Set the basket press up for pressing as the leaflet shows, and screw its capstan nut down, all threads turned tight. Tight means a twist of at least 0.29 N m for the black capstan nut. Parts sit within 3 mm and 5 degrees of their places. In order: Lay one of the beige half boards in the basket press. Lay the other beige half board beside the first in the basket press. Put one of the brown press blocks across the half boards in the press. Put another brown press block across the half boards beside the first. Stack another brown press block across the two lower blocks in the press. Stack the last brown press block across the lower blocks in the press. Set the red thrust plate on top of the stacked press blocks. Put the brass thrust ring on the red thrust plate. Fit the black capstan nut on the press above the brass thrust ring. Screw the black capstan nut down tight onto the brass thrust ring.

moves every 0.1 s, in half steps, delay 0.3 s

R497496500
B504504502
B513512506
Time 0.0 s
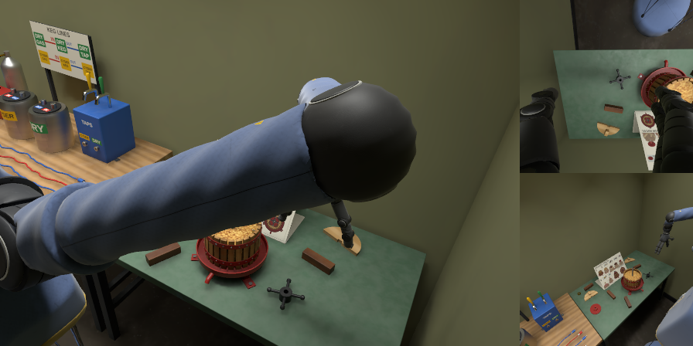C534 R540664444500600500417500555152t500408677i515590678m485590678e519544342

B524523511
B532531514
B535534516
B533533516
B527527513
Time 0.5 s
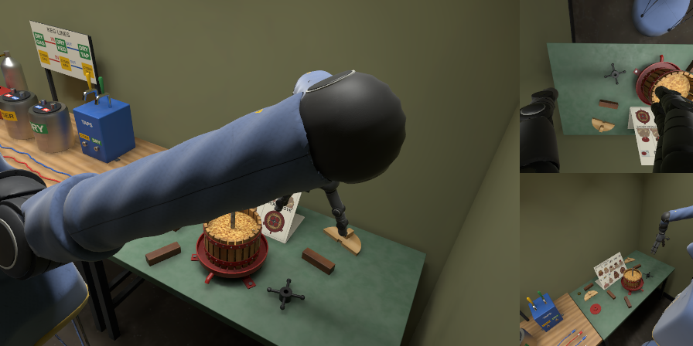C534 R537664462500600500415500553152t500408677i515590678m485590678e518544360

B516515507
hold
hold
hold
R494498509
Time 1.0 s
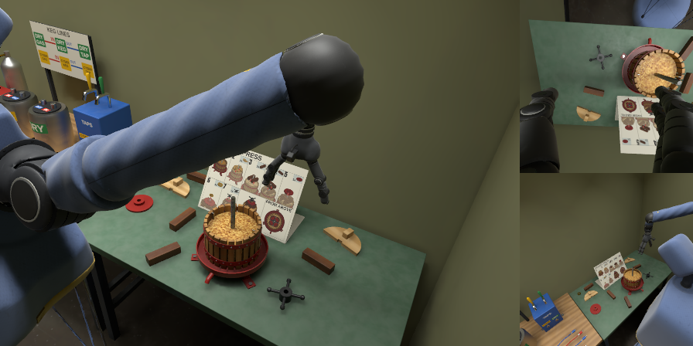C534 R531664486500600499413500550152t500408677i515590678m485590678e517545380

hold
hold
hold
hold
hold
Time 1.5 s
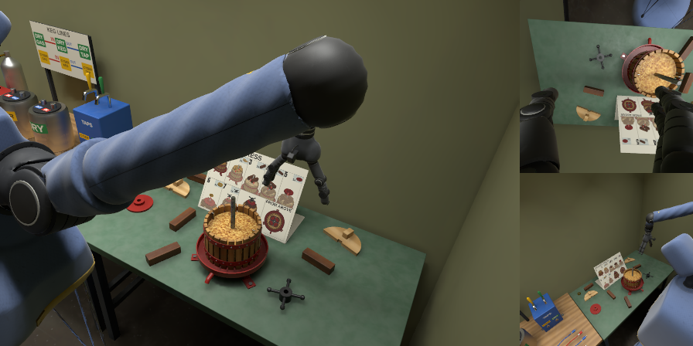C534 R531665486500600500413500550152t500408677i515590678m485590678e517544382

hold
hold
hold
R498496497
R500496496
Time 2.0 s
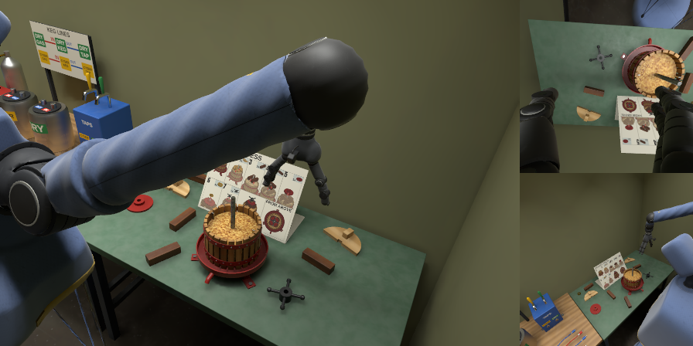C534 R531664485500600500413500550152t500408677i515590678m485590678e517544381

R500498496503502501500
R500498496
R501496494503502501500
R502496496503504501500
R503498493503504501500
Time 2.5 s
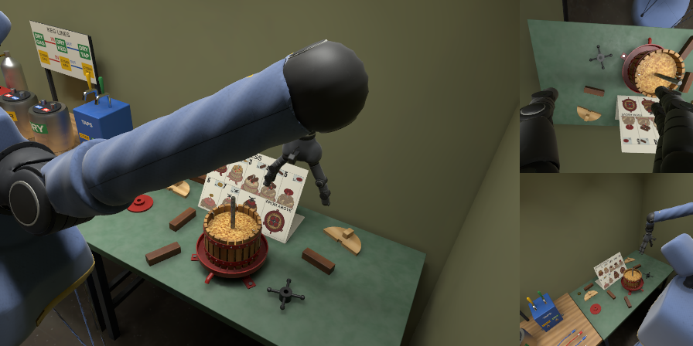C534 R532665484499600501414499550152t500408677i515590678m485590678e517545380

R503498493503504501500
R505498492506504501500
R505498492506504501500
R505498490506504501500
R505500492506506501500
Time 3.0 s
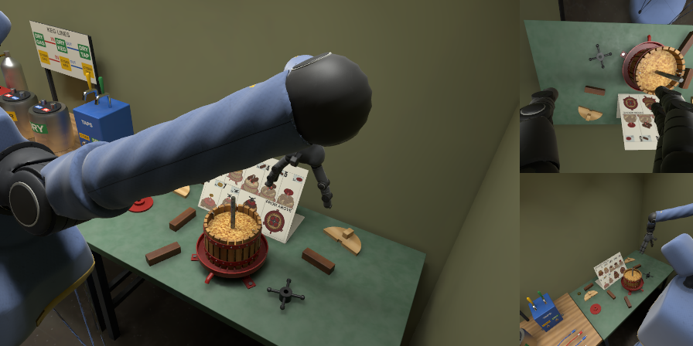C534 R533665483499600504415497553152t500408677i515590678m485590678e518548376

R505500492506506501500
R506500491507506503500
R506502491507506503500
R506504491507506503500e504528473
R505504492507506503500
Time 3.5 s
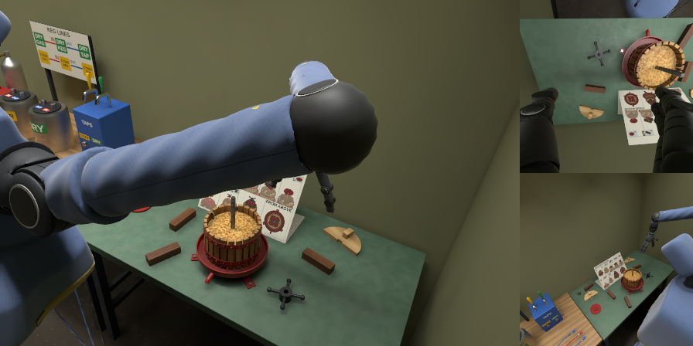C534 R535665481497600509418492557152t500408677i515590678m485590678e519554368

R503502493508506505500
R503504493508508505500
R504506495509508503500
R502510496509506503500
R502510499509506503500
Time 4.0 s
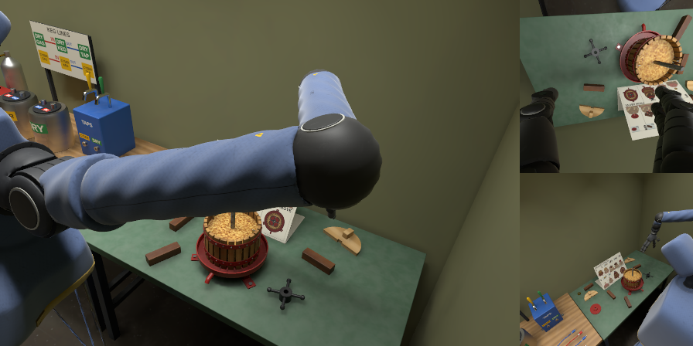C534 R538667479494598517422485561152t500408677i515590678m485590678e520562360

R501510502509506506500
R499512503509506506500
R498510504510506505500
R496512505510506505500
R497514509512506507500
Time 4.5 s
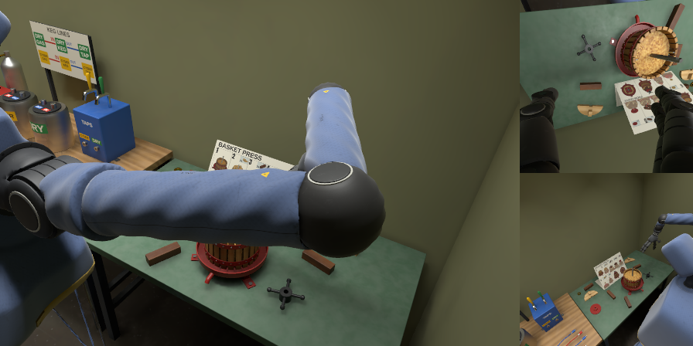C534 R539671479490596526427475564152t500408677i515590678m485590678e522577351

R494514513512506507500
R492516517510506508500
R490516521510506508500
R486516523512504507500
R484514527513504509500
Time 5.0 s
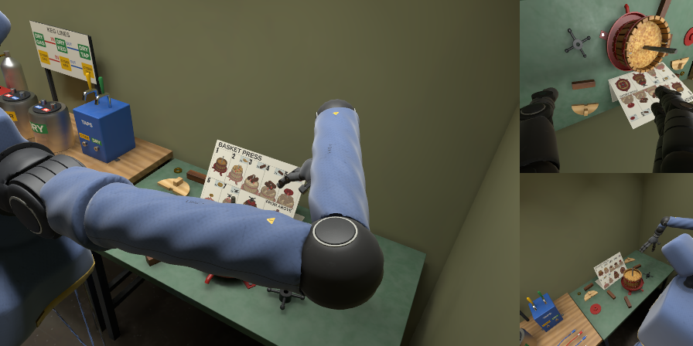C534 R538675482485592537433463565152t500408677i515590678m485590678e524594345

R483514532513504509500e507572503
R482514538513502509500e510576508
R478512543513502509500e510576515
R475510550513502509500e509572518
R472512549511500510500e510566522
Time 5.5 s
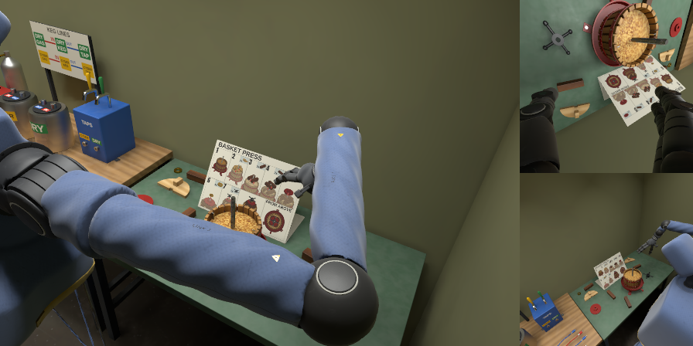C534 R535679489480587546439453563152t500408677i515590678m485590678e526609344

R472508549511500510500
R468506554511500510500
R467506552509498511500e507560533
R467506552508498512500e507546533
R466502551506498510500e507544536
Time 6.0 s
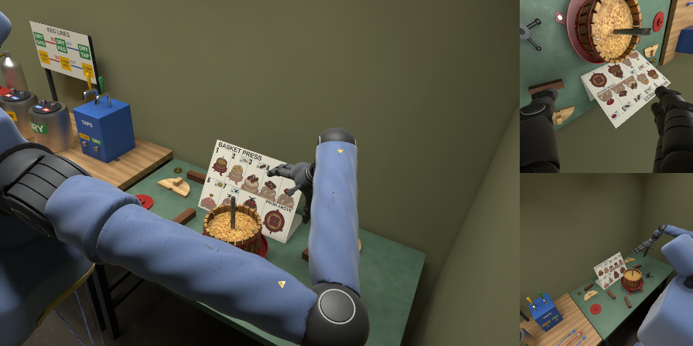C534 R529683502473579555444441558152t500408677i515590678m485590678e528630350

R463502550506498510500e507542536
R464502547505496508500e507532536
R463502545504496509500e507530541
R461500547502496511500e508530545
R461502547502494511500e508526545
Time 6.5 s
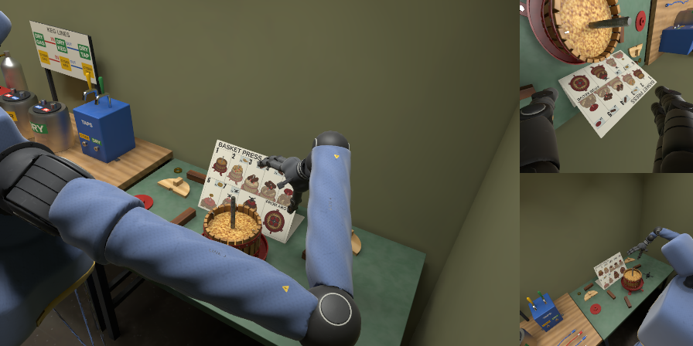C534 R520685516464573559449432553152t500408677i515590678m485590678e531645361

R459500548501494509500e508520545
R457500547501494509500e508516550
R454500546498494508500e507516552
R450500549498494508500e508514557
R447500551498494508500e506514558
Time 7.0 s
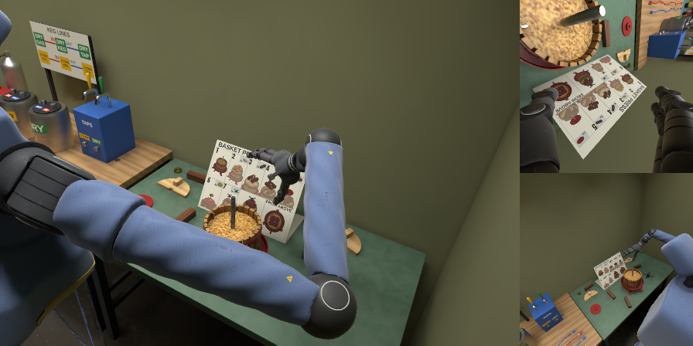C534 R510686529455568557453427550152t500408677i515590678m485590678e533652374

R443498551498492508500e507512562
R442496550497492507500e506506565
R440498551496492505500e506504568
R437496550496490505500e505500571
R436496548496490505500e503498572
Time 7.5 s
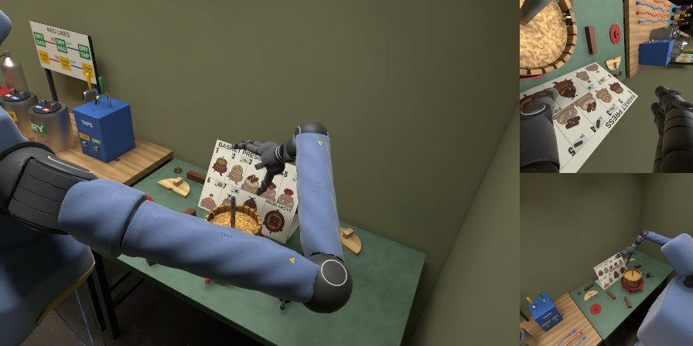C534 R495686544445565552456424548152t500408677i515590678m485590678e535656395

R436492548495490503500e502494573
R435492547494490502500e502486573
R436492544494492502500e501484571
R436490541494492499500e498484570
R437490538494490499500e497480569
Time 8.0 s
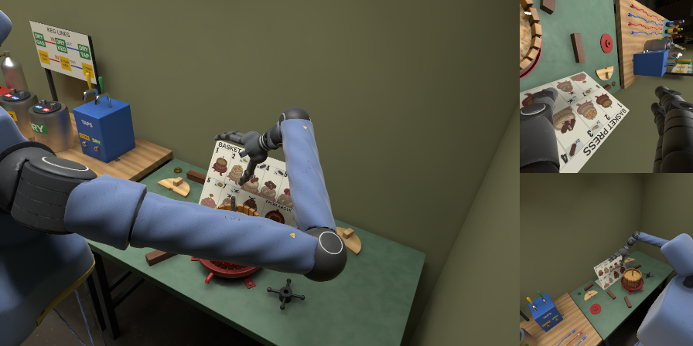C534 R478686558438566543454425548152t500408677i515590678m485590678e536654415

R438490537493490497500e496470572
R440490536493492497500e495468570
R441488533492492495500e493468566
R443490530492492495500e491466568
R446490527493492493500e490460566
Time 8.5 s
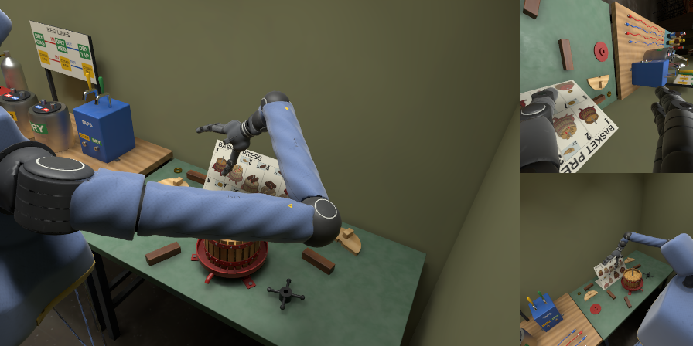C534 R463684568436568534450428548152t500408677i515590678m485590678e536649431

R448490526493492493500e489456564
R451490524493492493500e488452562
R455490522492492491500e485452557
R456490521494494490500e484454556
R460490519494494490500e482454554
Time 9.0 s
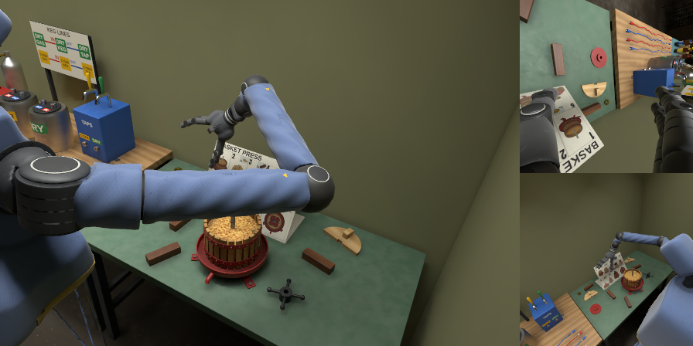C534 R448683576437574523442435549152t500408677i515590678m485590678e532636453

R463492517492494488500e480448553
R465492516492496488500e480450553
R466492514494496487500e478446547
R468492513494496487500e480446546
R471492514494496487500e477448546
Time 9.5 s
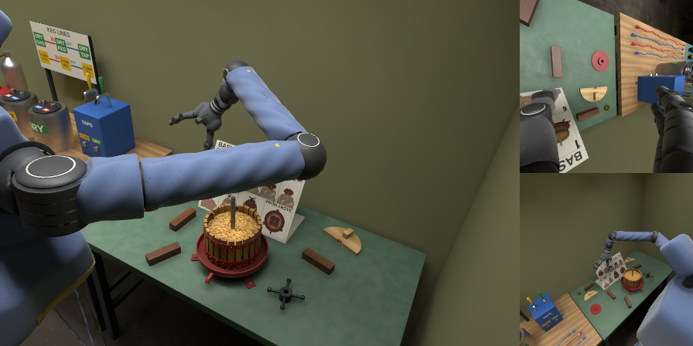C534 R438681581443581515433444550152t500408677i515590678m485590678e527623469

R475492513494498487500e472450544
R477492512496498486500e474448538
R478494510495498484500e471450540
R482492509495498484500e468446539
R483494511496498486500e471446533
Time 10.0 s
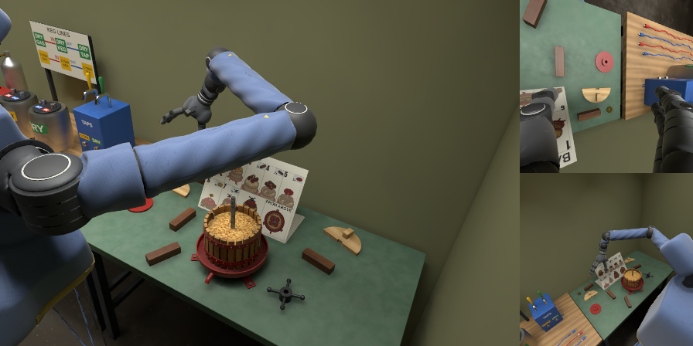C534 R432680585452587509427454550152t500408677i515590678m485590678e522611478

R485494510496500486500e470450531
R488494508495500484500e467452533
R491492508497500485500e467456531
R493492507497500485500e470454524
R494492506497500485500e469456525
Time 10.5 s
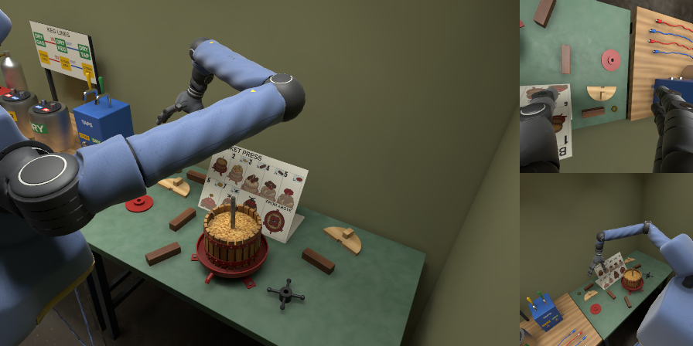C534 R428680588465594504420468551152t500408677i515590678m485590678e512593490

R495492508497502485500e467456523
R497492507499502487500e468458521
R499490506499500487500e470464519
R502490506499500487500e471466518
R502492506497502488500e472466516
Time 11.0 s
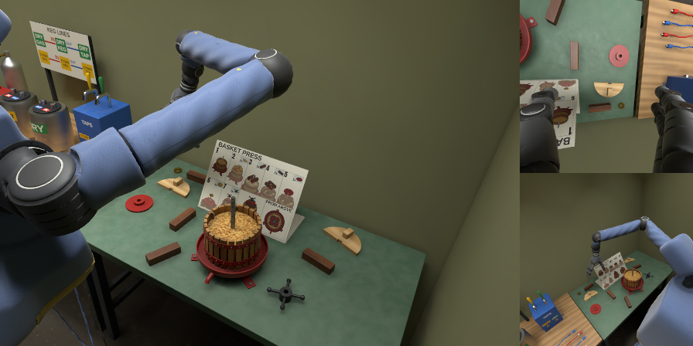C534 R428678590477597502418480553152t500408677i515590678m485590678e504581496

R500490504498502489500e472470516
R502490503500502488500e474472512
R502490503500502488500e474472512
R504490502501502490500e477478512
R504490502499502491500e480480510
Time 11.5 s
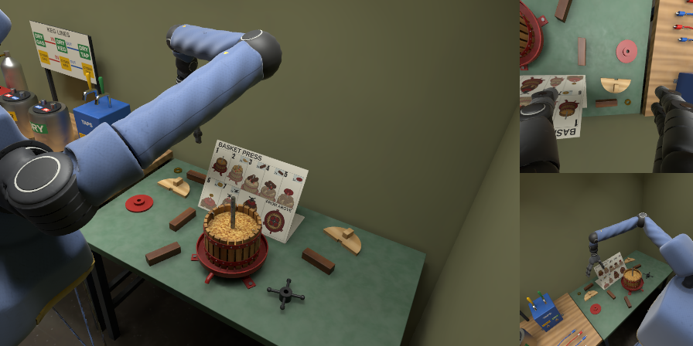C534 R430676591487599500417489554152t500408677i515590678m485590678e496571499

R504492502499502491500e479482511
R502492503500500493500e480484510
R502492503500500493500e484486508
R501492502e485488507
R500494500500502496500e487492506
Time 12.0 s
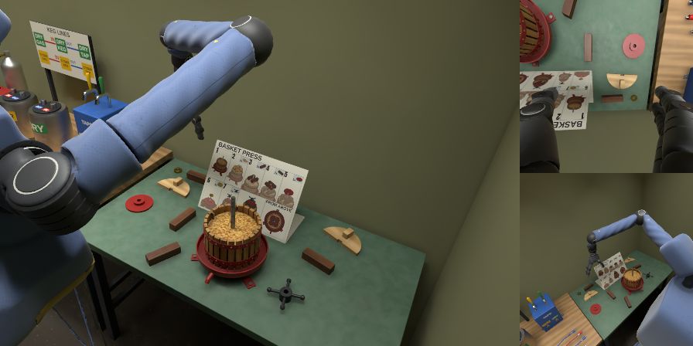C534 R431675592495600500417495555152t500408677i515590678m485590678e492566501

R501494502500502496500e489494505
R501494502
R500494500501500497500
hold
hold
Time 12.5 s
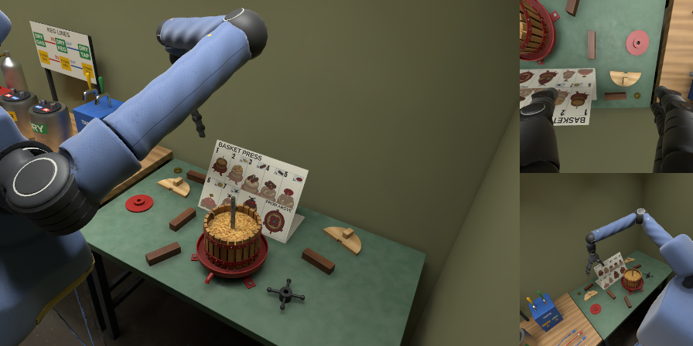C534 R433674593499600500417499556152t500408677i515590678m485590678e488562502

hold
hold
hold
R493496500
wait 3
R495506503t500508500i500492500m500492500e491498508
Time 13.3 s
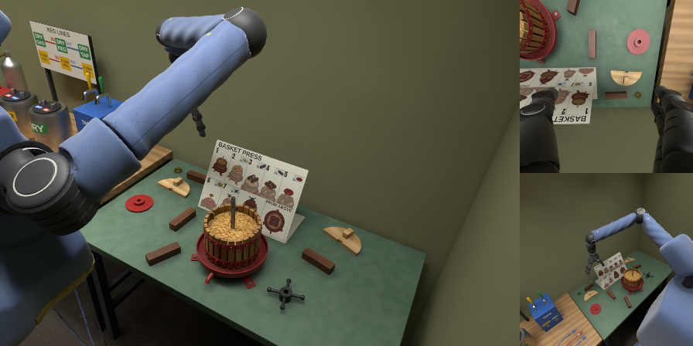C534 R433673593499600500417500556152t500408677i515590678m485590678e487561502

R493520507t500512500i500488500m500488500e485500514
R486542516t500511500i500489500m500489500e485518524
R483562525t500509499i500490499m500490499
R479584535t500506500i500489500m500489500
R476602540502500499500t500506500i500489500m500489500
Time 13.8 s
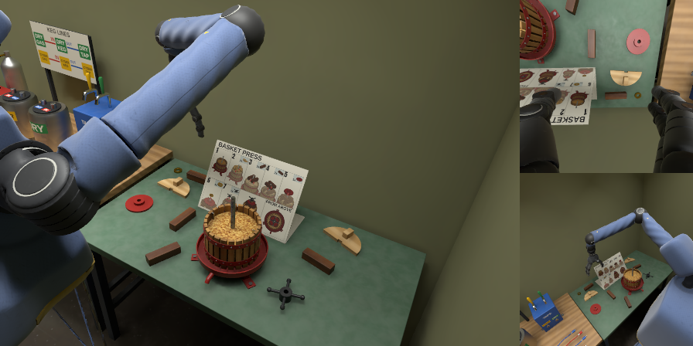C534 R432675594500600500417500556144t500416677i515582679m485582679e486560503

R474610541t500506500i500488500m500488500e469576558
R472610542t500507500i500489500m500489500e465576556
R472612544t500508500i500489500m500489500e463578553
R473612543t500508500i500488500m500488500
R475610542t500509500i500488500m500488500
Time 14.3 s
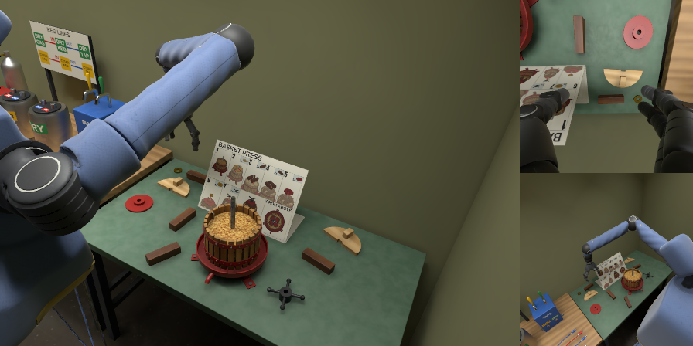C534 R427700604500600499417500556114t500428677i515565678m485565678e479575516

R474606541t500509500i500488500m500488500
R478592536t500509500i500488500m500488500
R481574529t500509500i500488500m500488500e462560529
R486548519t500509500i500488500m500488500
R492526510t500511500i500495500m500495500
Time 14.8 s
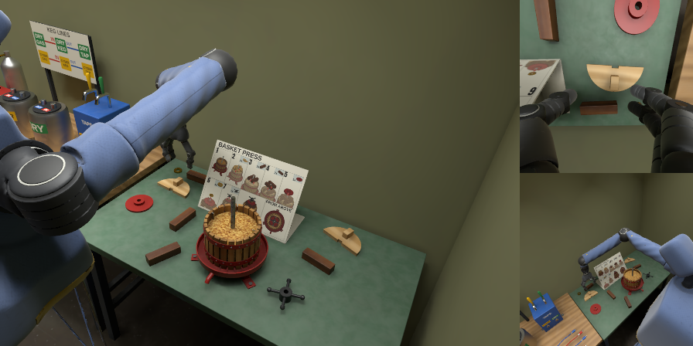C534 R420733617500600499417500556080t500442677i515545678m485545678e466601531

R495510503502500499500t500512500i500496500m500496500
Rt500512500
Rt500502499i500496499m500496499
R497498499t500509498i500491498m500491498
R497500499t500502500i500499500m500499500
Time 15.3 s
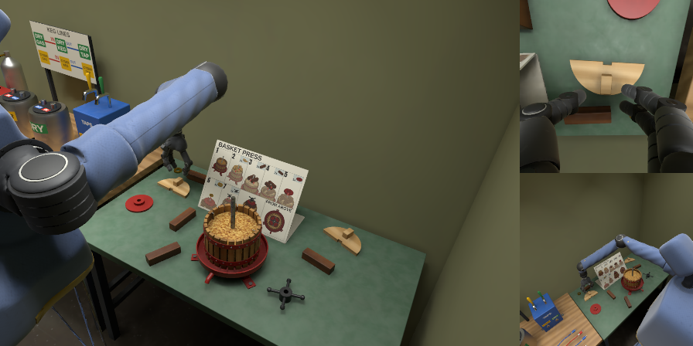C534 R418743621500600500417500556054t500457677i515534678m485534678e462606534

R497506495t500509498i500496499m500496499
R495516492t500501501i500504501m500504501
R496532493
R497546495
R498550497
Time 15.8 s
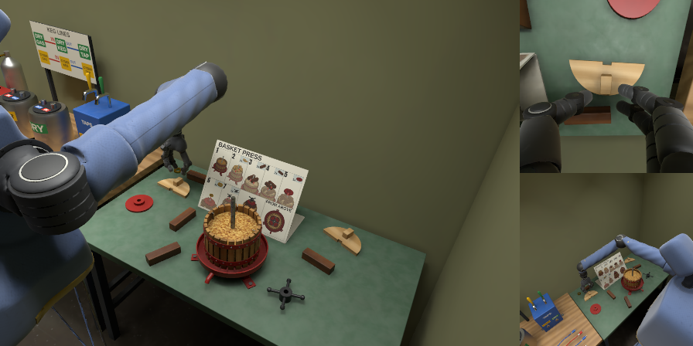C534 R418744620500600500417500556039t500466676i515528677m485528677e462607534

R498544497
R499530498e490522506
R499518498
R497504499
hold
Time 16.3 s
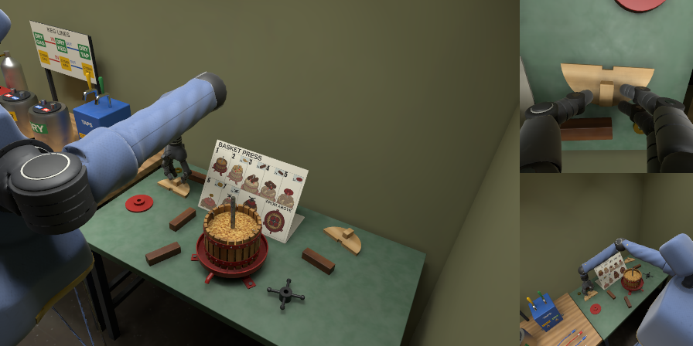C534 R418756619500600499417500556042t500467677i515531678m485531678e461616535

hold
hold
Rt500506500i500495500m500495500
hold
Rt500506500i500495500m500495500
Rt500506500i500495500m500495500
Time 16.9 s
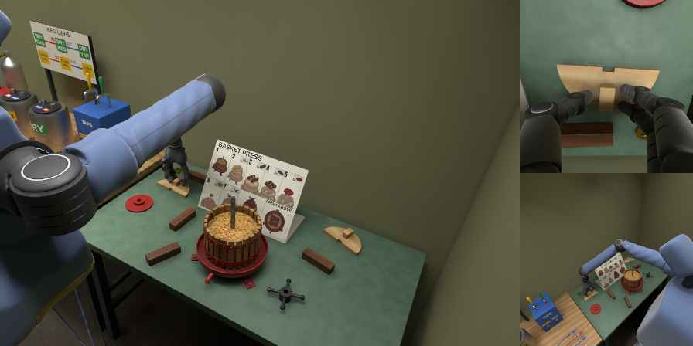C534 R418758619500600500417500556042t500467677i515531678m485531678e460616535

Rt500506500i500495500m500495500
Rt500506500i500495500m500495500
Rt500506500i500495500m500495500
Rt500502500i500499500m500499500
Rt500509496i500494497m500494497
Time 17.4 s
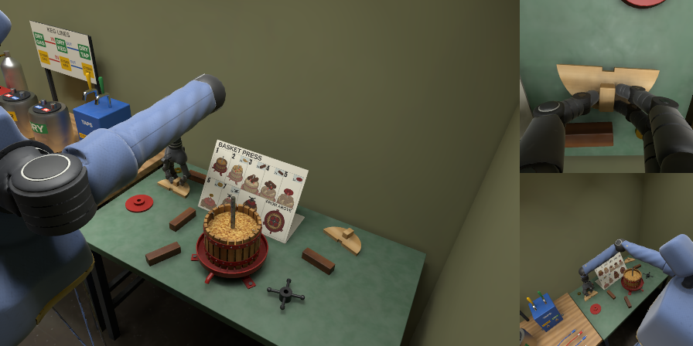C534 R418758619500600500417500556023t500477677i515523678m485523678e460616535

Rt500516492i500488495m500487495
R497498499t500521490i500483493m500483493
Ri500484494m500484494
R497492499m500484494
R497484499
R500470496
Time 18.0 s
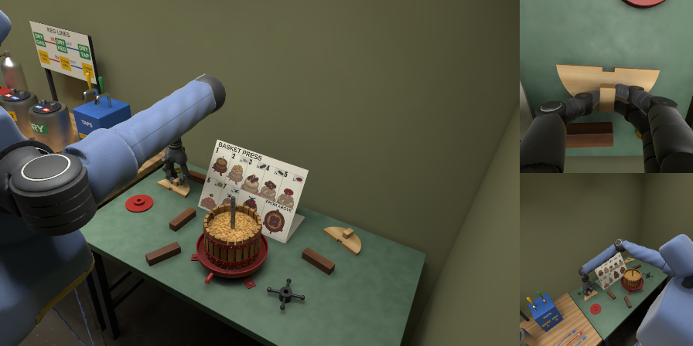C534 R418758619500600500417500556018t500480676i515521677m485521678e460616535

R503454491
R511436481
R523424466500498500500
R536418448e558436460
R544416436e565436453
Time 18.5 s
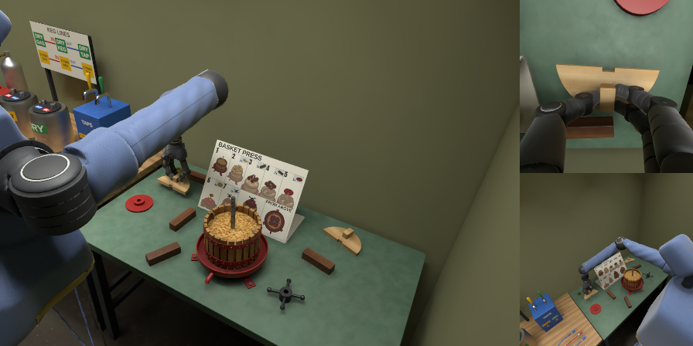C534 R419749617500600500417500556018t500480676i515521677m485521678e465610533

R549418428e568440447
R554424425498498501500e570440438
R558430420
R561432418497498499500
R561438418e565456427
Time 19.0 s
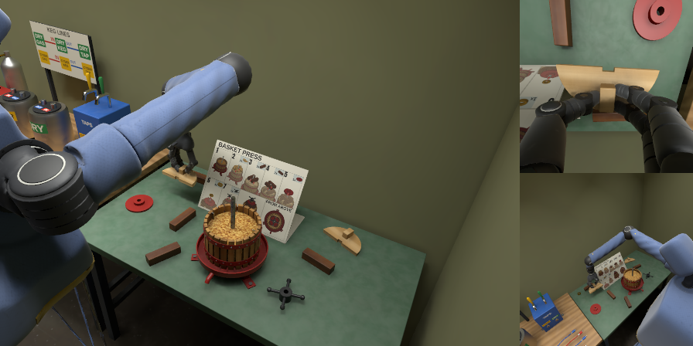C534 R431728600500600501416500555018t500480676i515521677m485521678e484591518

R563442417497498499500e563456421
R565448413e563462417
R569454411497498502500e561470413
R571458411e561472406
R573464410497496499500
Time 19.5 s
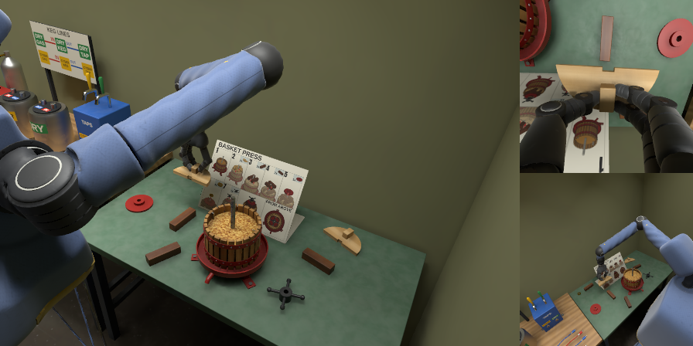C534 R447713580501600502415500553018t500480676i515521677m485521678e499580500

R573470410
R575476409e554492399
R575486409e549496399
R575494409497498499500e547502399
R572502413e543512401
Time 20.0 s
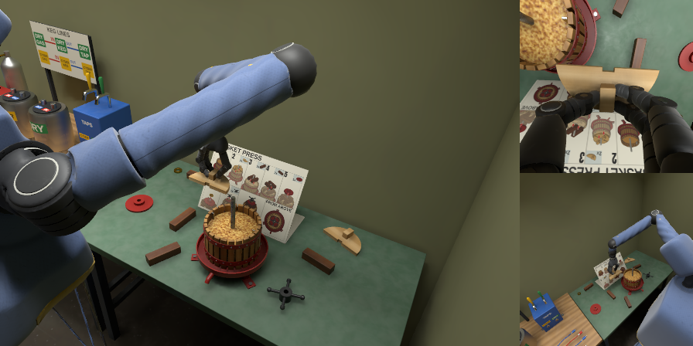C534 R467704556500600501414500551018t500480676i515521677m485521678e516573473

R567508419e537520410
R558512432e530518421
R545512445e520516442
R530510462e517520456
R518508476e515524469
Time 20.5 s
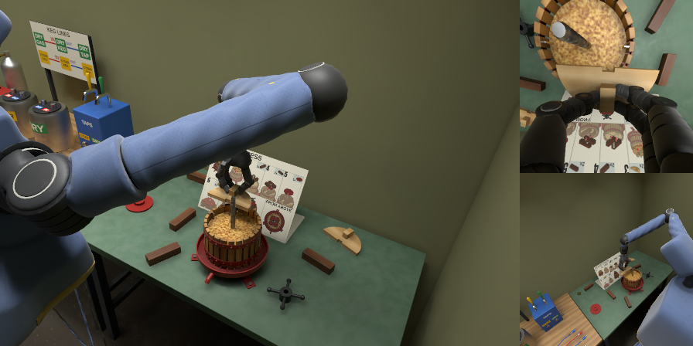C534 R487705533500600501414500551018t500480676i515521677m485521678e528574446

R509504487e511522484
hold
hold
hold
R494498494
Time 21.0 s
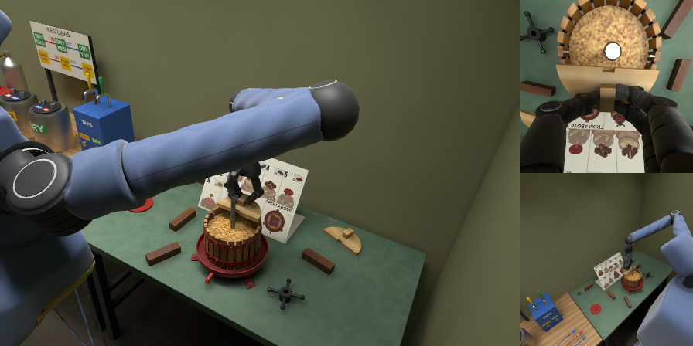C534 R494708525500600500414500551018t500480676i515521677m485521678e533579434

R491502489
R490506488501498502500
R489506486
R489506486499500503500
R489504490
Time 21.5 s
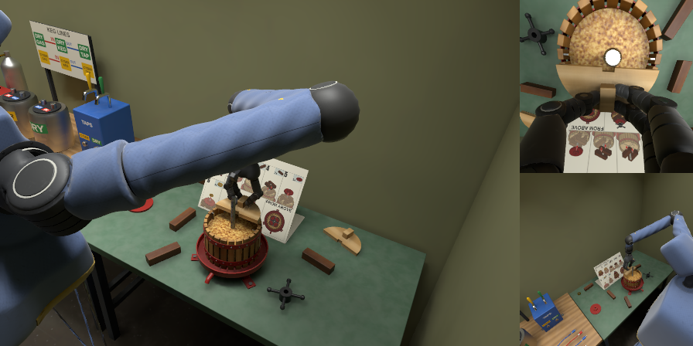C534 R493708524500600500414500550018t500480676i515521677m485521678e533579434

R492500495
R496498498
R497500499
R497504499
R497506499
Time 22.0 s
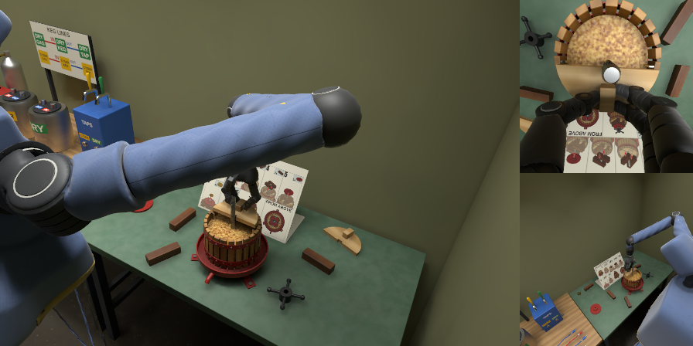C534 R491710522499600500413499550018t500480676i515521677m485521678e534581432

R497508499
R497512499
R497516499e508528497
R497520499e511538495
R496522498e509538499
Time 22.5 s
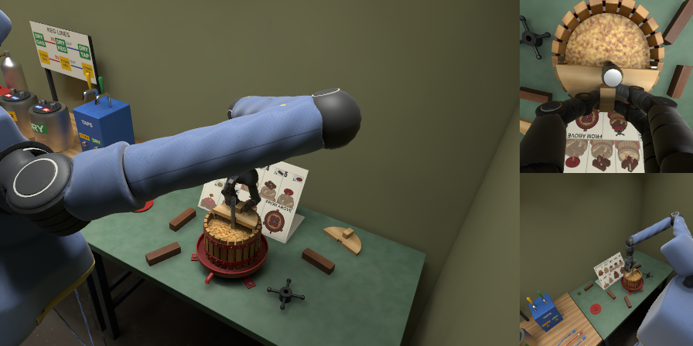C534 R491713522499600500413499550018t500480676i515521677m485521678e534582432

R496518498
R497510499
R497504499
hold
hold
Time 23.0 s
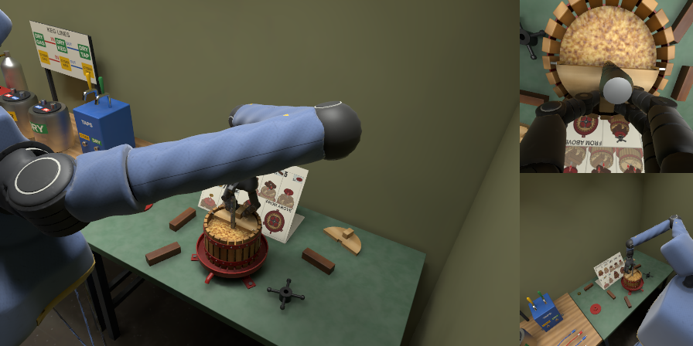C534 R491719522499600500413499550018t500480676i515521677m485521678e536589433

Rt500514495i500488496m500487496
Rt500505499i500496499m500496499
Rt500499500i500501500m500501500
Rt500498500i500502500m500502500
Rt500497500i500503500m500503500
Rt500496500i500504500m500504500
Rt500490500i500509500m500509500
Rt500489500i500507500m500506500
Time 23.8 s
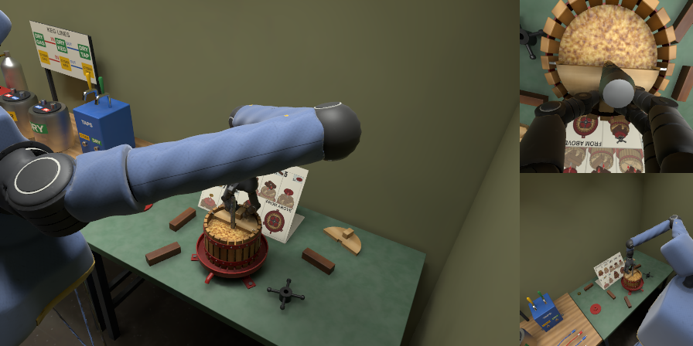C534 R491719522499600500413499550022t500478676i515523678m485523678e536589433

Rt500491500m500504500
Rt500497500
R497496499
R497486499t500501500
R499472498t500501500
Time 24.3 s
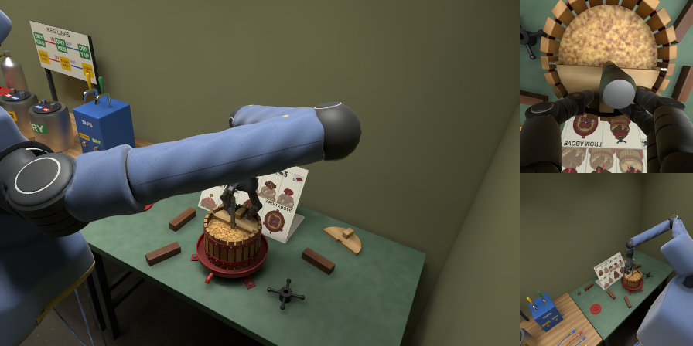C534 R491719521499600500413499550043t500466676i515531678m485531678e536590433

R504456500
R517444501
R549448502500502500500e502484466
R580464503500506500500e502490466
R604486507499508498500e505504468
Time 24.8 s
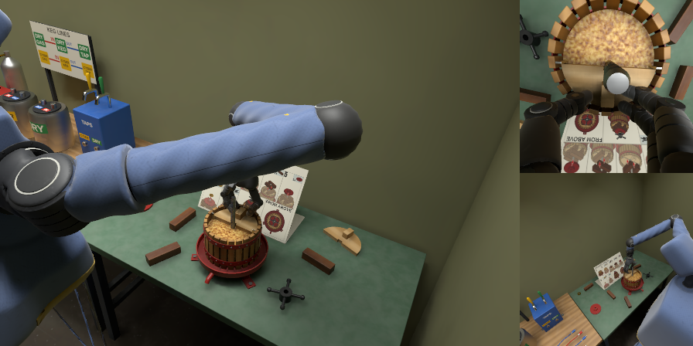C534 R492713521499600501413499550043t500467676i515532678m485531678e536586429

R616504506499510498500e506514477
R617520508499512498500e507522488
R616528511501512497500e505520497
R614538510501512497500
R610542512501514497500
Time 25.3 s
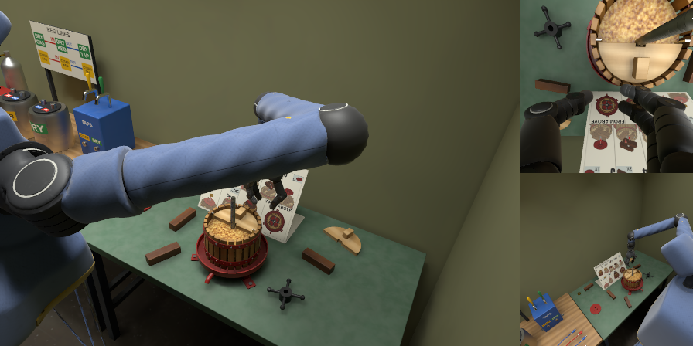C534 R515708523498600500416498555042t500467676i515532678m485531678e536586423

R608548516500514496500
R607550519500514496500e500528540
R606552524502514496500e498530549
R606552527502514496500
R603552531501512494500
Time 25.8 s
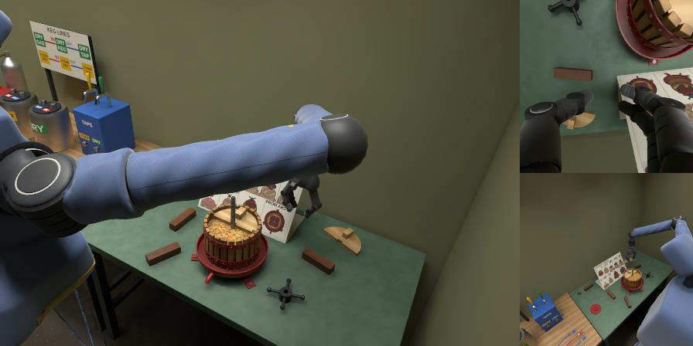C534 R549720527498600499425499566042t500467676i515532678m485531678e537594428

R601552535500512496500
R599552539501510497500
R594550539502508496500
R581544533501506494500
R562536526e473580577
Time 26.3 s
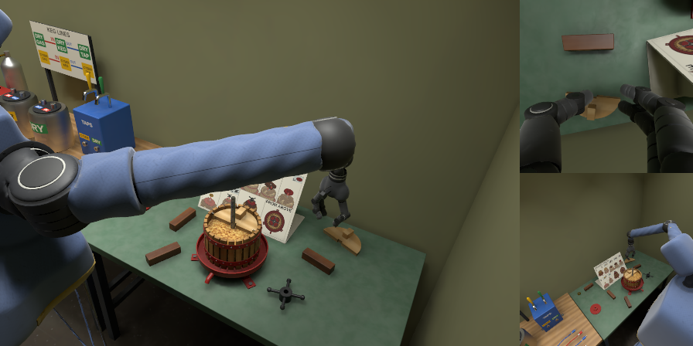C534 R576733534499600499432500574042t500467676i515532678m485531678e536602443

R540524517e478570555
R522518508e484554539
R507506503
hold
R497494499
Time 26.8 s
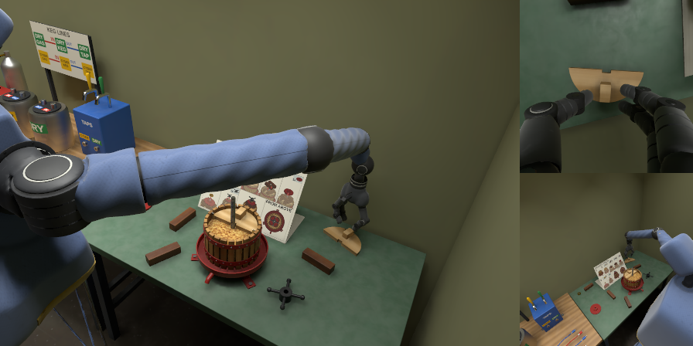C534 R597745542499600500436500577042t500467676i515532678m485531678e530620463

hold
R496498500
R497504502
R498512501
R498524501
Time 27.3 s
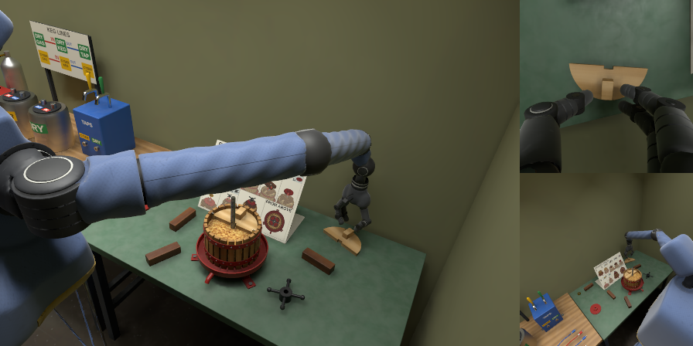C534 R598746542500600500436500576042t500467676i515532678m485531678e530620463

R498534501
R497536499
R496528498
R496518498
R496510498
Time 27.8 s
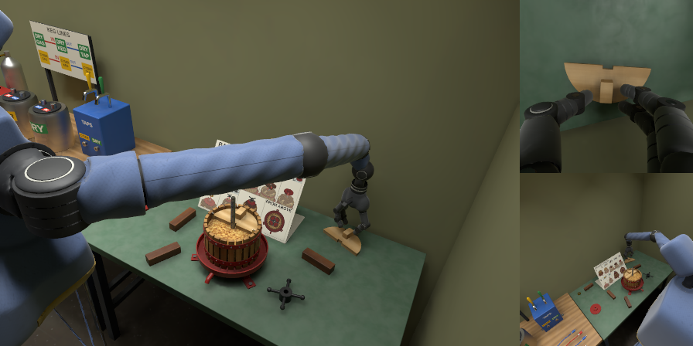C534 R598753543500600500435500576042t500467676i515532678m485531678e528626466

hold
hold
hold
hold
hold
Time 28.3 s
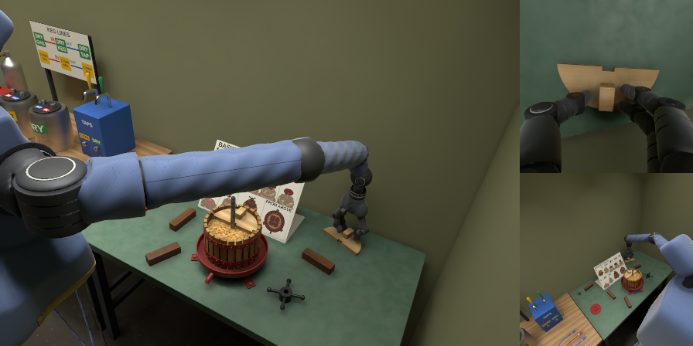C534 R598758543500600500436500576042t500467676i515532678m485531678e528629467

hold
R496494498
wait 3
Rt500505500i500495500m500495500
hold
Rt500505500i500495500m500495500
Rt500505500i500495500m500495500
Rt500505500i500495500m500495500
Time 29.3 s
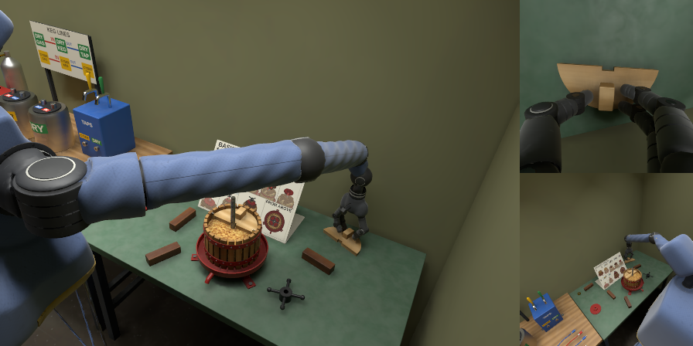C534 R598757543500600500436500576040t500468676i515531678m485530678e528628467

Rt500505500i500495500m500495500
Rt500505500i500495500m500495500
Rt500505500i500495500m500495500
Rt500501500i500499500m500499500
Rt500508497i500494498m500494498
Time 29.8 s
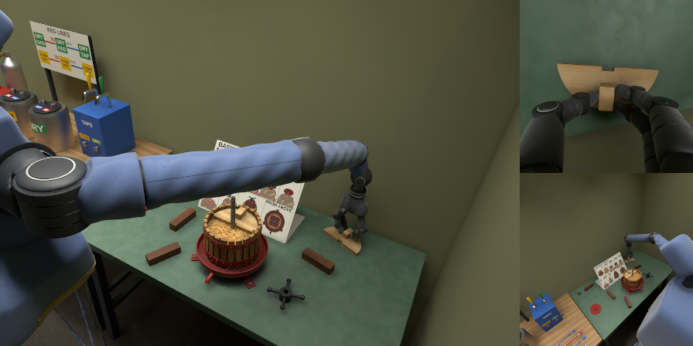C534 R598757543500600500436500576023t500477677i515522678m485522678e528628467

Rt500516493i500488495m500488495
Rt500521491i500484494m500484494
R496490498m500484494
R496480498t500520491i500484494m500484494
R495464496
R492444495500496500500
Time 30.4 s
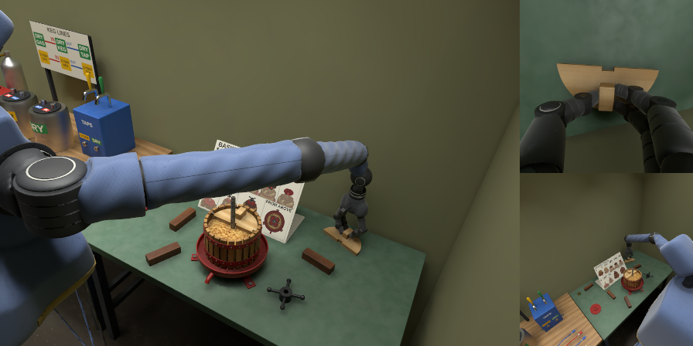C534 R598757543500600500436500576018t500479676i515520678m485520678e528629467

R486420493501484502500
R472402487500468500500
R455394479498454501500e516416454
R436396470498442501500e516420440
R424400463498432501500e517440427
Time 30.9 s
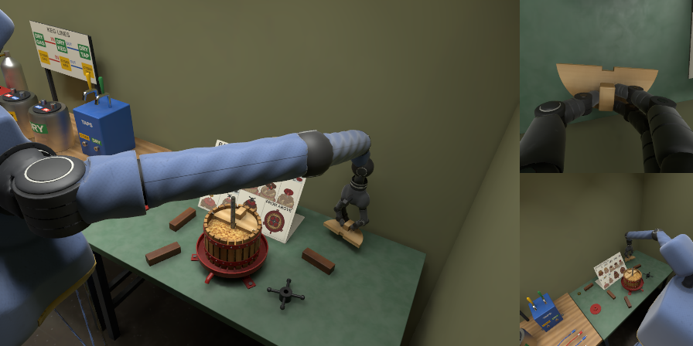C534 R596744542501600501429500571018t500479676i515520678m485520678e531620461

R414410458498424504500
R409418459498420504500
R406426458497418502500
R405432456498416501500
R407438455497418502500e499458446
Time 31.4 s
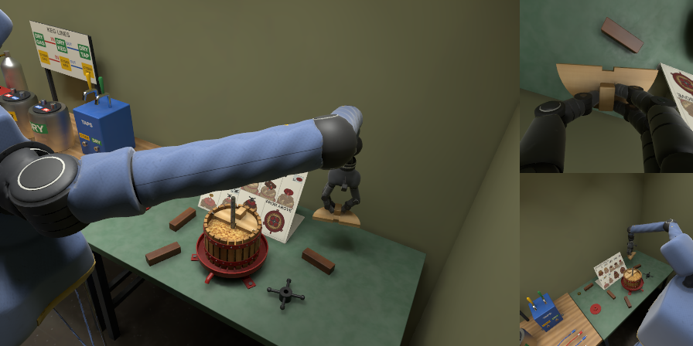C534 R575716532501600501401501510018t500479676i515520678m485520678e537595434

R410442456497418502500e496458453
R408446457498416504500
R408448457498416504500
R409450454497418502500
R407450455497416502500e494474461
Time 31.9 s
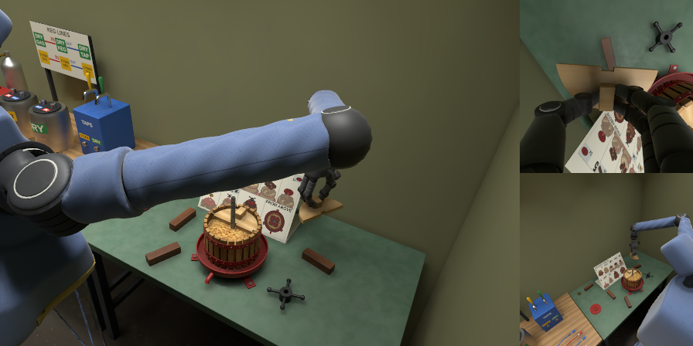C534 R551701521501600501422502437018t500480676i515520678m485520678e536584416

R407450455497416502500e492474462
R403450456497416502500e492476462
R400452455497418502500e494486466
R399452453497418502500e495486463
R395454451497418502500e494486468
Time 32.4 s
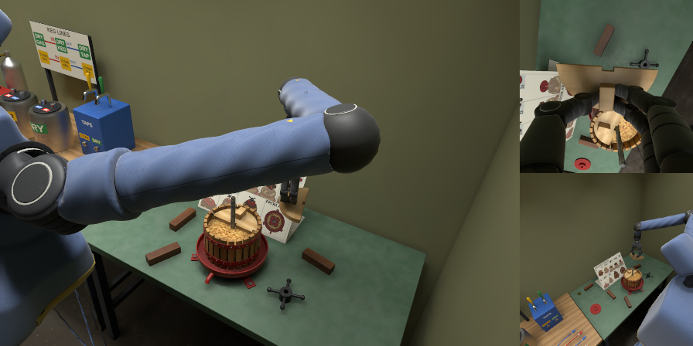C534 R526688508501600501490501401018t500480676i515520678m485520678e535577403

R389456450497420502500e493482471
R384462449497424502500e492480477
R387476454497432502500e494484490
R392498462498442504500e497492502
R408526479498452504500
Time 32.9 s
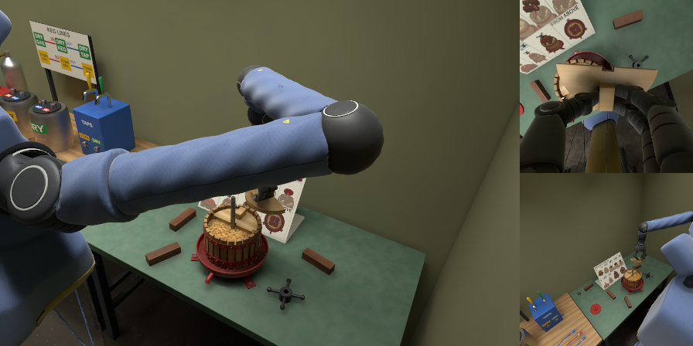C534 R498677495502600501560500420018t500480676i515520678m485520678e532571395

R429558493499464503500
R453584509499476503500e510526553
R475598521e514536558
R490594525e513542553
R497578525
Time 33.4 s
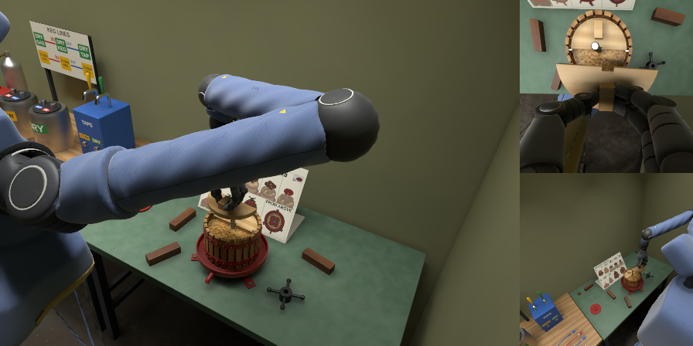C534 R477688490501600500587499450018t500480676i515520678m485520678e533571405

R500554519
R500534512
R500516507502500499500
hold
hold
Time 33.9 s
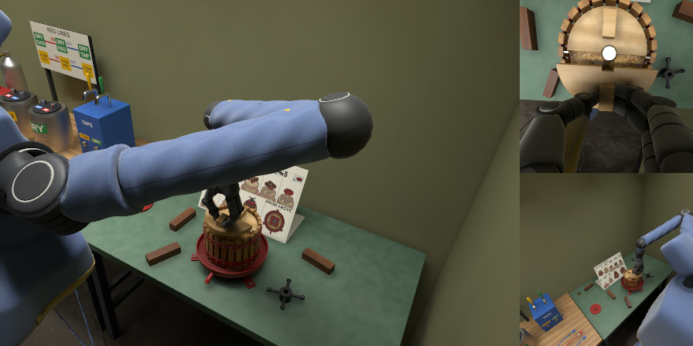C534 R477707496500600500587500451018t500480676i515520678m485520678e535578417

hold
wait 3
R498498501
hold
hold
R497496499
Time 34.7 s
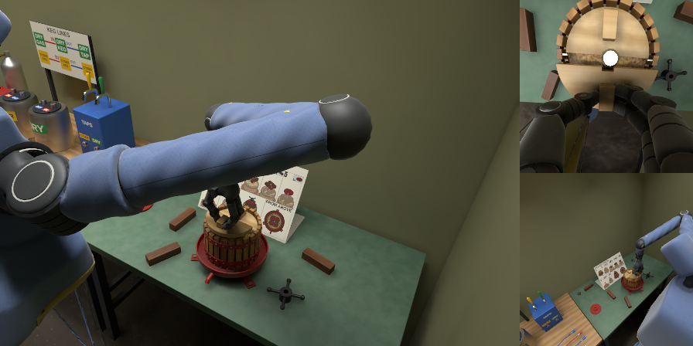C534 R477708497500600500587500451018t500480676i515520678m485520678e535579418

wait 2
R499500506
R499504510499500498500
R500506512
R501506509501500497500t500519493m500483494
R500502504501500497500
hold
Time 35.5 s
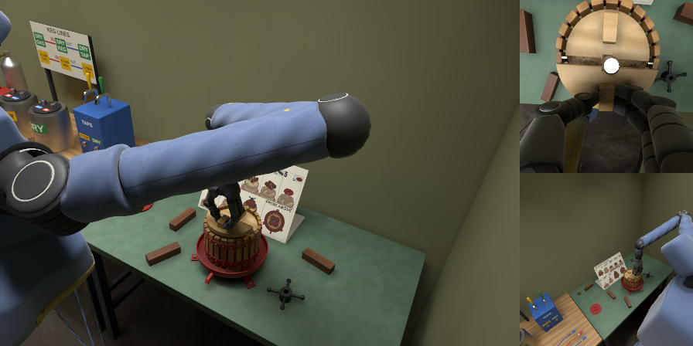C534 R478709499501600500587499451018t500480676i515520678m485520678e535579420

R496500500
R496504500e505518497
R497508499e507528496
R499508498e507532493
R497512499e507528496
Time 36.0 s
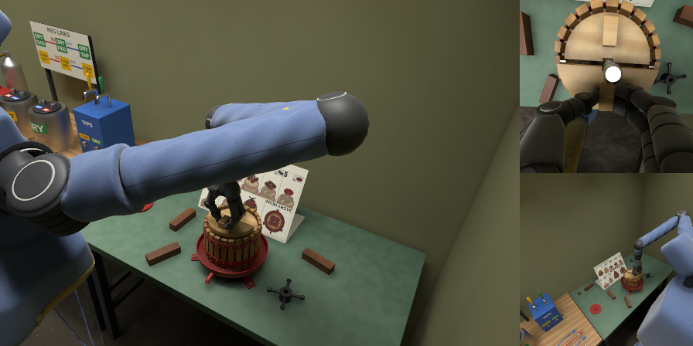C534 R478710499502600500587498451018t500479676i515520678m485520678e535579422

R497516499
R496522498
R496522498
R497518499
R497510499
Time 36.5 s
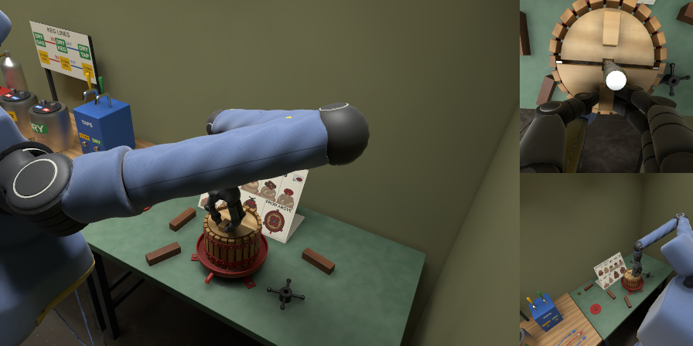C534 R478716499502600500587498451018t500479676i515520678m485520678e536586423

R497502499
hold
hold
R497500499t500510496i500491497m500491497
Rt500499500i500499500m500499500
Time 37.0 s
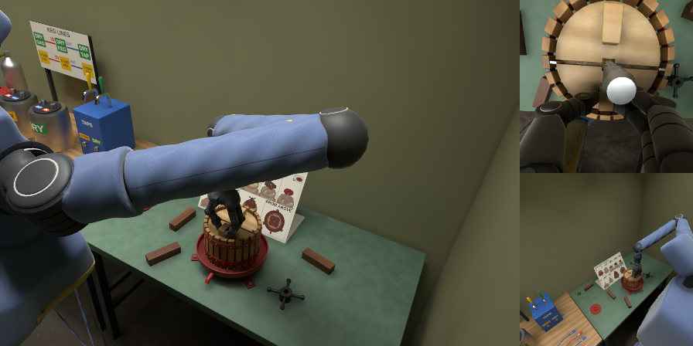C534 R478719499502600500587498451018t500480676i515520678m485520678e537588424

Rt500498500i500501500m500501500
Rt500498500i500503500m500503500
Rt500497500i500504500m500504500
Rt500492500i500508500m500508500
Rt500492500i500507500m500508500
Rm500505500
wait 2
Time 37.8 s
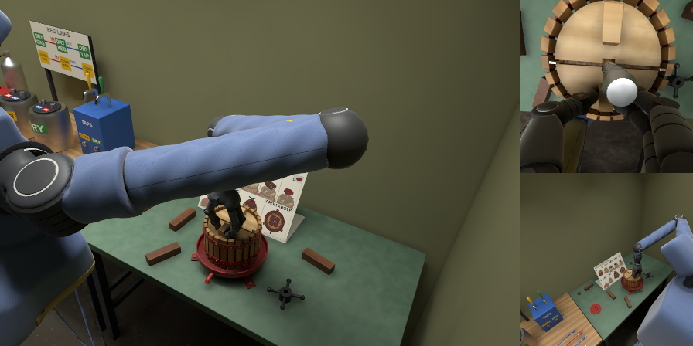C534 R478719499502600500587498451033t500472676i515527678m485527678e537588424

R497492499
R497486499
R496476498
R496466498
R497464499
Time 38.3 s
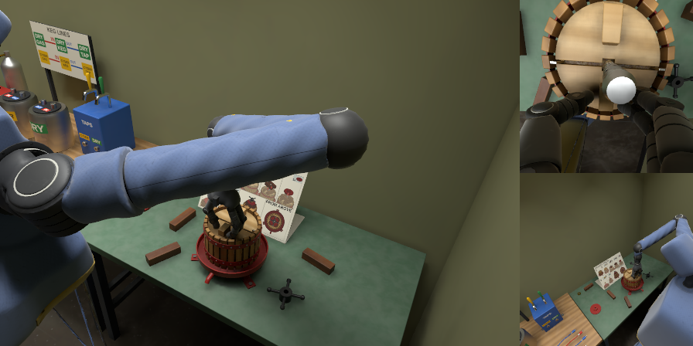C534 R478718499502600500587498451040t500468676i515530678m485530678e537588423

R497472499
R496482500e497490495
hold
hold
hold
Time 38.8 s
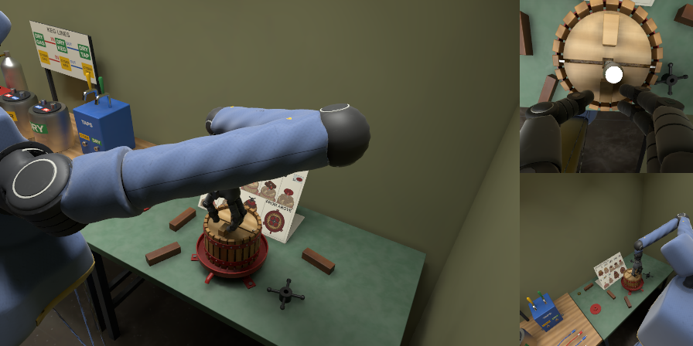C534 R478711499502600500587498451040t500468676i515530678m485530678e536585421

R497486499t500496500i500504500m500504500
R490474499t500487500i500513500m500513500
R467462504t500480500i500520500m500520500
R441458512t500476500i500525500m500525500
R414468529t500474500i500526500m500527500e478464581
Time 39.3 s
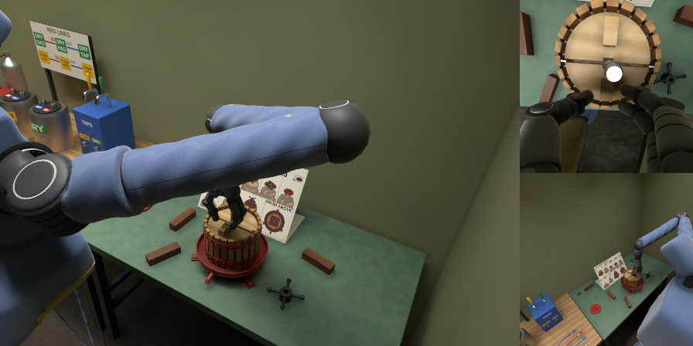C534 R477709499502600500587498451049t500463676i515535678m485535678e536582421

R397482550t500475500i500526500m500527500e468466616
R396498572t500479500i500521499m500522499e461478635
R405512585i500513499e456494635
R416518595t500493499e455504626
R427522602t500497500e454518617
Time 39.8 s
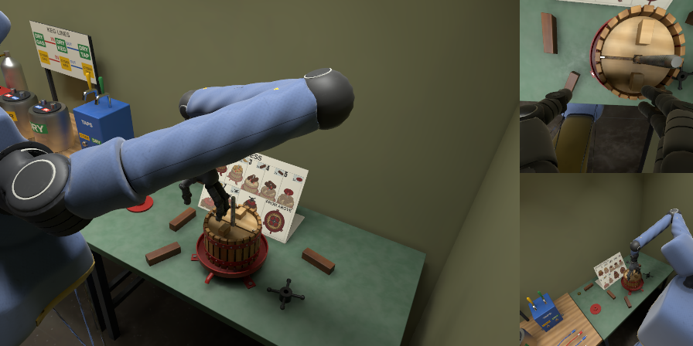C534 R456703510503600500587497451127t500425677i515574679m485575679e528573447

R438526607501498502500t500499500i500501500e453524609
R444528612e451522601
R451530615e453526590
R456530616504500502500e450534585
R464532618e450534577
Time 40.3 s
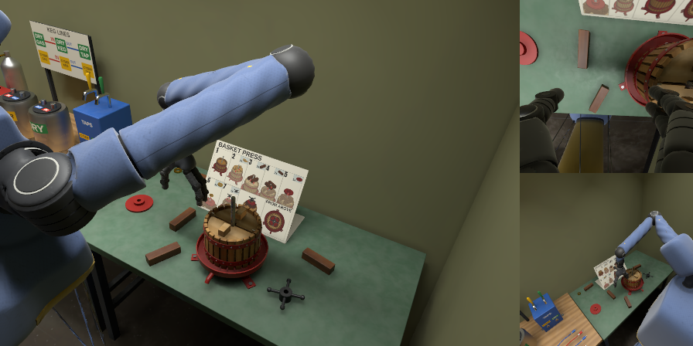C534 R437709538502600498587497451140t500418677i515580678m485580678e512576482

R470532619
R473532620503498501500
R475532621
R481534622
R485536621e437538564
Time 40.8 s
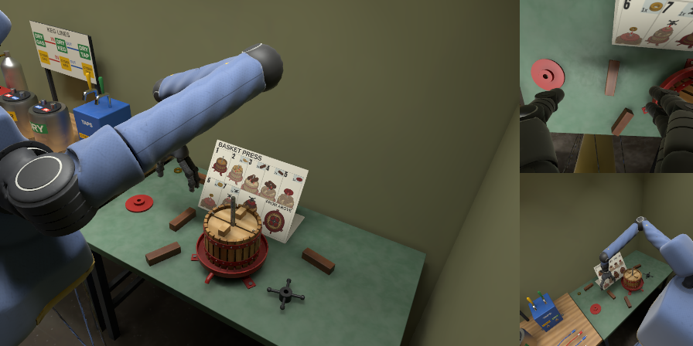C534 R428718567501600498588499452140t500418677i515580678m485580678e499582501

R491536622e433538562
R495538622504500500500
R503544619
R515550616
R532554605
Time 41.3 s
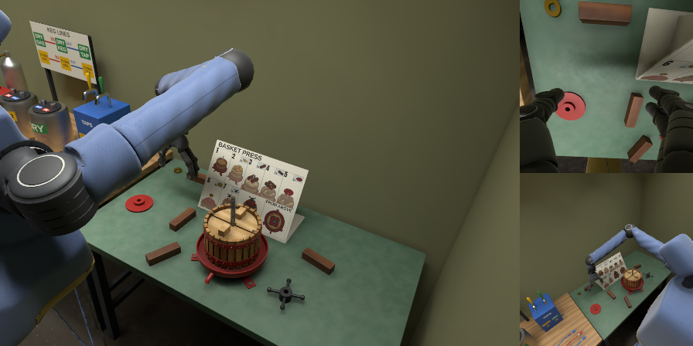C534 R423729603500600498588499452140t500418677i515580678m485580678e477594523

R550558592504498500500
R559552566
R564542540
R552526521
R534516509
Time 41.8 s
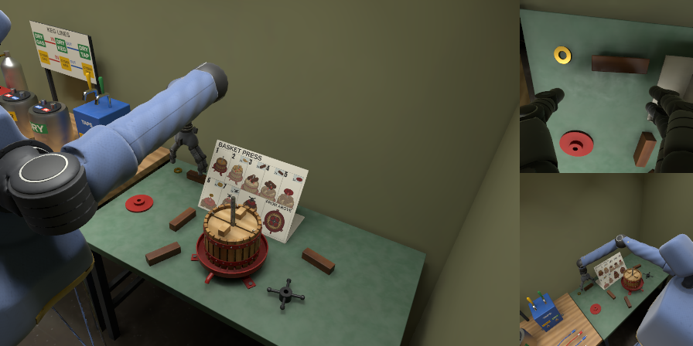C534 R430743628499600498588500453140t500418677i515580678m485580678e462607534

R517504504
hold
hold
hold
hold
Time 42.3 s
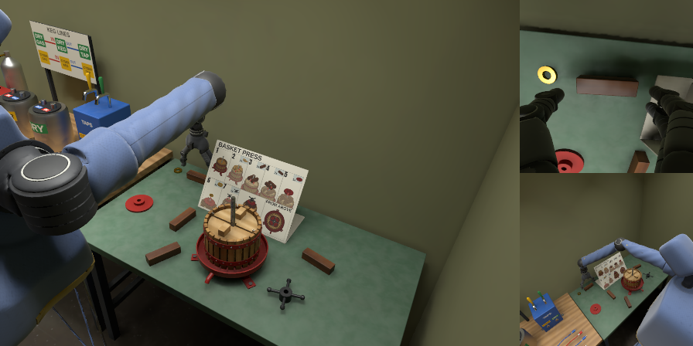C534 R439749632500600500588500453140t500418677i515580678m485580678e461614535

hold
R501498497
hold
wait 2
R497508499
R498520501
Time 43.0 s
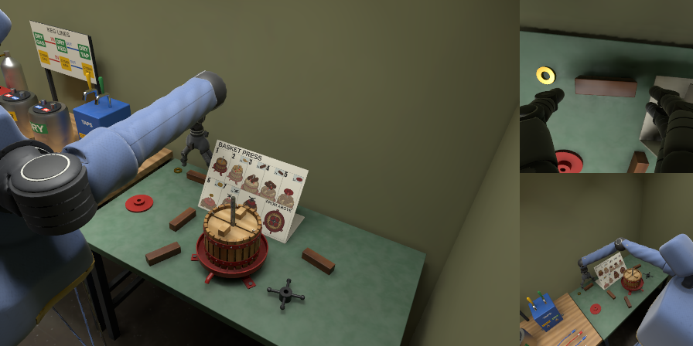C534 R440749632500600500588500453140t500418677i515580678m485580678e461614535

R498534501
R497538499
R496532498
R499518498
R499508498
hold
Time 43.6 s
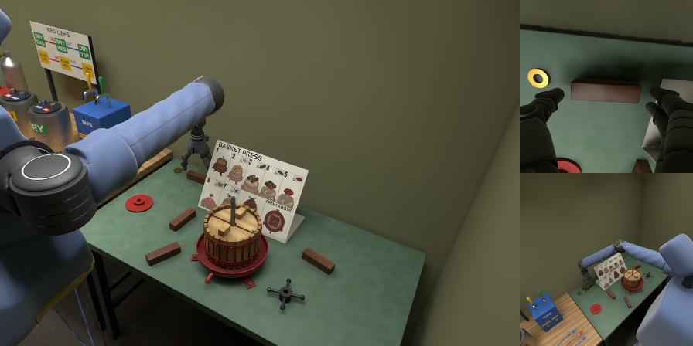C534 R440756632500600500588500453140t500418677i515580678m485580678e459619536

hold
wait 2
Rt500505500i500496500m500496500
Rt500513500i500488500m500488500
Ri500488500m500488500
Rt500508500i500495500m500495500
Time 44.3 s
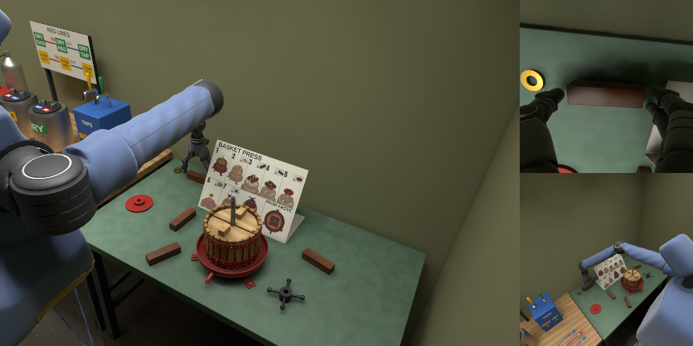C534 R440758632500600500588500453139t500418677i515580678m485580678e459621536

Rt500497501i500498501m500498501
Rt500507503i500491502m500491502
Rt500517503i500483502m500484502
Rt500521502i500483501m500484501
R497496499t500524500i500481500m500482500
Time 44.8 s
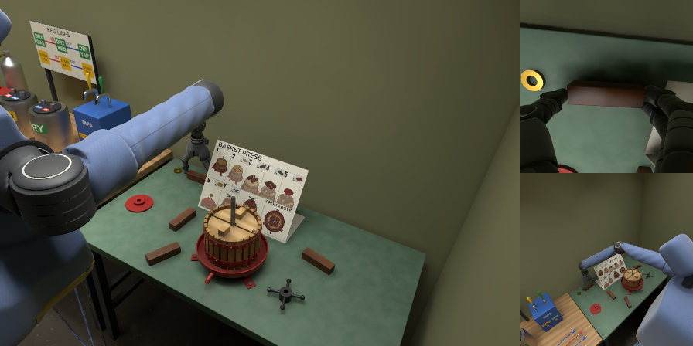C534 R440758632500600500588500453121t500426678i515570679m485570679e459621536

R497490499m500482500
R496478498
R492460495
R484446494
R463434483t500522501i500482501
R444426469
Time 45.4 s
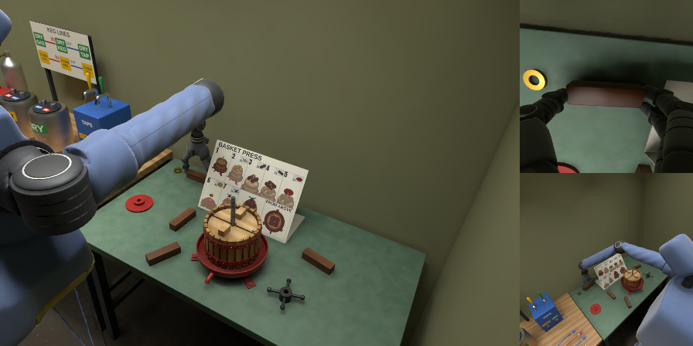C534 R440757632500600500588500453118t500428677i515568678m485568678e459619536

R440424448497504499500
R449426428497510499500t500521502i500483501m500483501
R466432410498522501500
R485436400498534501500e570462453
R505444394498542501500e579466442
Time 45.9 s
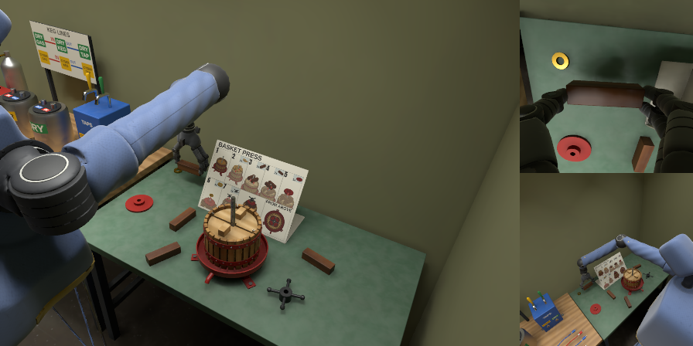C534 R430739626501600501588500452118t500428677i515568678m485568678e464606532

R519448393498546501500t500521501i500484501m500484501
R532454391497552502500
R540456396497556502500
R548460398497558502500
R551462398497558502500e576488418
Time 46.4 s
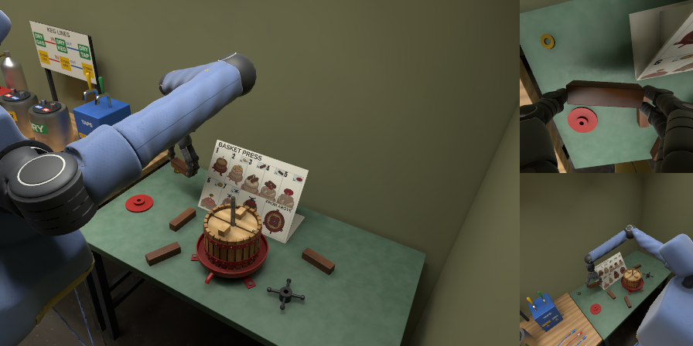C534 R427723599501600502568501427118t500427677i515568678m485568678e485594517

R557464399497558499500e563462417
R559464400497558499500e556456414
R561466399496558500500e563472405
R562468401496558500500e565490401
R565470401497554499500e563498395
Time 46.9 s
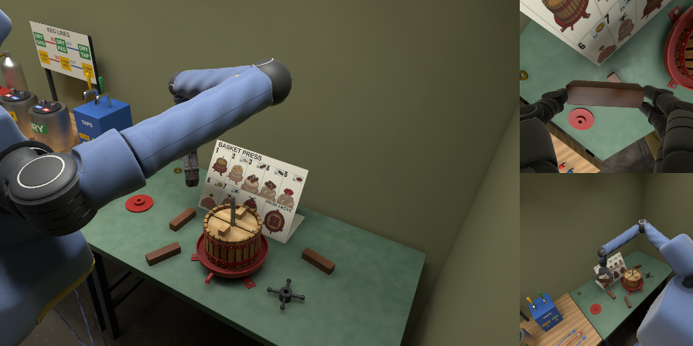C534 R443712569500600502516502401118t500427677i515568678m485568678e510585490

R565474401498550501500e559500388
R565478401498544501500e552502388
R563480402497538499500e546498387
R557490404497528499500e529480398
R548500412497516499500e525484406
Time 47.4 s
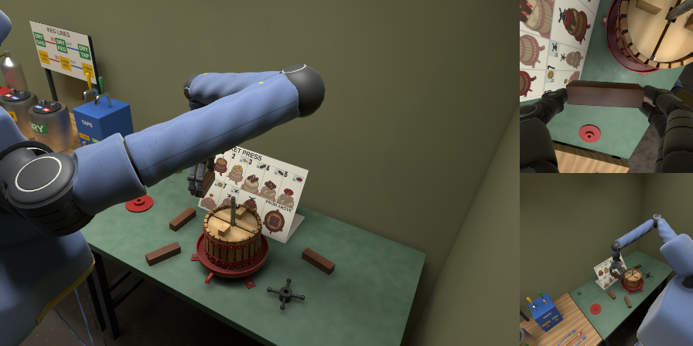C534 R460704542500600501467501406118t500427677i515568678m485568678e526583460

R537510428e523504421
R528516444
R518514465
R508508478
R501502490
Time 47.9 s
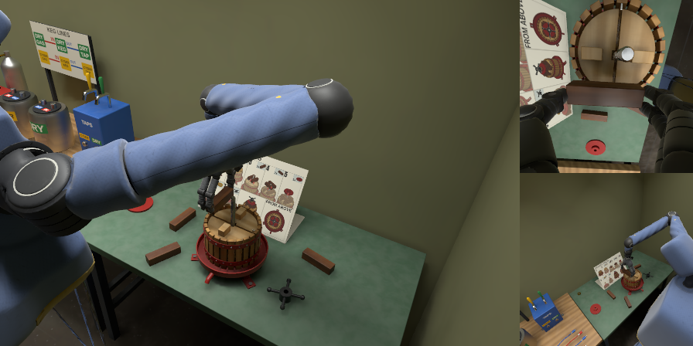C534 R473704521500600501451501413118t500427677i515568678m485568678e532581439

R498498497
hold
hold
hold
hold
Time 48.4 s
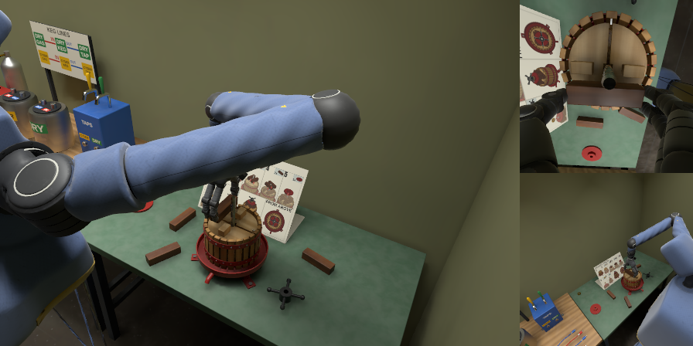C534 R476707516500600500451500413118t500427677i515568678m485568678e534583434

R496496500
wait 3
R498498497
R501500494
R503502493
R501502494
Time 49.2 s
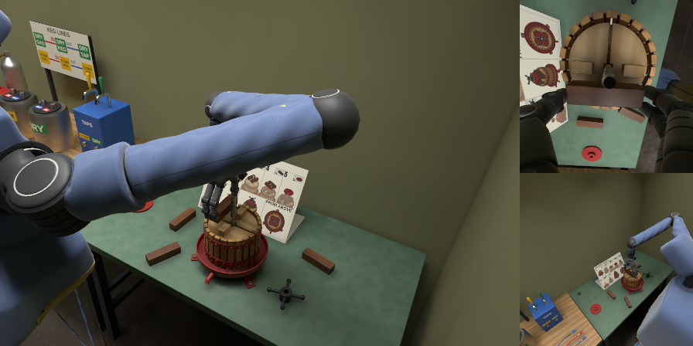C534 R476707516500600500451500413118t500427677i515568678m485568678e534583434

R498504497
R496508498
R497510499
R497512499
R497518499
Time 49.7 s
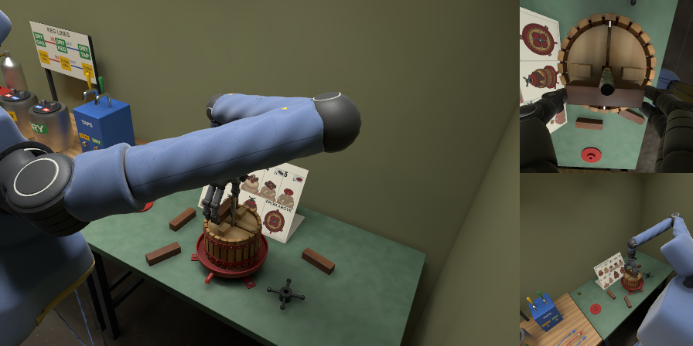C534 R477708515500600500451500413118t500427677i515568678m485568678e534584433

R496524498
R497520499e502512503
R497514499e501508502
R497506499
hold
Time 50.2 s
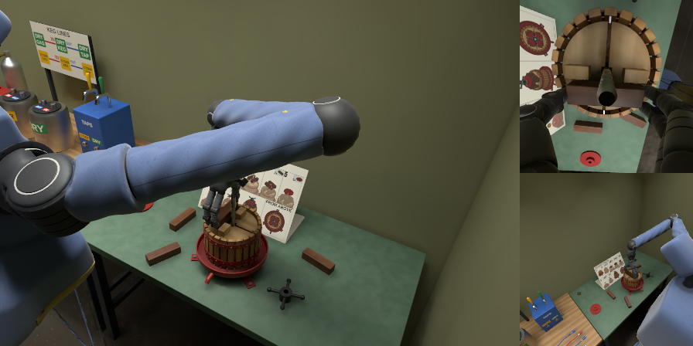C534 R477714514500600500451500413118t500427677i515568678m485568678e535588435

hold
hold
R497498499t500510502i500492501m500492501
Rt500501500i500500501m500500501
Rt500499500i500501500m500501500
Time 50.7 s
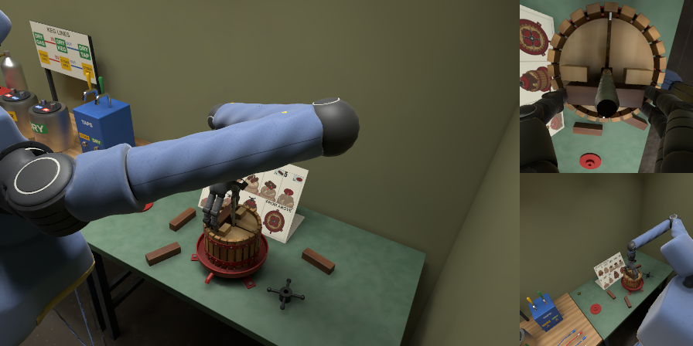C534 R477716515500600500451500413120t500426677i515569678m485569678e535588435

Rt500498500i500502500m500502500
Rt500497500i500503500m500503500
Rt500493500i500508500m500508500
Rt500493500i500511500m500509500
Ri500510499
Rt500499500i500503500
Rt500501500
R497492499
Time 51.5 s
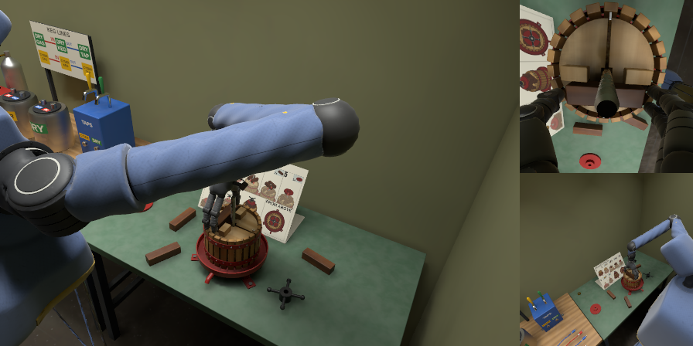C534 R477716515500600500451500413139t500418677i515580679m485578679e535588435

R497482499i500499500
R502464499
R508446497
R528442496500492500500
R559452493500480500500e504484443
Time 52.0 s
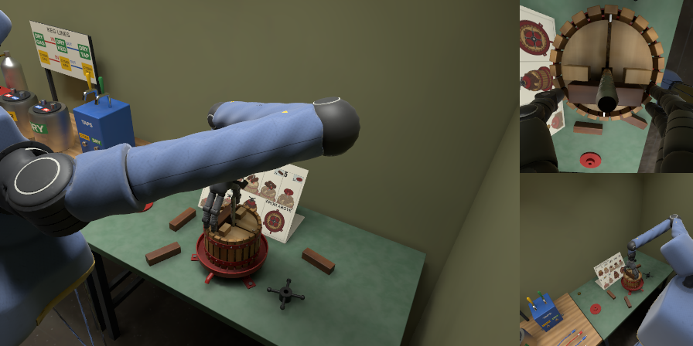C534 R477714514500600500451500413140t500418677i515580679m485580679e535588435

R589474490500468500500e505496437
R608498490499458498500e509510437
R614520488499450498500
R612536490499444498500
R606552491499442498500
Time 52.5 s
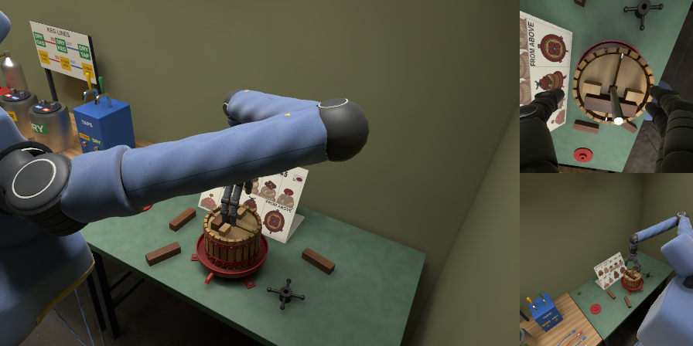C534 R496704513500600500472500404139t500418677i515580678m485580679e536584419

R602562492501440497500e507528481
R597566492501438497500
R597568492501438497500
R596574493501442497500
R594574494502446499500e505528511
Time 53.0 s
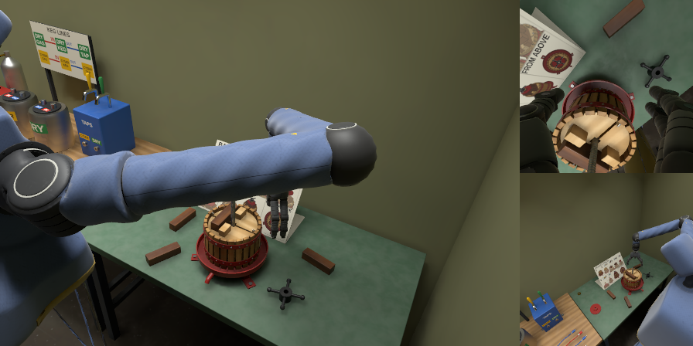C534 R525718511499600500527500404139t500418677i515580678m485580679e538591412

R593574493501450497500e503524519
R592570495502456496500e503528527
R582564495502468496500e505540518
R571552495502482496500e506556510
R552538495e506558498
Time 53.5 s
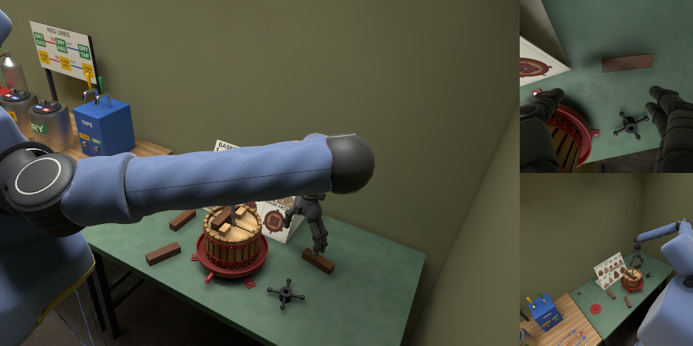C534 R549737509499600499566500425139t500418677i515580678m485580679e539596414

R531524497502498499500e504544502
R514512500e502528503
hold
R497498499
hold
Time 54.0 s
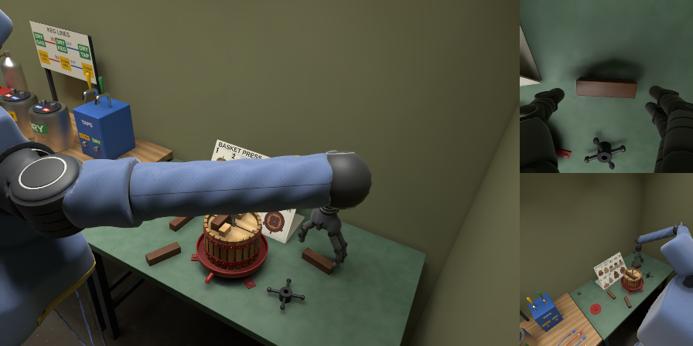C534 R564748508499600500575501434139t500418677i515580678m485580679e540607416

hold
R498508501
R497520502e502528506
R497530502e502544506
R497538499
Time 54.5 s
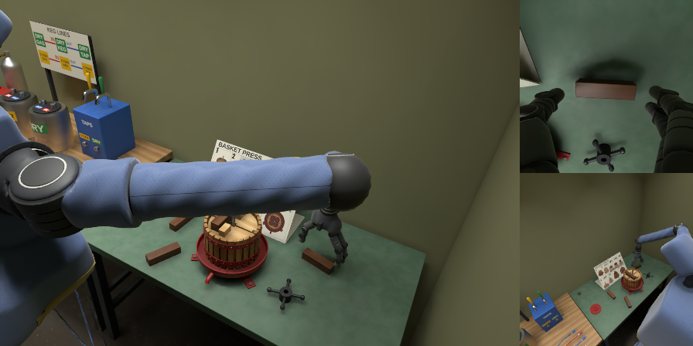C534 R565749508500600500575500434139t500418677i515580678m485580679e540609416

R499530498
R497516499
R496506498
hold
hold
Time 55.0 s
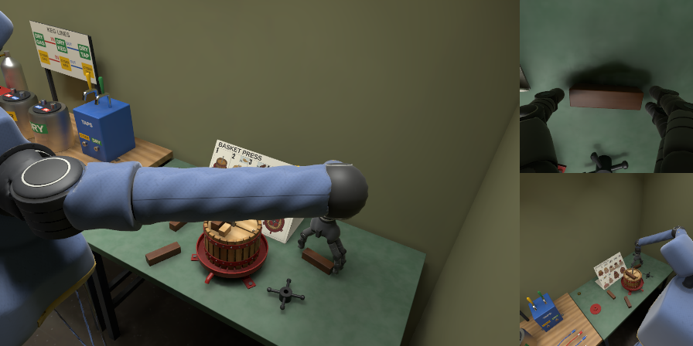C534 R565758509500600500575500434139t500418677i515580678m485580679e541616418

hold
Rt500508500i500493500m500493500
Rt500512500i500489500m500489500
Ri500489500m500489500
Rt500506500i500496500m500496500
Rt500497501m500499500
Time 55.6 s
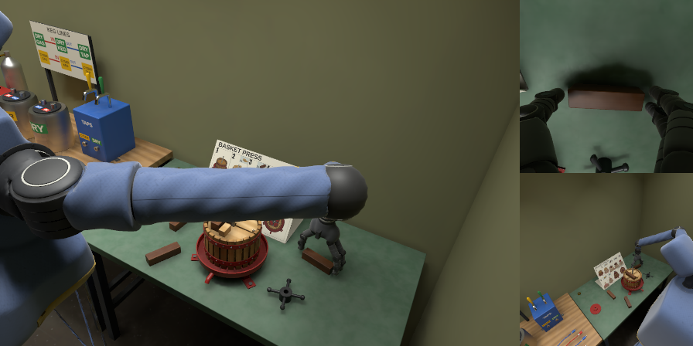C534 R565758509500600500575500434135t500420677i515578679m485578679e541616418

Rt500507502i500493501m500492501
Rt500517503i500485502m500485502
Rt500521502i500484502m500484502
R497492499t500524500i500482500m500481500
R497482499
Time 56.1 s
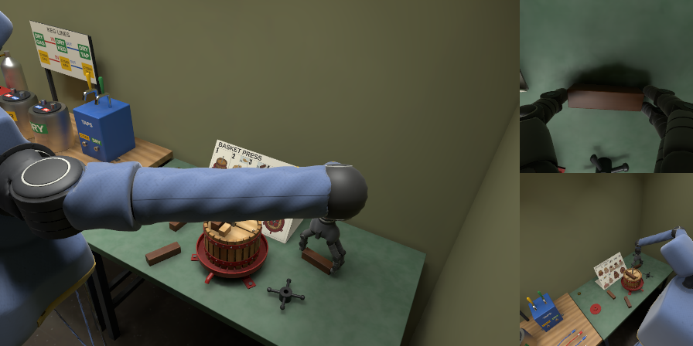C534 R565758509500600500575500434121t500426678i515570678m485570678e541616418

R496464500499502498500i500482500
R491446501499504498500
R478424500500512500500
R462408496500528500500t500522501i500483501m500482501
R444398494500542500500e499470465
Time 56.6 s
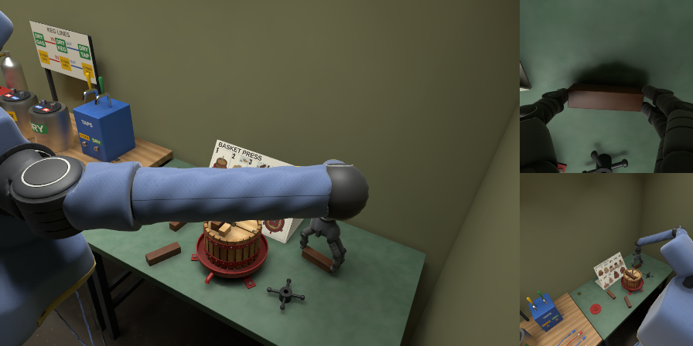C534 R564753509500600500575500433118t500428677i515568678m485568678e541613415

R428398496500554500500t500520501i500484501m500483501e498468471
R417402496498562501500
R407406496499568503500m500484501
R402414496499570503500i500485501
R399424494497568502500
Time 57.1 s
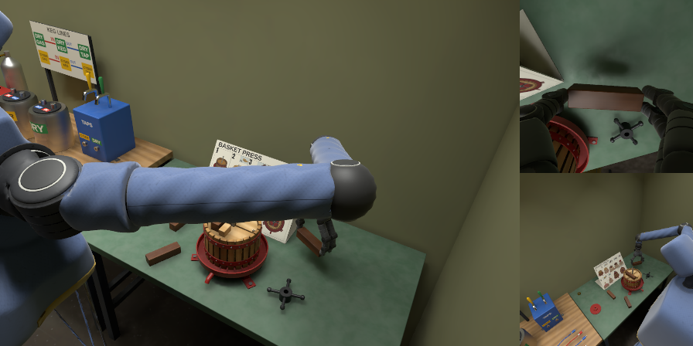C534 R553731508501600501552500414118t500428677i515568678m485568678e540607407

R392430496497566502500e498476504
R386438497499564503500
R384452496499560503500e496472517
R382472495498552501500e493450530
R394492497498538501500e492448536
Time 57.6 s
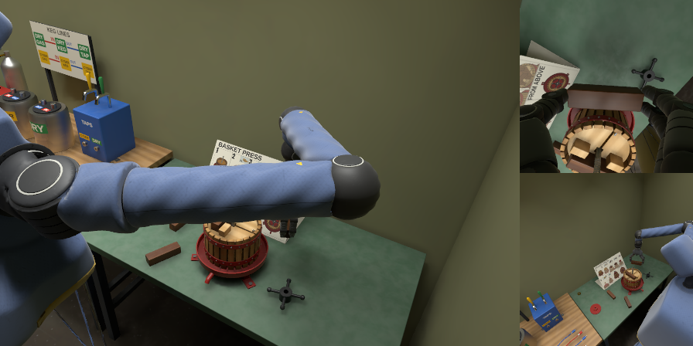C534 R524708506501600501485501401118t500428677i515568678m485568678e539600402

R413508499498522504500e496474534
R437516498498510504500e501500523
R458514498e501506516
R476508496e500504507
R487500499
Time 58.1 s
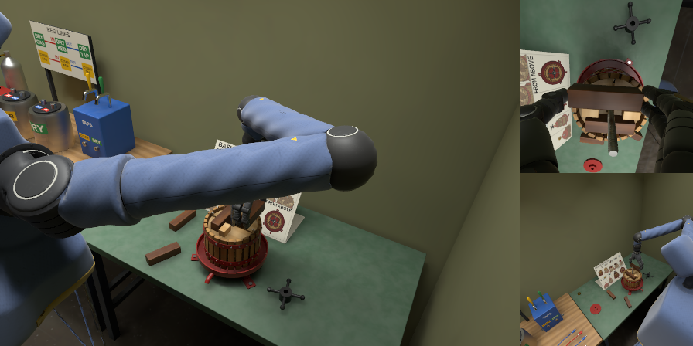C534 R499704506501600500451501413118t500428677i515568678m485568678e538591410

hold
hold
R497498499
hold
R493500500
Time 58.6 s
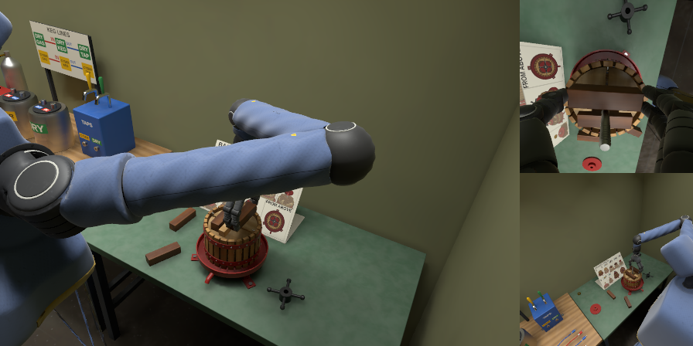C534 R494707505500600500450500413118t500428677i515568678m485568678e538590413

R490500499
R489500502501498502500
R491500501
R494504499
R497508499
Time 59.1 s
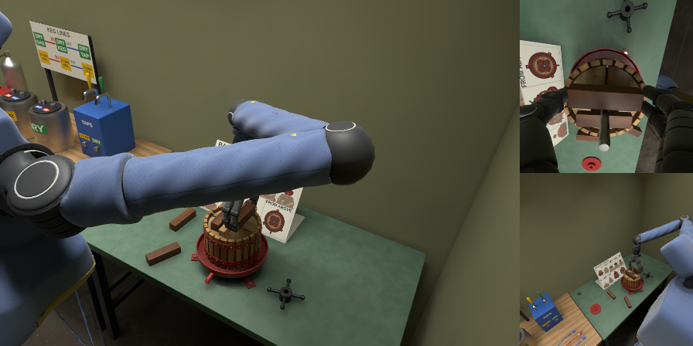C534 R493708506500600500451500413118t500428677i515568678m485568678e538591414

R497510499
R497514499
R497522499
R497524499502500499500
R497518499
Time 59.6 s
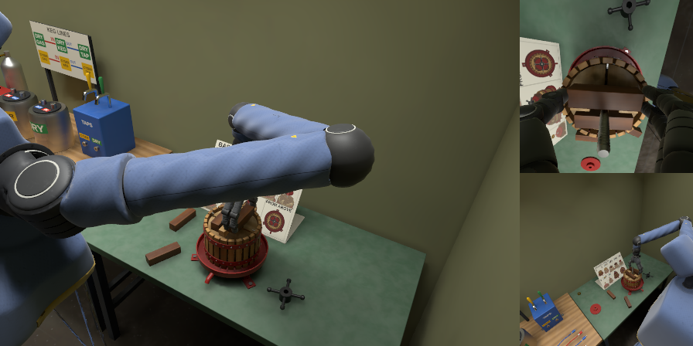C534 R492710506499600500451500413118t500428677i515568678m485568678e538592414

R497510499
hold
hold
Rt500516501i500488501m500487501
Rt500506501i500495501m500495501
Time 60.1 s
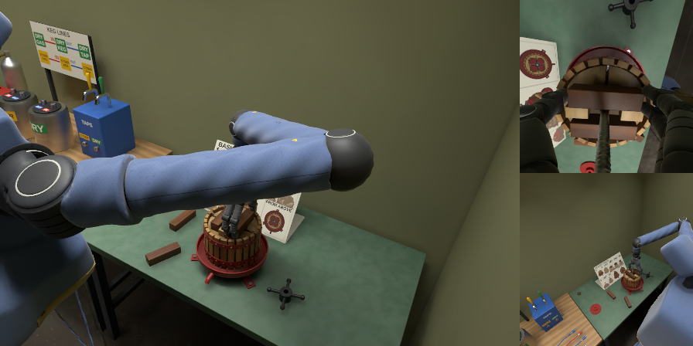C534 R492716506499600501451500413118t500428677i515568678m485568678e539595415

R497498499t500499500i500501500m500501500
Rt500498500i500502500m500502500
Rt500497500i500503500m500503500
Rt500497500i500504500m500504500
Rt500492500i500509500m500511500
Rt500494500i500508500m500512500
Rt500497500
Rm500501500
Rm500497500
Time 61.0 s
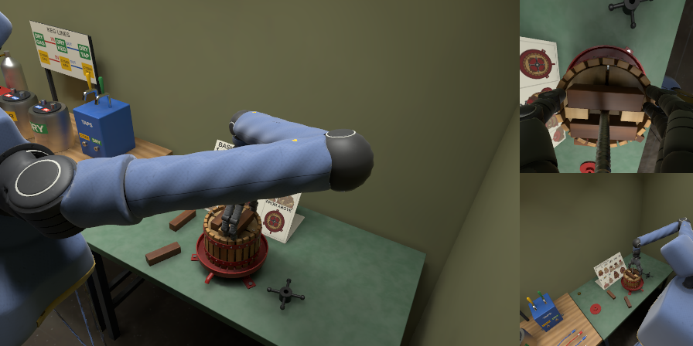C534 R492716506500600501451500413136t500419677i515577678m485578678e539595415

R497488499
R497476499
R492458503e494480499
R485444507e494472502
R466442524e491470527
R444452543497502499500e490468559
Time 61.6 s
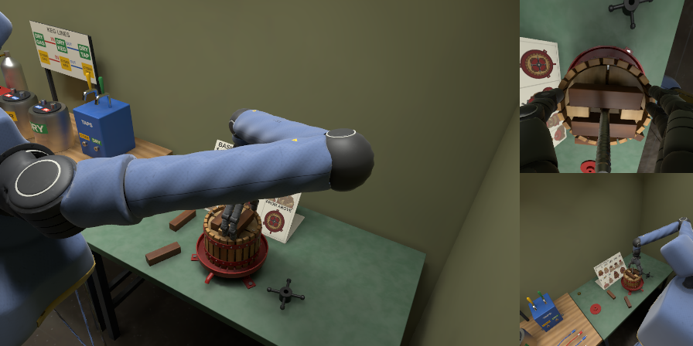C534 R493714506500600501451501413139t500418677i515580678m485580678e539595414

R426474562e484472593
R413498572500502500500e477482612
R410520575500504500500e478498614
R411532572e473510617
R416546569501502502500e470520612
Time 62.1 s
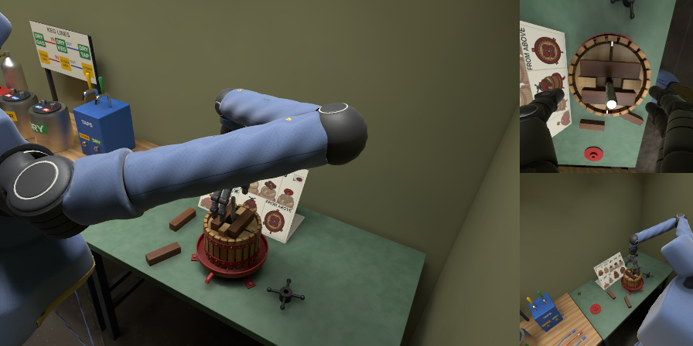C534 R479702517500600500450500413139t500418677i515580678m485580678e534584434

R421556565503504501500
R424564563
R428570561503502501500
R431576559501502502500
R436580556500504500500e459556588
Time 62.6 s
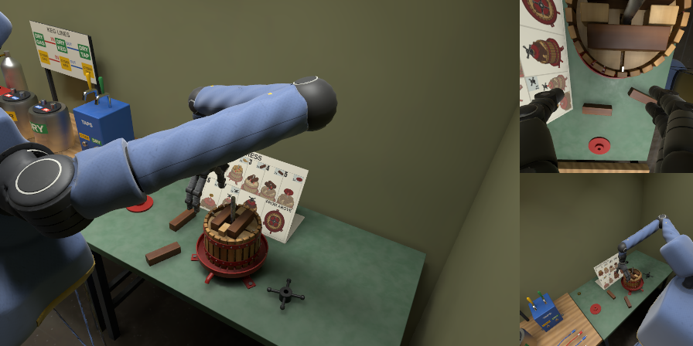C534 R457714536500600500447500415139t500418677i515580678m485580678e524590467

R439584553e459558581
R444582550e460562571
R455572541e468558554
R464558533504502500500e472546542
R476540522e481532526
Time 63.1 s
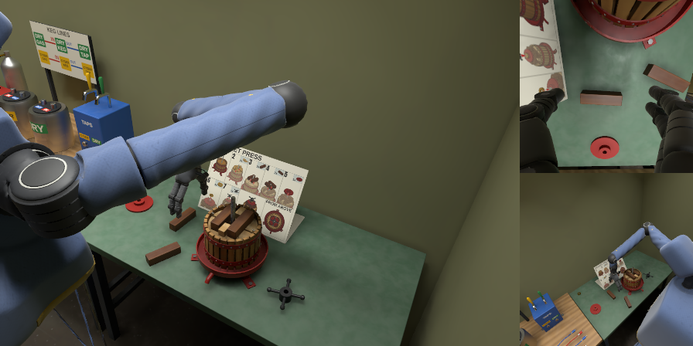C534 R439736552500600498445499416139t500418677i515580678m485580678e512605493

R487524513e490522514
R493510504e500516500
hold
R499498498
R497496499
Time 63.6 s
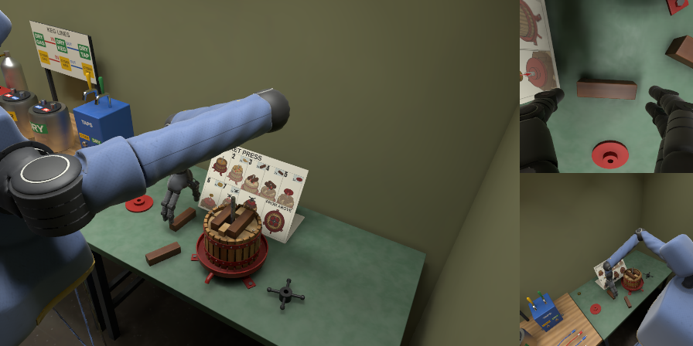C534 R433748559500600500444500417139t500418677i515580678m485580678e506611500

hold
R497498499
R497500499
R497506499
R499518498
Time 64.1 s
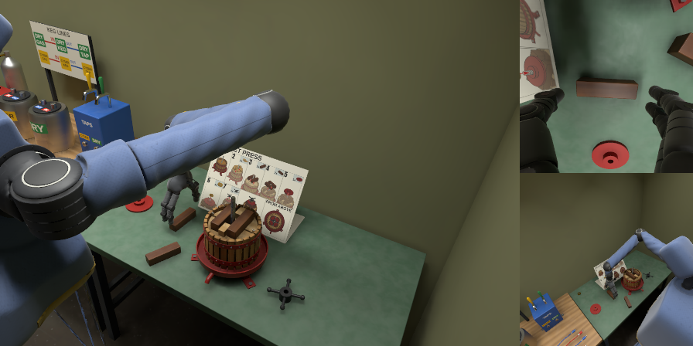C534 R432749559500600500444500417139t500418677i515580678m485580678e506612500

R499530498e497520507
R497536499
R498532501
R496528498
R498514501
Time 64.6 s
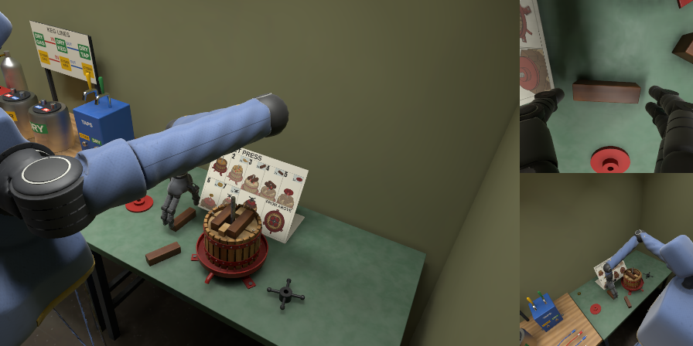C534 R433754559500600500444500417139t500418677i515580678m485580678e506615501

R499508498
hold
R497498499
hold
hold
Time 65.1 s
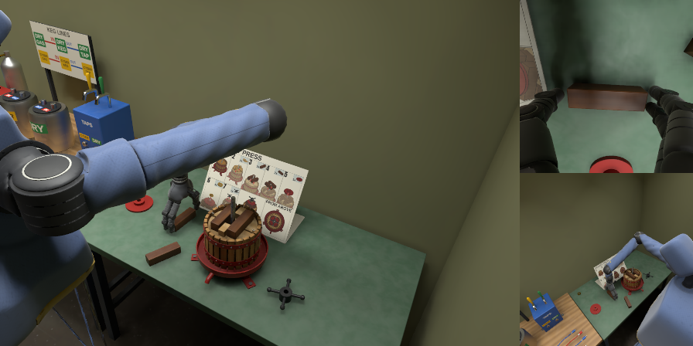C534 R433760559500600500444500417139t500418677i515580678m485580678e505619502

Rt500507500i500493500m500493500
Rt500512500i500489500m500488500
Ri500489500m500489500
Rt500507500i500496500m500496500
Rt500497501
Rt500507502i500492501m500492501
Rt500517503i500485502m500484502
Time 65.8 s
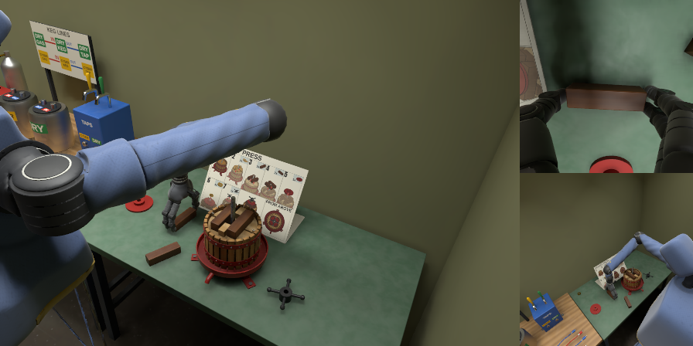C534 R432760559500600500444500417121t500427677i515571678m485571678e505619502

Rt500522502i500484501m500483501
R497494499t500522501i500481500m500480500
R497486499t500524500
R500472500
R504454500t500524501m500482501
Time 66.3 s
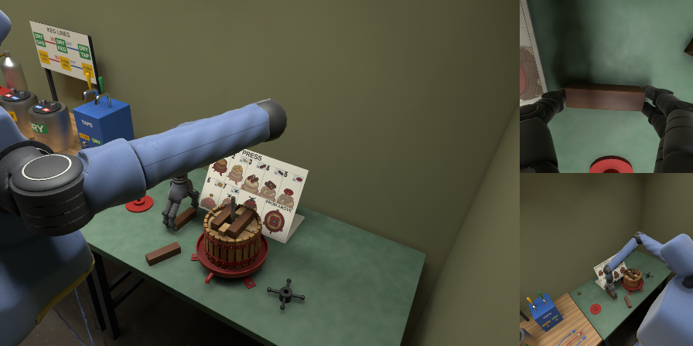C534 R432759559500600500444500417119t500427678i515568679m485568678e505619502

R516436502500508500500e514458481
R534420502498522501500t500521501i500484501m500483501
R554412499498536501500m500484501
R571410495500548500500t500520502i500485501
R578412488499556498500e542456435
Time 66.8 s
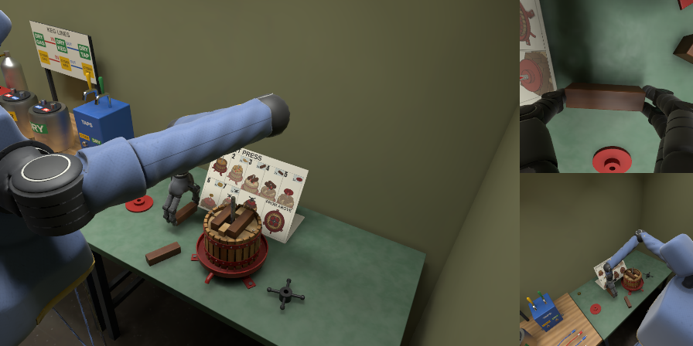C534 R434751559500600501442501418118t500427677i515568678m485568678e507613499

R581414481497562499500t500519502m500485501e543456427
R580416477500566500500e543464420
R579418468499570498500i500486501e541470419
R579418456497570499500e541470412
R574422448497568499500e539474409
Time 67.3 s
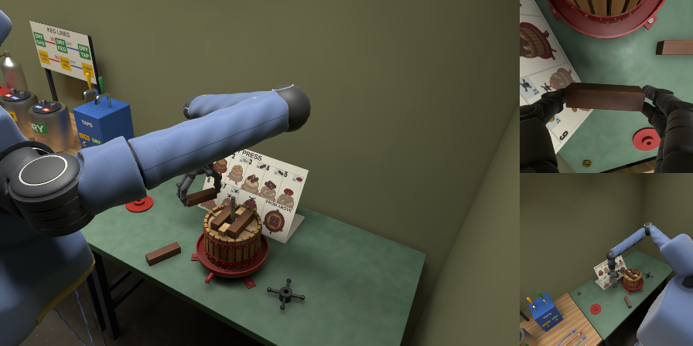C534 R454727557500600500412500453119t500427677i515568678m485568678e519600482

R573428439499566498500e535478403
R568438428499560498500e535486396
R561456418499554498500e530480395
R549482414497544499500e518458405
R537504421497530499500e508458424
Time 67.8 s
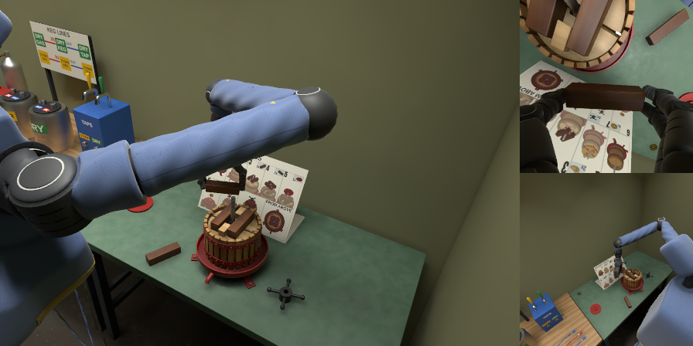C534 R475707544500600501401500516119t500427677i515568678m485568678e530592456

R524514434497516499500e511486436
R515514450e512510452
R508510469500502500500e509512466
R503504482
R499500491499500498500
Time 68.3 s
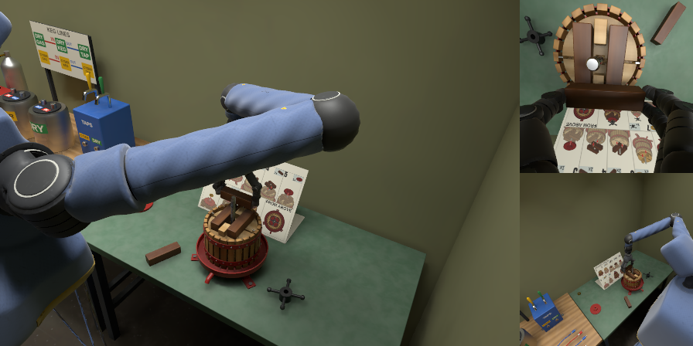C534 R488703523500600500413500549119t500427677i515568678m485568678e534585432

hold
hold
R494498499
R491502497
R490504495499500498500
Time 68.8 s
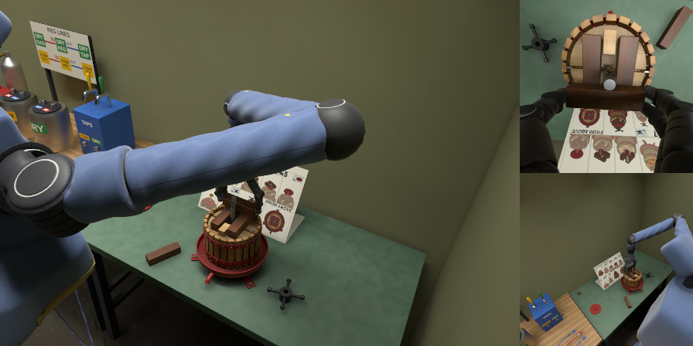C534 R490705519500600500413500550119t500427677i515568678m485568678e536586428

R490502495
R491502497
R494504499
R497506499
R499506498
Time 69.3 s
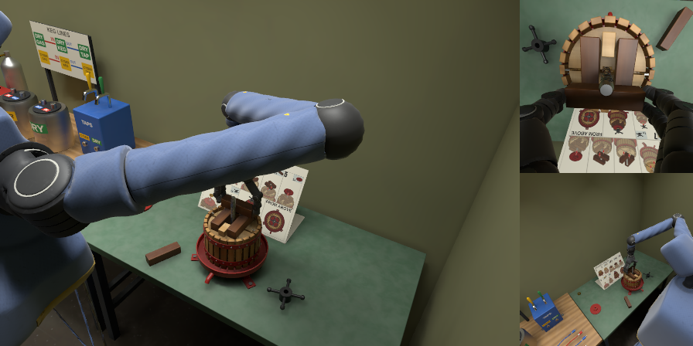C534 R488707518501600499413501550119t500427677i515568678m485568678e535586429

hold
hold
Rt500515502i500490501m500489501
Rt500505501i500496501m500496501
Rt500499500i500501500m500501500
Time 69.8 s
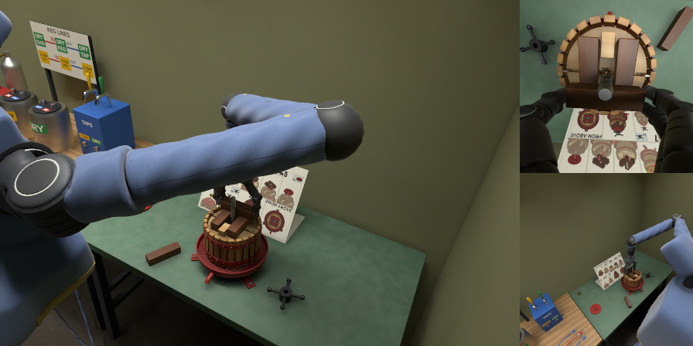C534 R488708518501600499413501550119t500427677i515568678m485568678e536587429

Rt500498500i500502500m500502500
Rt500497500i500503500m500503500
Rt500496500i500504500m500504500
Rt500493500i500510500m500510500
Rt500495500
Rt500498500
hold
Rt500501500
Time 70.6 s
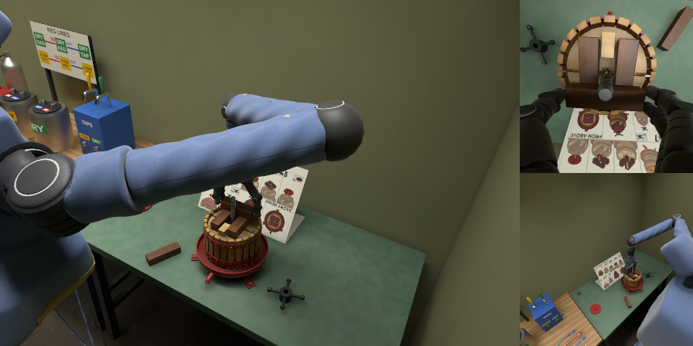C534 R488709518501600499413501550133t500420677i515575678m485575678e536587429

hold
R497496499
R497486499
R496474500
R490456506
R483442518500498500500
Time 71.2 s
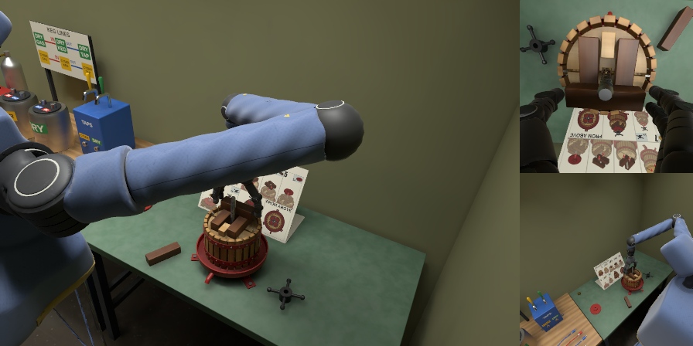C534 R488708518501600499413501550139t500418677i515580678m485580678e536587429

R466448543500488500500e484466541
R442468566500476500500e470454579
R422492579500466500500e461462606
R409512577500460500500e463484609
R400534559500454500500e467508607
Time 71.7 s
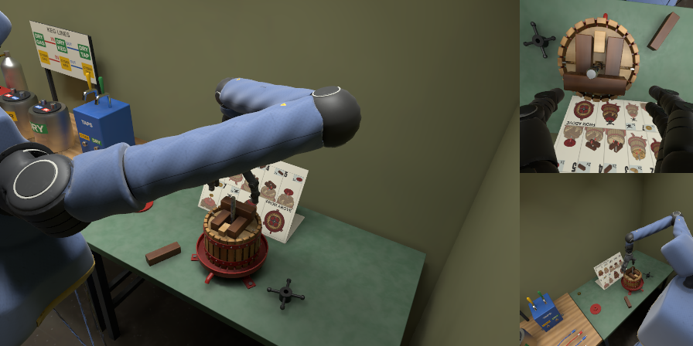C534 R481697526501600500409501542139t500418677i515580678m485580678e531578439

R398552537501450502500e469522596
R400568507501446502500
R405576482501446502500
R413580461501448502500
R422582446501448502500e493550540
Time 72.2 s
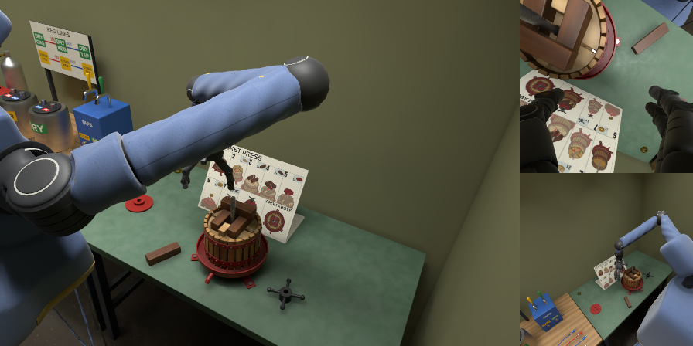C534 R458706540501600499400501504139t500418677i515580678m485580678e522577463

R432582435501450502500e494552535
R437580429501456502500e498558527
R439580427501462502500e498566527
R441576431501470502500e493570530
R446564442501484502500e492562529
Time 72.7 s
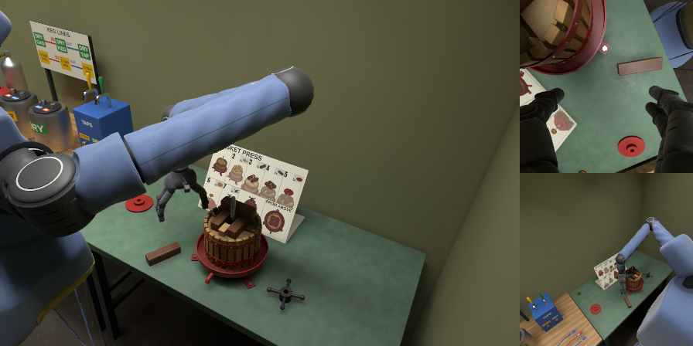C534 R437728528501600500410501457139t500418677i515580678m485580678e517588480

R455554453e488554529
R469536467e494542516
R478520481
R489508490
hold
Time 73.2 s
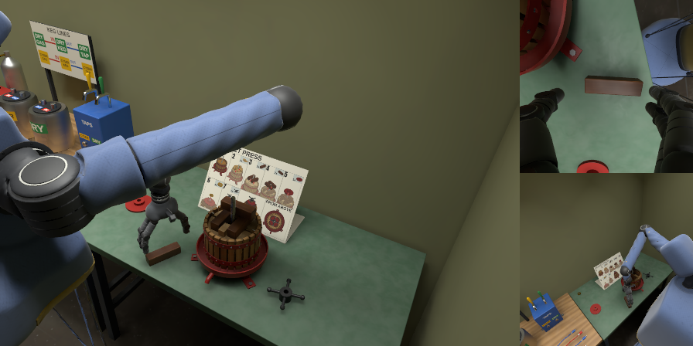C534 R423747512500600500419501441139t500418677i515580678m485580678e513606491

R497498499
hold
hold
R497504499
R497512499
R497526499
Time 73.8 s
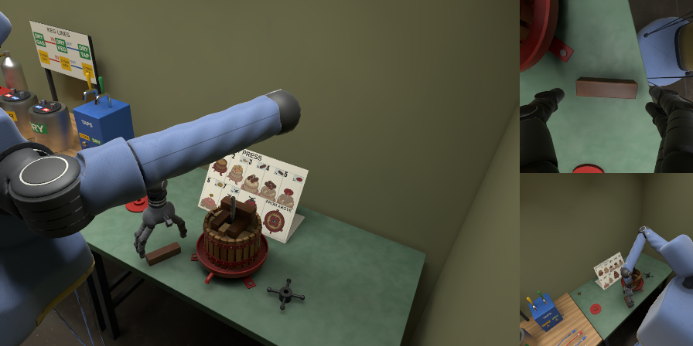C534 R422749510500600500419500442139t500418677i515580678m485580678e513608492

R499536498
R499534498
R499528498
R497520499
R497512499
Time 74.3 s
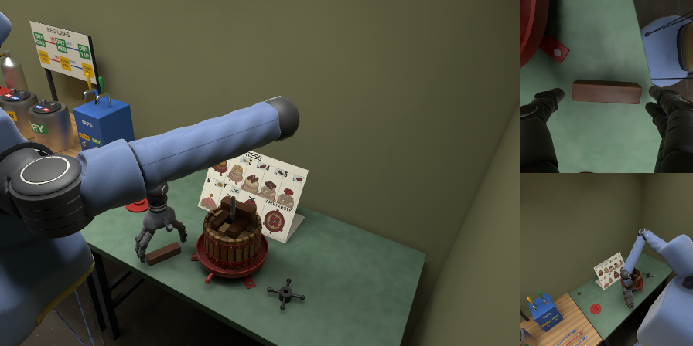C534 R422755510500600500419500442139t500418677i515580678m485580678e513613492

R497504499
Re502496499
hold
hold
Rt500504500i500497500m500496500
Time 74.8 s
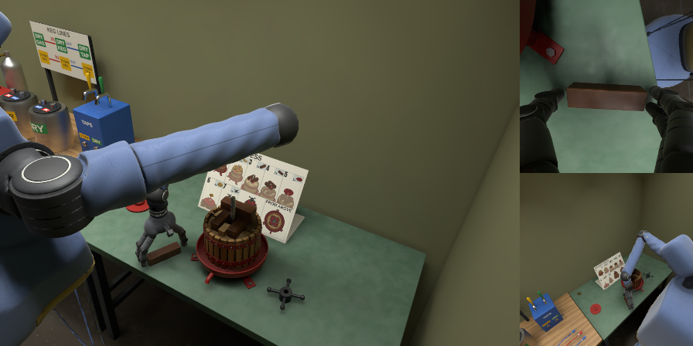C534 R422760510500600500419500442139t500418677i515580678m485580678e512617493

Rt500512500i500489500m500488500
Ri500489500
Rt500508500i500490500m500491500
Rt500496500i500501500m500499500
Rt500504502i500496501m500495501
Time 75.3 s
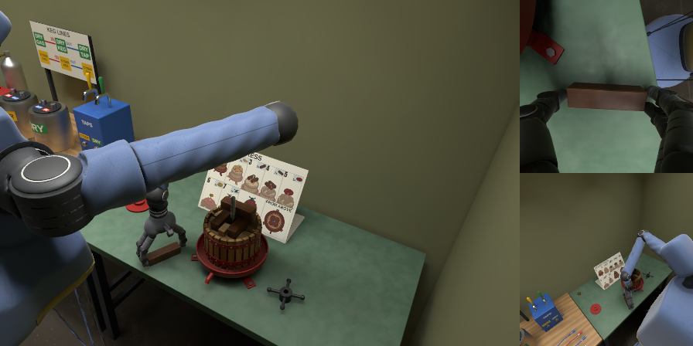C534 R422759510500600500419500442122t500427677i515571678m485571678e512617493

Rt500514503i500489502m500488502
Rt500522502i500482501m500482501
hold
R497490499t500523500i500481500m500479500
R497478499i500481500
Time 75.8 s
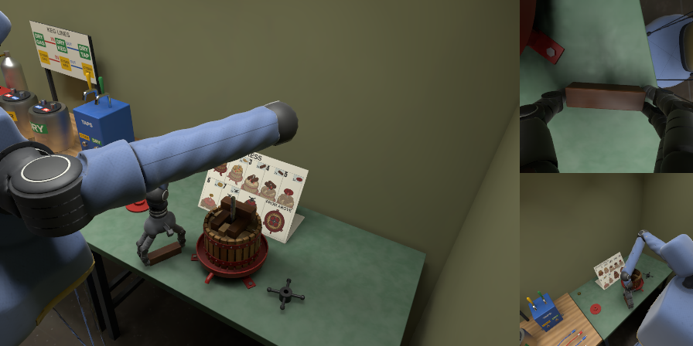C534 R422759510500600500419500442119t500427678i515568679m485568679e512617493

R498460501
R499442506m500481501
R501422516499510498500t500523502i500483501m500482501
R505408526497520499500e504420483
R512394530498532501500t500521502i500485501m500484501e507410467
R521388529500542500500e515412453
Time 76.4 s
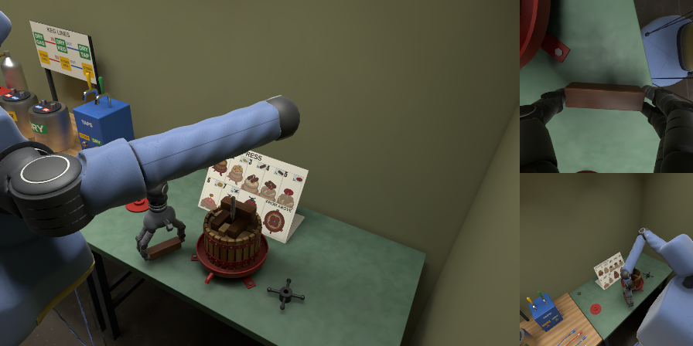C534 R422752511500600501419500442118t500427677i515567678m485567678e513611492

R533388522500548500500t500520502i500486501m500485501e521416437
R545388514499552498500
R558398498497554499500
R570410483500554500500
R584426467500556500500e548464371
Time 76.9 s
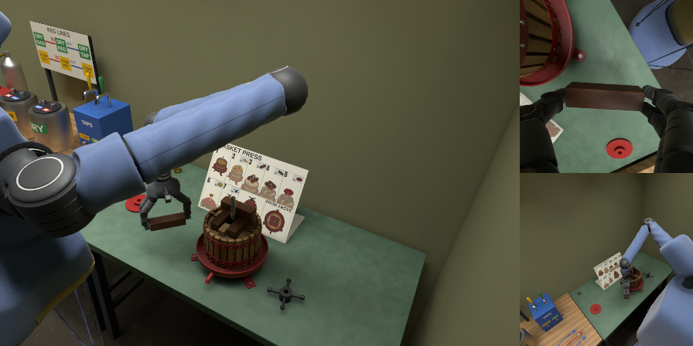C534 R429721518500600500403500475119t500427677i515567678m485567678e517583478

R594442458499554498500e548476364
R599460455497550499500e545498364
R602478456497544499500e540518370
R602496466499536498500e534526383
R594510475499528498500e524532408
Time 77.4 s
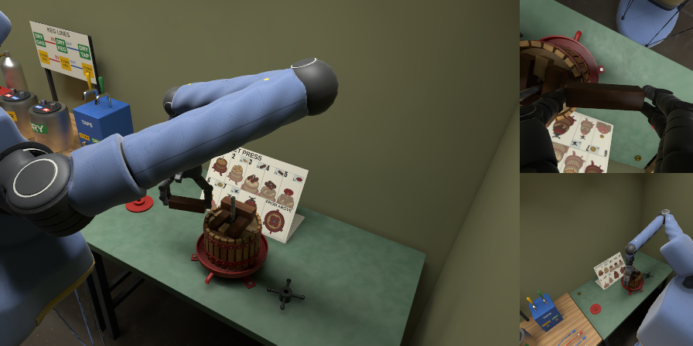C534 R451701511500600501403499526119t500427677i515567678m485567678e529575443

R576520482498516497500e518530436
R556522488
R535518492
R520510494
R507504496
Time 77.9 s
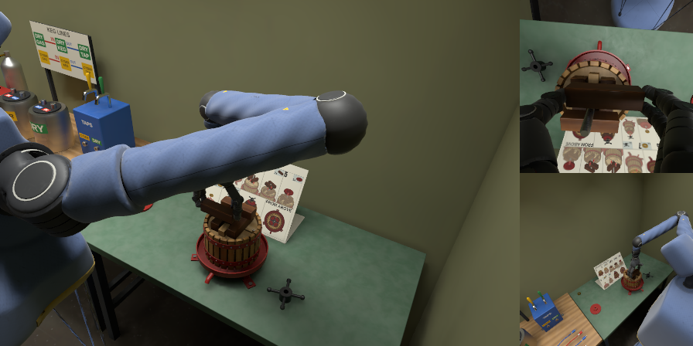C534 R476703504499600500413499550119t500426677i515567678m485567678e535582421

R501498497
hold
hold
R497500502
R494504506
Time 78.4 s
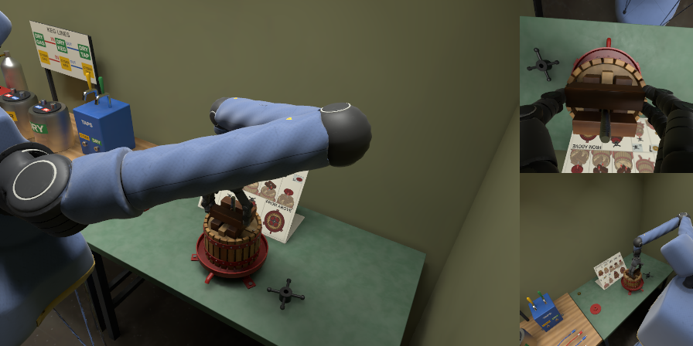C534 R480705502500600500413500550119t500427677i515567678m485567678e536584419

R495504508
R494502506501500497500
R495504503
R496504500
R497504499
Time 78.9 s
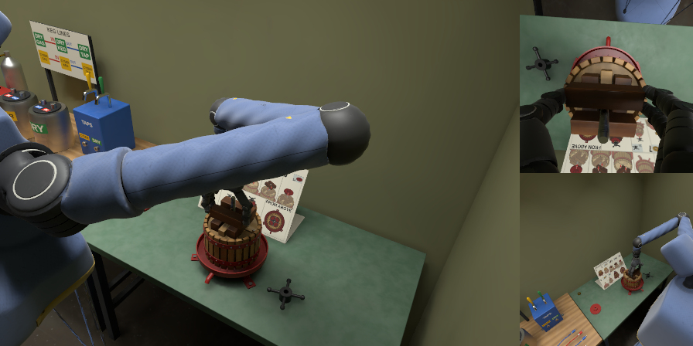C534 R480706504500600500413500550119t500427677i515567678m485567678e536584421

R499504498
hold
R496498498
hold
hold
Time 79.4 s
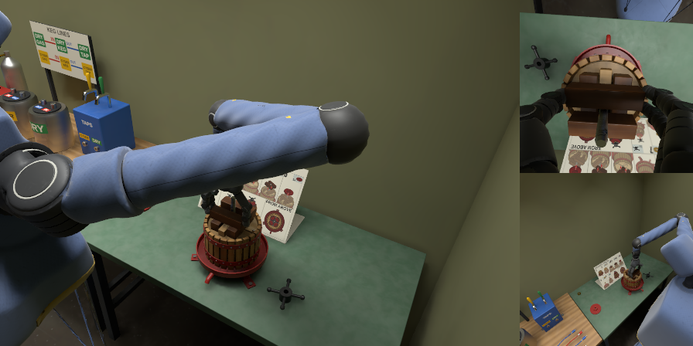C534 R480708504501600500413501550119t500427677i515567678m485567678e536585422

R497498499t500517502m500486501
Rt500512503i500491502m500491502
Rt500499503i500503503m500503503
Rt500491502i500511502m500511502
Rt500483499i500521499m500521499
Rt500487498
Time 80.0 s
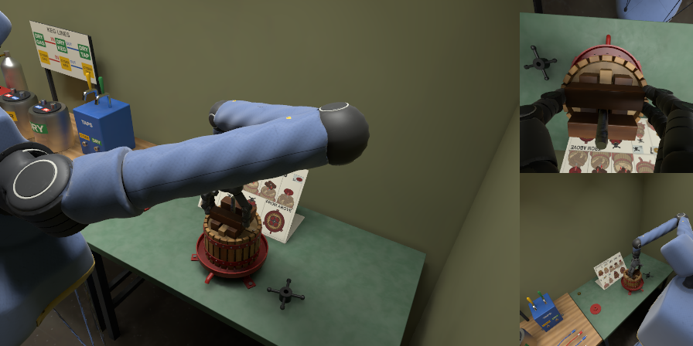C534 R480708504501600500413501550119t500426677i515568679m485568678e536585422

Rt500494499i500510498m500510498
Rt500496499i500503499
Rt500497499
R497496499t500503499i500497499m500497499
R497486499t500512500i500488500m500489500
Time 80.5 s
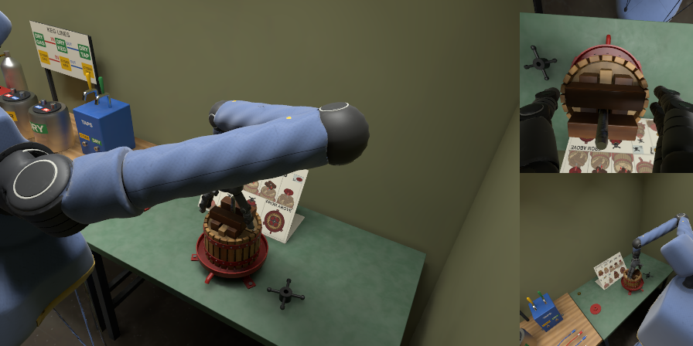C534 R480708504501600500413501550152t500410677i515590679m485589679e536585422

R496474500t500512500i500489500m500489500
R493452500t500510500i500489500m500489500e494476487
R487436501t500507499i500489499m500490499e491466489
R464432507t500506499i500489499m500490499e489464505
R439440513498498501500t500506500i500489500m500489500e487464528
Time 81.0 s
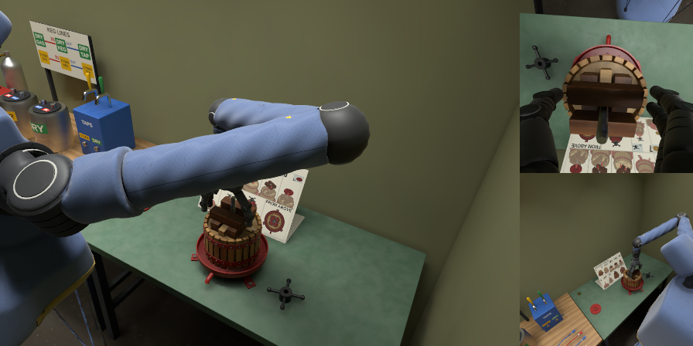C534 R480705504501600500413501550136t500420677i515578679m485578679e535582421

R413462523t500507500i500488500m500488500e480464565
R394484535498496501500t500508500i500487500m500488500e473468596
R388506544t500509500i500488500m500488500e468480616
R390518547500496500500t500509500i500488498m500488500e465494623
R393528552501494502500t500509500i500488493m500488495e460504623
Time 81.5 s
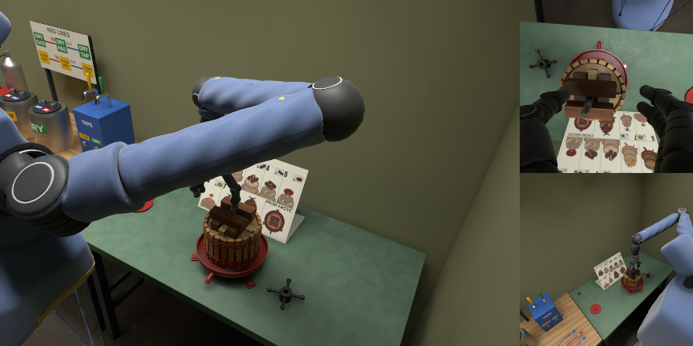C534 R468691507501600500413501549111t500429677i515562678m485563678e531572429

R398534556501494502500t500509500i500488488m500488489e456514621
R401540561501494502500t500509500i500489485m500487483e454524620
R403546563501494502500t500510499i500496493m500496493e448530619
R409550568502494503500t500512491i500497494m500497493e444534610
R414552570502494503500t500512487
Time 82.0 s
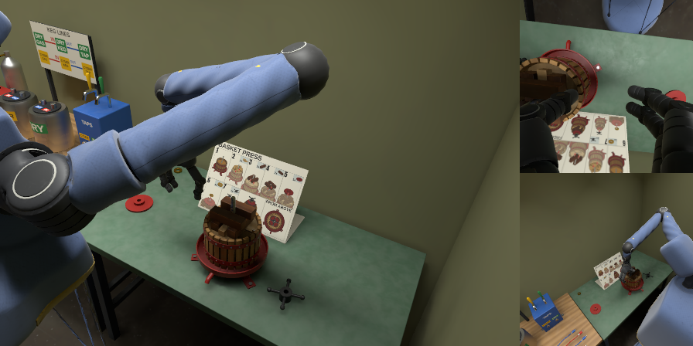C534 R440697520502600499411502545076t500443677i515541671m485542673e519569464

R420554571501494502500t500511487i500500499m500501500
R423556573503494501500t500508498i500496499m500496498
R426560576503494501500t500497503i500499500m500499499e437548586
R429562579503494501500t500499499e437550579
R436564582503494501500t500501496i500500499m500499500e441558571
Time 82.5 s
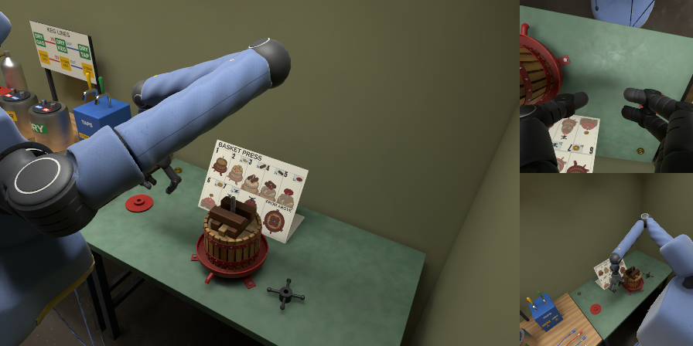C534 R414712541501600498408501539049t500464663i515535660m485536662e498581502

R439568582503496501500t500501496i500501500m500501500e438558566
R443570582503496501500t500501496
R447572580503496501500m500501500
R451572579503496501500
R456572576e437560546
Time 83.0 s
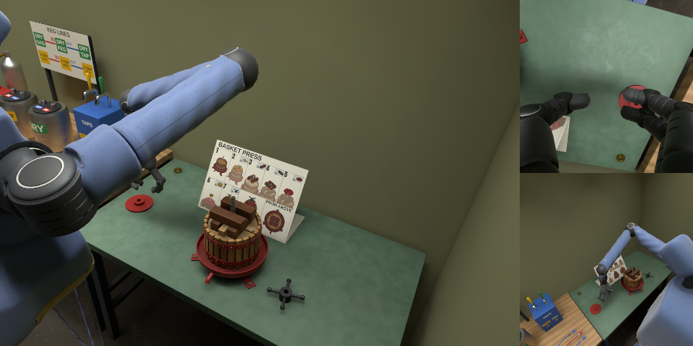C534 R396730563500600498406501535047t500464661i515533660m485533660e478594522

R462562563504498500500
R469552548
R480534532
R486520519
R494508509
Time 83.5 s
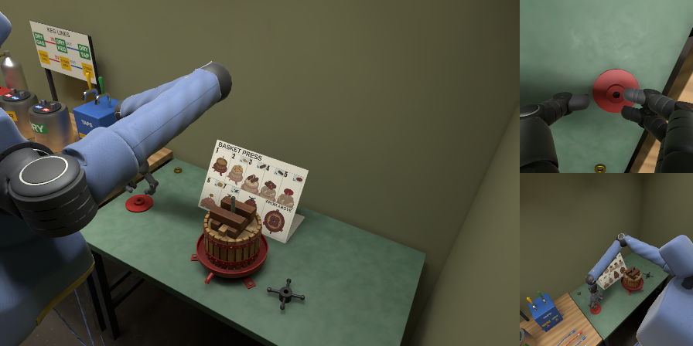C534 R385747581500600498405501532047t500465659i515533660m485534660e464607533

hold
hold
hold
hold
R499506498
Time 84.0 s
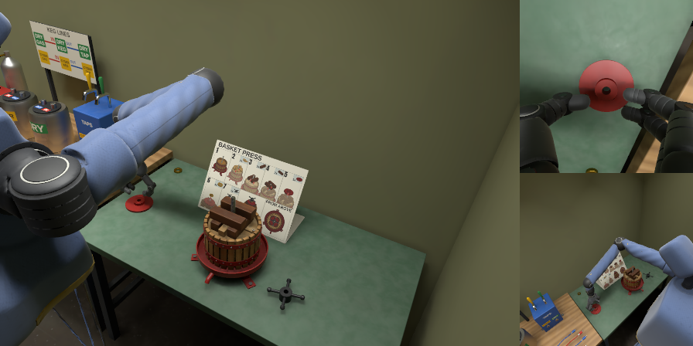C534 R382753585500600500405500532047t500465659i515533660m485534660e459612535

R499516498
R499530498
R499540498e498530504
R498540497e493530504
R498534497e493526504
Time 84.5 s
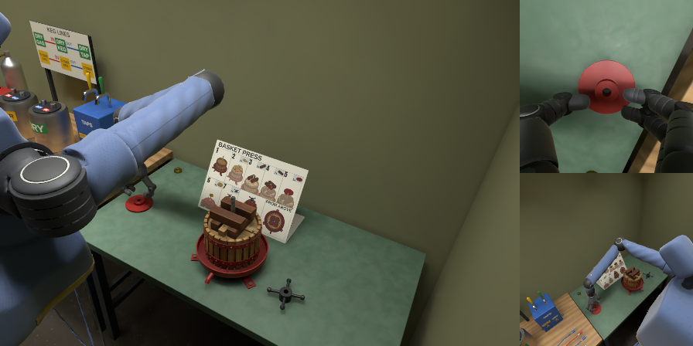C534 R382755585500600500405500532047t500465659i515533660m485534660e460613535

R497524499e498520504
R498514501e499516503
R499506498e499510503
hold
Ri500501501
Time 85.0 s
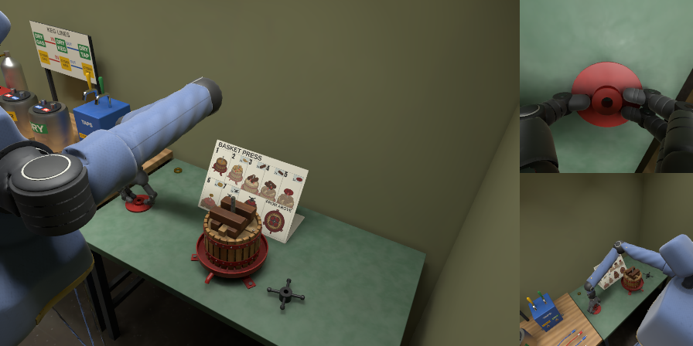C534 R382765585500600500405500532047t500465659i515533660m485534660e458619536

hold
Rt500503500i500497501m500496501
Rt500504500i500496501
Ri500495500m500495500
Rt500501500i500495500m500495500
Ri500499500m500495500
Rt500503499i500499500m500499500
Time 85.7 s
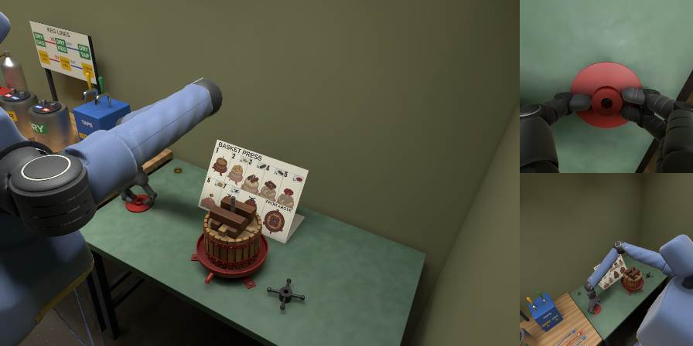C534 R382765585500600500405500532042t500467659i515531660m485531660e458620536

Rt500509497i500495498m500496498
Rt500514495i500491497m500492497
R499500498t500514494i500490496m500490496
R499490498i500489497m500489497
R499478498t500513495
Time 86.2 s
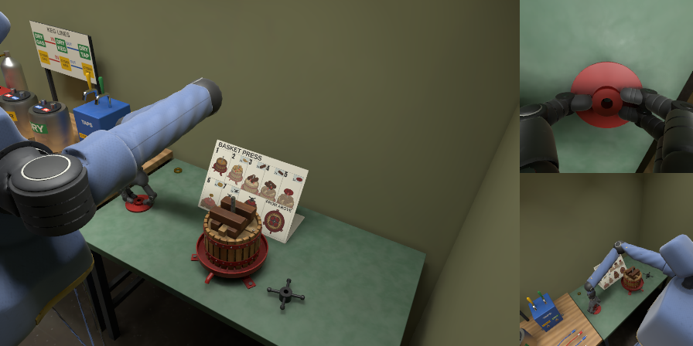C534 R382765585500600500405500532038t500469658i515529659m485529659e458620536

R504456495i500489496m500489496
R514434489
R533414474500498500500e548440474
R553408461500496500500e562430463
R570410450500494500500e573426451
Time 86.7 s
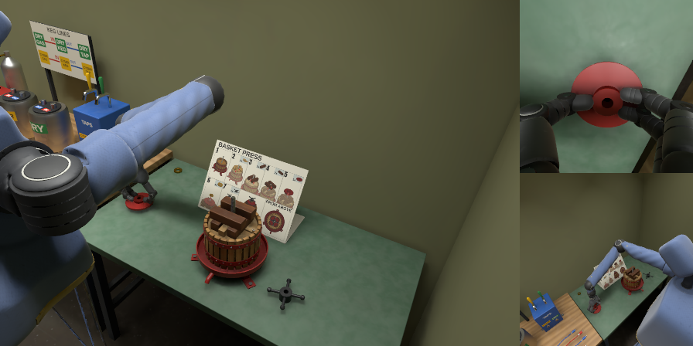C534 R384758584500600500405500532036t500470659i515529660m485528660e461615535

R579414445498492501500e581432441
R582414442498492501500e581432434
R584416441497490499500e578434429
R584420439497490499500e576440422
R584422439497490499500e575440416
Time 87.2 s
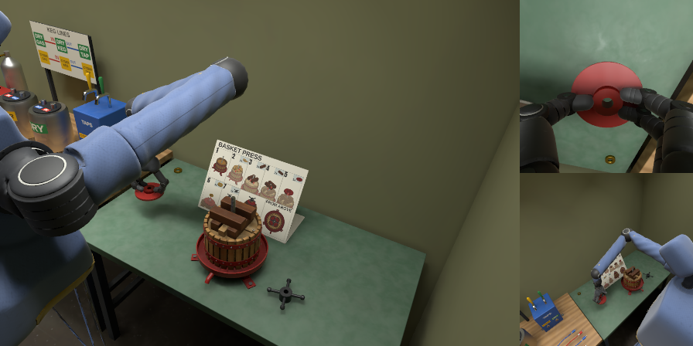C534 R402735571500600501404499526036t500470659i515529660m485528660e482595520

R587422439497490499500e573444410
R589422438497488499500e570444402
R589426438497488499500e565446398
R589426435499490498500e561448392
R588428436499490498500e559456388
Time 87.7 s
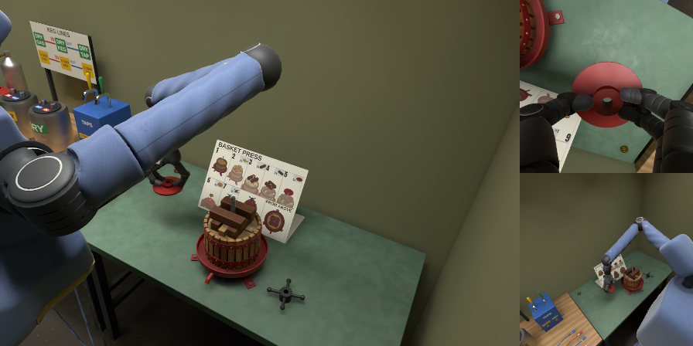C534 R424718556500600501402500518036t500470659i515529660m485528660e498582502

R589430435497490499500e557464382
R591432434497490499500e551468379
R593434433497490499500e547472374
R593438430497490499500e544480369
R592444429497492499500e538492374
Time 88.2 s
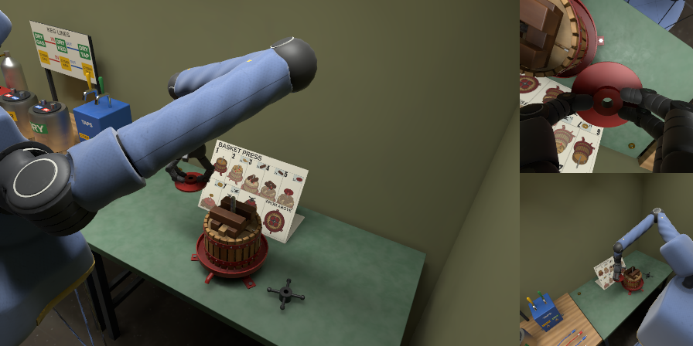C534 R451698537500600501400500507036t500470659i515529660m485528660e518567465

R590458430499494498500e534504378
R585476433499496498500e530512388
R569494441e524520411
R552508455e518524436
R533510469e512520459
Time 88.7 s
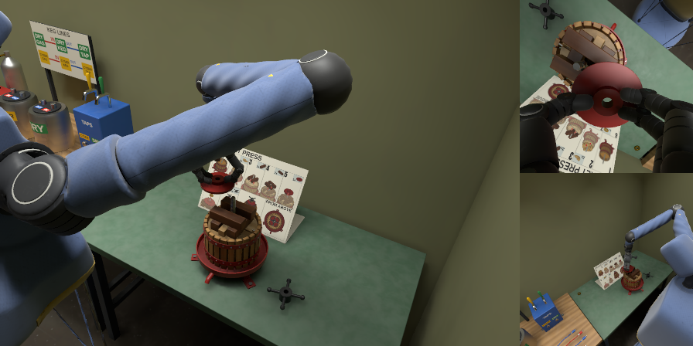C534 R476687518499600501400499500036t500470659i515529660m485528660e529566430

R517506482e508514476
R505500492e503508491
Re502504496
R496492498
hold
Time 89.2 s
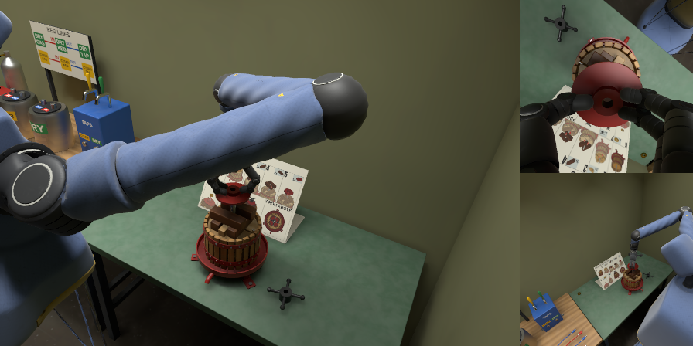C534 R485690511500600500400500500036t500470659i515529660m485528660e531570420

hold
hold
R498496501
R498498501499500503500
hold
hold
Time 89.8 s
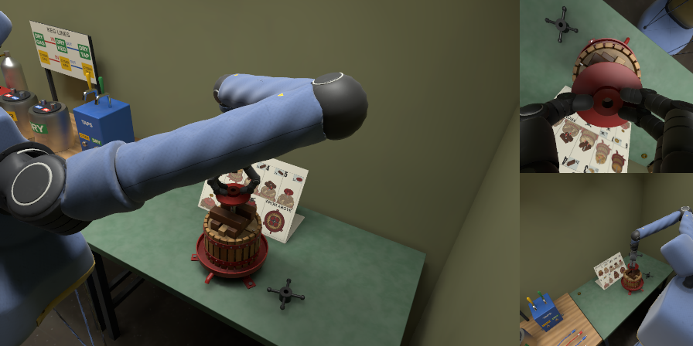C534 R485691510500600500400500500036t500470659i515529660m485528660e532570420

R496498498
R496502498
R497504499
R497506499
R497512499
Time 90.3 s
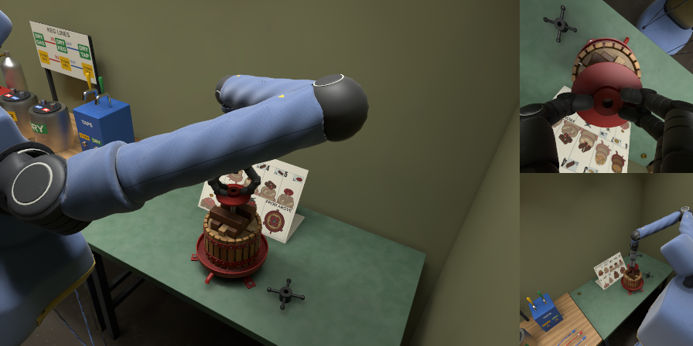C534 R485692511499600500400499500036t500470659i515529660m485528660e532571420

R497518499
R497522499e506516501
R497524499e506516501
R497524499e506518501
R497522499e507518500
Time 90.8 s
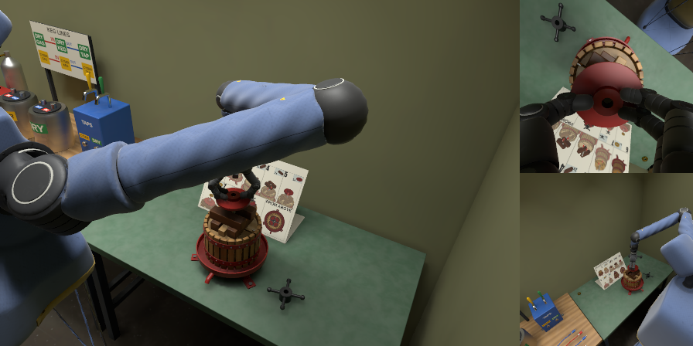C534 R485696511499600500400499500036t500470659i515529660m485528660e533573421

R496518498e506514501
R497510499e505510497
Re502508496
hold
hold
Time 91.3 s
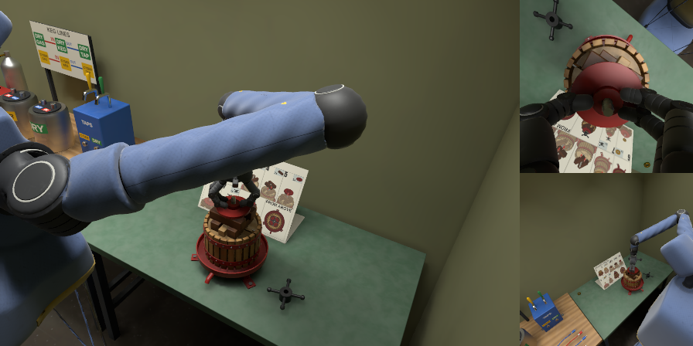C534 R485705510499600500400499500036t500470659i515529660m485528660e534577424

R497498499t500509496i500491496m500491496
Rt500503499i500497499m500497499
Rt500499500i500501500m500501500
R497498499t500498500i500502500m500502500
Rt500497500i500503500m500503500
Rt500496500i500504500m500504500
hold
Rt500497500i500503500m500503500
Rm500503500
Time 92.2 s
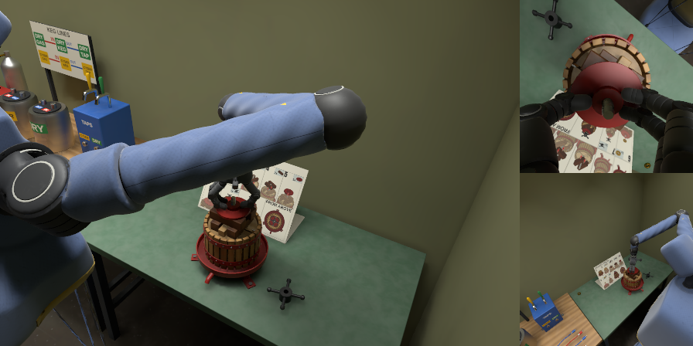C534 R485705511499600500400499500042t500467659i515531660m485531660e534577424

R497488499i500502500
R496474500
R494456506502498499500t500501500i500501500m500500501e495480489
R491444515502496499500i500499500m500499500e490470499
R480450544500490500500e486468533
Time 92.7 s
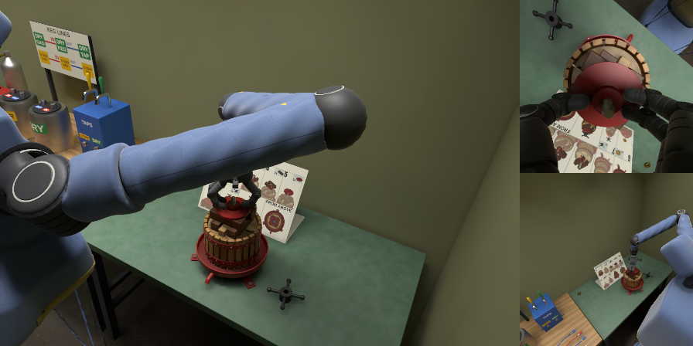C534 R485704511498600500400498500049t500463658i515535660m485535660e534577424

R473466572498484501500
R463494595497476499500
R460520604500470500500
R460542604500464500500e470510617
R462556596502462499500e469518610
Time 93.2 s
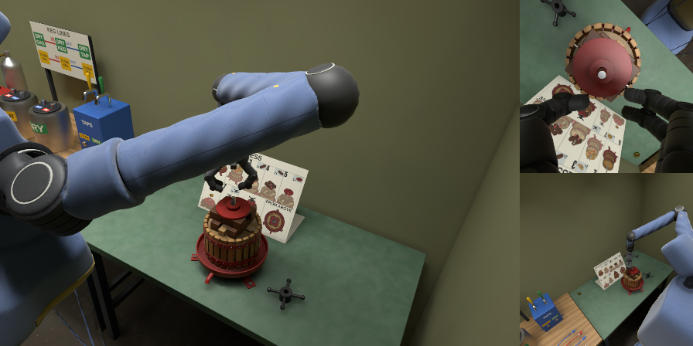C534 R480694525499600499401499487048t500464658i515534660m485535660e528568437

R462564593503462501500e468530606
R465568589503464501500e466538603
R466566591503468501500e462540600
R466562588503472501500
R471552576504480500500
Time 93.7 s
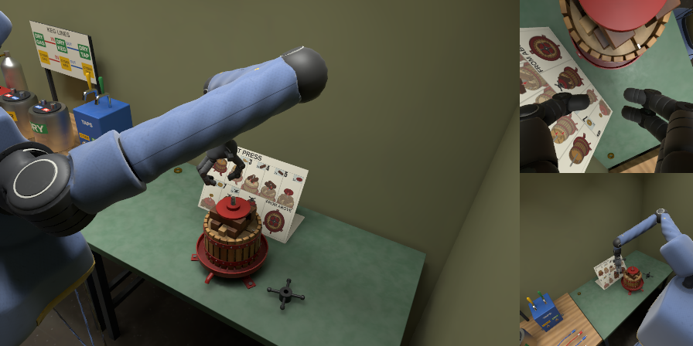C534 R471707550498600498409497458048t500464658i515534660m485535660e520572463

R477540560503488498500
R484526539
R488516522
R494506509
hold
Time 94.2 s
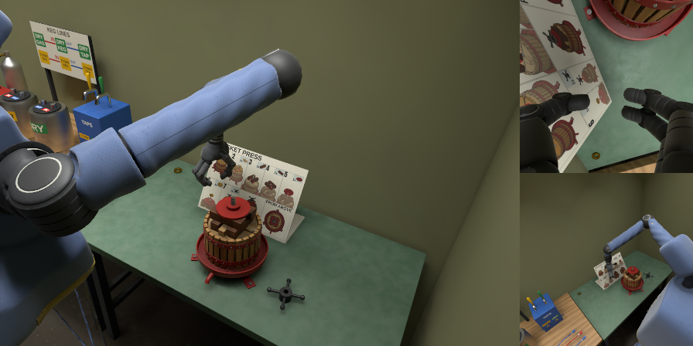C534 R464723571499600498419497441048t500464658i515534660m485535660e509582489

hold
B500501500
B500506498
B499516494
B498528490
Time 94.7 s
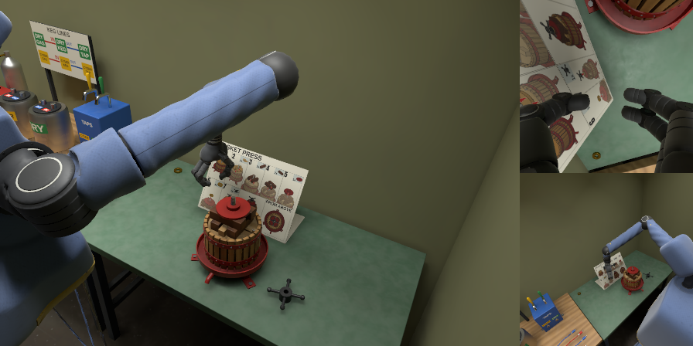C534 R463724572499600499419498441048t500464658i515534660m485535660e508583490

B497538487
R494496502 B497548484
B497555482
B496561480
B496565478
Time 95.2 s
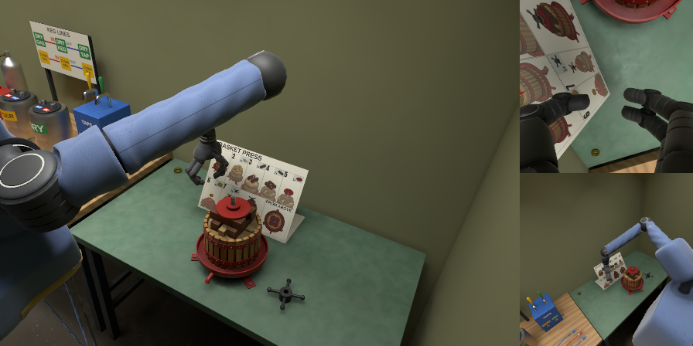C534 R454724575499600499417498444048t500464658i515534660m485535660e495583492

B497566478
B496565478
B496562479
B497557481
B497549484
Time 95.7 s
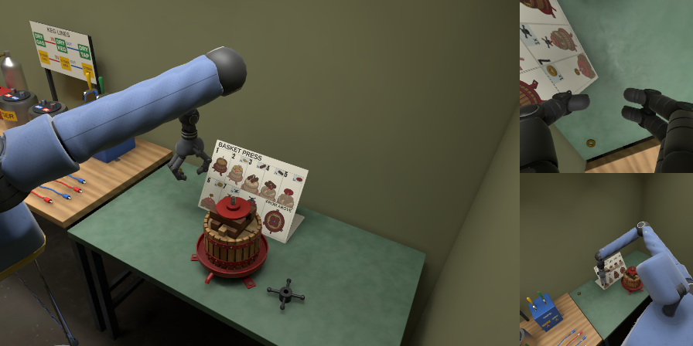C534 R436724582499600499413498451048t500464658i515534660m485535660e471583495

B497539487
B498529491
B499518494
hold
hold
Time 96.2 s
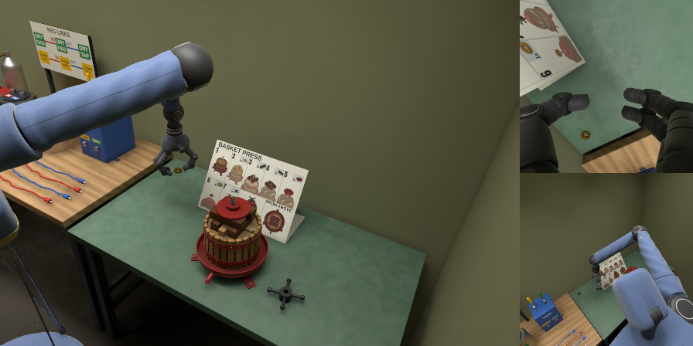C534 R423724587499600499410498456048t500464658i515534660m485535660e455583498

hold
hold
hold
R493502510
R495508521
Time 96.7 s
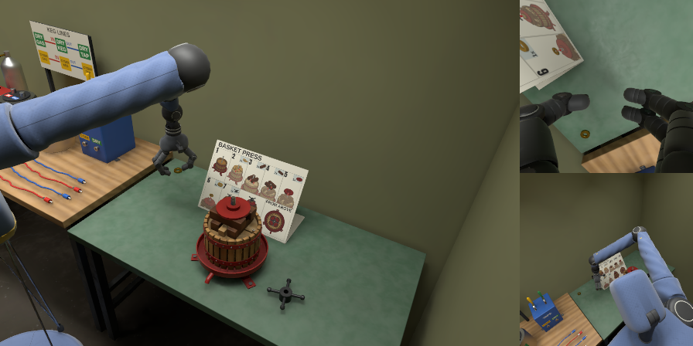C534 R423724587498600499410498457048t500464658i515534660m485535660e452583498

R493518539
R488526558
R482536580
R480542596e455544586
R480548604e446548592
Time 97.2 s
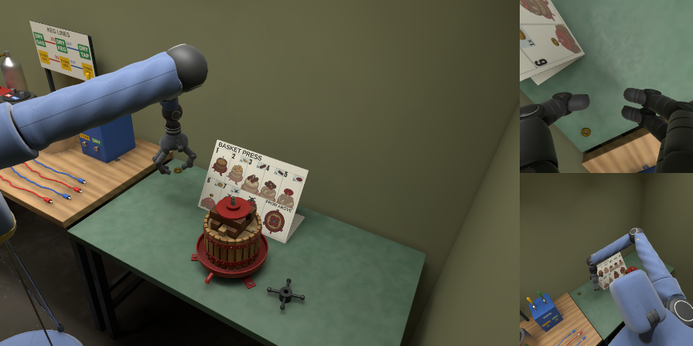C534 R421727594498600499410498457048t500464658i515534660m485535660e450585503

R478548605
R480548607
R480548604
R480550604503498497500
R481548600
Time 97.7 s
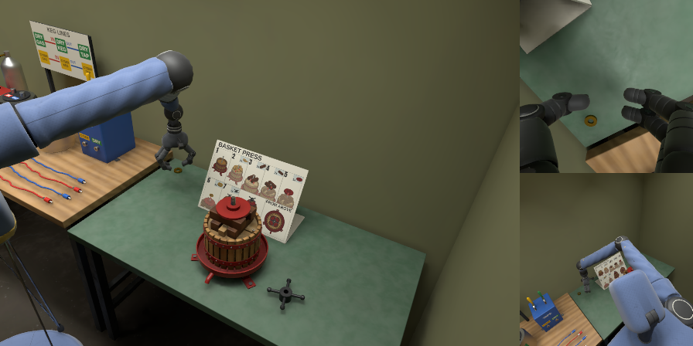C534 R416741624498600498410497457048t500464658i515534660m485535660e433600531

R483542584e427576566
R485534566e442574552
R492522544
R495514524
R497504511
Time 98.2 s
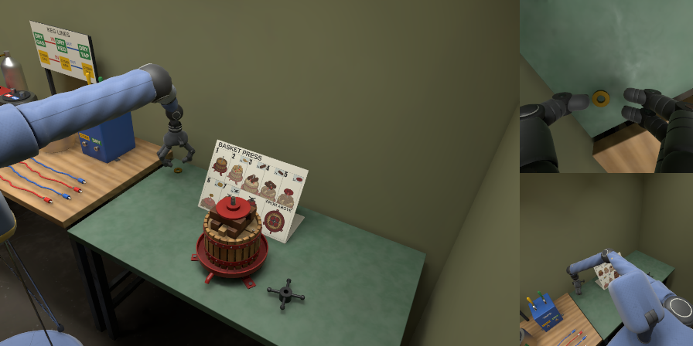C534 R412753646498600498410497456048t500464658i515534660m485535660e417615548

hold
hold
hold
hold
hold
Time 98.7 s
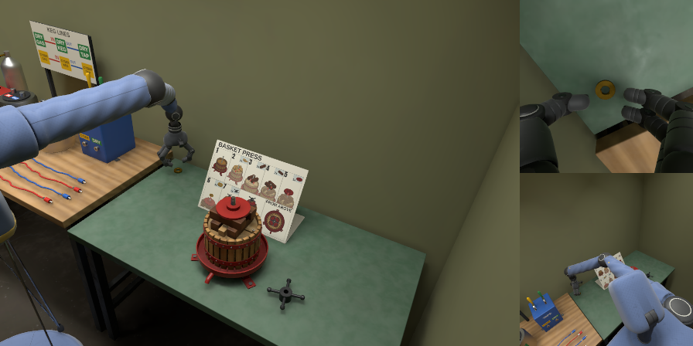C534 R411756652499600499410498456048t500464658i515534660m485535660e410621553

R500498497
hold
hold
hold
R497504497
R499512499
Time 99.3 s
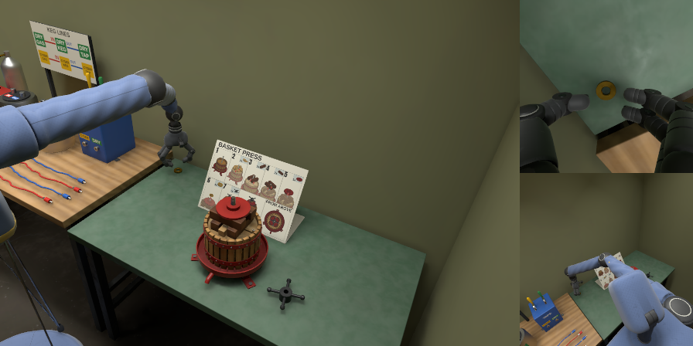C534 R412756652499600499410499456048t500464658i515534660m485535660e411621553

R499526499
R497534500
R497536500
R497530500
R497518500
R496510498
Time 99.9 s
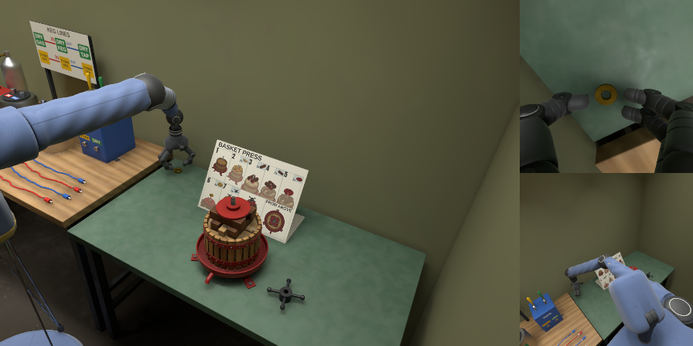C534 R412763651499600499410498456048t500464658i515534660m485535660e409627554

R496504498
hold
hold
hold
Rt500503500i500496500m500496500
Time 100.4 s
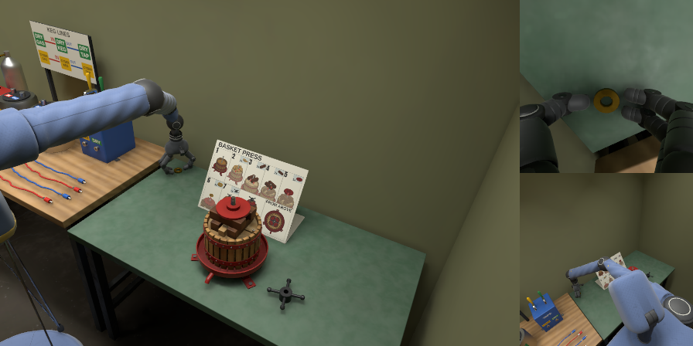C534 R412767652499600499410499456048t500464658i515534660m485534660e408630554

Rt500504500i500495500m500495500
Ri500495500m500495500
Rt500506500i500495500m500495500
Ri500495500m500495500
Ri500495500m500495500
Rt500503500i500495500m500495500
Rt500498500i500501500m500501500
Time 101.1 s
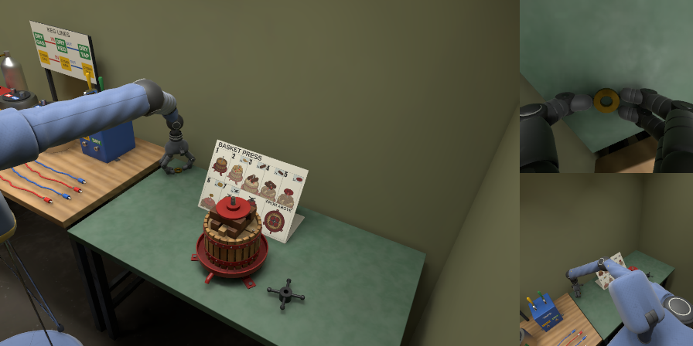C534 R412767652499600499410499456037t500469658i515529660m485529660e408630554

Rt500500499i500500499m500500499
Rt500502499i500498499m500498499
Rt500504499i500497499m500497499
R499488499t500503499
R497476497t500504499i500496499m500496499
R499456490
R504440477t500504499i500496499
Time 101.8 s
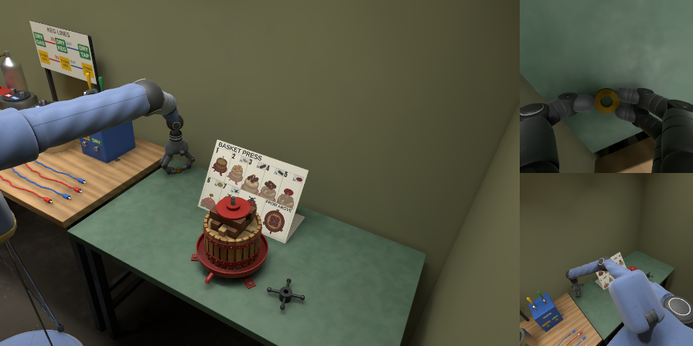C534 R412767652499600499410499456030t500472658i515524659m485525659e408630554

R513426452t500505499i500496499m500496499
R519426427500498503500e574432442
R528426410499494501500t500505498i500495499
R532426399499494501500
R535432396499494501500
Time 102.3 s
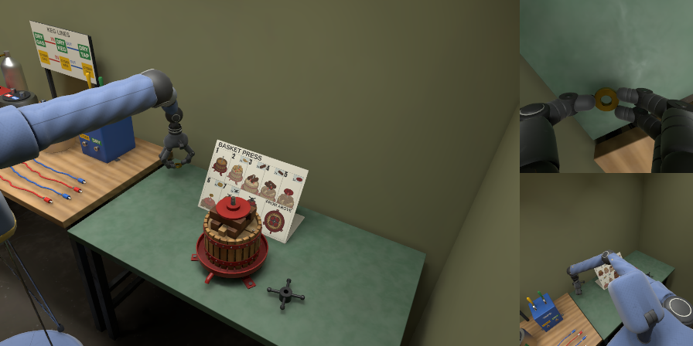C534 R414753644499600500410499456029t500473659i515524660m485524660e418619548

R539434392499492501500
R540438394499492501500e561442410
R543440394497492500500
R545440395497490500500
R546442394496490501500
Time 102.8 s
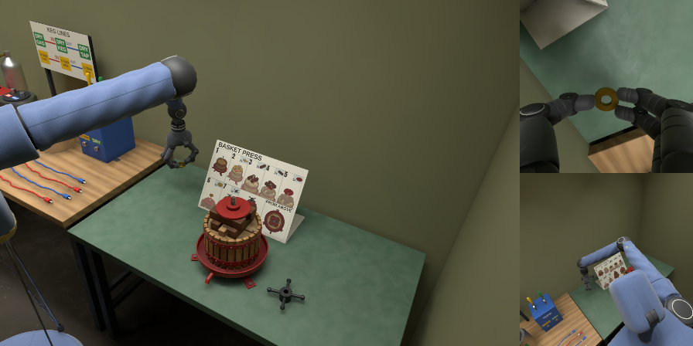C534 R423735617499600501414500450029t500473659i515523660m485524660e440600524

R549442394496492501500
R550444396499492501500e536458398
R552444394499490501500
R552442394497490500500
R554444394497490500500
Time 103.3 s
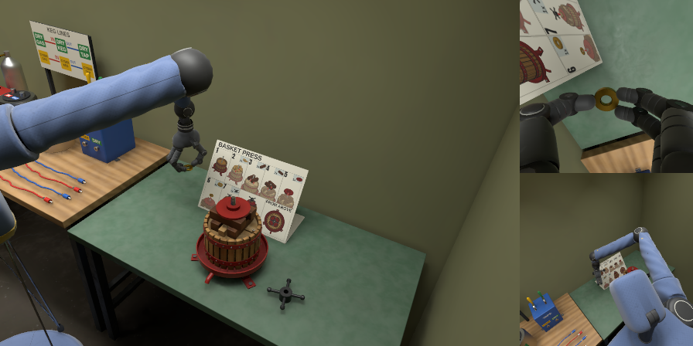C534 R436720588500600501418500443029t500473659i515523660m485524660e454585496

R556446396497492500500e518470393
R557446397497492500500e512470393
R556444399497492500500e509478393
R557446397497492500500e506484390
R561450396497492500500e502488391
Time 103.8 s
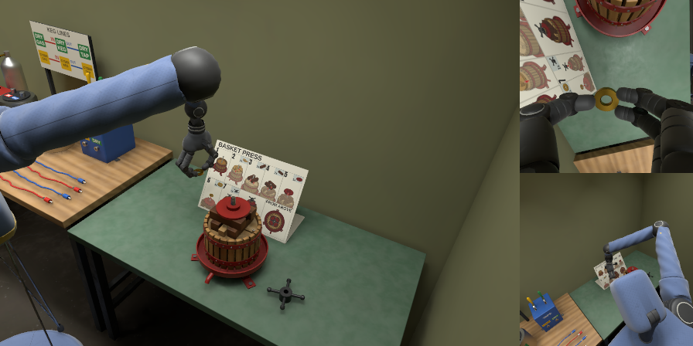C534 R451705560500600501423500436029t500473659i515523660m485524660e461574464

R561454396499494499500e499496391
R564460396499494499500e496504394
R566472400e495510404
R564486407497496500500e496518419
R556498425e498518442
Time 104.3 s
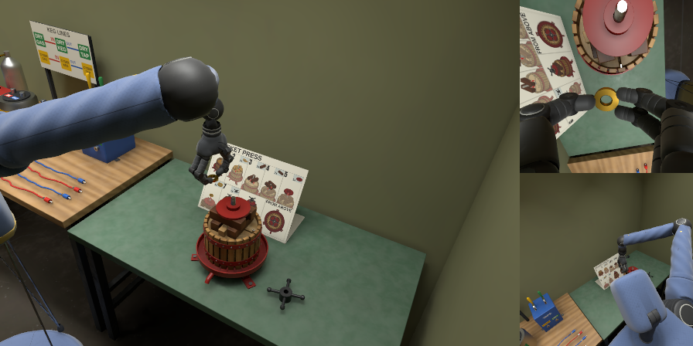C534 R467693532500600501428501431029t500473659i515523661m485524660e462570432

R547506445
R534508466
R520504481
R507498490
hold
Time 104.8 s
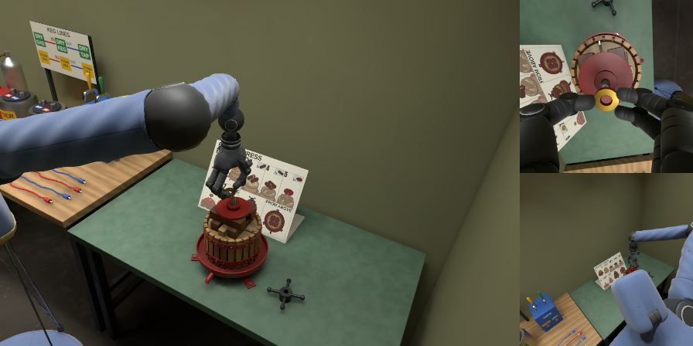C534 R483692511499600501430500429029t500473659i515523661m485524660e461574409

R497496500499500499500
hold
hold
R497496500501500499500
Re505522487
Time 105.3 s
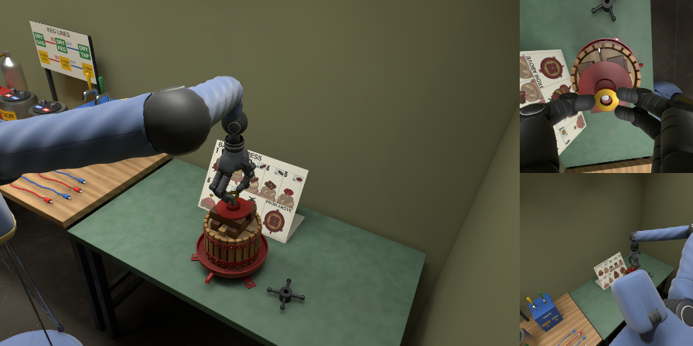C534 R485692510500600500430500429029t500473659i515523661m485524660e461574409

R494496500504500499500e506532483
R496498501506500497500e506534480
Re505526485
R497496500504500499500
R496496501
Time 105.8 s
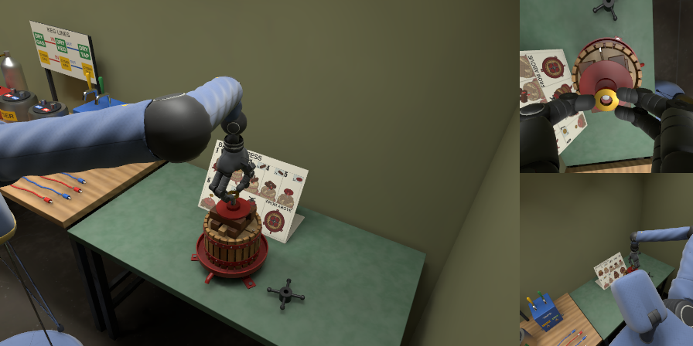C534 R485693510501600503430503429029t500473659i515523661m485524660e462579406

hold
R497502500
R497508500
R497510500
R497512500
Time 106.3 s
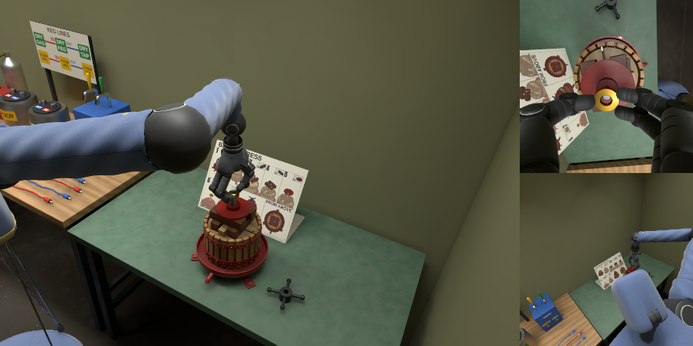C534 R485693511502600504430504429029t500473659i515523661m485524660e462581404

R496520498
R496526498
R497522500e503504506
R497516500e503504509
hold
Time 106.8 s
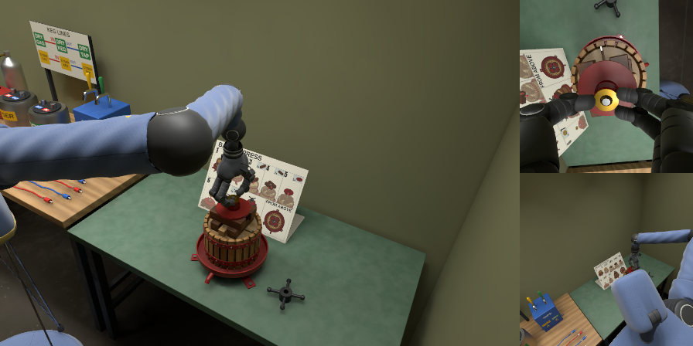C534 R485699511502600504430504429029t500473659i515523661m485524660e463583405

R496500498
hold
hold
Rt500503499i500497499m500498500
Rt500500499i500499500m500499500
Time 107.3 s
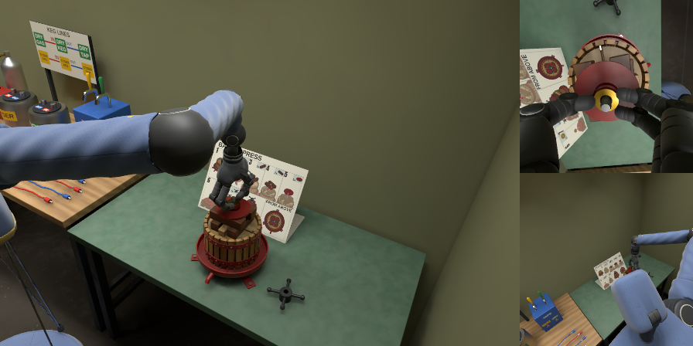C534 R485701511502600505430504429029t500472659i515523660m485524660e463583405

Rt500498500i500502500m500502500
Rt500497500i500503500m500503500
Rt500495500i500507500m500506500
Rt500491503i500514505m500513505
Rt500491505m500512506
Ri500508504
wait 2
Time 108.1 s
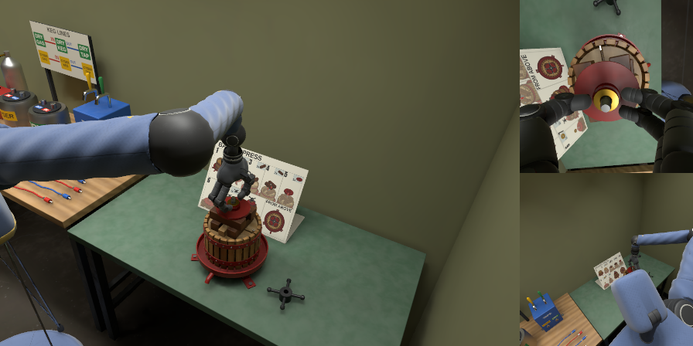C534 R485701511502600505430504429050t500463661i515536665m485536664e463583405

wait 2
R497494500
hold
R497488500
R496478498
R500464497
R509448495
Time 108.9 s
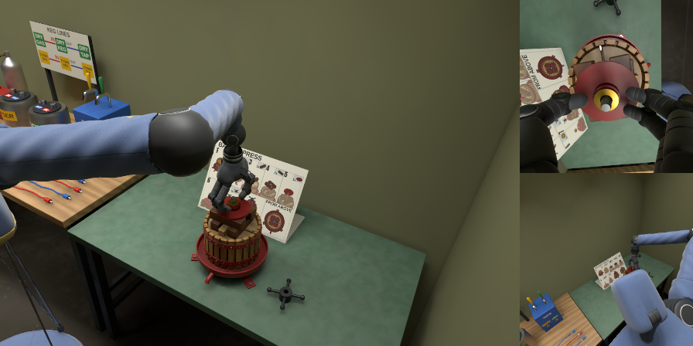C534 R485701511502600505430504429056t500460664i515538666m485538666e463583405

R529446481500502500500
R556464464497504500500e495496483
R578496449497508500500e498506486
R588526439499510501500e501522480
R584554432497512500500e505538482
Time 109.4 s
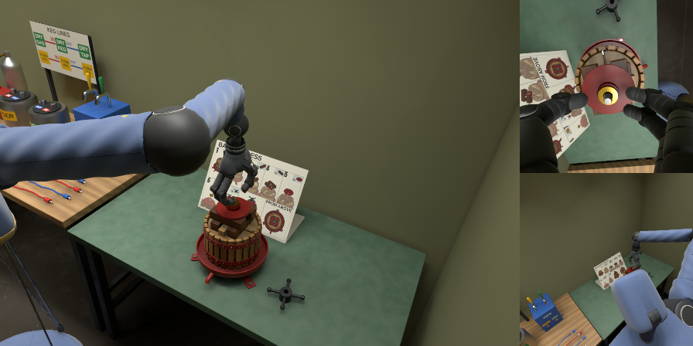C534 R490690507502600505429505430056t500460664i515538666m485538666e461581401

R574572436497512500500e507540490
R563586441497512500500e507540493
R556596442497514497500e509542497
R550600445497514497500e510544502
R546602449499512499500e511542509
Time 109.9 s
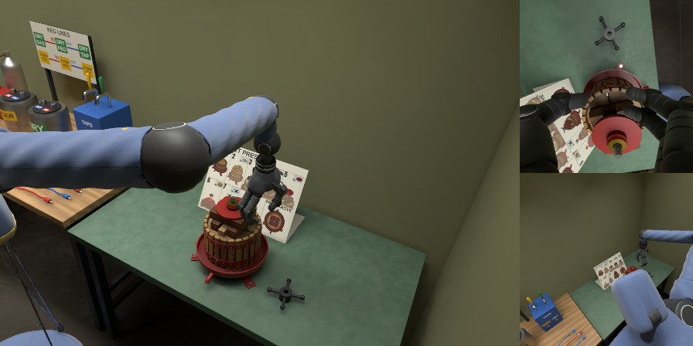C534 R510701493500600503423502436056t500460664i515538666m485538666e462587397

R543604449499510499500
R537606449499510499500
R527596453500508497500
R518582458500506497500e507562499
R511560468e503556492
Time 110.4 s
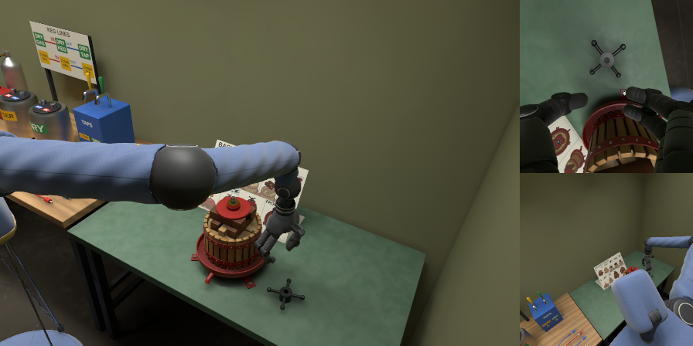C534 R526731477499600500416499446056t500460664i515538666m485538666e465600399

R505540476e502544493
R500518489e501526499
hold
R497498500
hold
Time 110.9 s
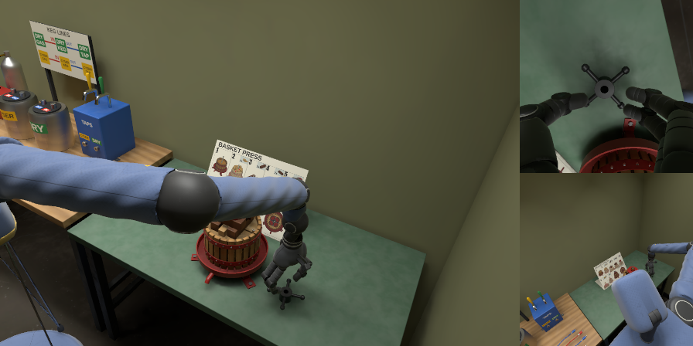C534 R531749468499600500414499449056t500460664i515538666m485538666e465611397

hold
hold
hold
R496494501
hold
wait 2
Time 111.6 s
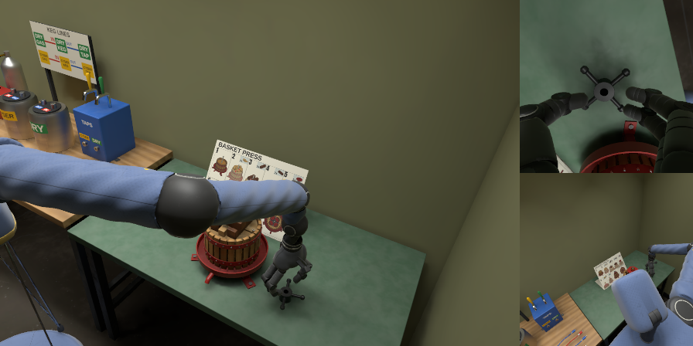C534 R531750467500600500414500449056t500460664i515538666m485538666e465611396

R497506500
R496516501e505522514
R496532501e505536511
R497544500e505542514
R497544500e507542513
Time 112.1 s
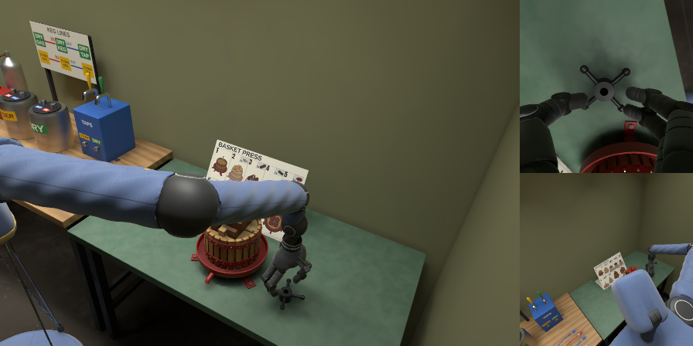C534 R530752468500600500414500449056t500460664i515538666m485538666e466612397

R497536500e507534513
R497526500
R496514501
R497502500
R497498500
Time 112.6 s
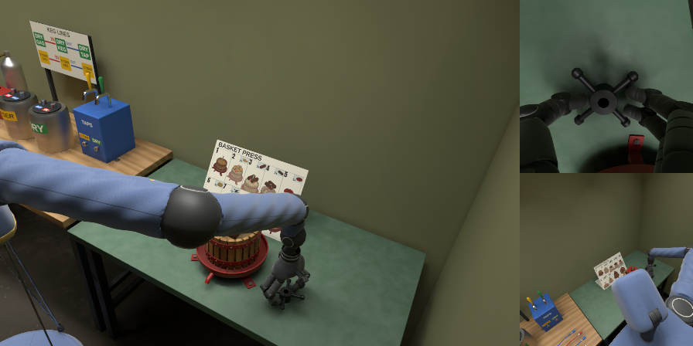C534 R531763468500600500414499449056t500460664i515538666m485538666e466620399

hold
hold
Rt500503498i500496494m500496494
Rt500507495i500495494m500495494
Rt500505496i500495496m500495496
Rt500502497i500496499m500496499
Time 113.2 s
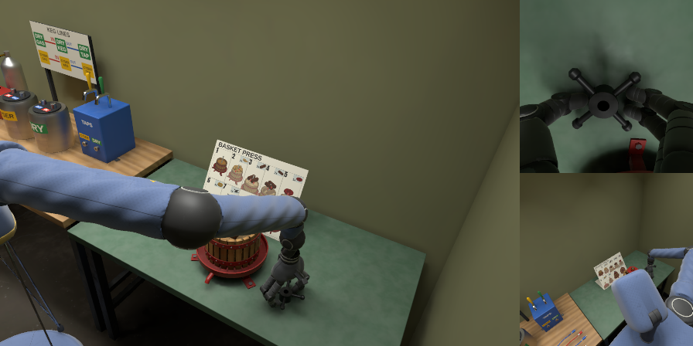C534 R531764468500600500414500449055t500461664i515538666m485538666e466621399

Rt500496503i500495500m500494500
Rt500496503i500499500m500499500
Rt500502502i500498499m500498499
Rt500508498i500495497m500495497
Rt500511497i500493497m500493497
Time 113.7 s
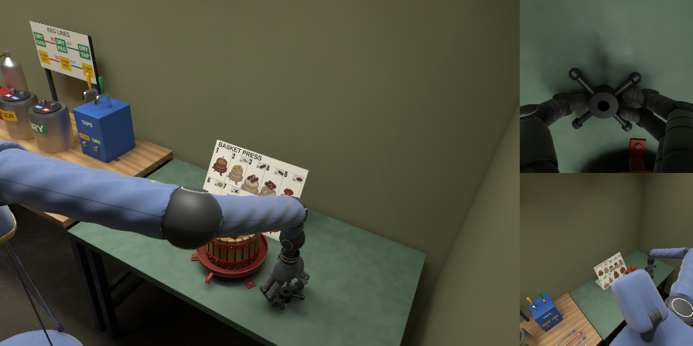C534 R530764468500600500414500449046t500462662i515531660m485531661e466621399

hold
Rt500509494i500492498m500492498
R496486498
R497474500
R497454503
R496436507500498500500
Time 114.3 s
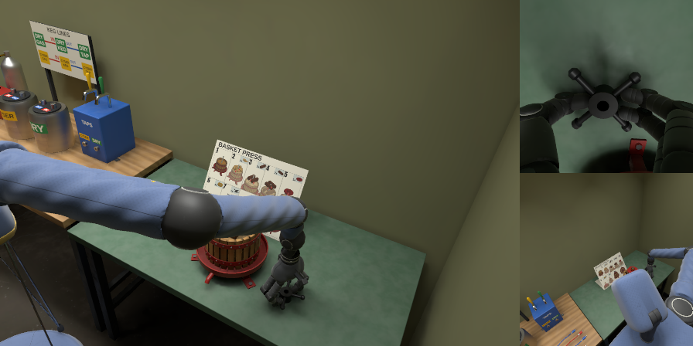C534 R531764468500600500414500449041t500466661i515529659m485529659e466621399

R491414517500492500500
R485398528500484500500
R479388539499478501500e501460510
R472386546497472500500e502458514
R466386551497468500500e502464514
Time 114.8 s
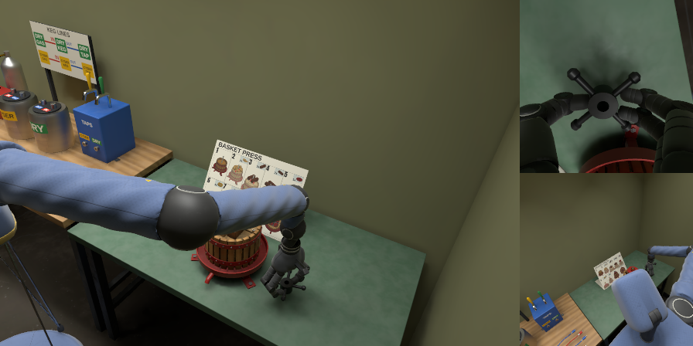C534 R530752470500600501415500447041t500466660i515529660m485529660e465617395

R459388550499466501500e502462517
R450392549499464501500e501462516
R443394548499464501500e500466511
R436396546499464501500e500468511
R429400544499464501500e500466514
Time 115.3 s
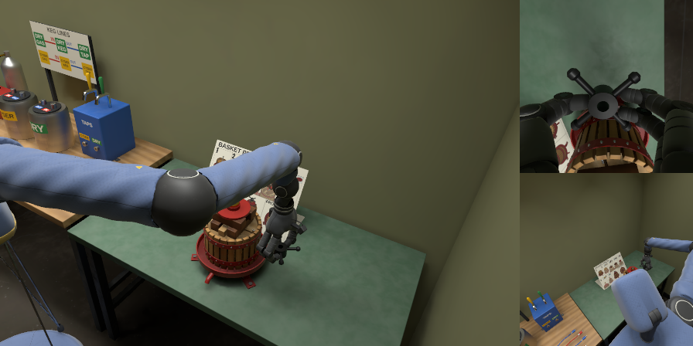C534 R521720483501600500435501424041t500466660i515529660m485529660e464604394

R422408546500468503500e499460520
R418416547500470503500e498448524
R418432552499474501500e499448531
R419452557499480501500e499442542
R432478553500488503500e500454541
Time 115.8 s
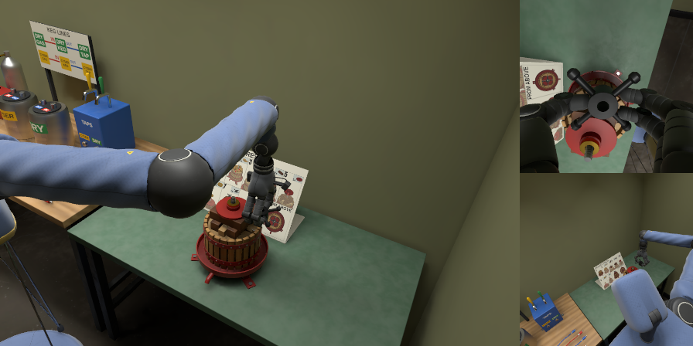C534 R503695495501600501462501408041t500466660i515529660m485529660e463593396

R449494545500494503500t500508497m500492497
R465504530
R478504518
R487500509
hold
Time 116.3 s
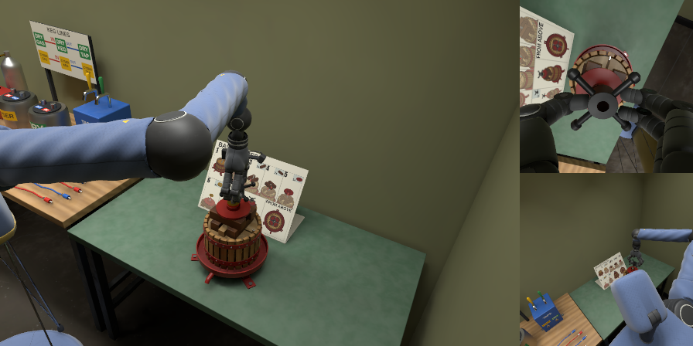C534 R486688508501600500475500403041t500465660i515529660m485529660e463584405

hold
hold
R496498498499500501500
R496500498496498501500
R496502498496498501500
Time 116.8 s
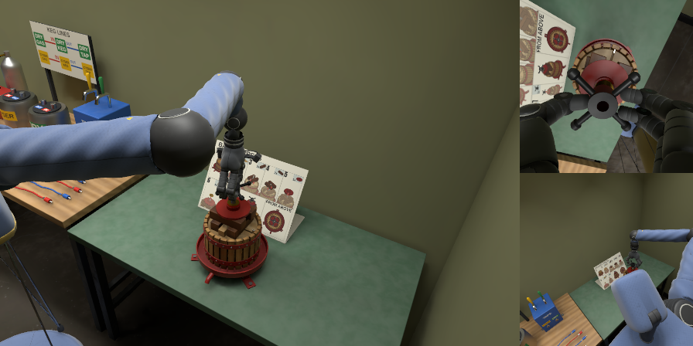C534 R484689510500600500474500403041t500465660i515529660m485529660e463584406

R497502500496500501500
R497498500497500500500
hold
R496496498
R496500498
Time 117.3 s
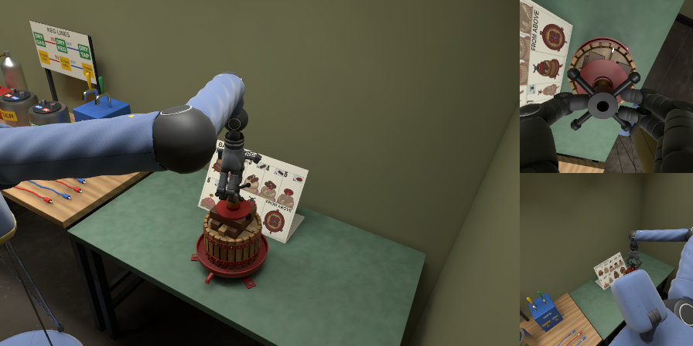C534 R484690509499600497475497403041t500465660i515529660m485529660e464583409

R497504500
R497504500
R497504500
R496502501t500508498i500492497
hold
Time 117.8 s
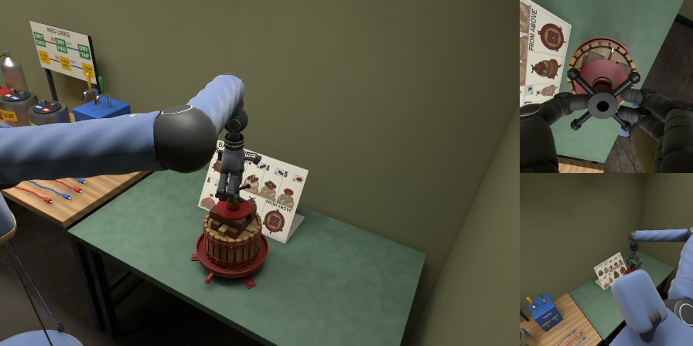C534 R484692509499600496475496403041t500465660i515529660m485529660e464584409

hold
R496498498t500506498i500494497m500494497
Rt500502499i500498499m500498499
Rt500499501i500501500m500501500
Rt500499503i500503500m500502500
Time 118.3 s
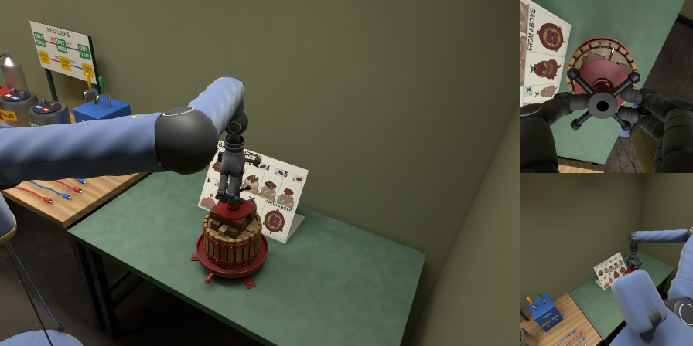C534 R484693509499600497475496403041t500465660i515528659m485528660e464584409

Rm500502500
hold
R496496501499502499500
R496496501499514499500
R496496501501530499500
R496496501503554497500t500500499e500506494
R494496503502578496500
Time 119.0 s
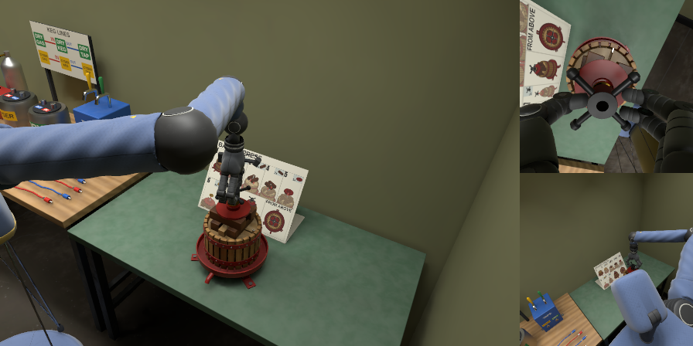C534 R484693509499600496475496403046t500463663i515531659m485531660e464584409

R493496504500588497500t500501498
R494498503500590497500t500501500e503512500
R496496504502594496500m500499500
R496496504502596496500e501508499
R497496503501596499500m500498500
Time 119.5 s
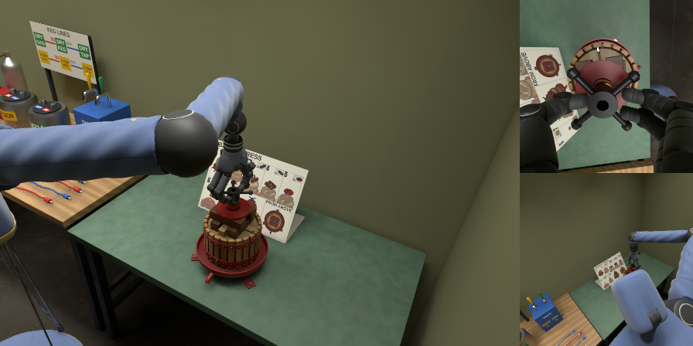C534 R483693510499600497427498432046t500463662i515531659m485532660e465586409

R498496504501596499500t500501499
R498498504501596499500t500501498e503512500
R500496503501596499500t500502497
R499494501501596499500t500501497
R499496501501596499500t500500498m500498499e501508499
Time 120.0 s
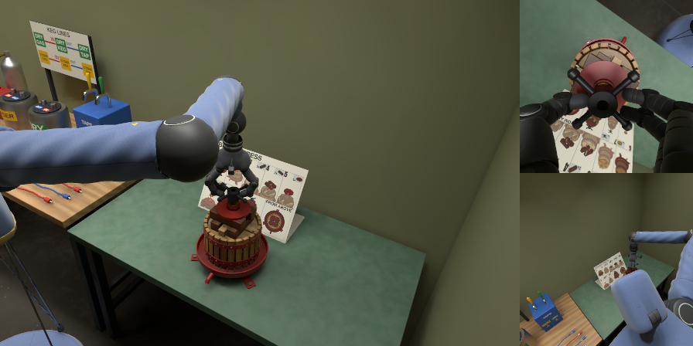C534 R483693511500600499401500515046t500463662i515531659m485532660e465588408

R500496503501598499500t500499499
R500496503501596499500
R500498500500596500500t500499500m500498499e503512500
R500498500500584500500e497482503
R500496500501568499500t500500502e491458505
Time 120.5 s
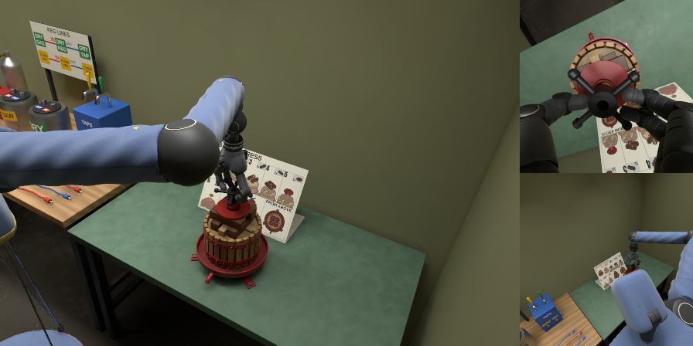C534 R484693512500600500459500591046t500463659i515531659m485532660e465591407

R499494499501548499500t500501502
R497494497500530500500e499492501
R499498499500514500500
Rt500501501m500498500
hold
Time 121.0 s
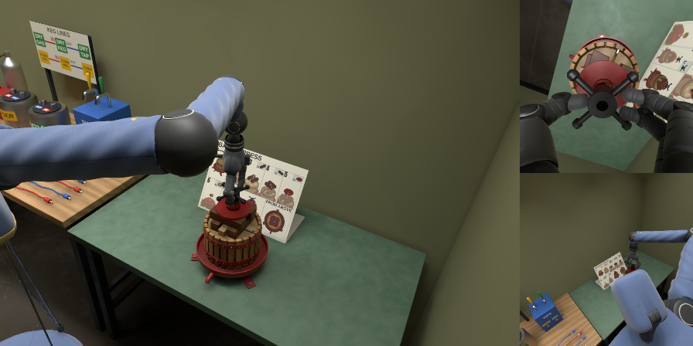C534 R485693512500600500522500598046t500463661i515531659m485531660e464585408

Rt500501500
Rt500499501i500501500m500501500
R497496500t500493509i500512515m500514516
R497492503t500482514i500515517m500519520
R498488507t500477511i500521513m500524514
R500486511i500515504m500518504
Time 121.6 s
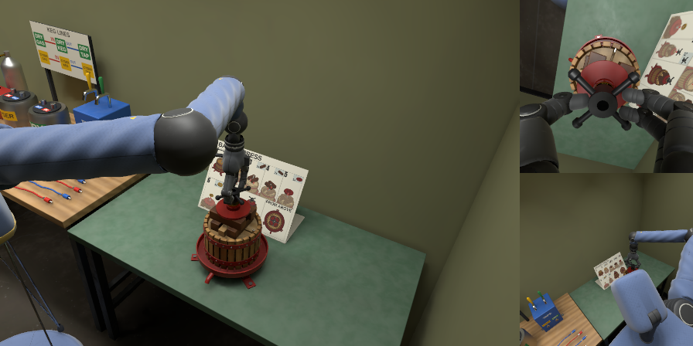C534 R485693512500600500525500597047t500463663i515532660m485531661e464585408

R500486514t500490502i500513502
R498484513
R498486510
R497490506
R487494507
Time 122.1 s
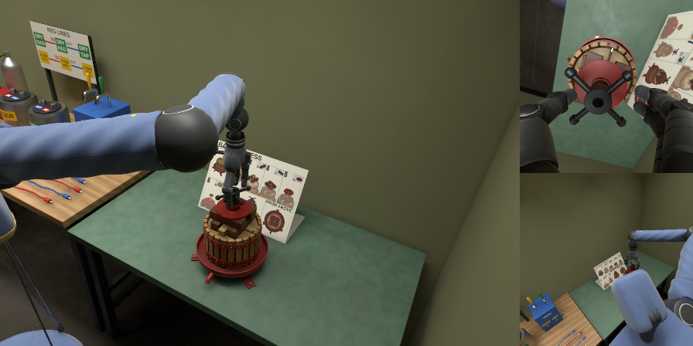C534 R486691514500600500525500597098t500438677i515557677m485560678e464584410

R474496513
R464496531
R460498551e504490545
R475498564e504484562
R496498569
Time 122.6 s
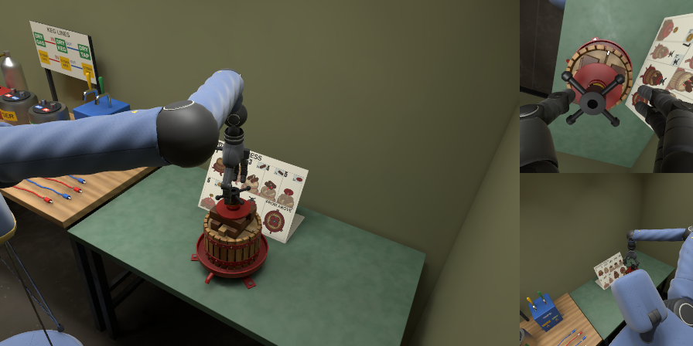C534 R482689517500600500525500597102t500437677i515561678m485561678e465582415

R525496562t500502500
R547498547
R562498522t500503500
R565498496e502506511
R558496471e500504486
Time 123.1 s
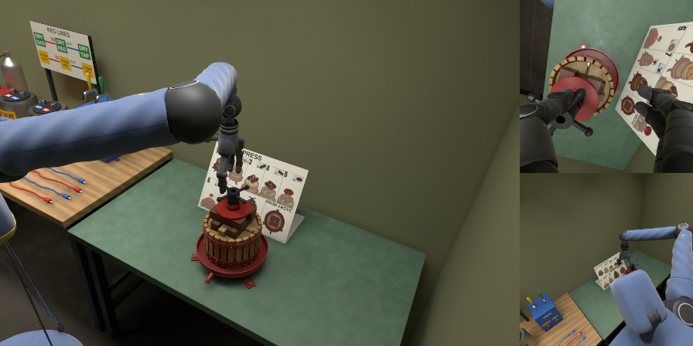C534 R483690534500600499525501597103t500435677i515561678m485561678e466579431

R547496451t500501499e501508466
R522498436e500514448
R498498431e498514436
R471498437t500497500e496514435
R448496450e496514443
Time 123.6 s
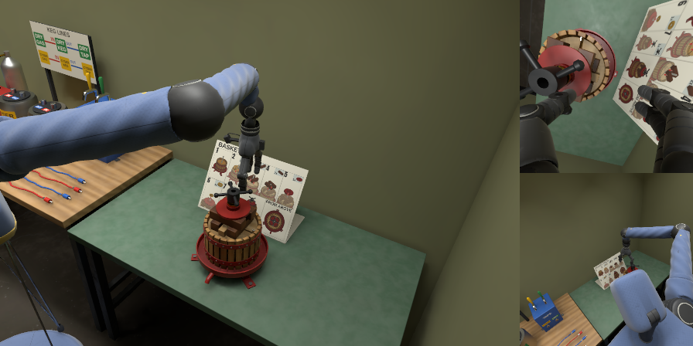C534 R498690528500600500525500597099t500440676i515561678m485561678e466581425

R433498475t500496500e498512469
R428498499e499504490
R434498526t500497500e502496520
R446498548e506494544
R470498561t500499501e506492560
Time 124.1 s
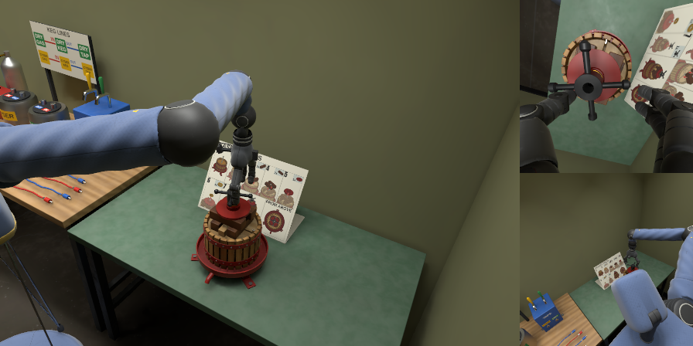C534 R489690516501600500525499597101t500438676i515561678m485561678e465583413

R493498569t500501501e506492568
R521498563e505496564
R542498551t500504500e504500557
R559498527t500504500e502502534
R566498504t500504500
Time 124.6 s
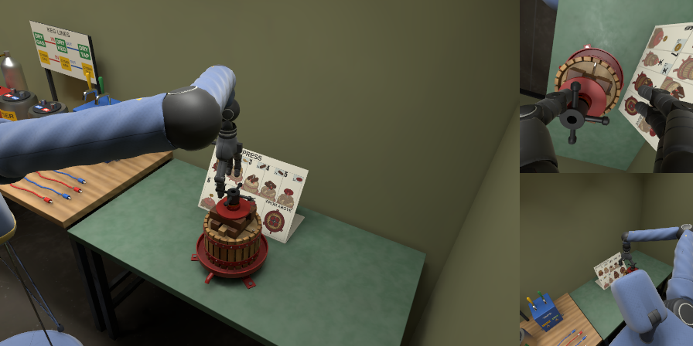C534 R479690528501600499525500597106t500433677i515561678m485561678e465580425

R560496476t500503500
R550496453t500502500
R526498437
R502498429e498510439
R475498436t500498500e495506439
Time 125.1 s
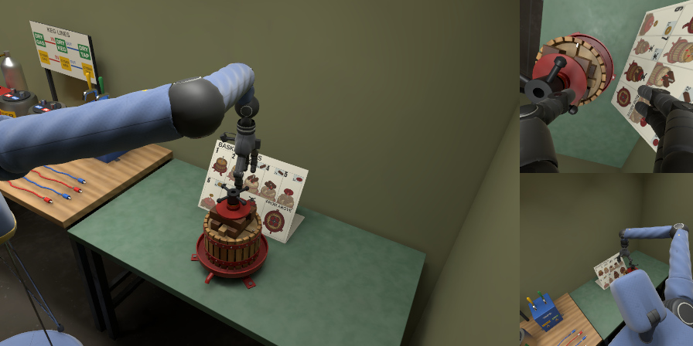C534 R496691532500600500525500597100t500438677i515561678m485561678e466581429

R454496448t500497500
R436498470
R428498493t500497500
R433498522t500497500
R443498545e504492540
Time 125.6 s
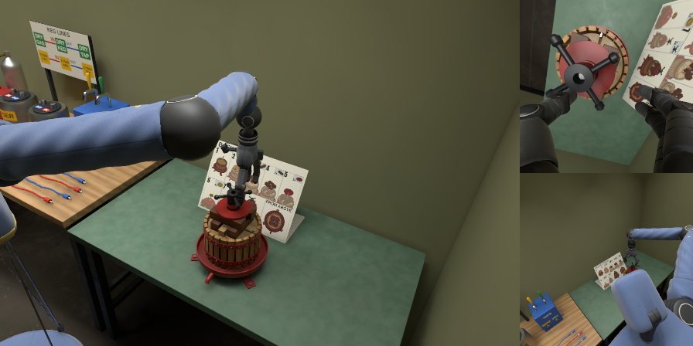C534 R494691517501600500525499597100t500439677i515561678m485561678e465582415

R464498561e505488558
R486498567e505490567
R515498566e505494567
R538498555t500502500e504498560
R557496532t500503500
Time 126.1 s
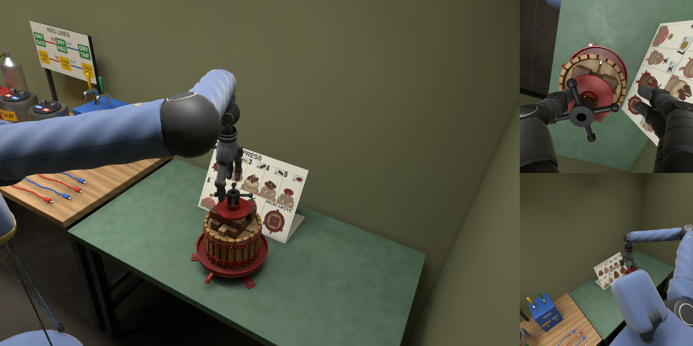C534 R479691526501600500525500597104t500434677i515561678m485561678e465580424

R566496509t500503500
R561498481t500503500
R551498458t500502500
R532496440t500501500e500508453
R509496431e498508442
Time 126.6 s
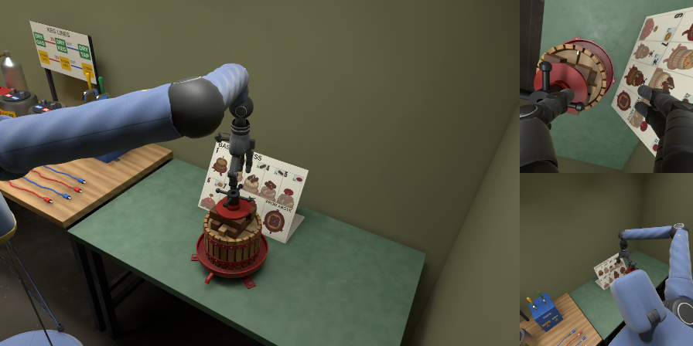C534 R490692535500600499525501597103t500436677i515561678m485561678e466580433

R481498433e496512438
R458498443t500498500e496514440
R439498464t500497500e497512456
R428498488t500497500e498506477
R430498516t500497500e501500510
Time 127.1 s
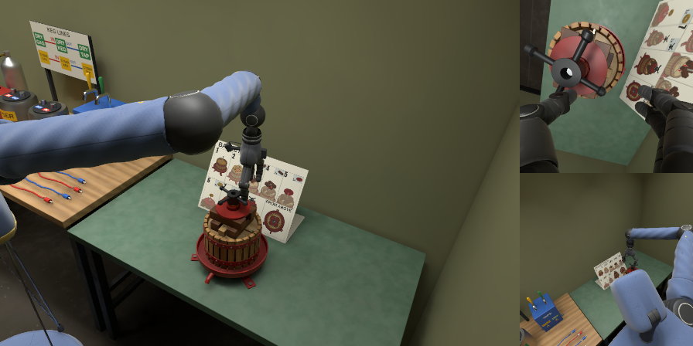C534 R496692519500600500525500597099t500440677i515561678m485561678e465582416

R439498540t500497500e505496534
R461498558e507492557
R484498567e506492568
R509498565t500502500e505494567
R532498558e504498560
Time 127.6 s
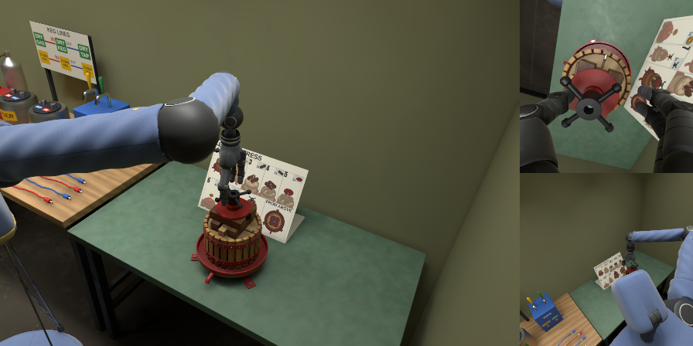C534 R479692521501600500525500597104t500435677i515561678m485561678e465581420

R553496536t500503500e503502544
R563498515t500504500e502506526
R561498492
R550498472
R535496462
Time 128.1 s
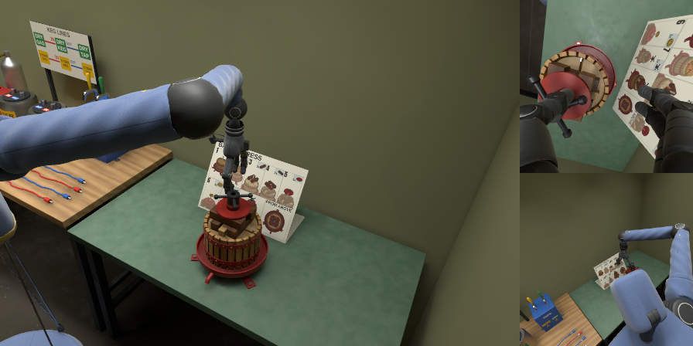C534 R487693535500600499525501597104t500435677i515561678m485561678e466579433

R520496462
R510496469
R504498475t500495500
R499500482t500492499
Rt500489499
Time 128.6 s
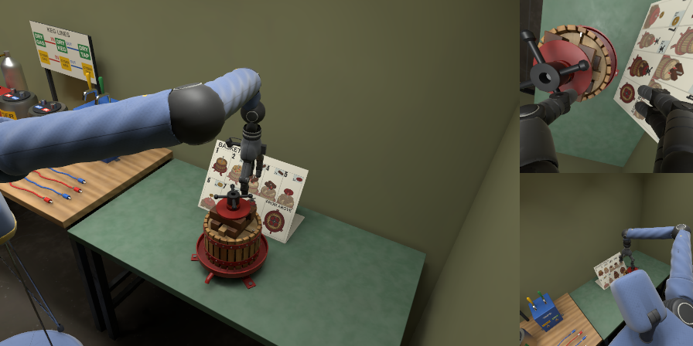C534 R498693529500600500525500597097t500442677i515561678m485561678e466581428

Rt500486499
Rt500484499
Rt500482499
Rt500481499
Rt500480499
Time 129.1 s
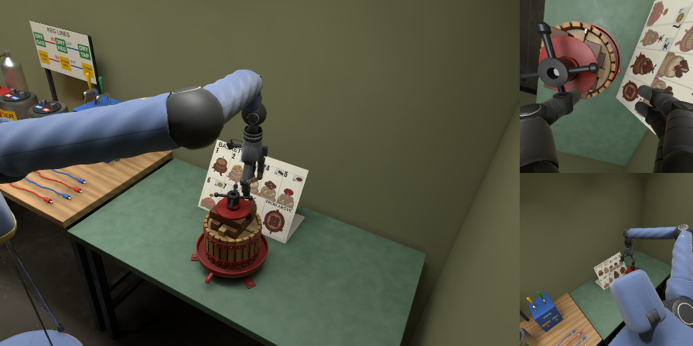C534 R499693527500600500526500597093t500446676i515561678m485561678e466582426

R496500490t500479498
R495500483t500479498
R494500479t500478497
Rt500477497e500500494
R496500484t500475497
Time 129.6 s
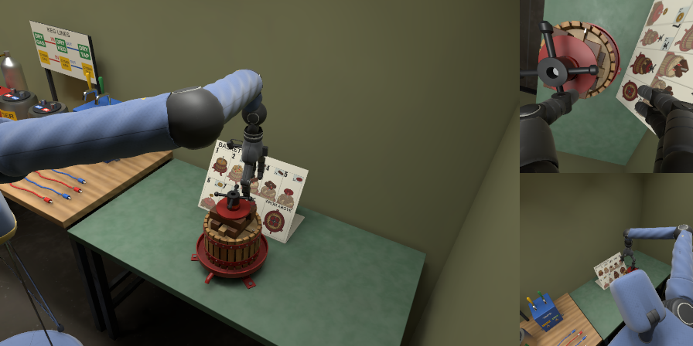C534 R499693527500600500526500597096t500443677i515561678m485561678e466582426

Rt500473497
Rt500472496
R496500490t500471496
R496500498t500471495
R494500508t500470495
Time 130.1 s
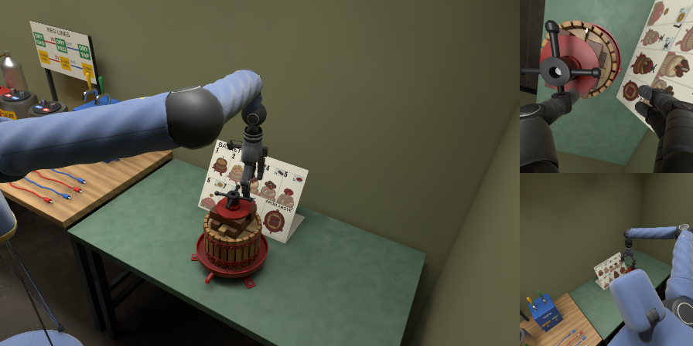C534 R499692526500600501526499597096t500443677i515561678m485561678e466581424

R491498514t500472494
R488492514
R489482505t500480495
R490464495t500484496
R495442489t500488497
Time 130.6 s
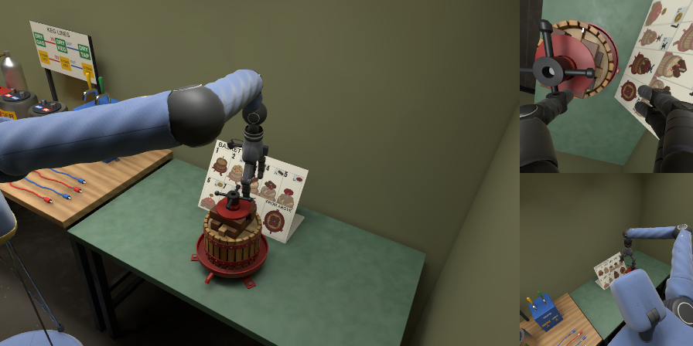C534 R499693529500600501525499597107t500432677i515561678m485561678e466581427

R501426483t500492498e490472495
R508416479t500515503e488464493
R515416469t500520504
R520422454t500517503
R525438441e487476466
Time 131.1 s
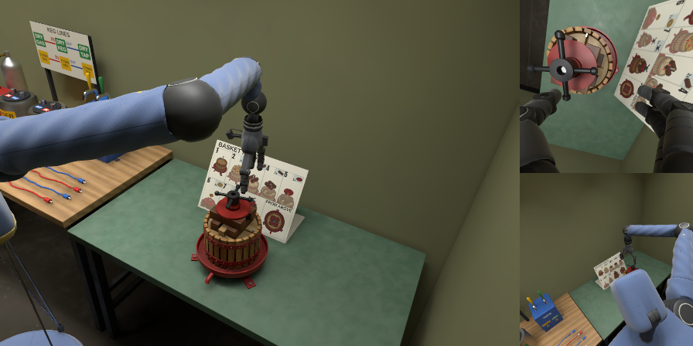C534 R499680527501600501525499597122t500417673i515561678m485561678e464574425

R526456437e484472466
R522472444e488480473
R514486462e493490484
R508492479
hold
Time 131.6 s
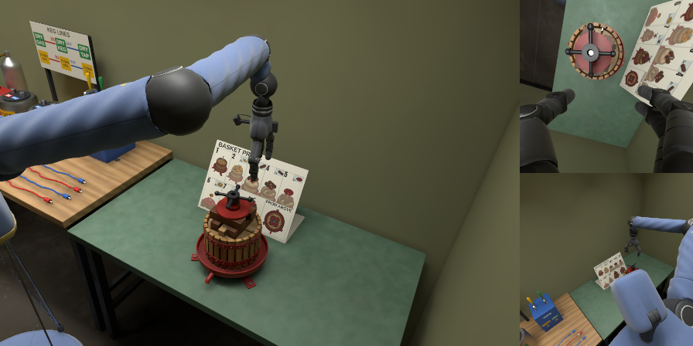C534 R505664515500600501525499597102t500436677i515561678m485561678e460568416

hold
hold
hold
hold
hold
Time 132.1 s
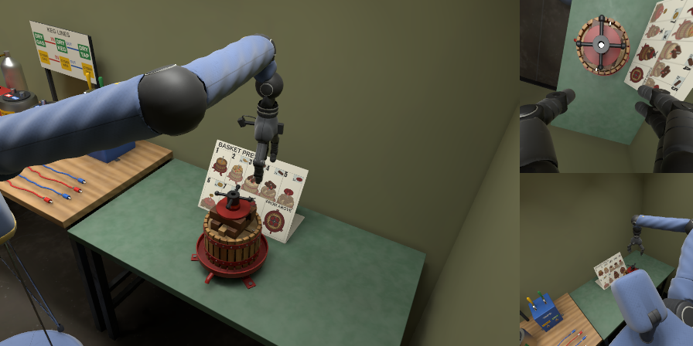C534 R508663509500600500525500597102t500437677i515561678m485561678e459567413

hold
hold
hold
hold
hold
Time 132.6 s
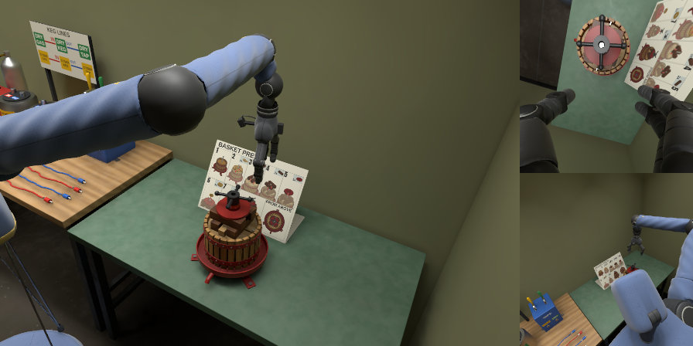C534 R508663509500600500525500597102t500437677i515561678m485561678e459567413

hold
hold
hold
hold
hold
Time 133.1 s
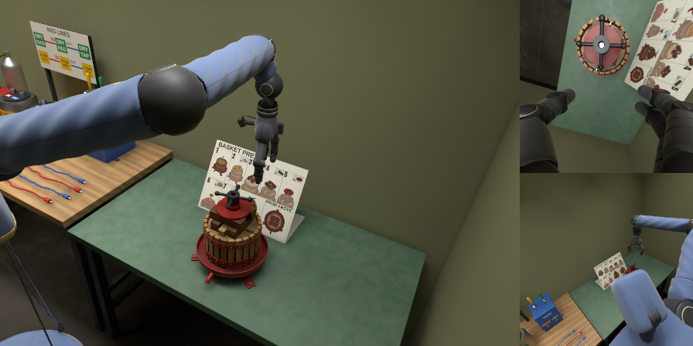C534 R508663509500600500525500597102t500437677i515561678m485561678e459567413

done
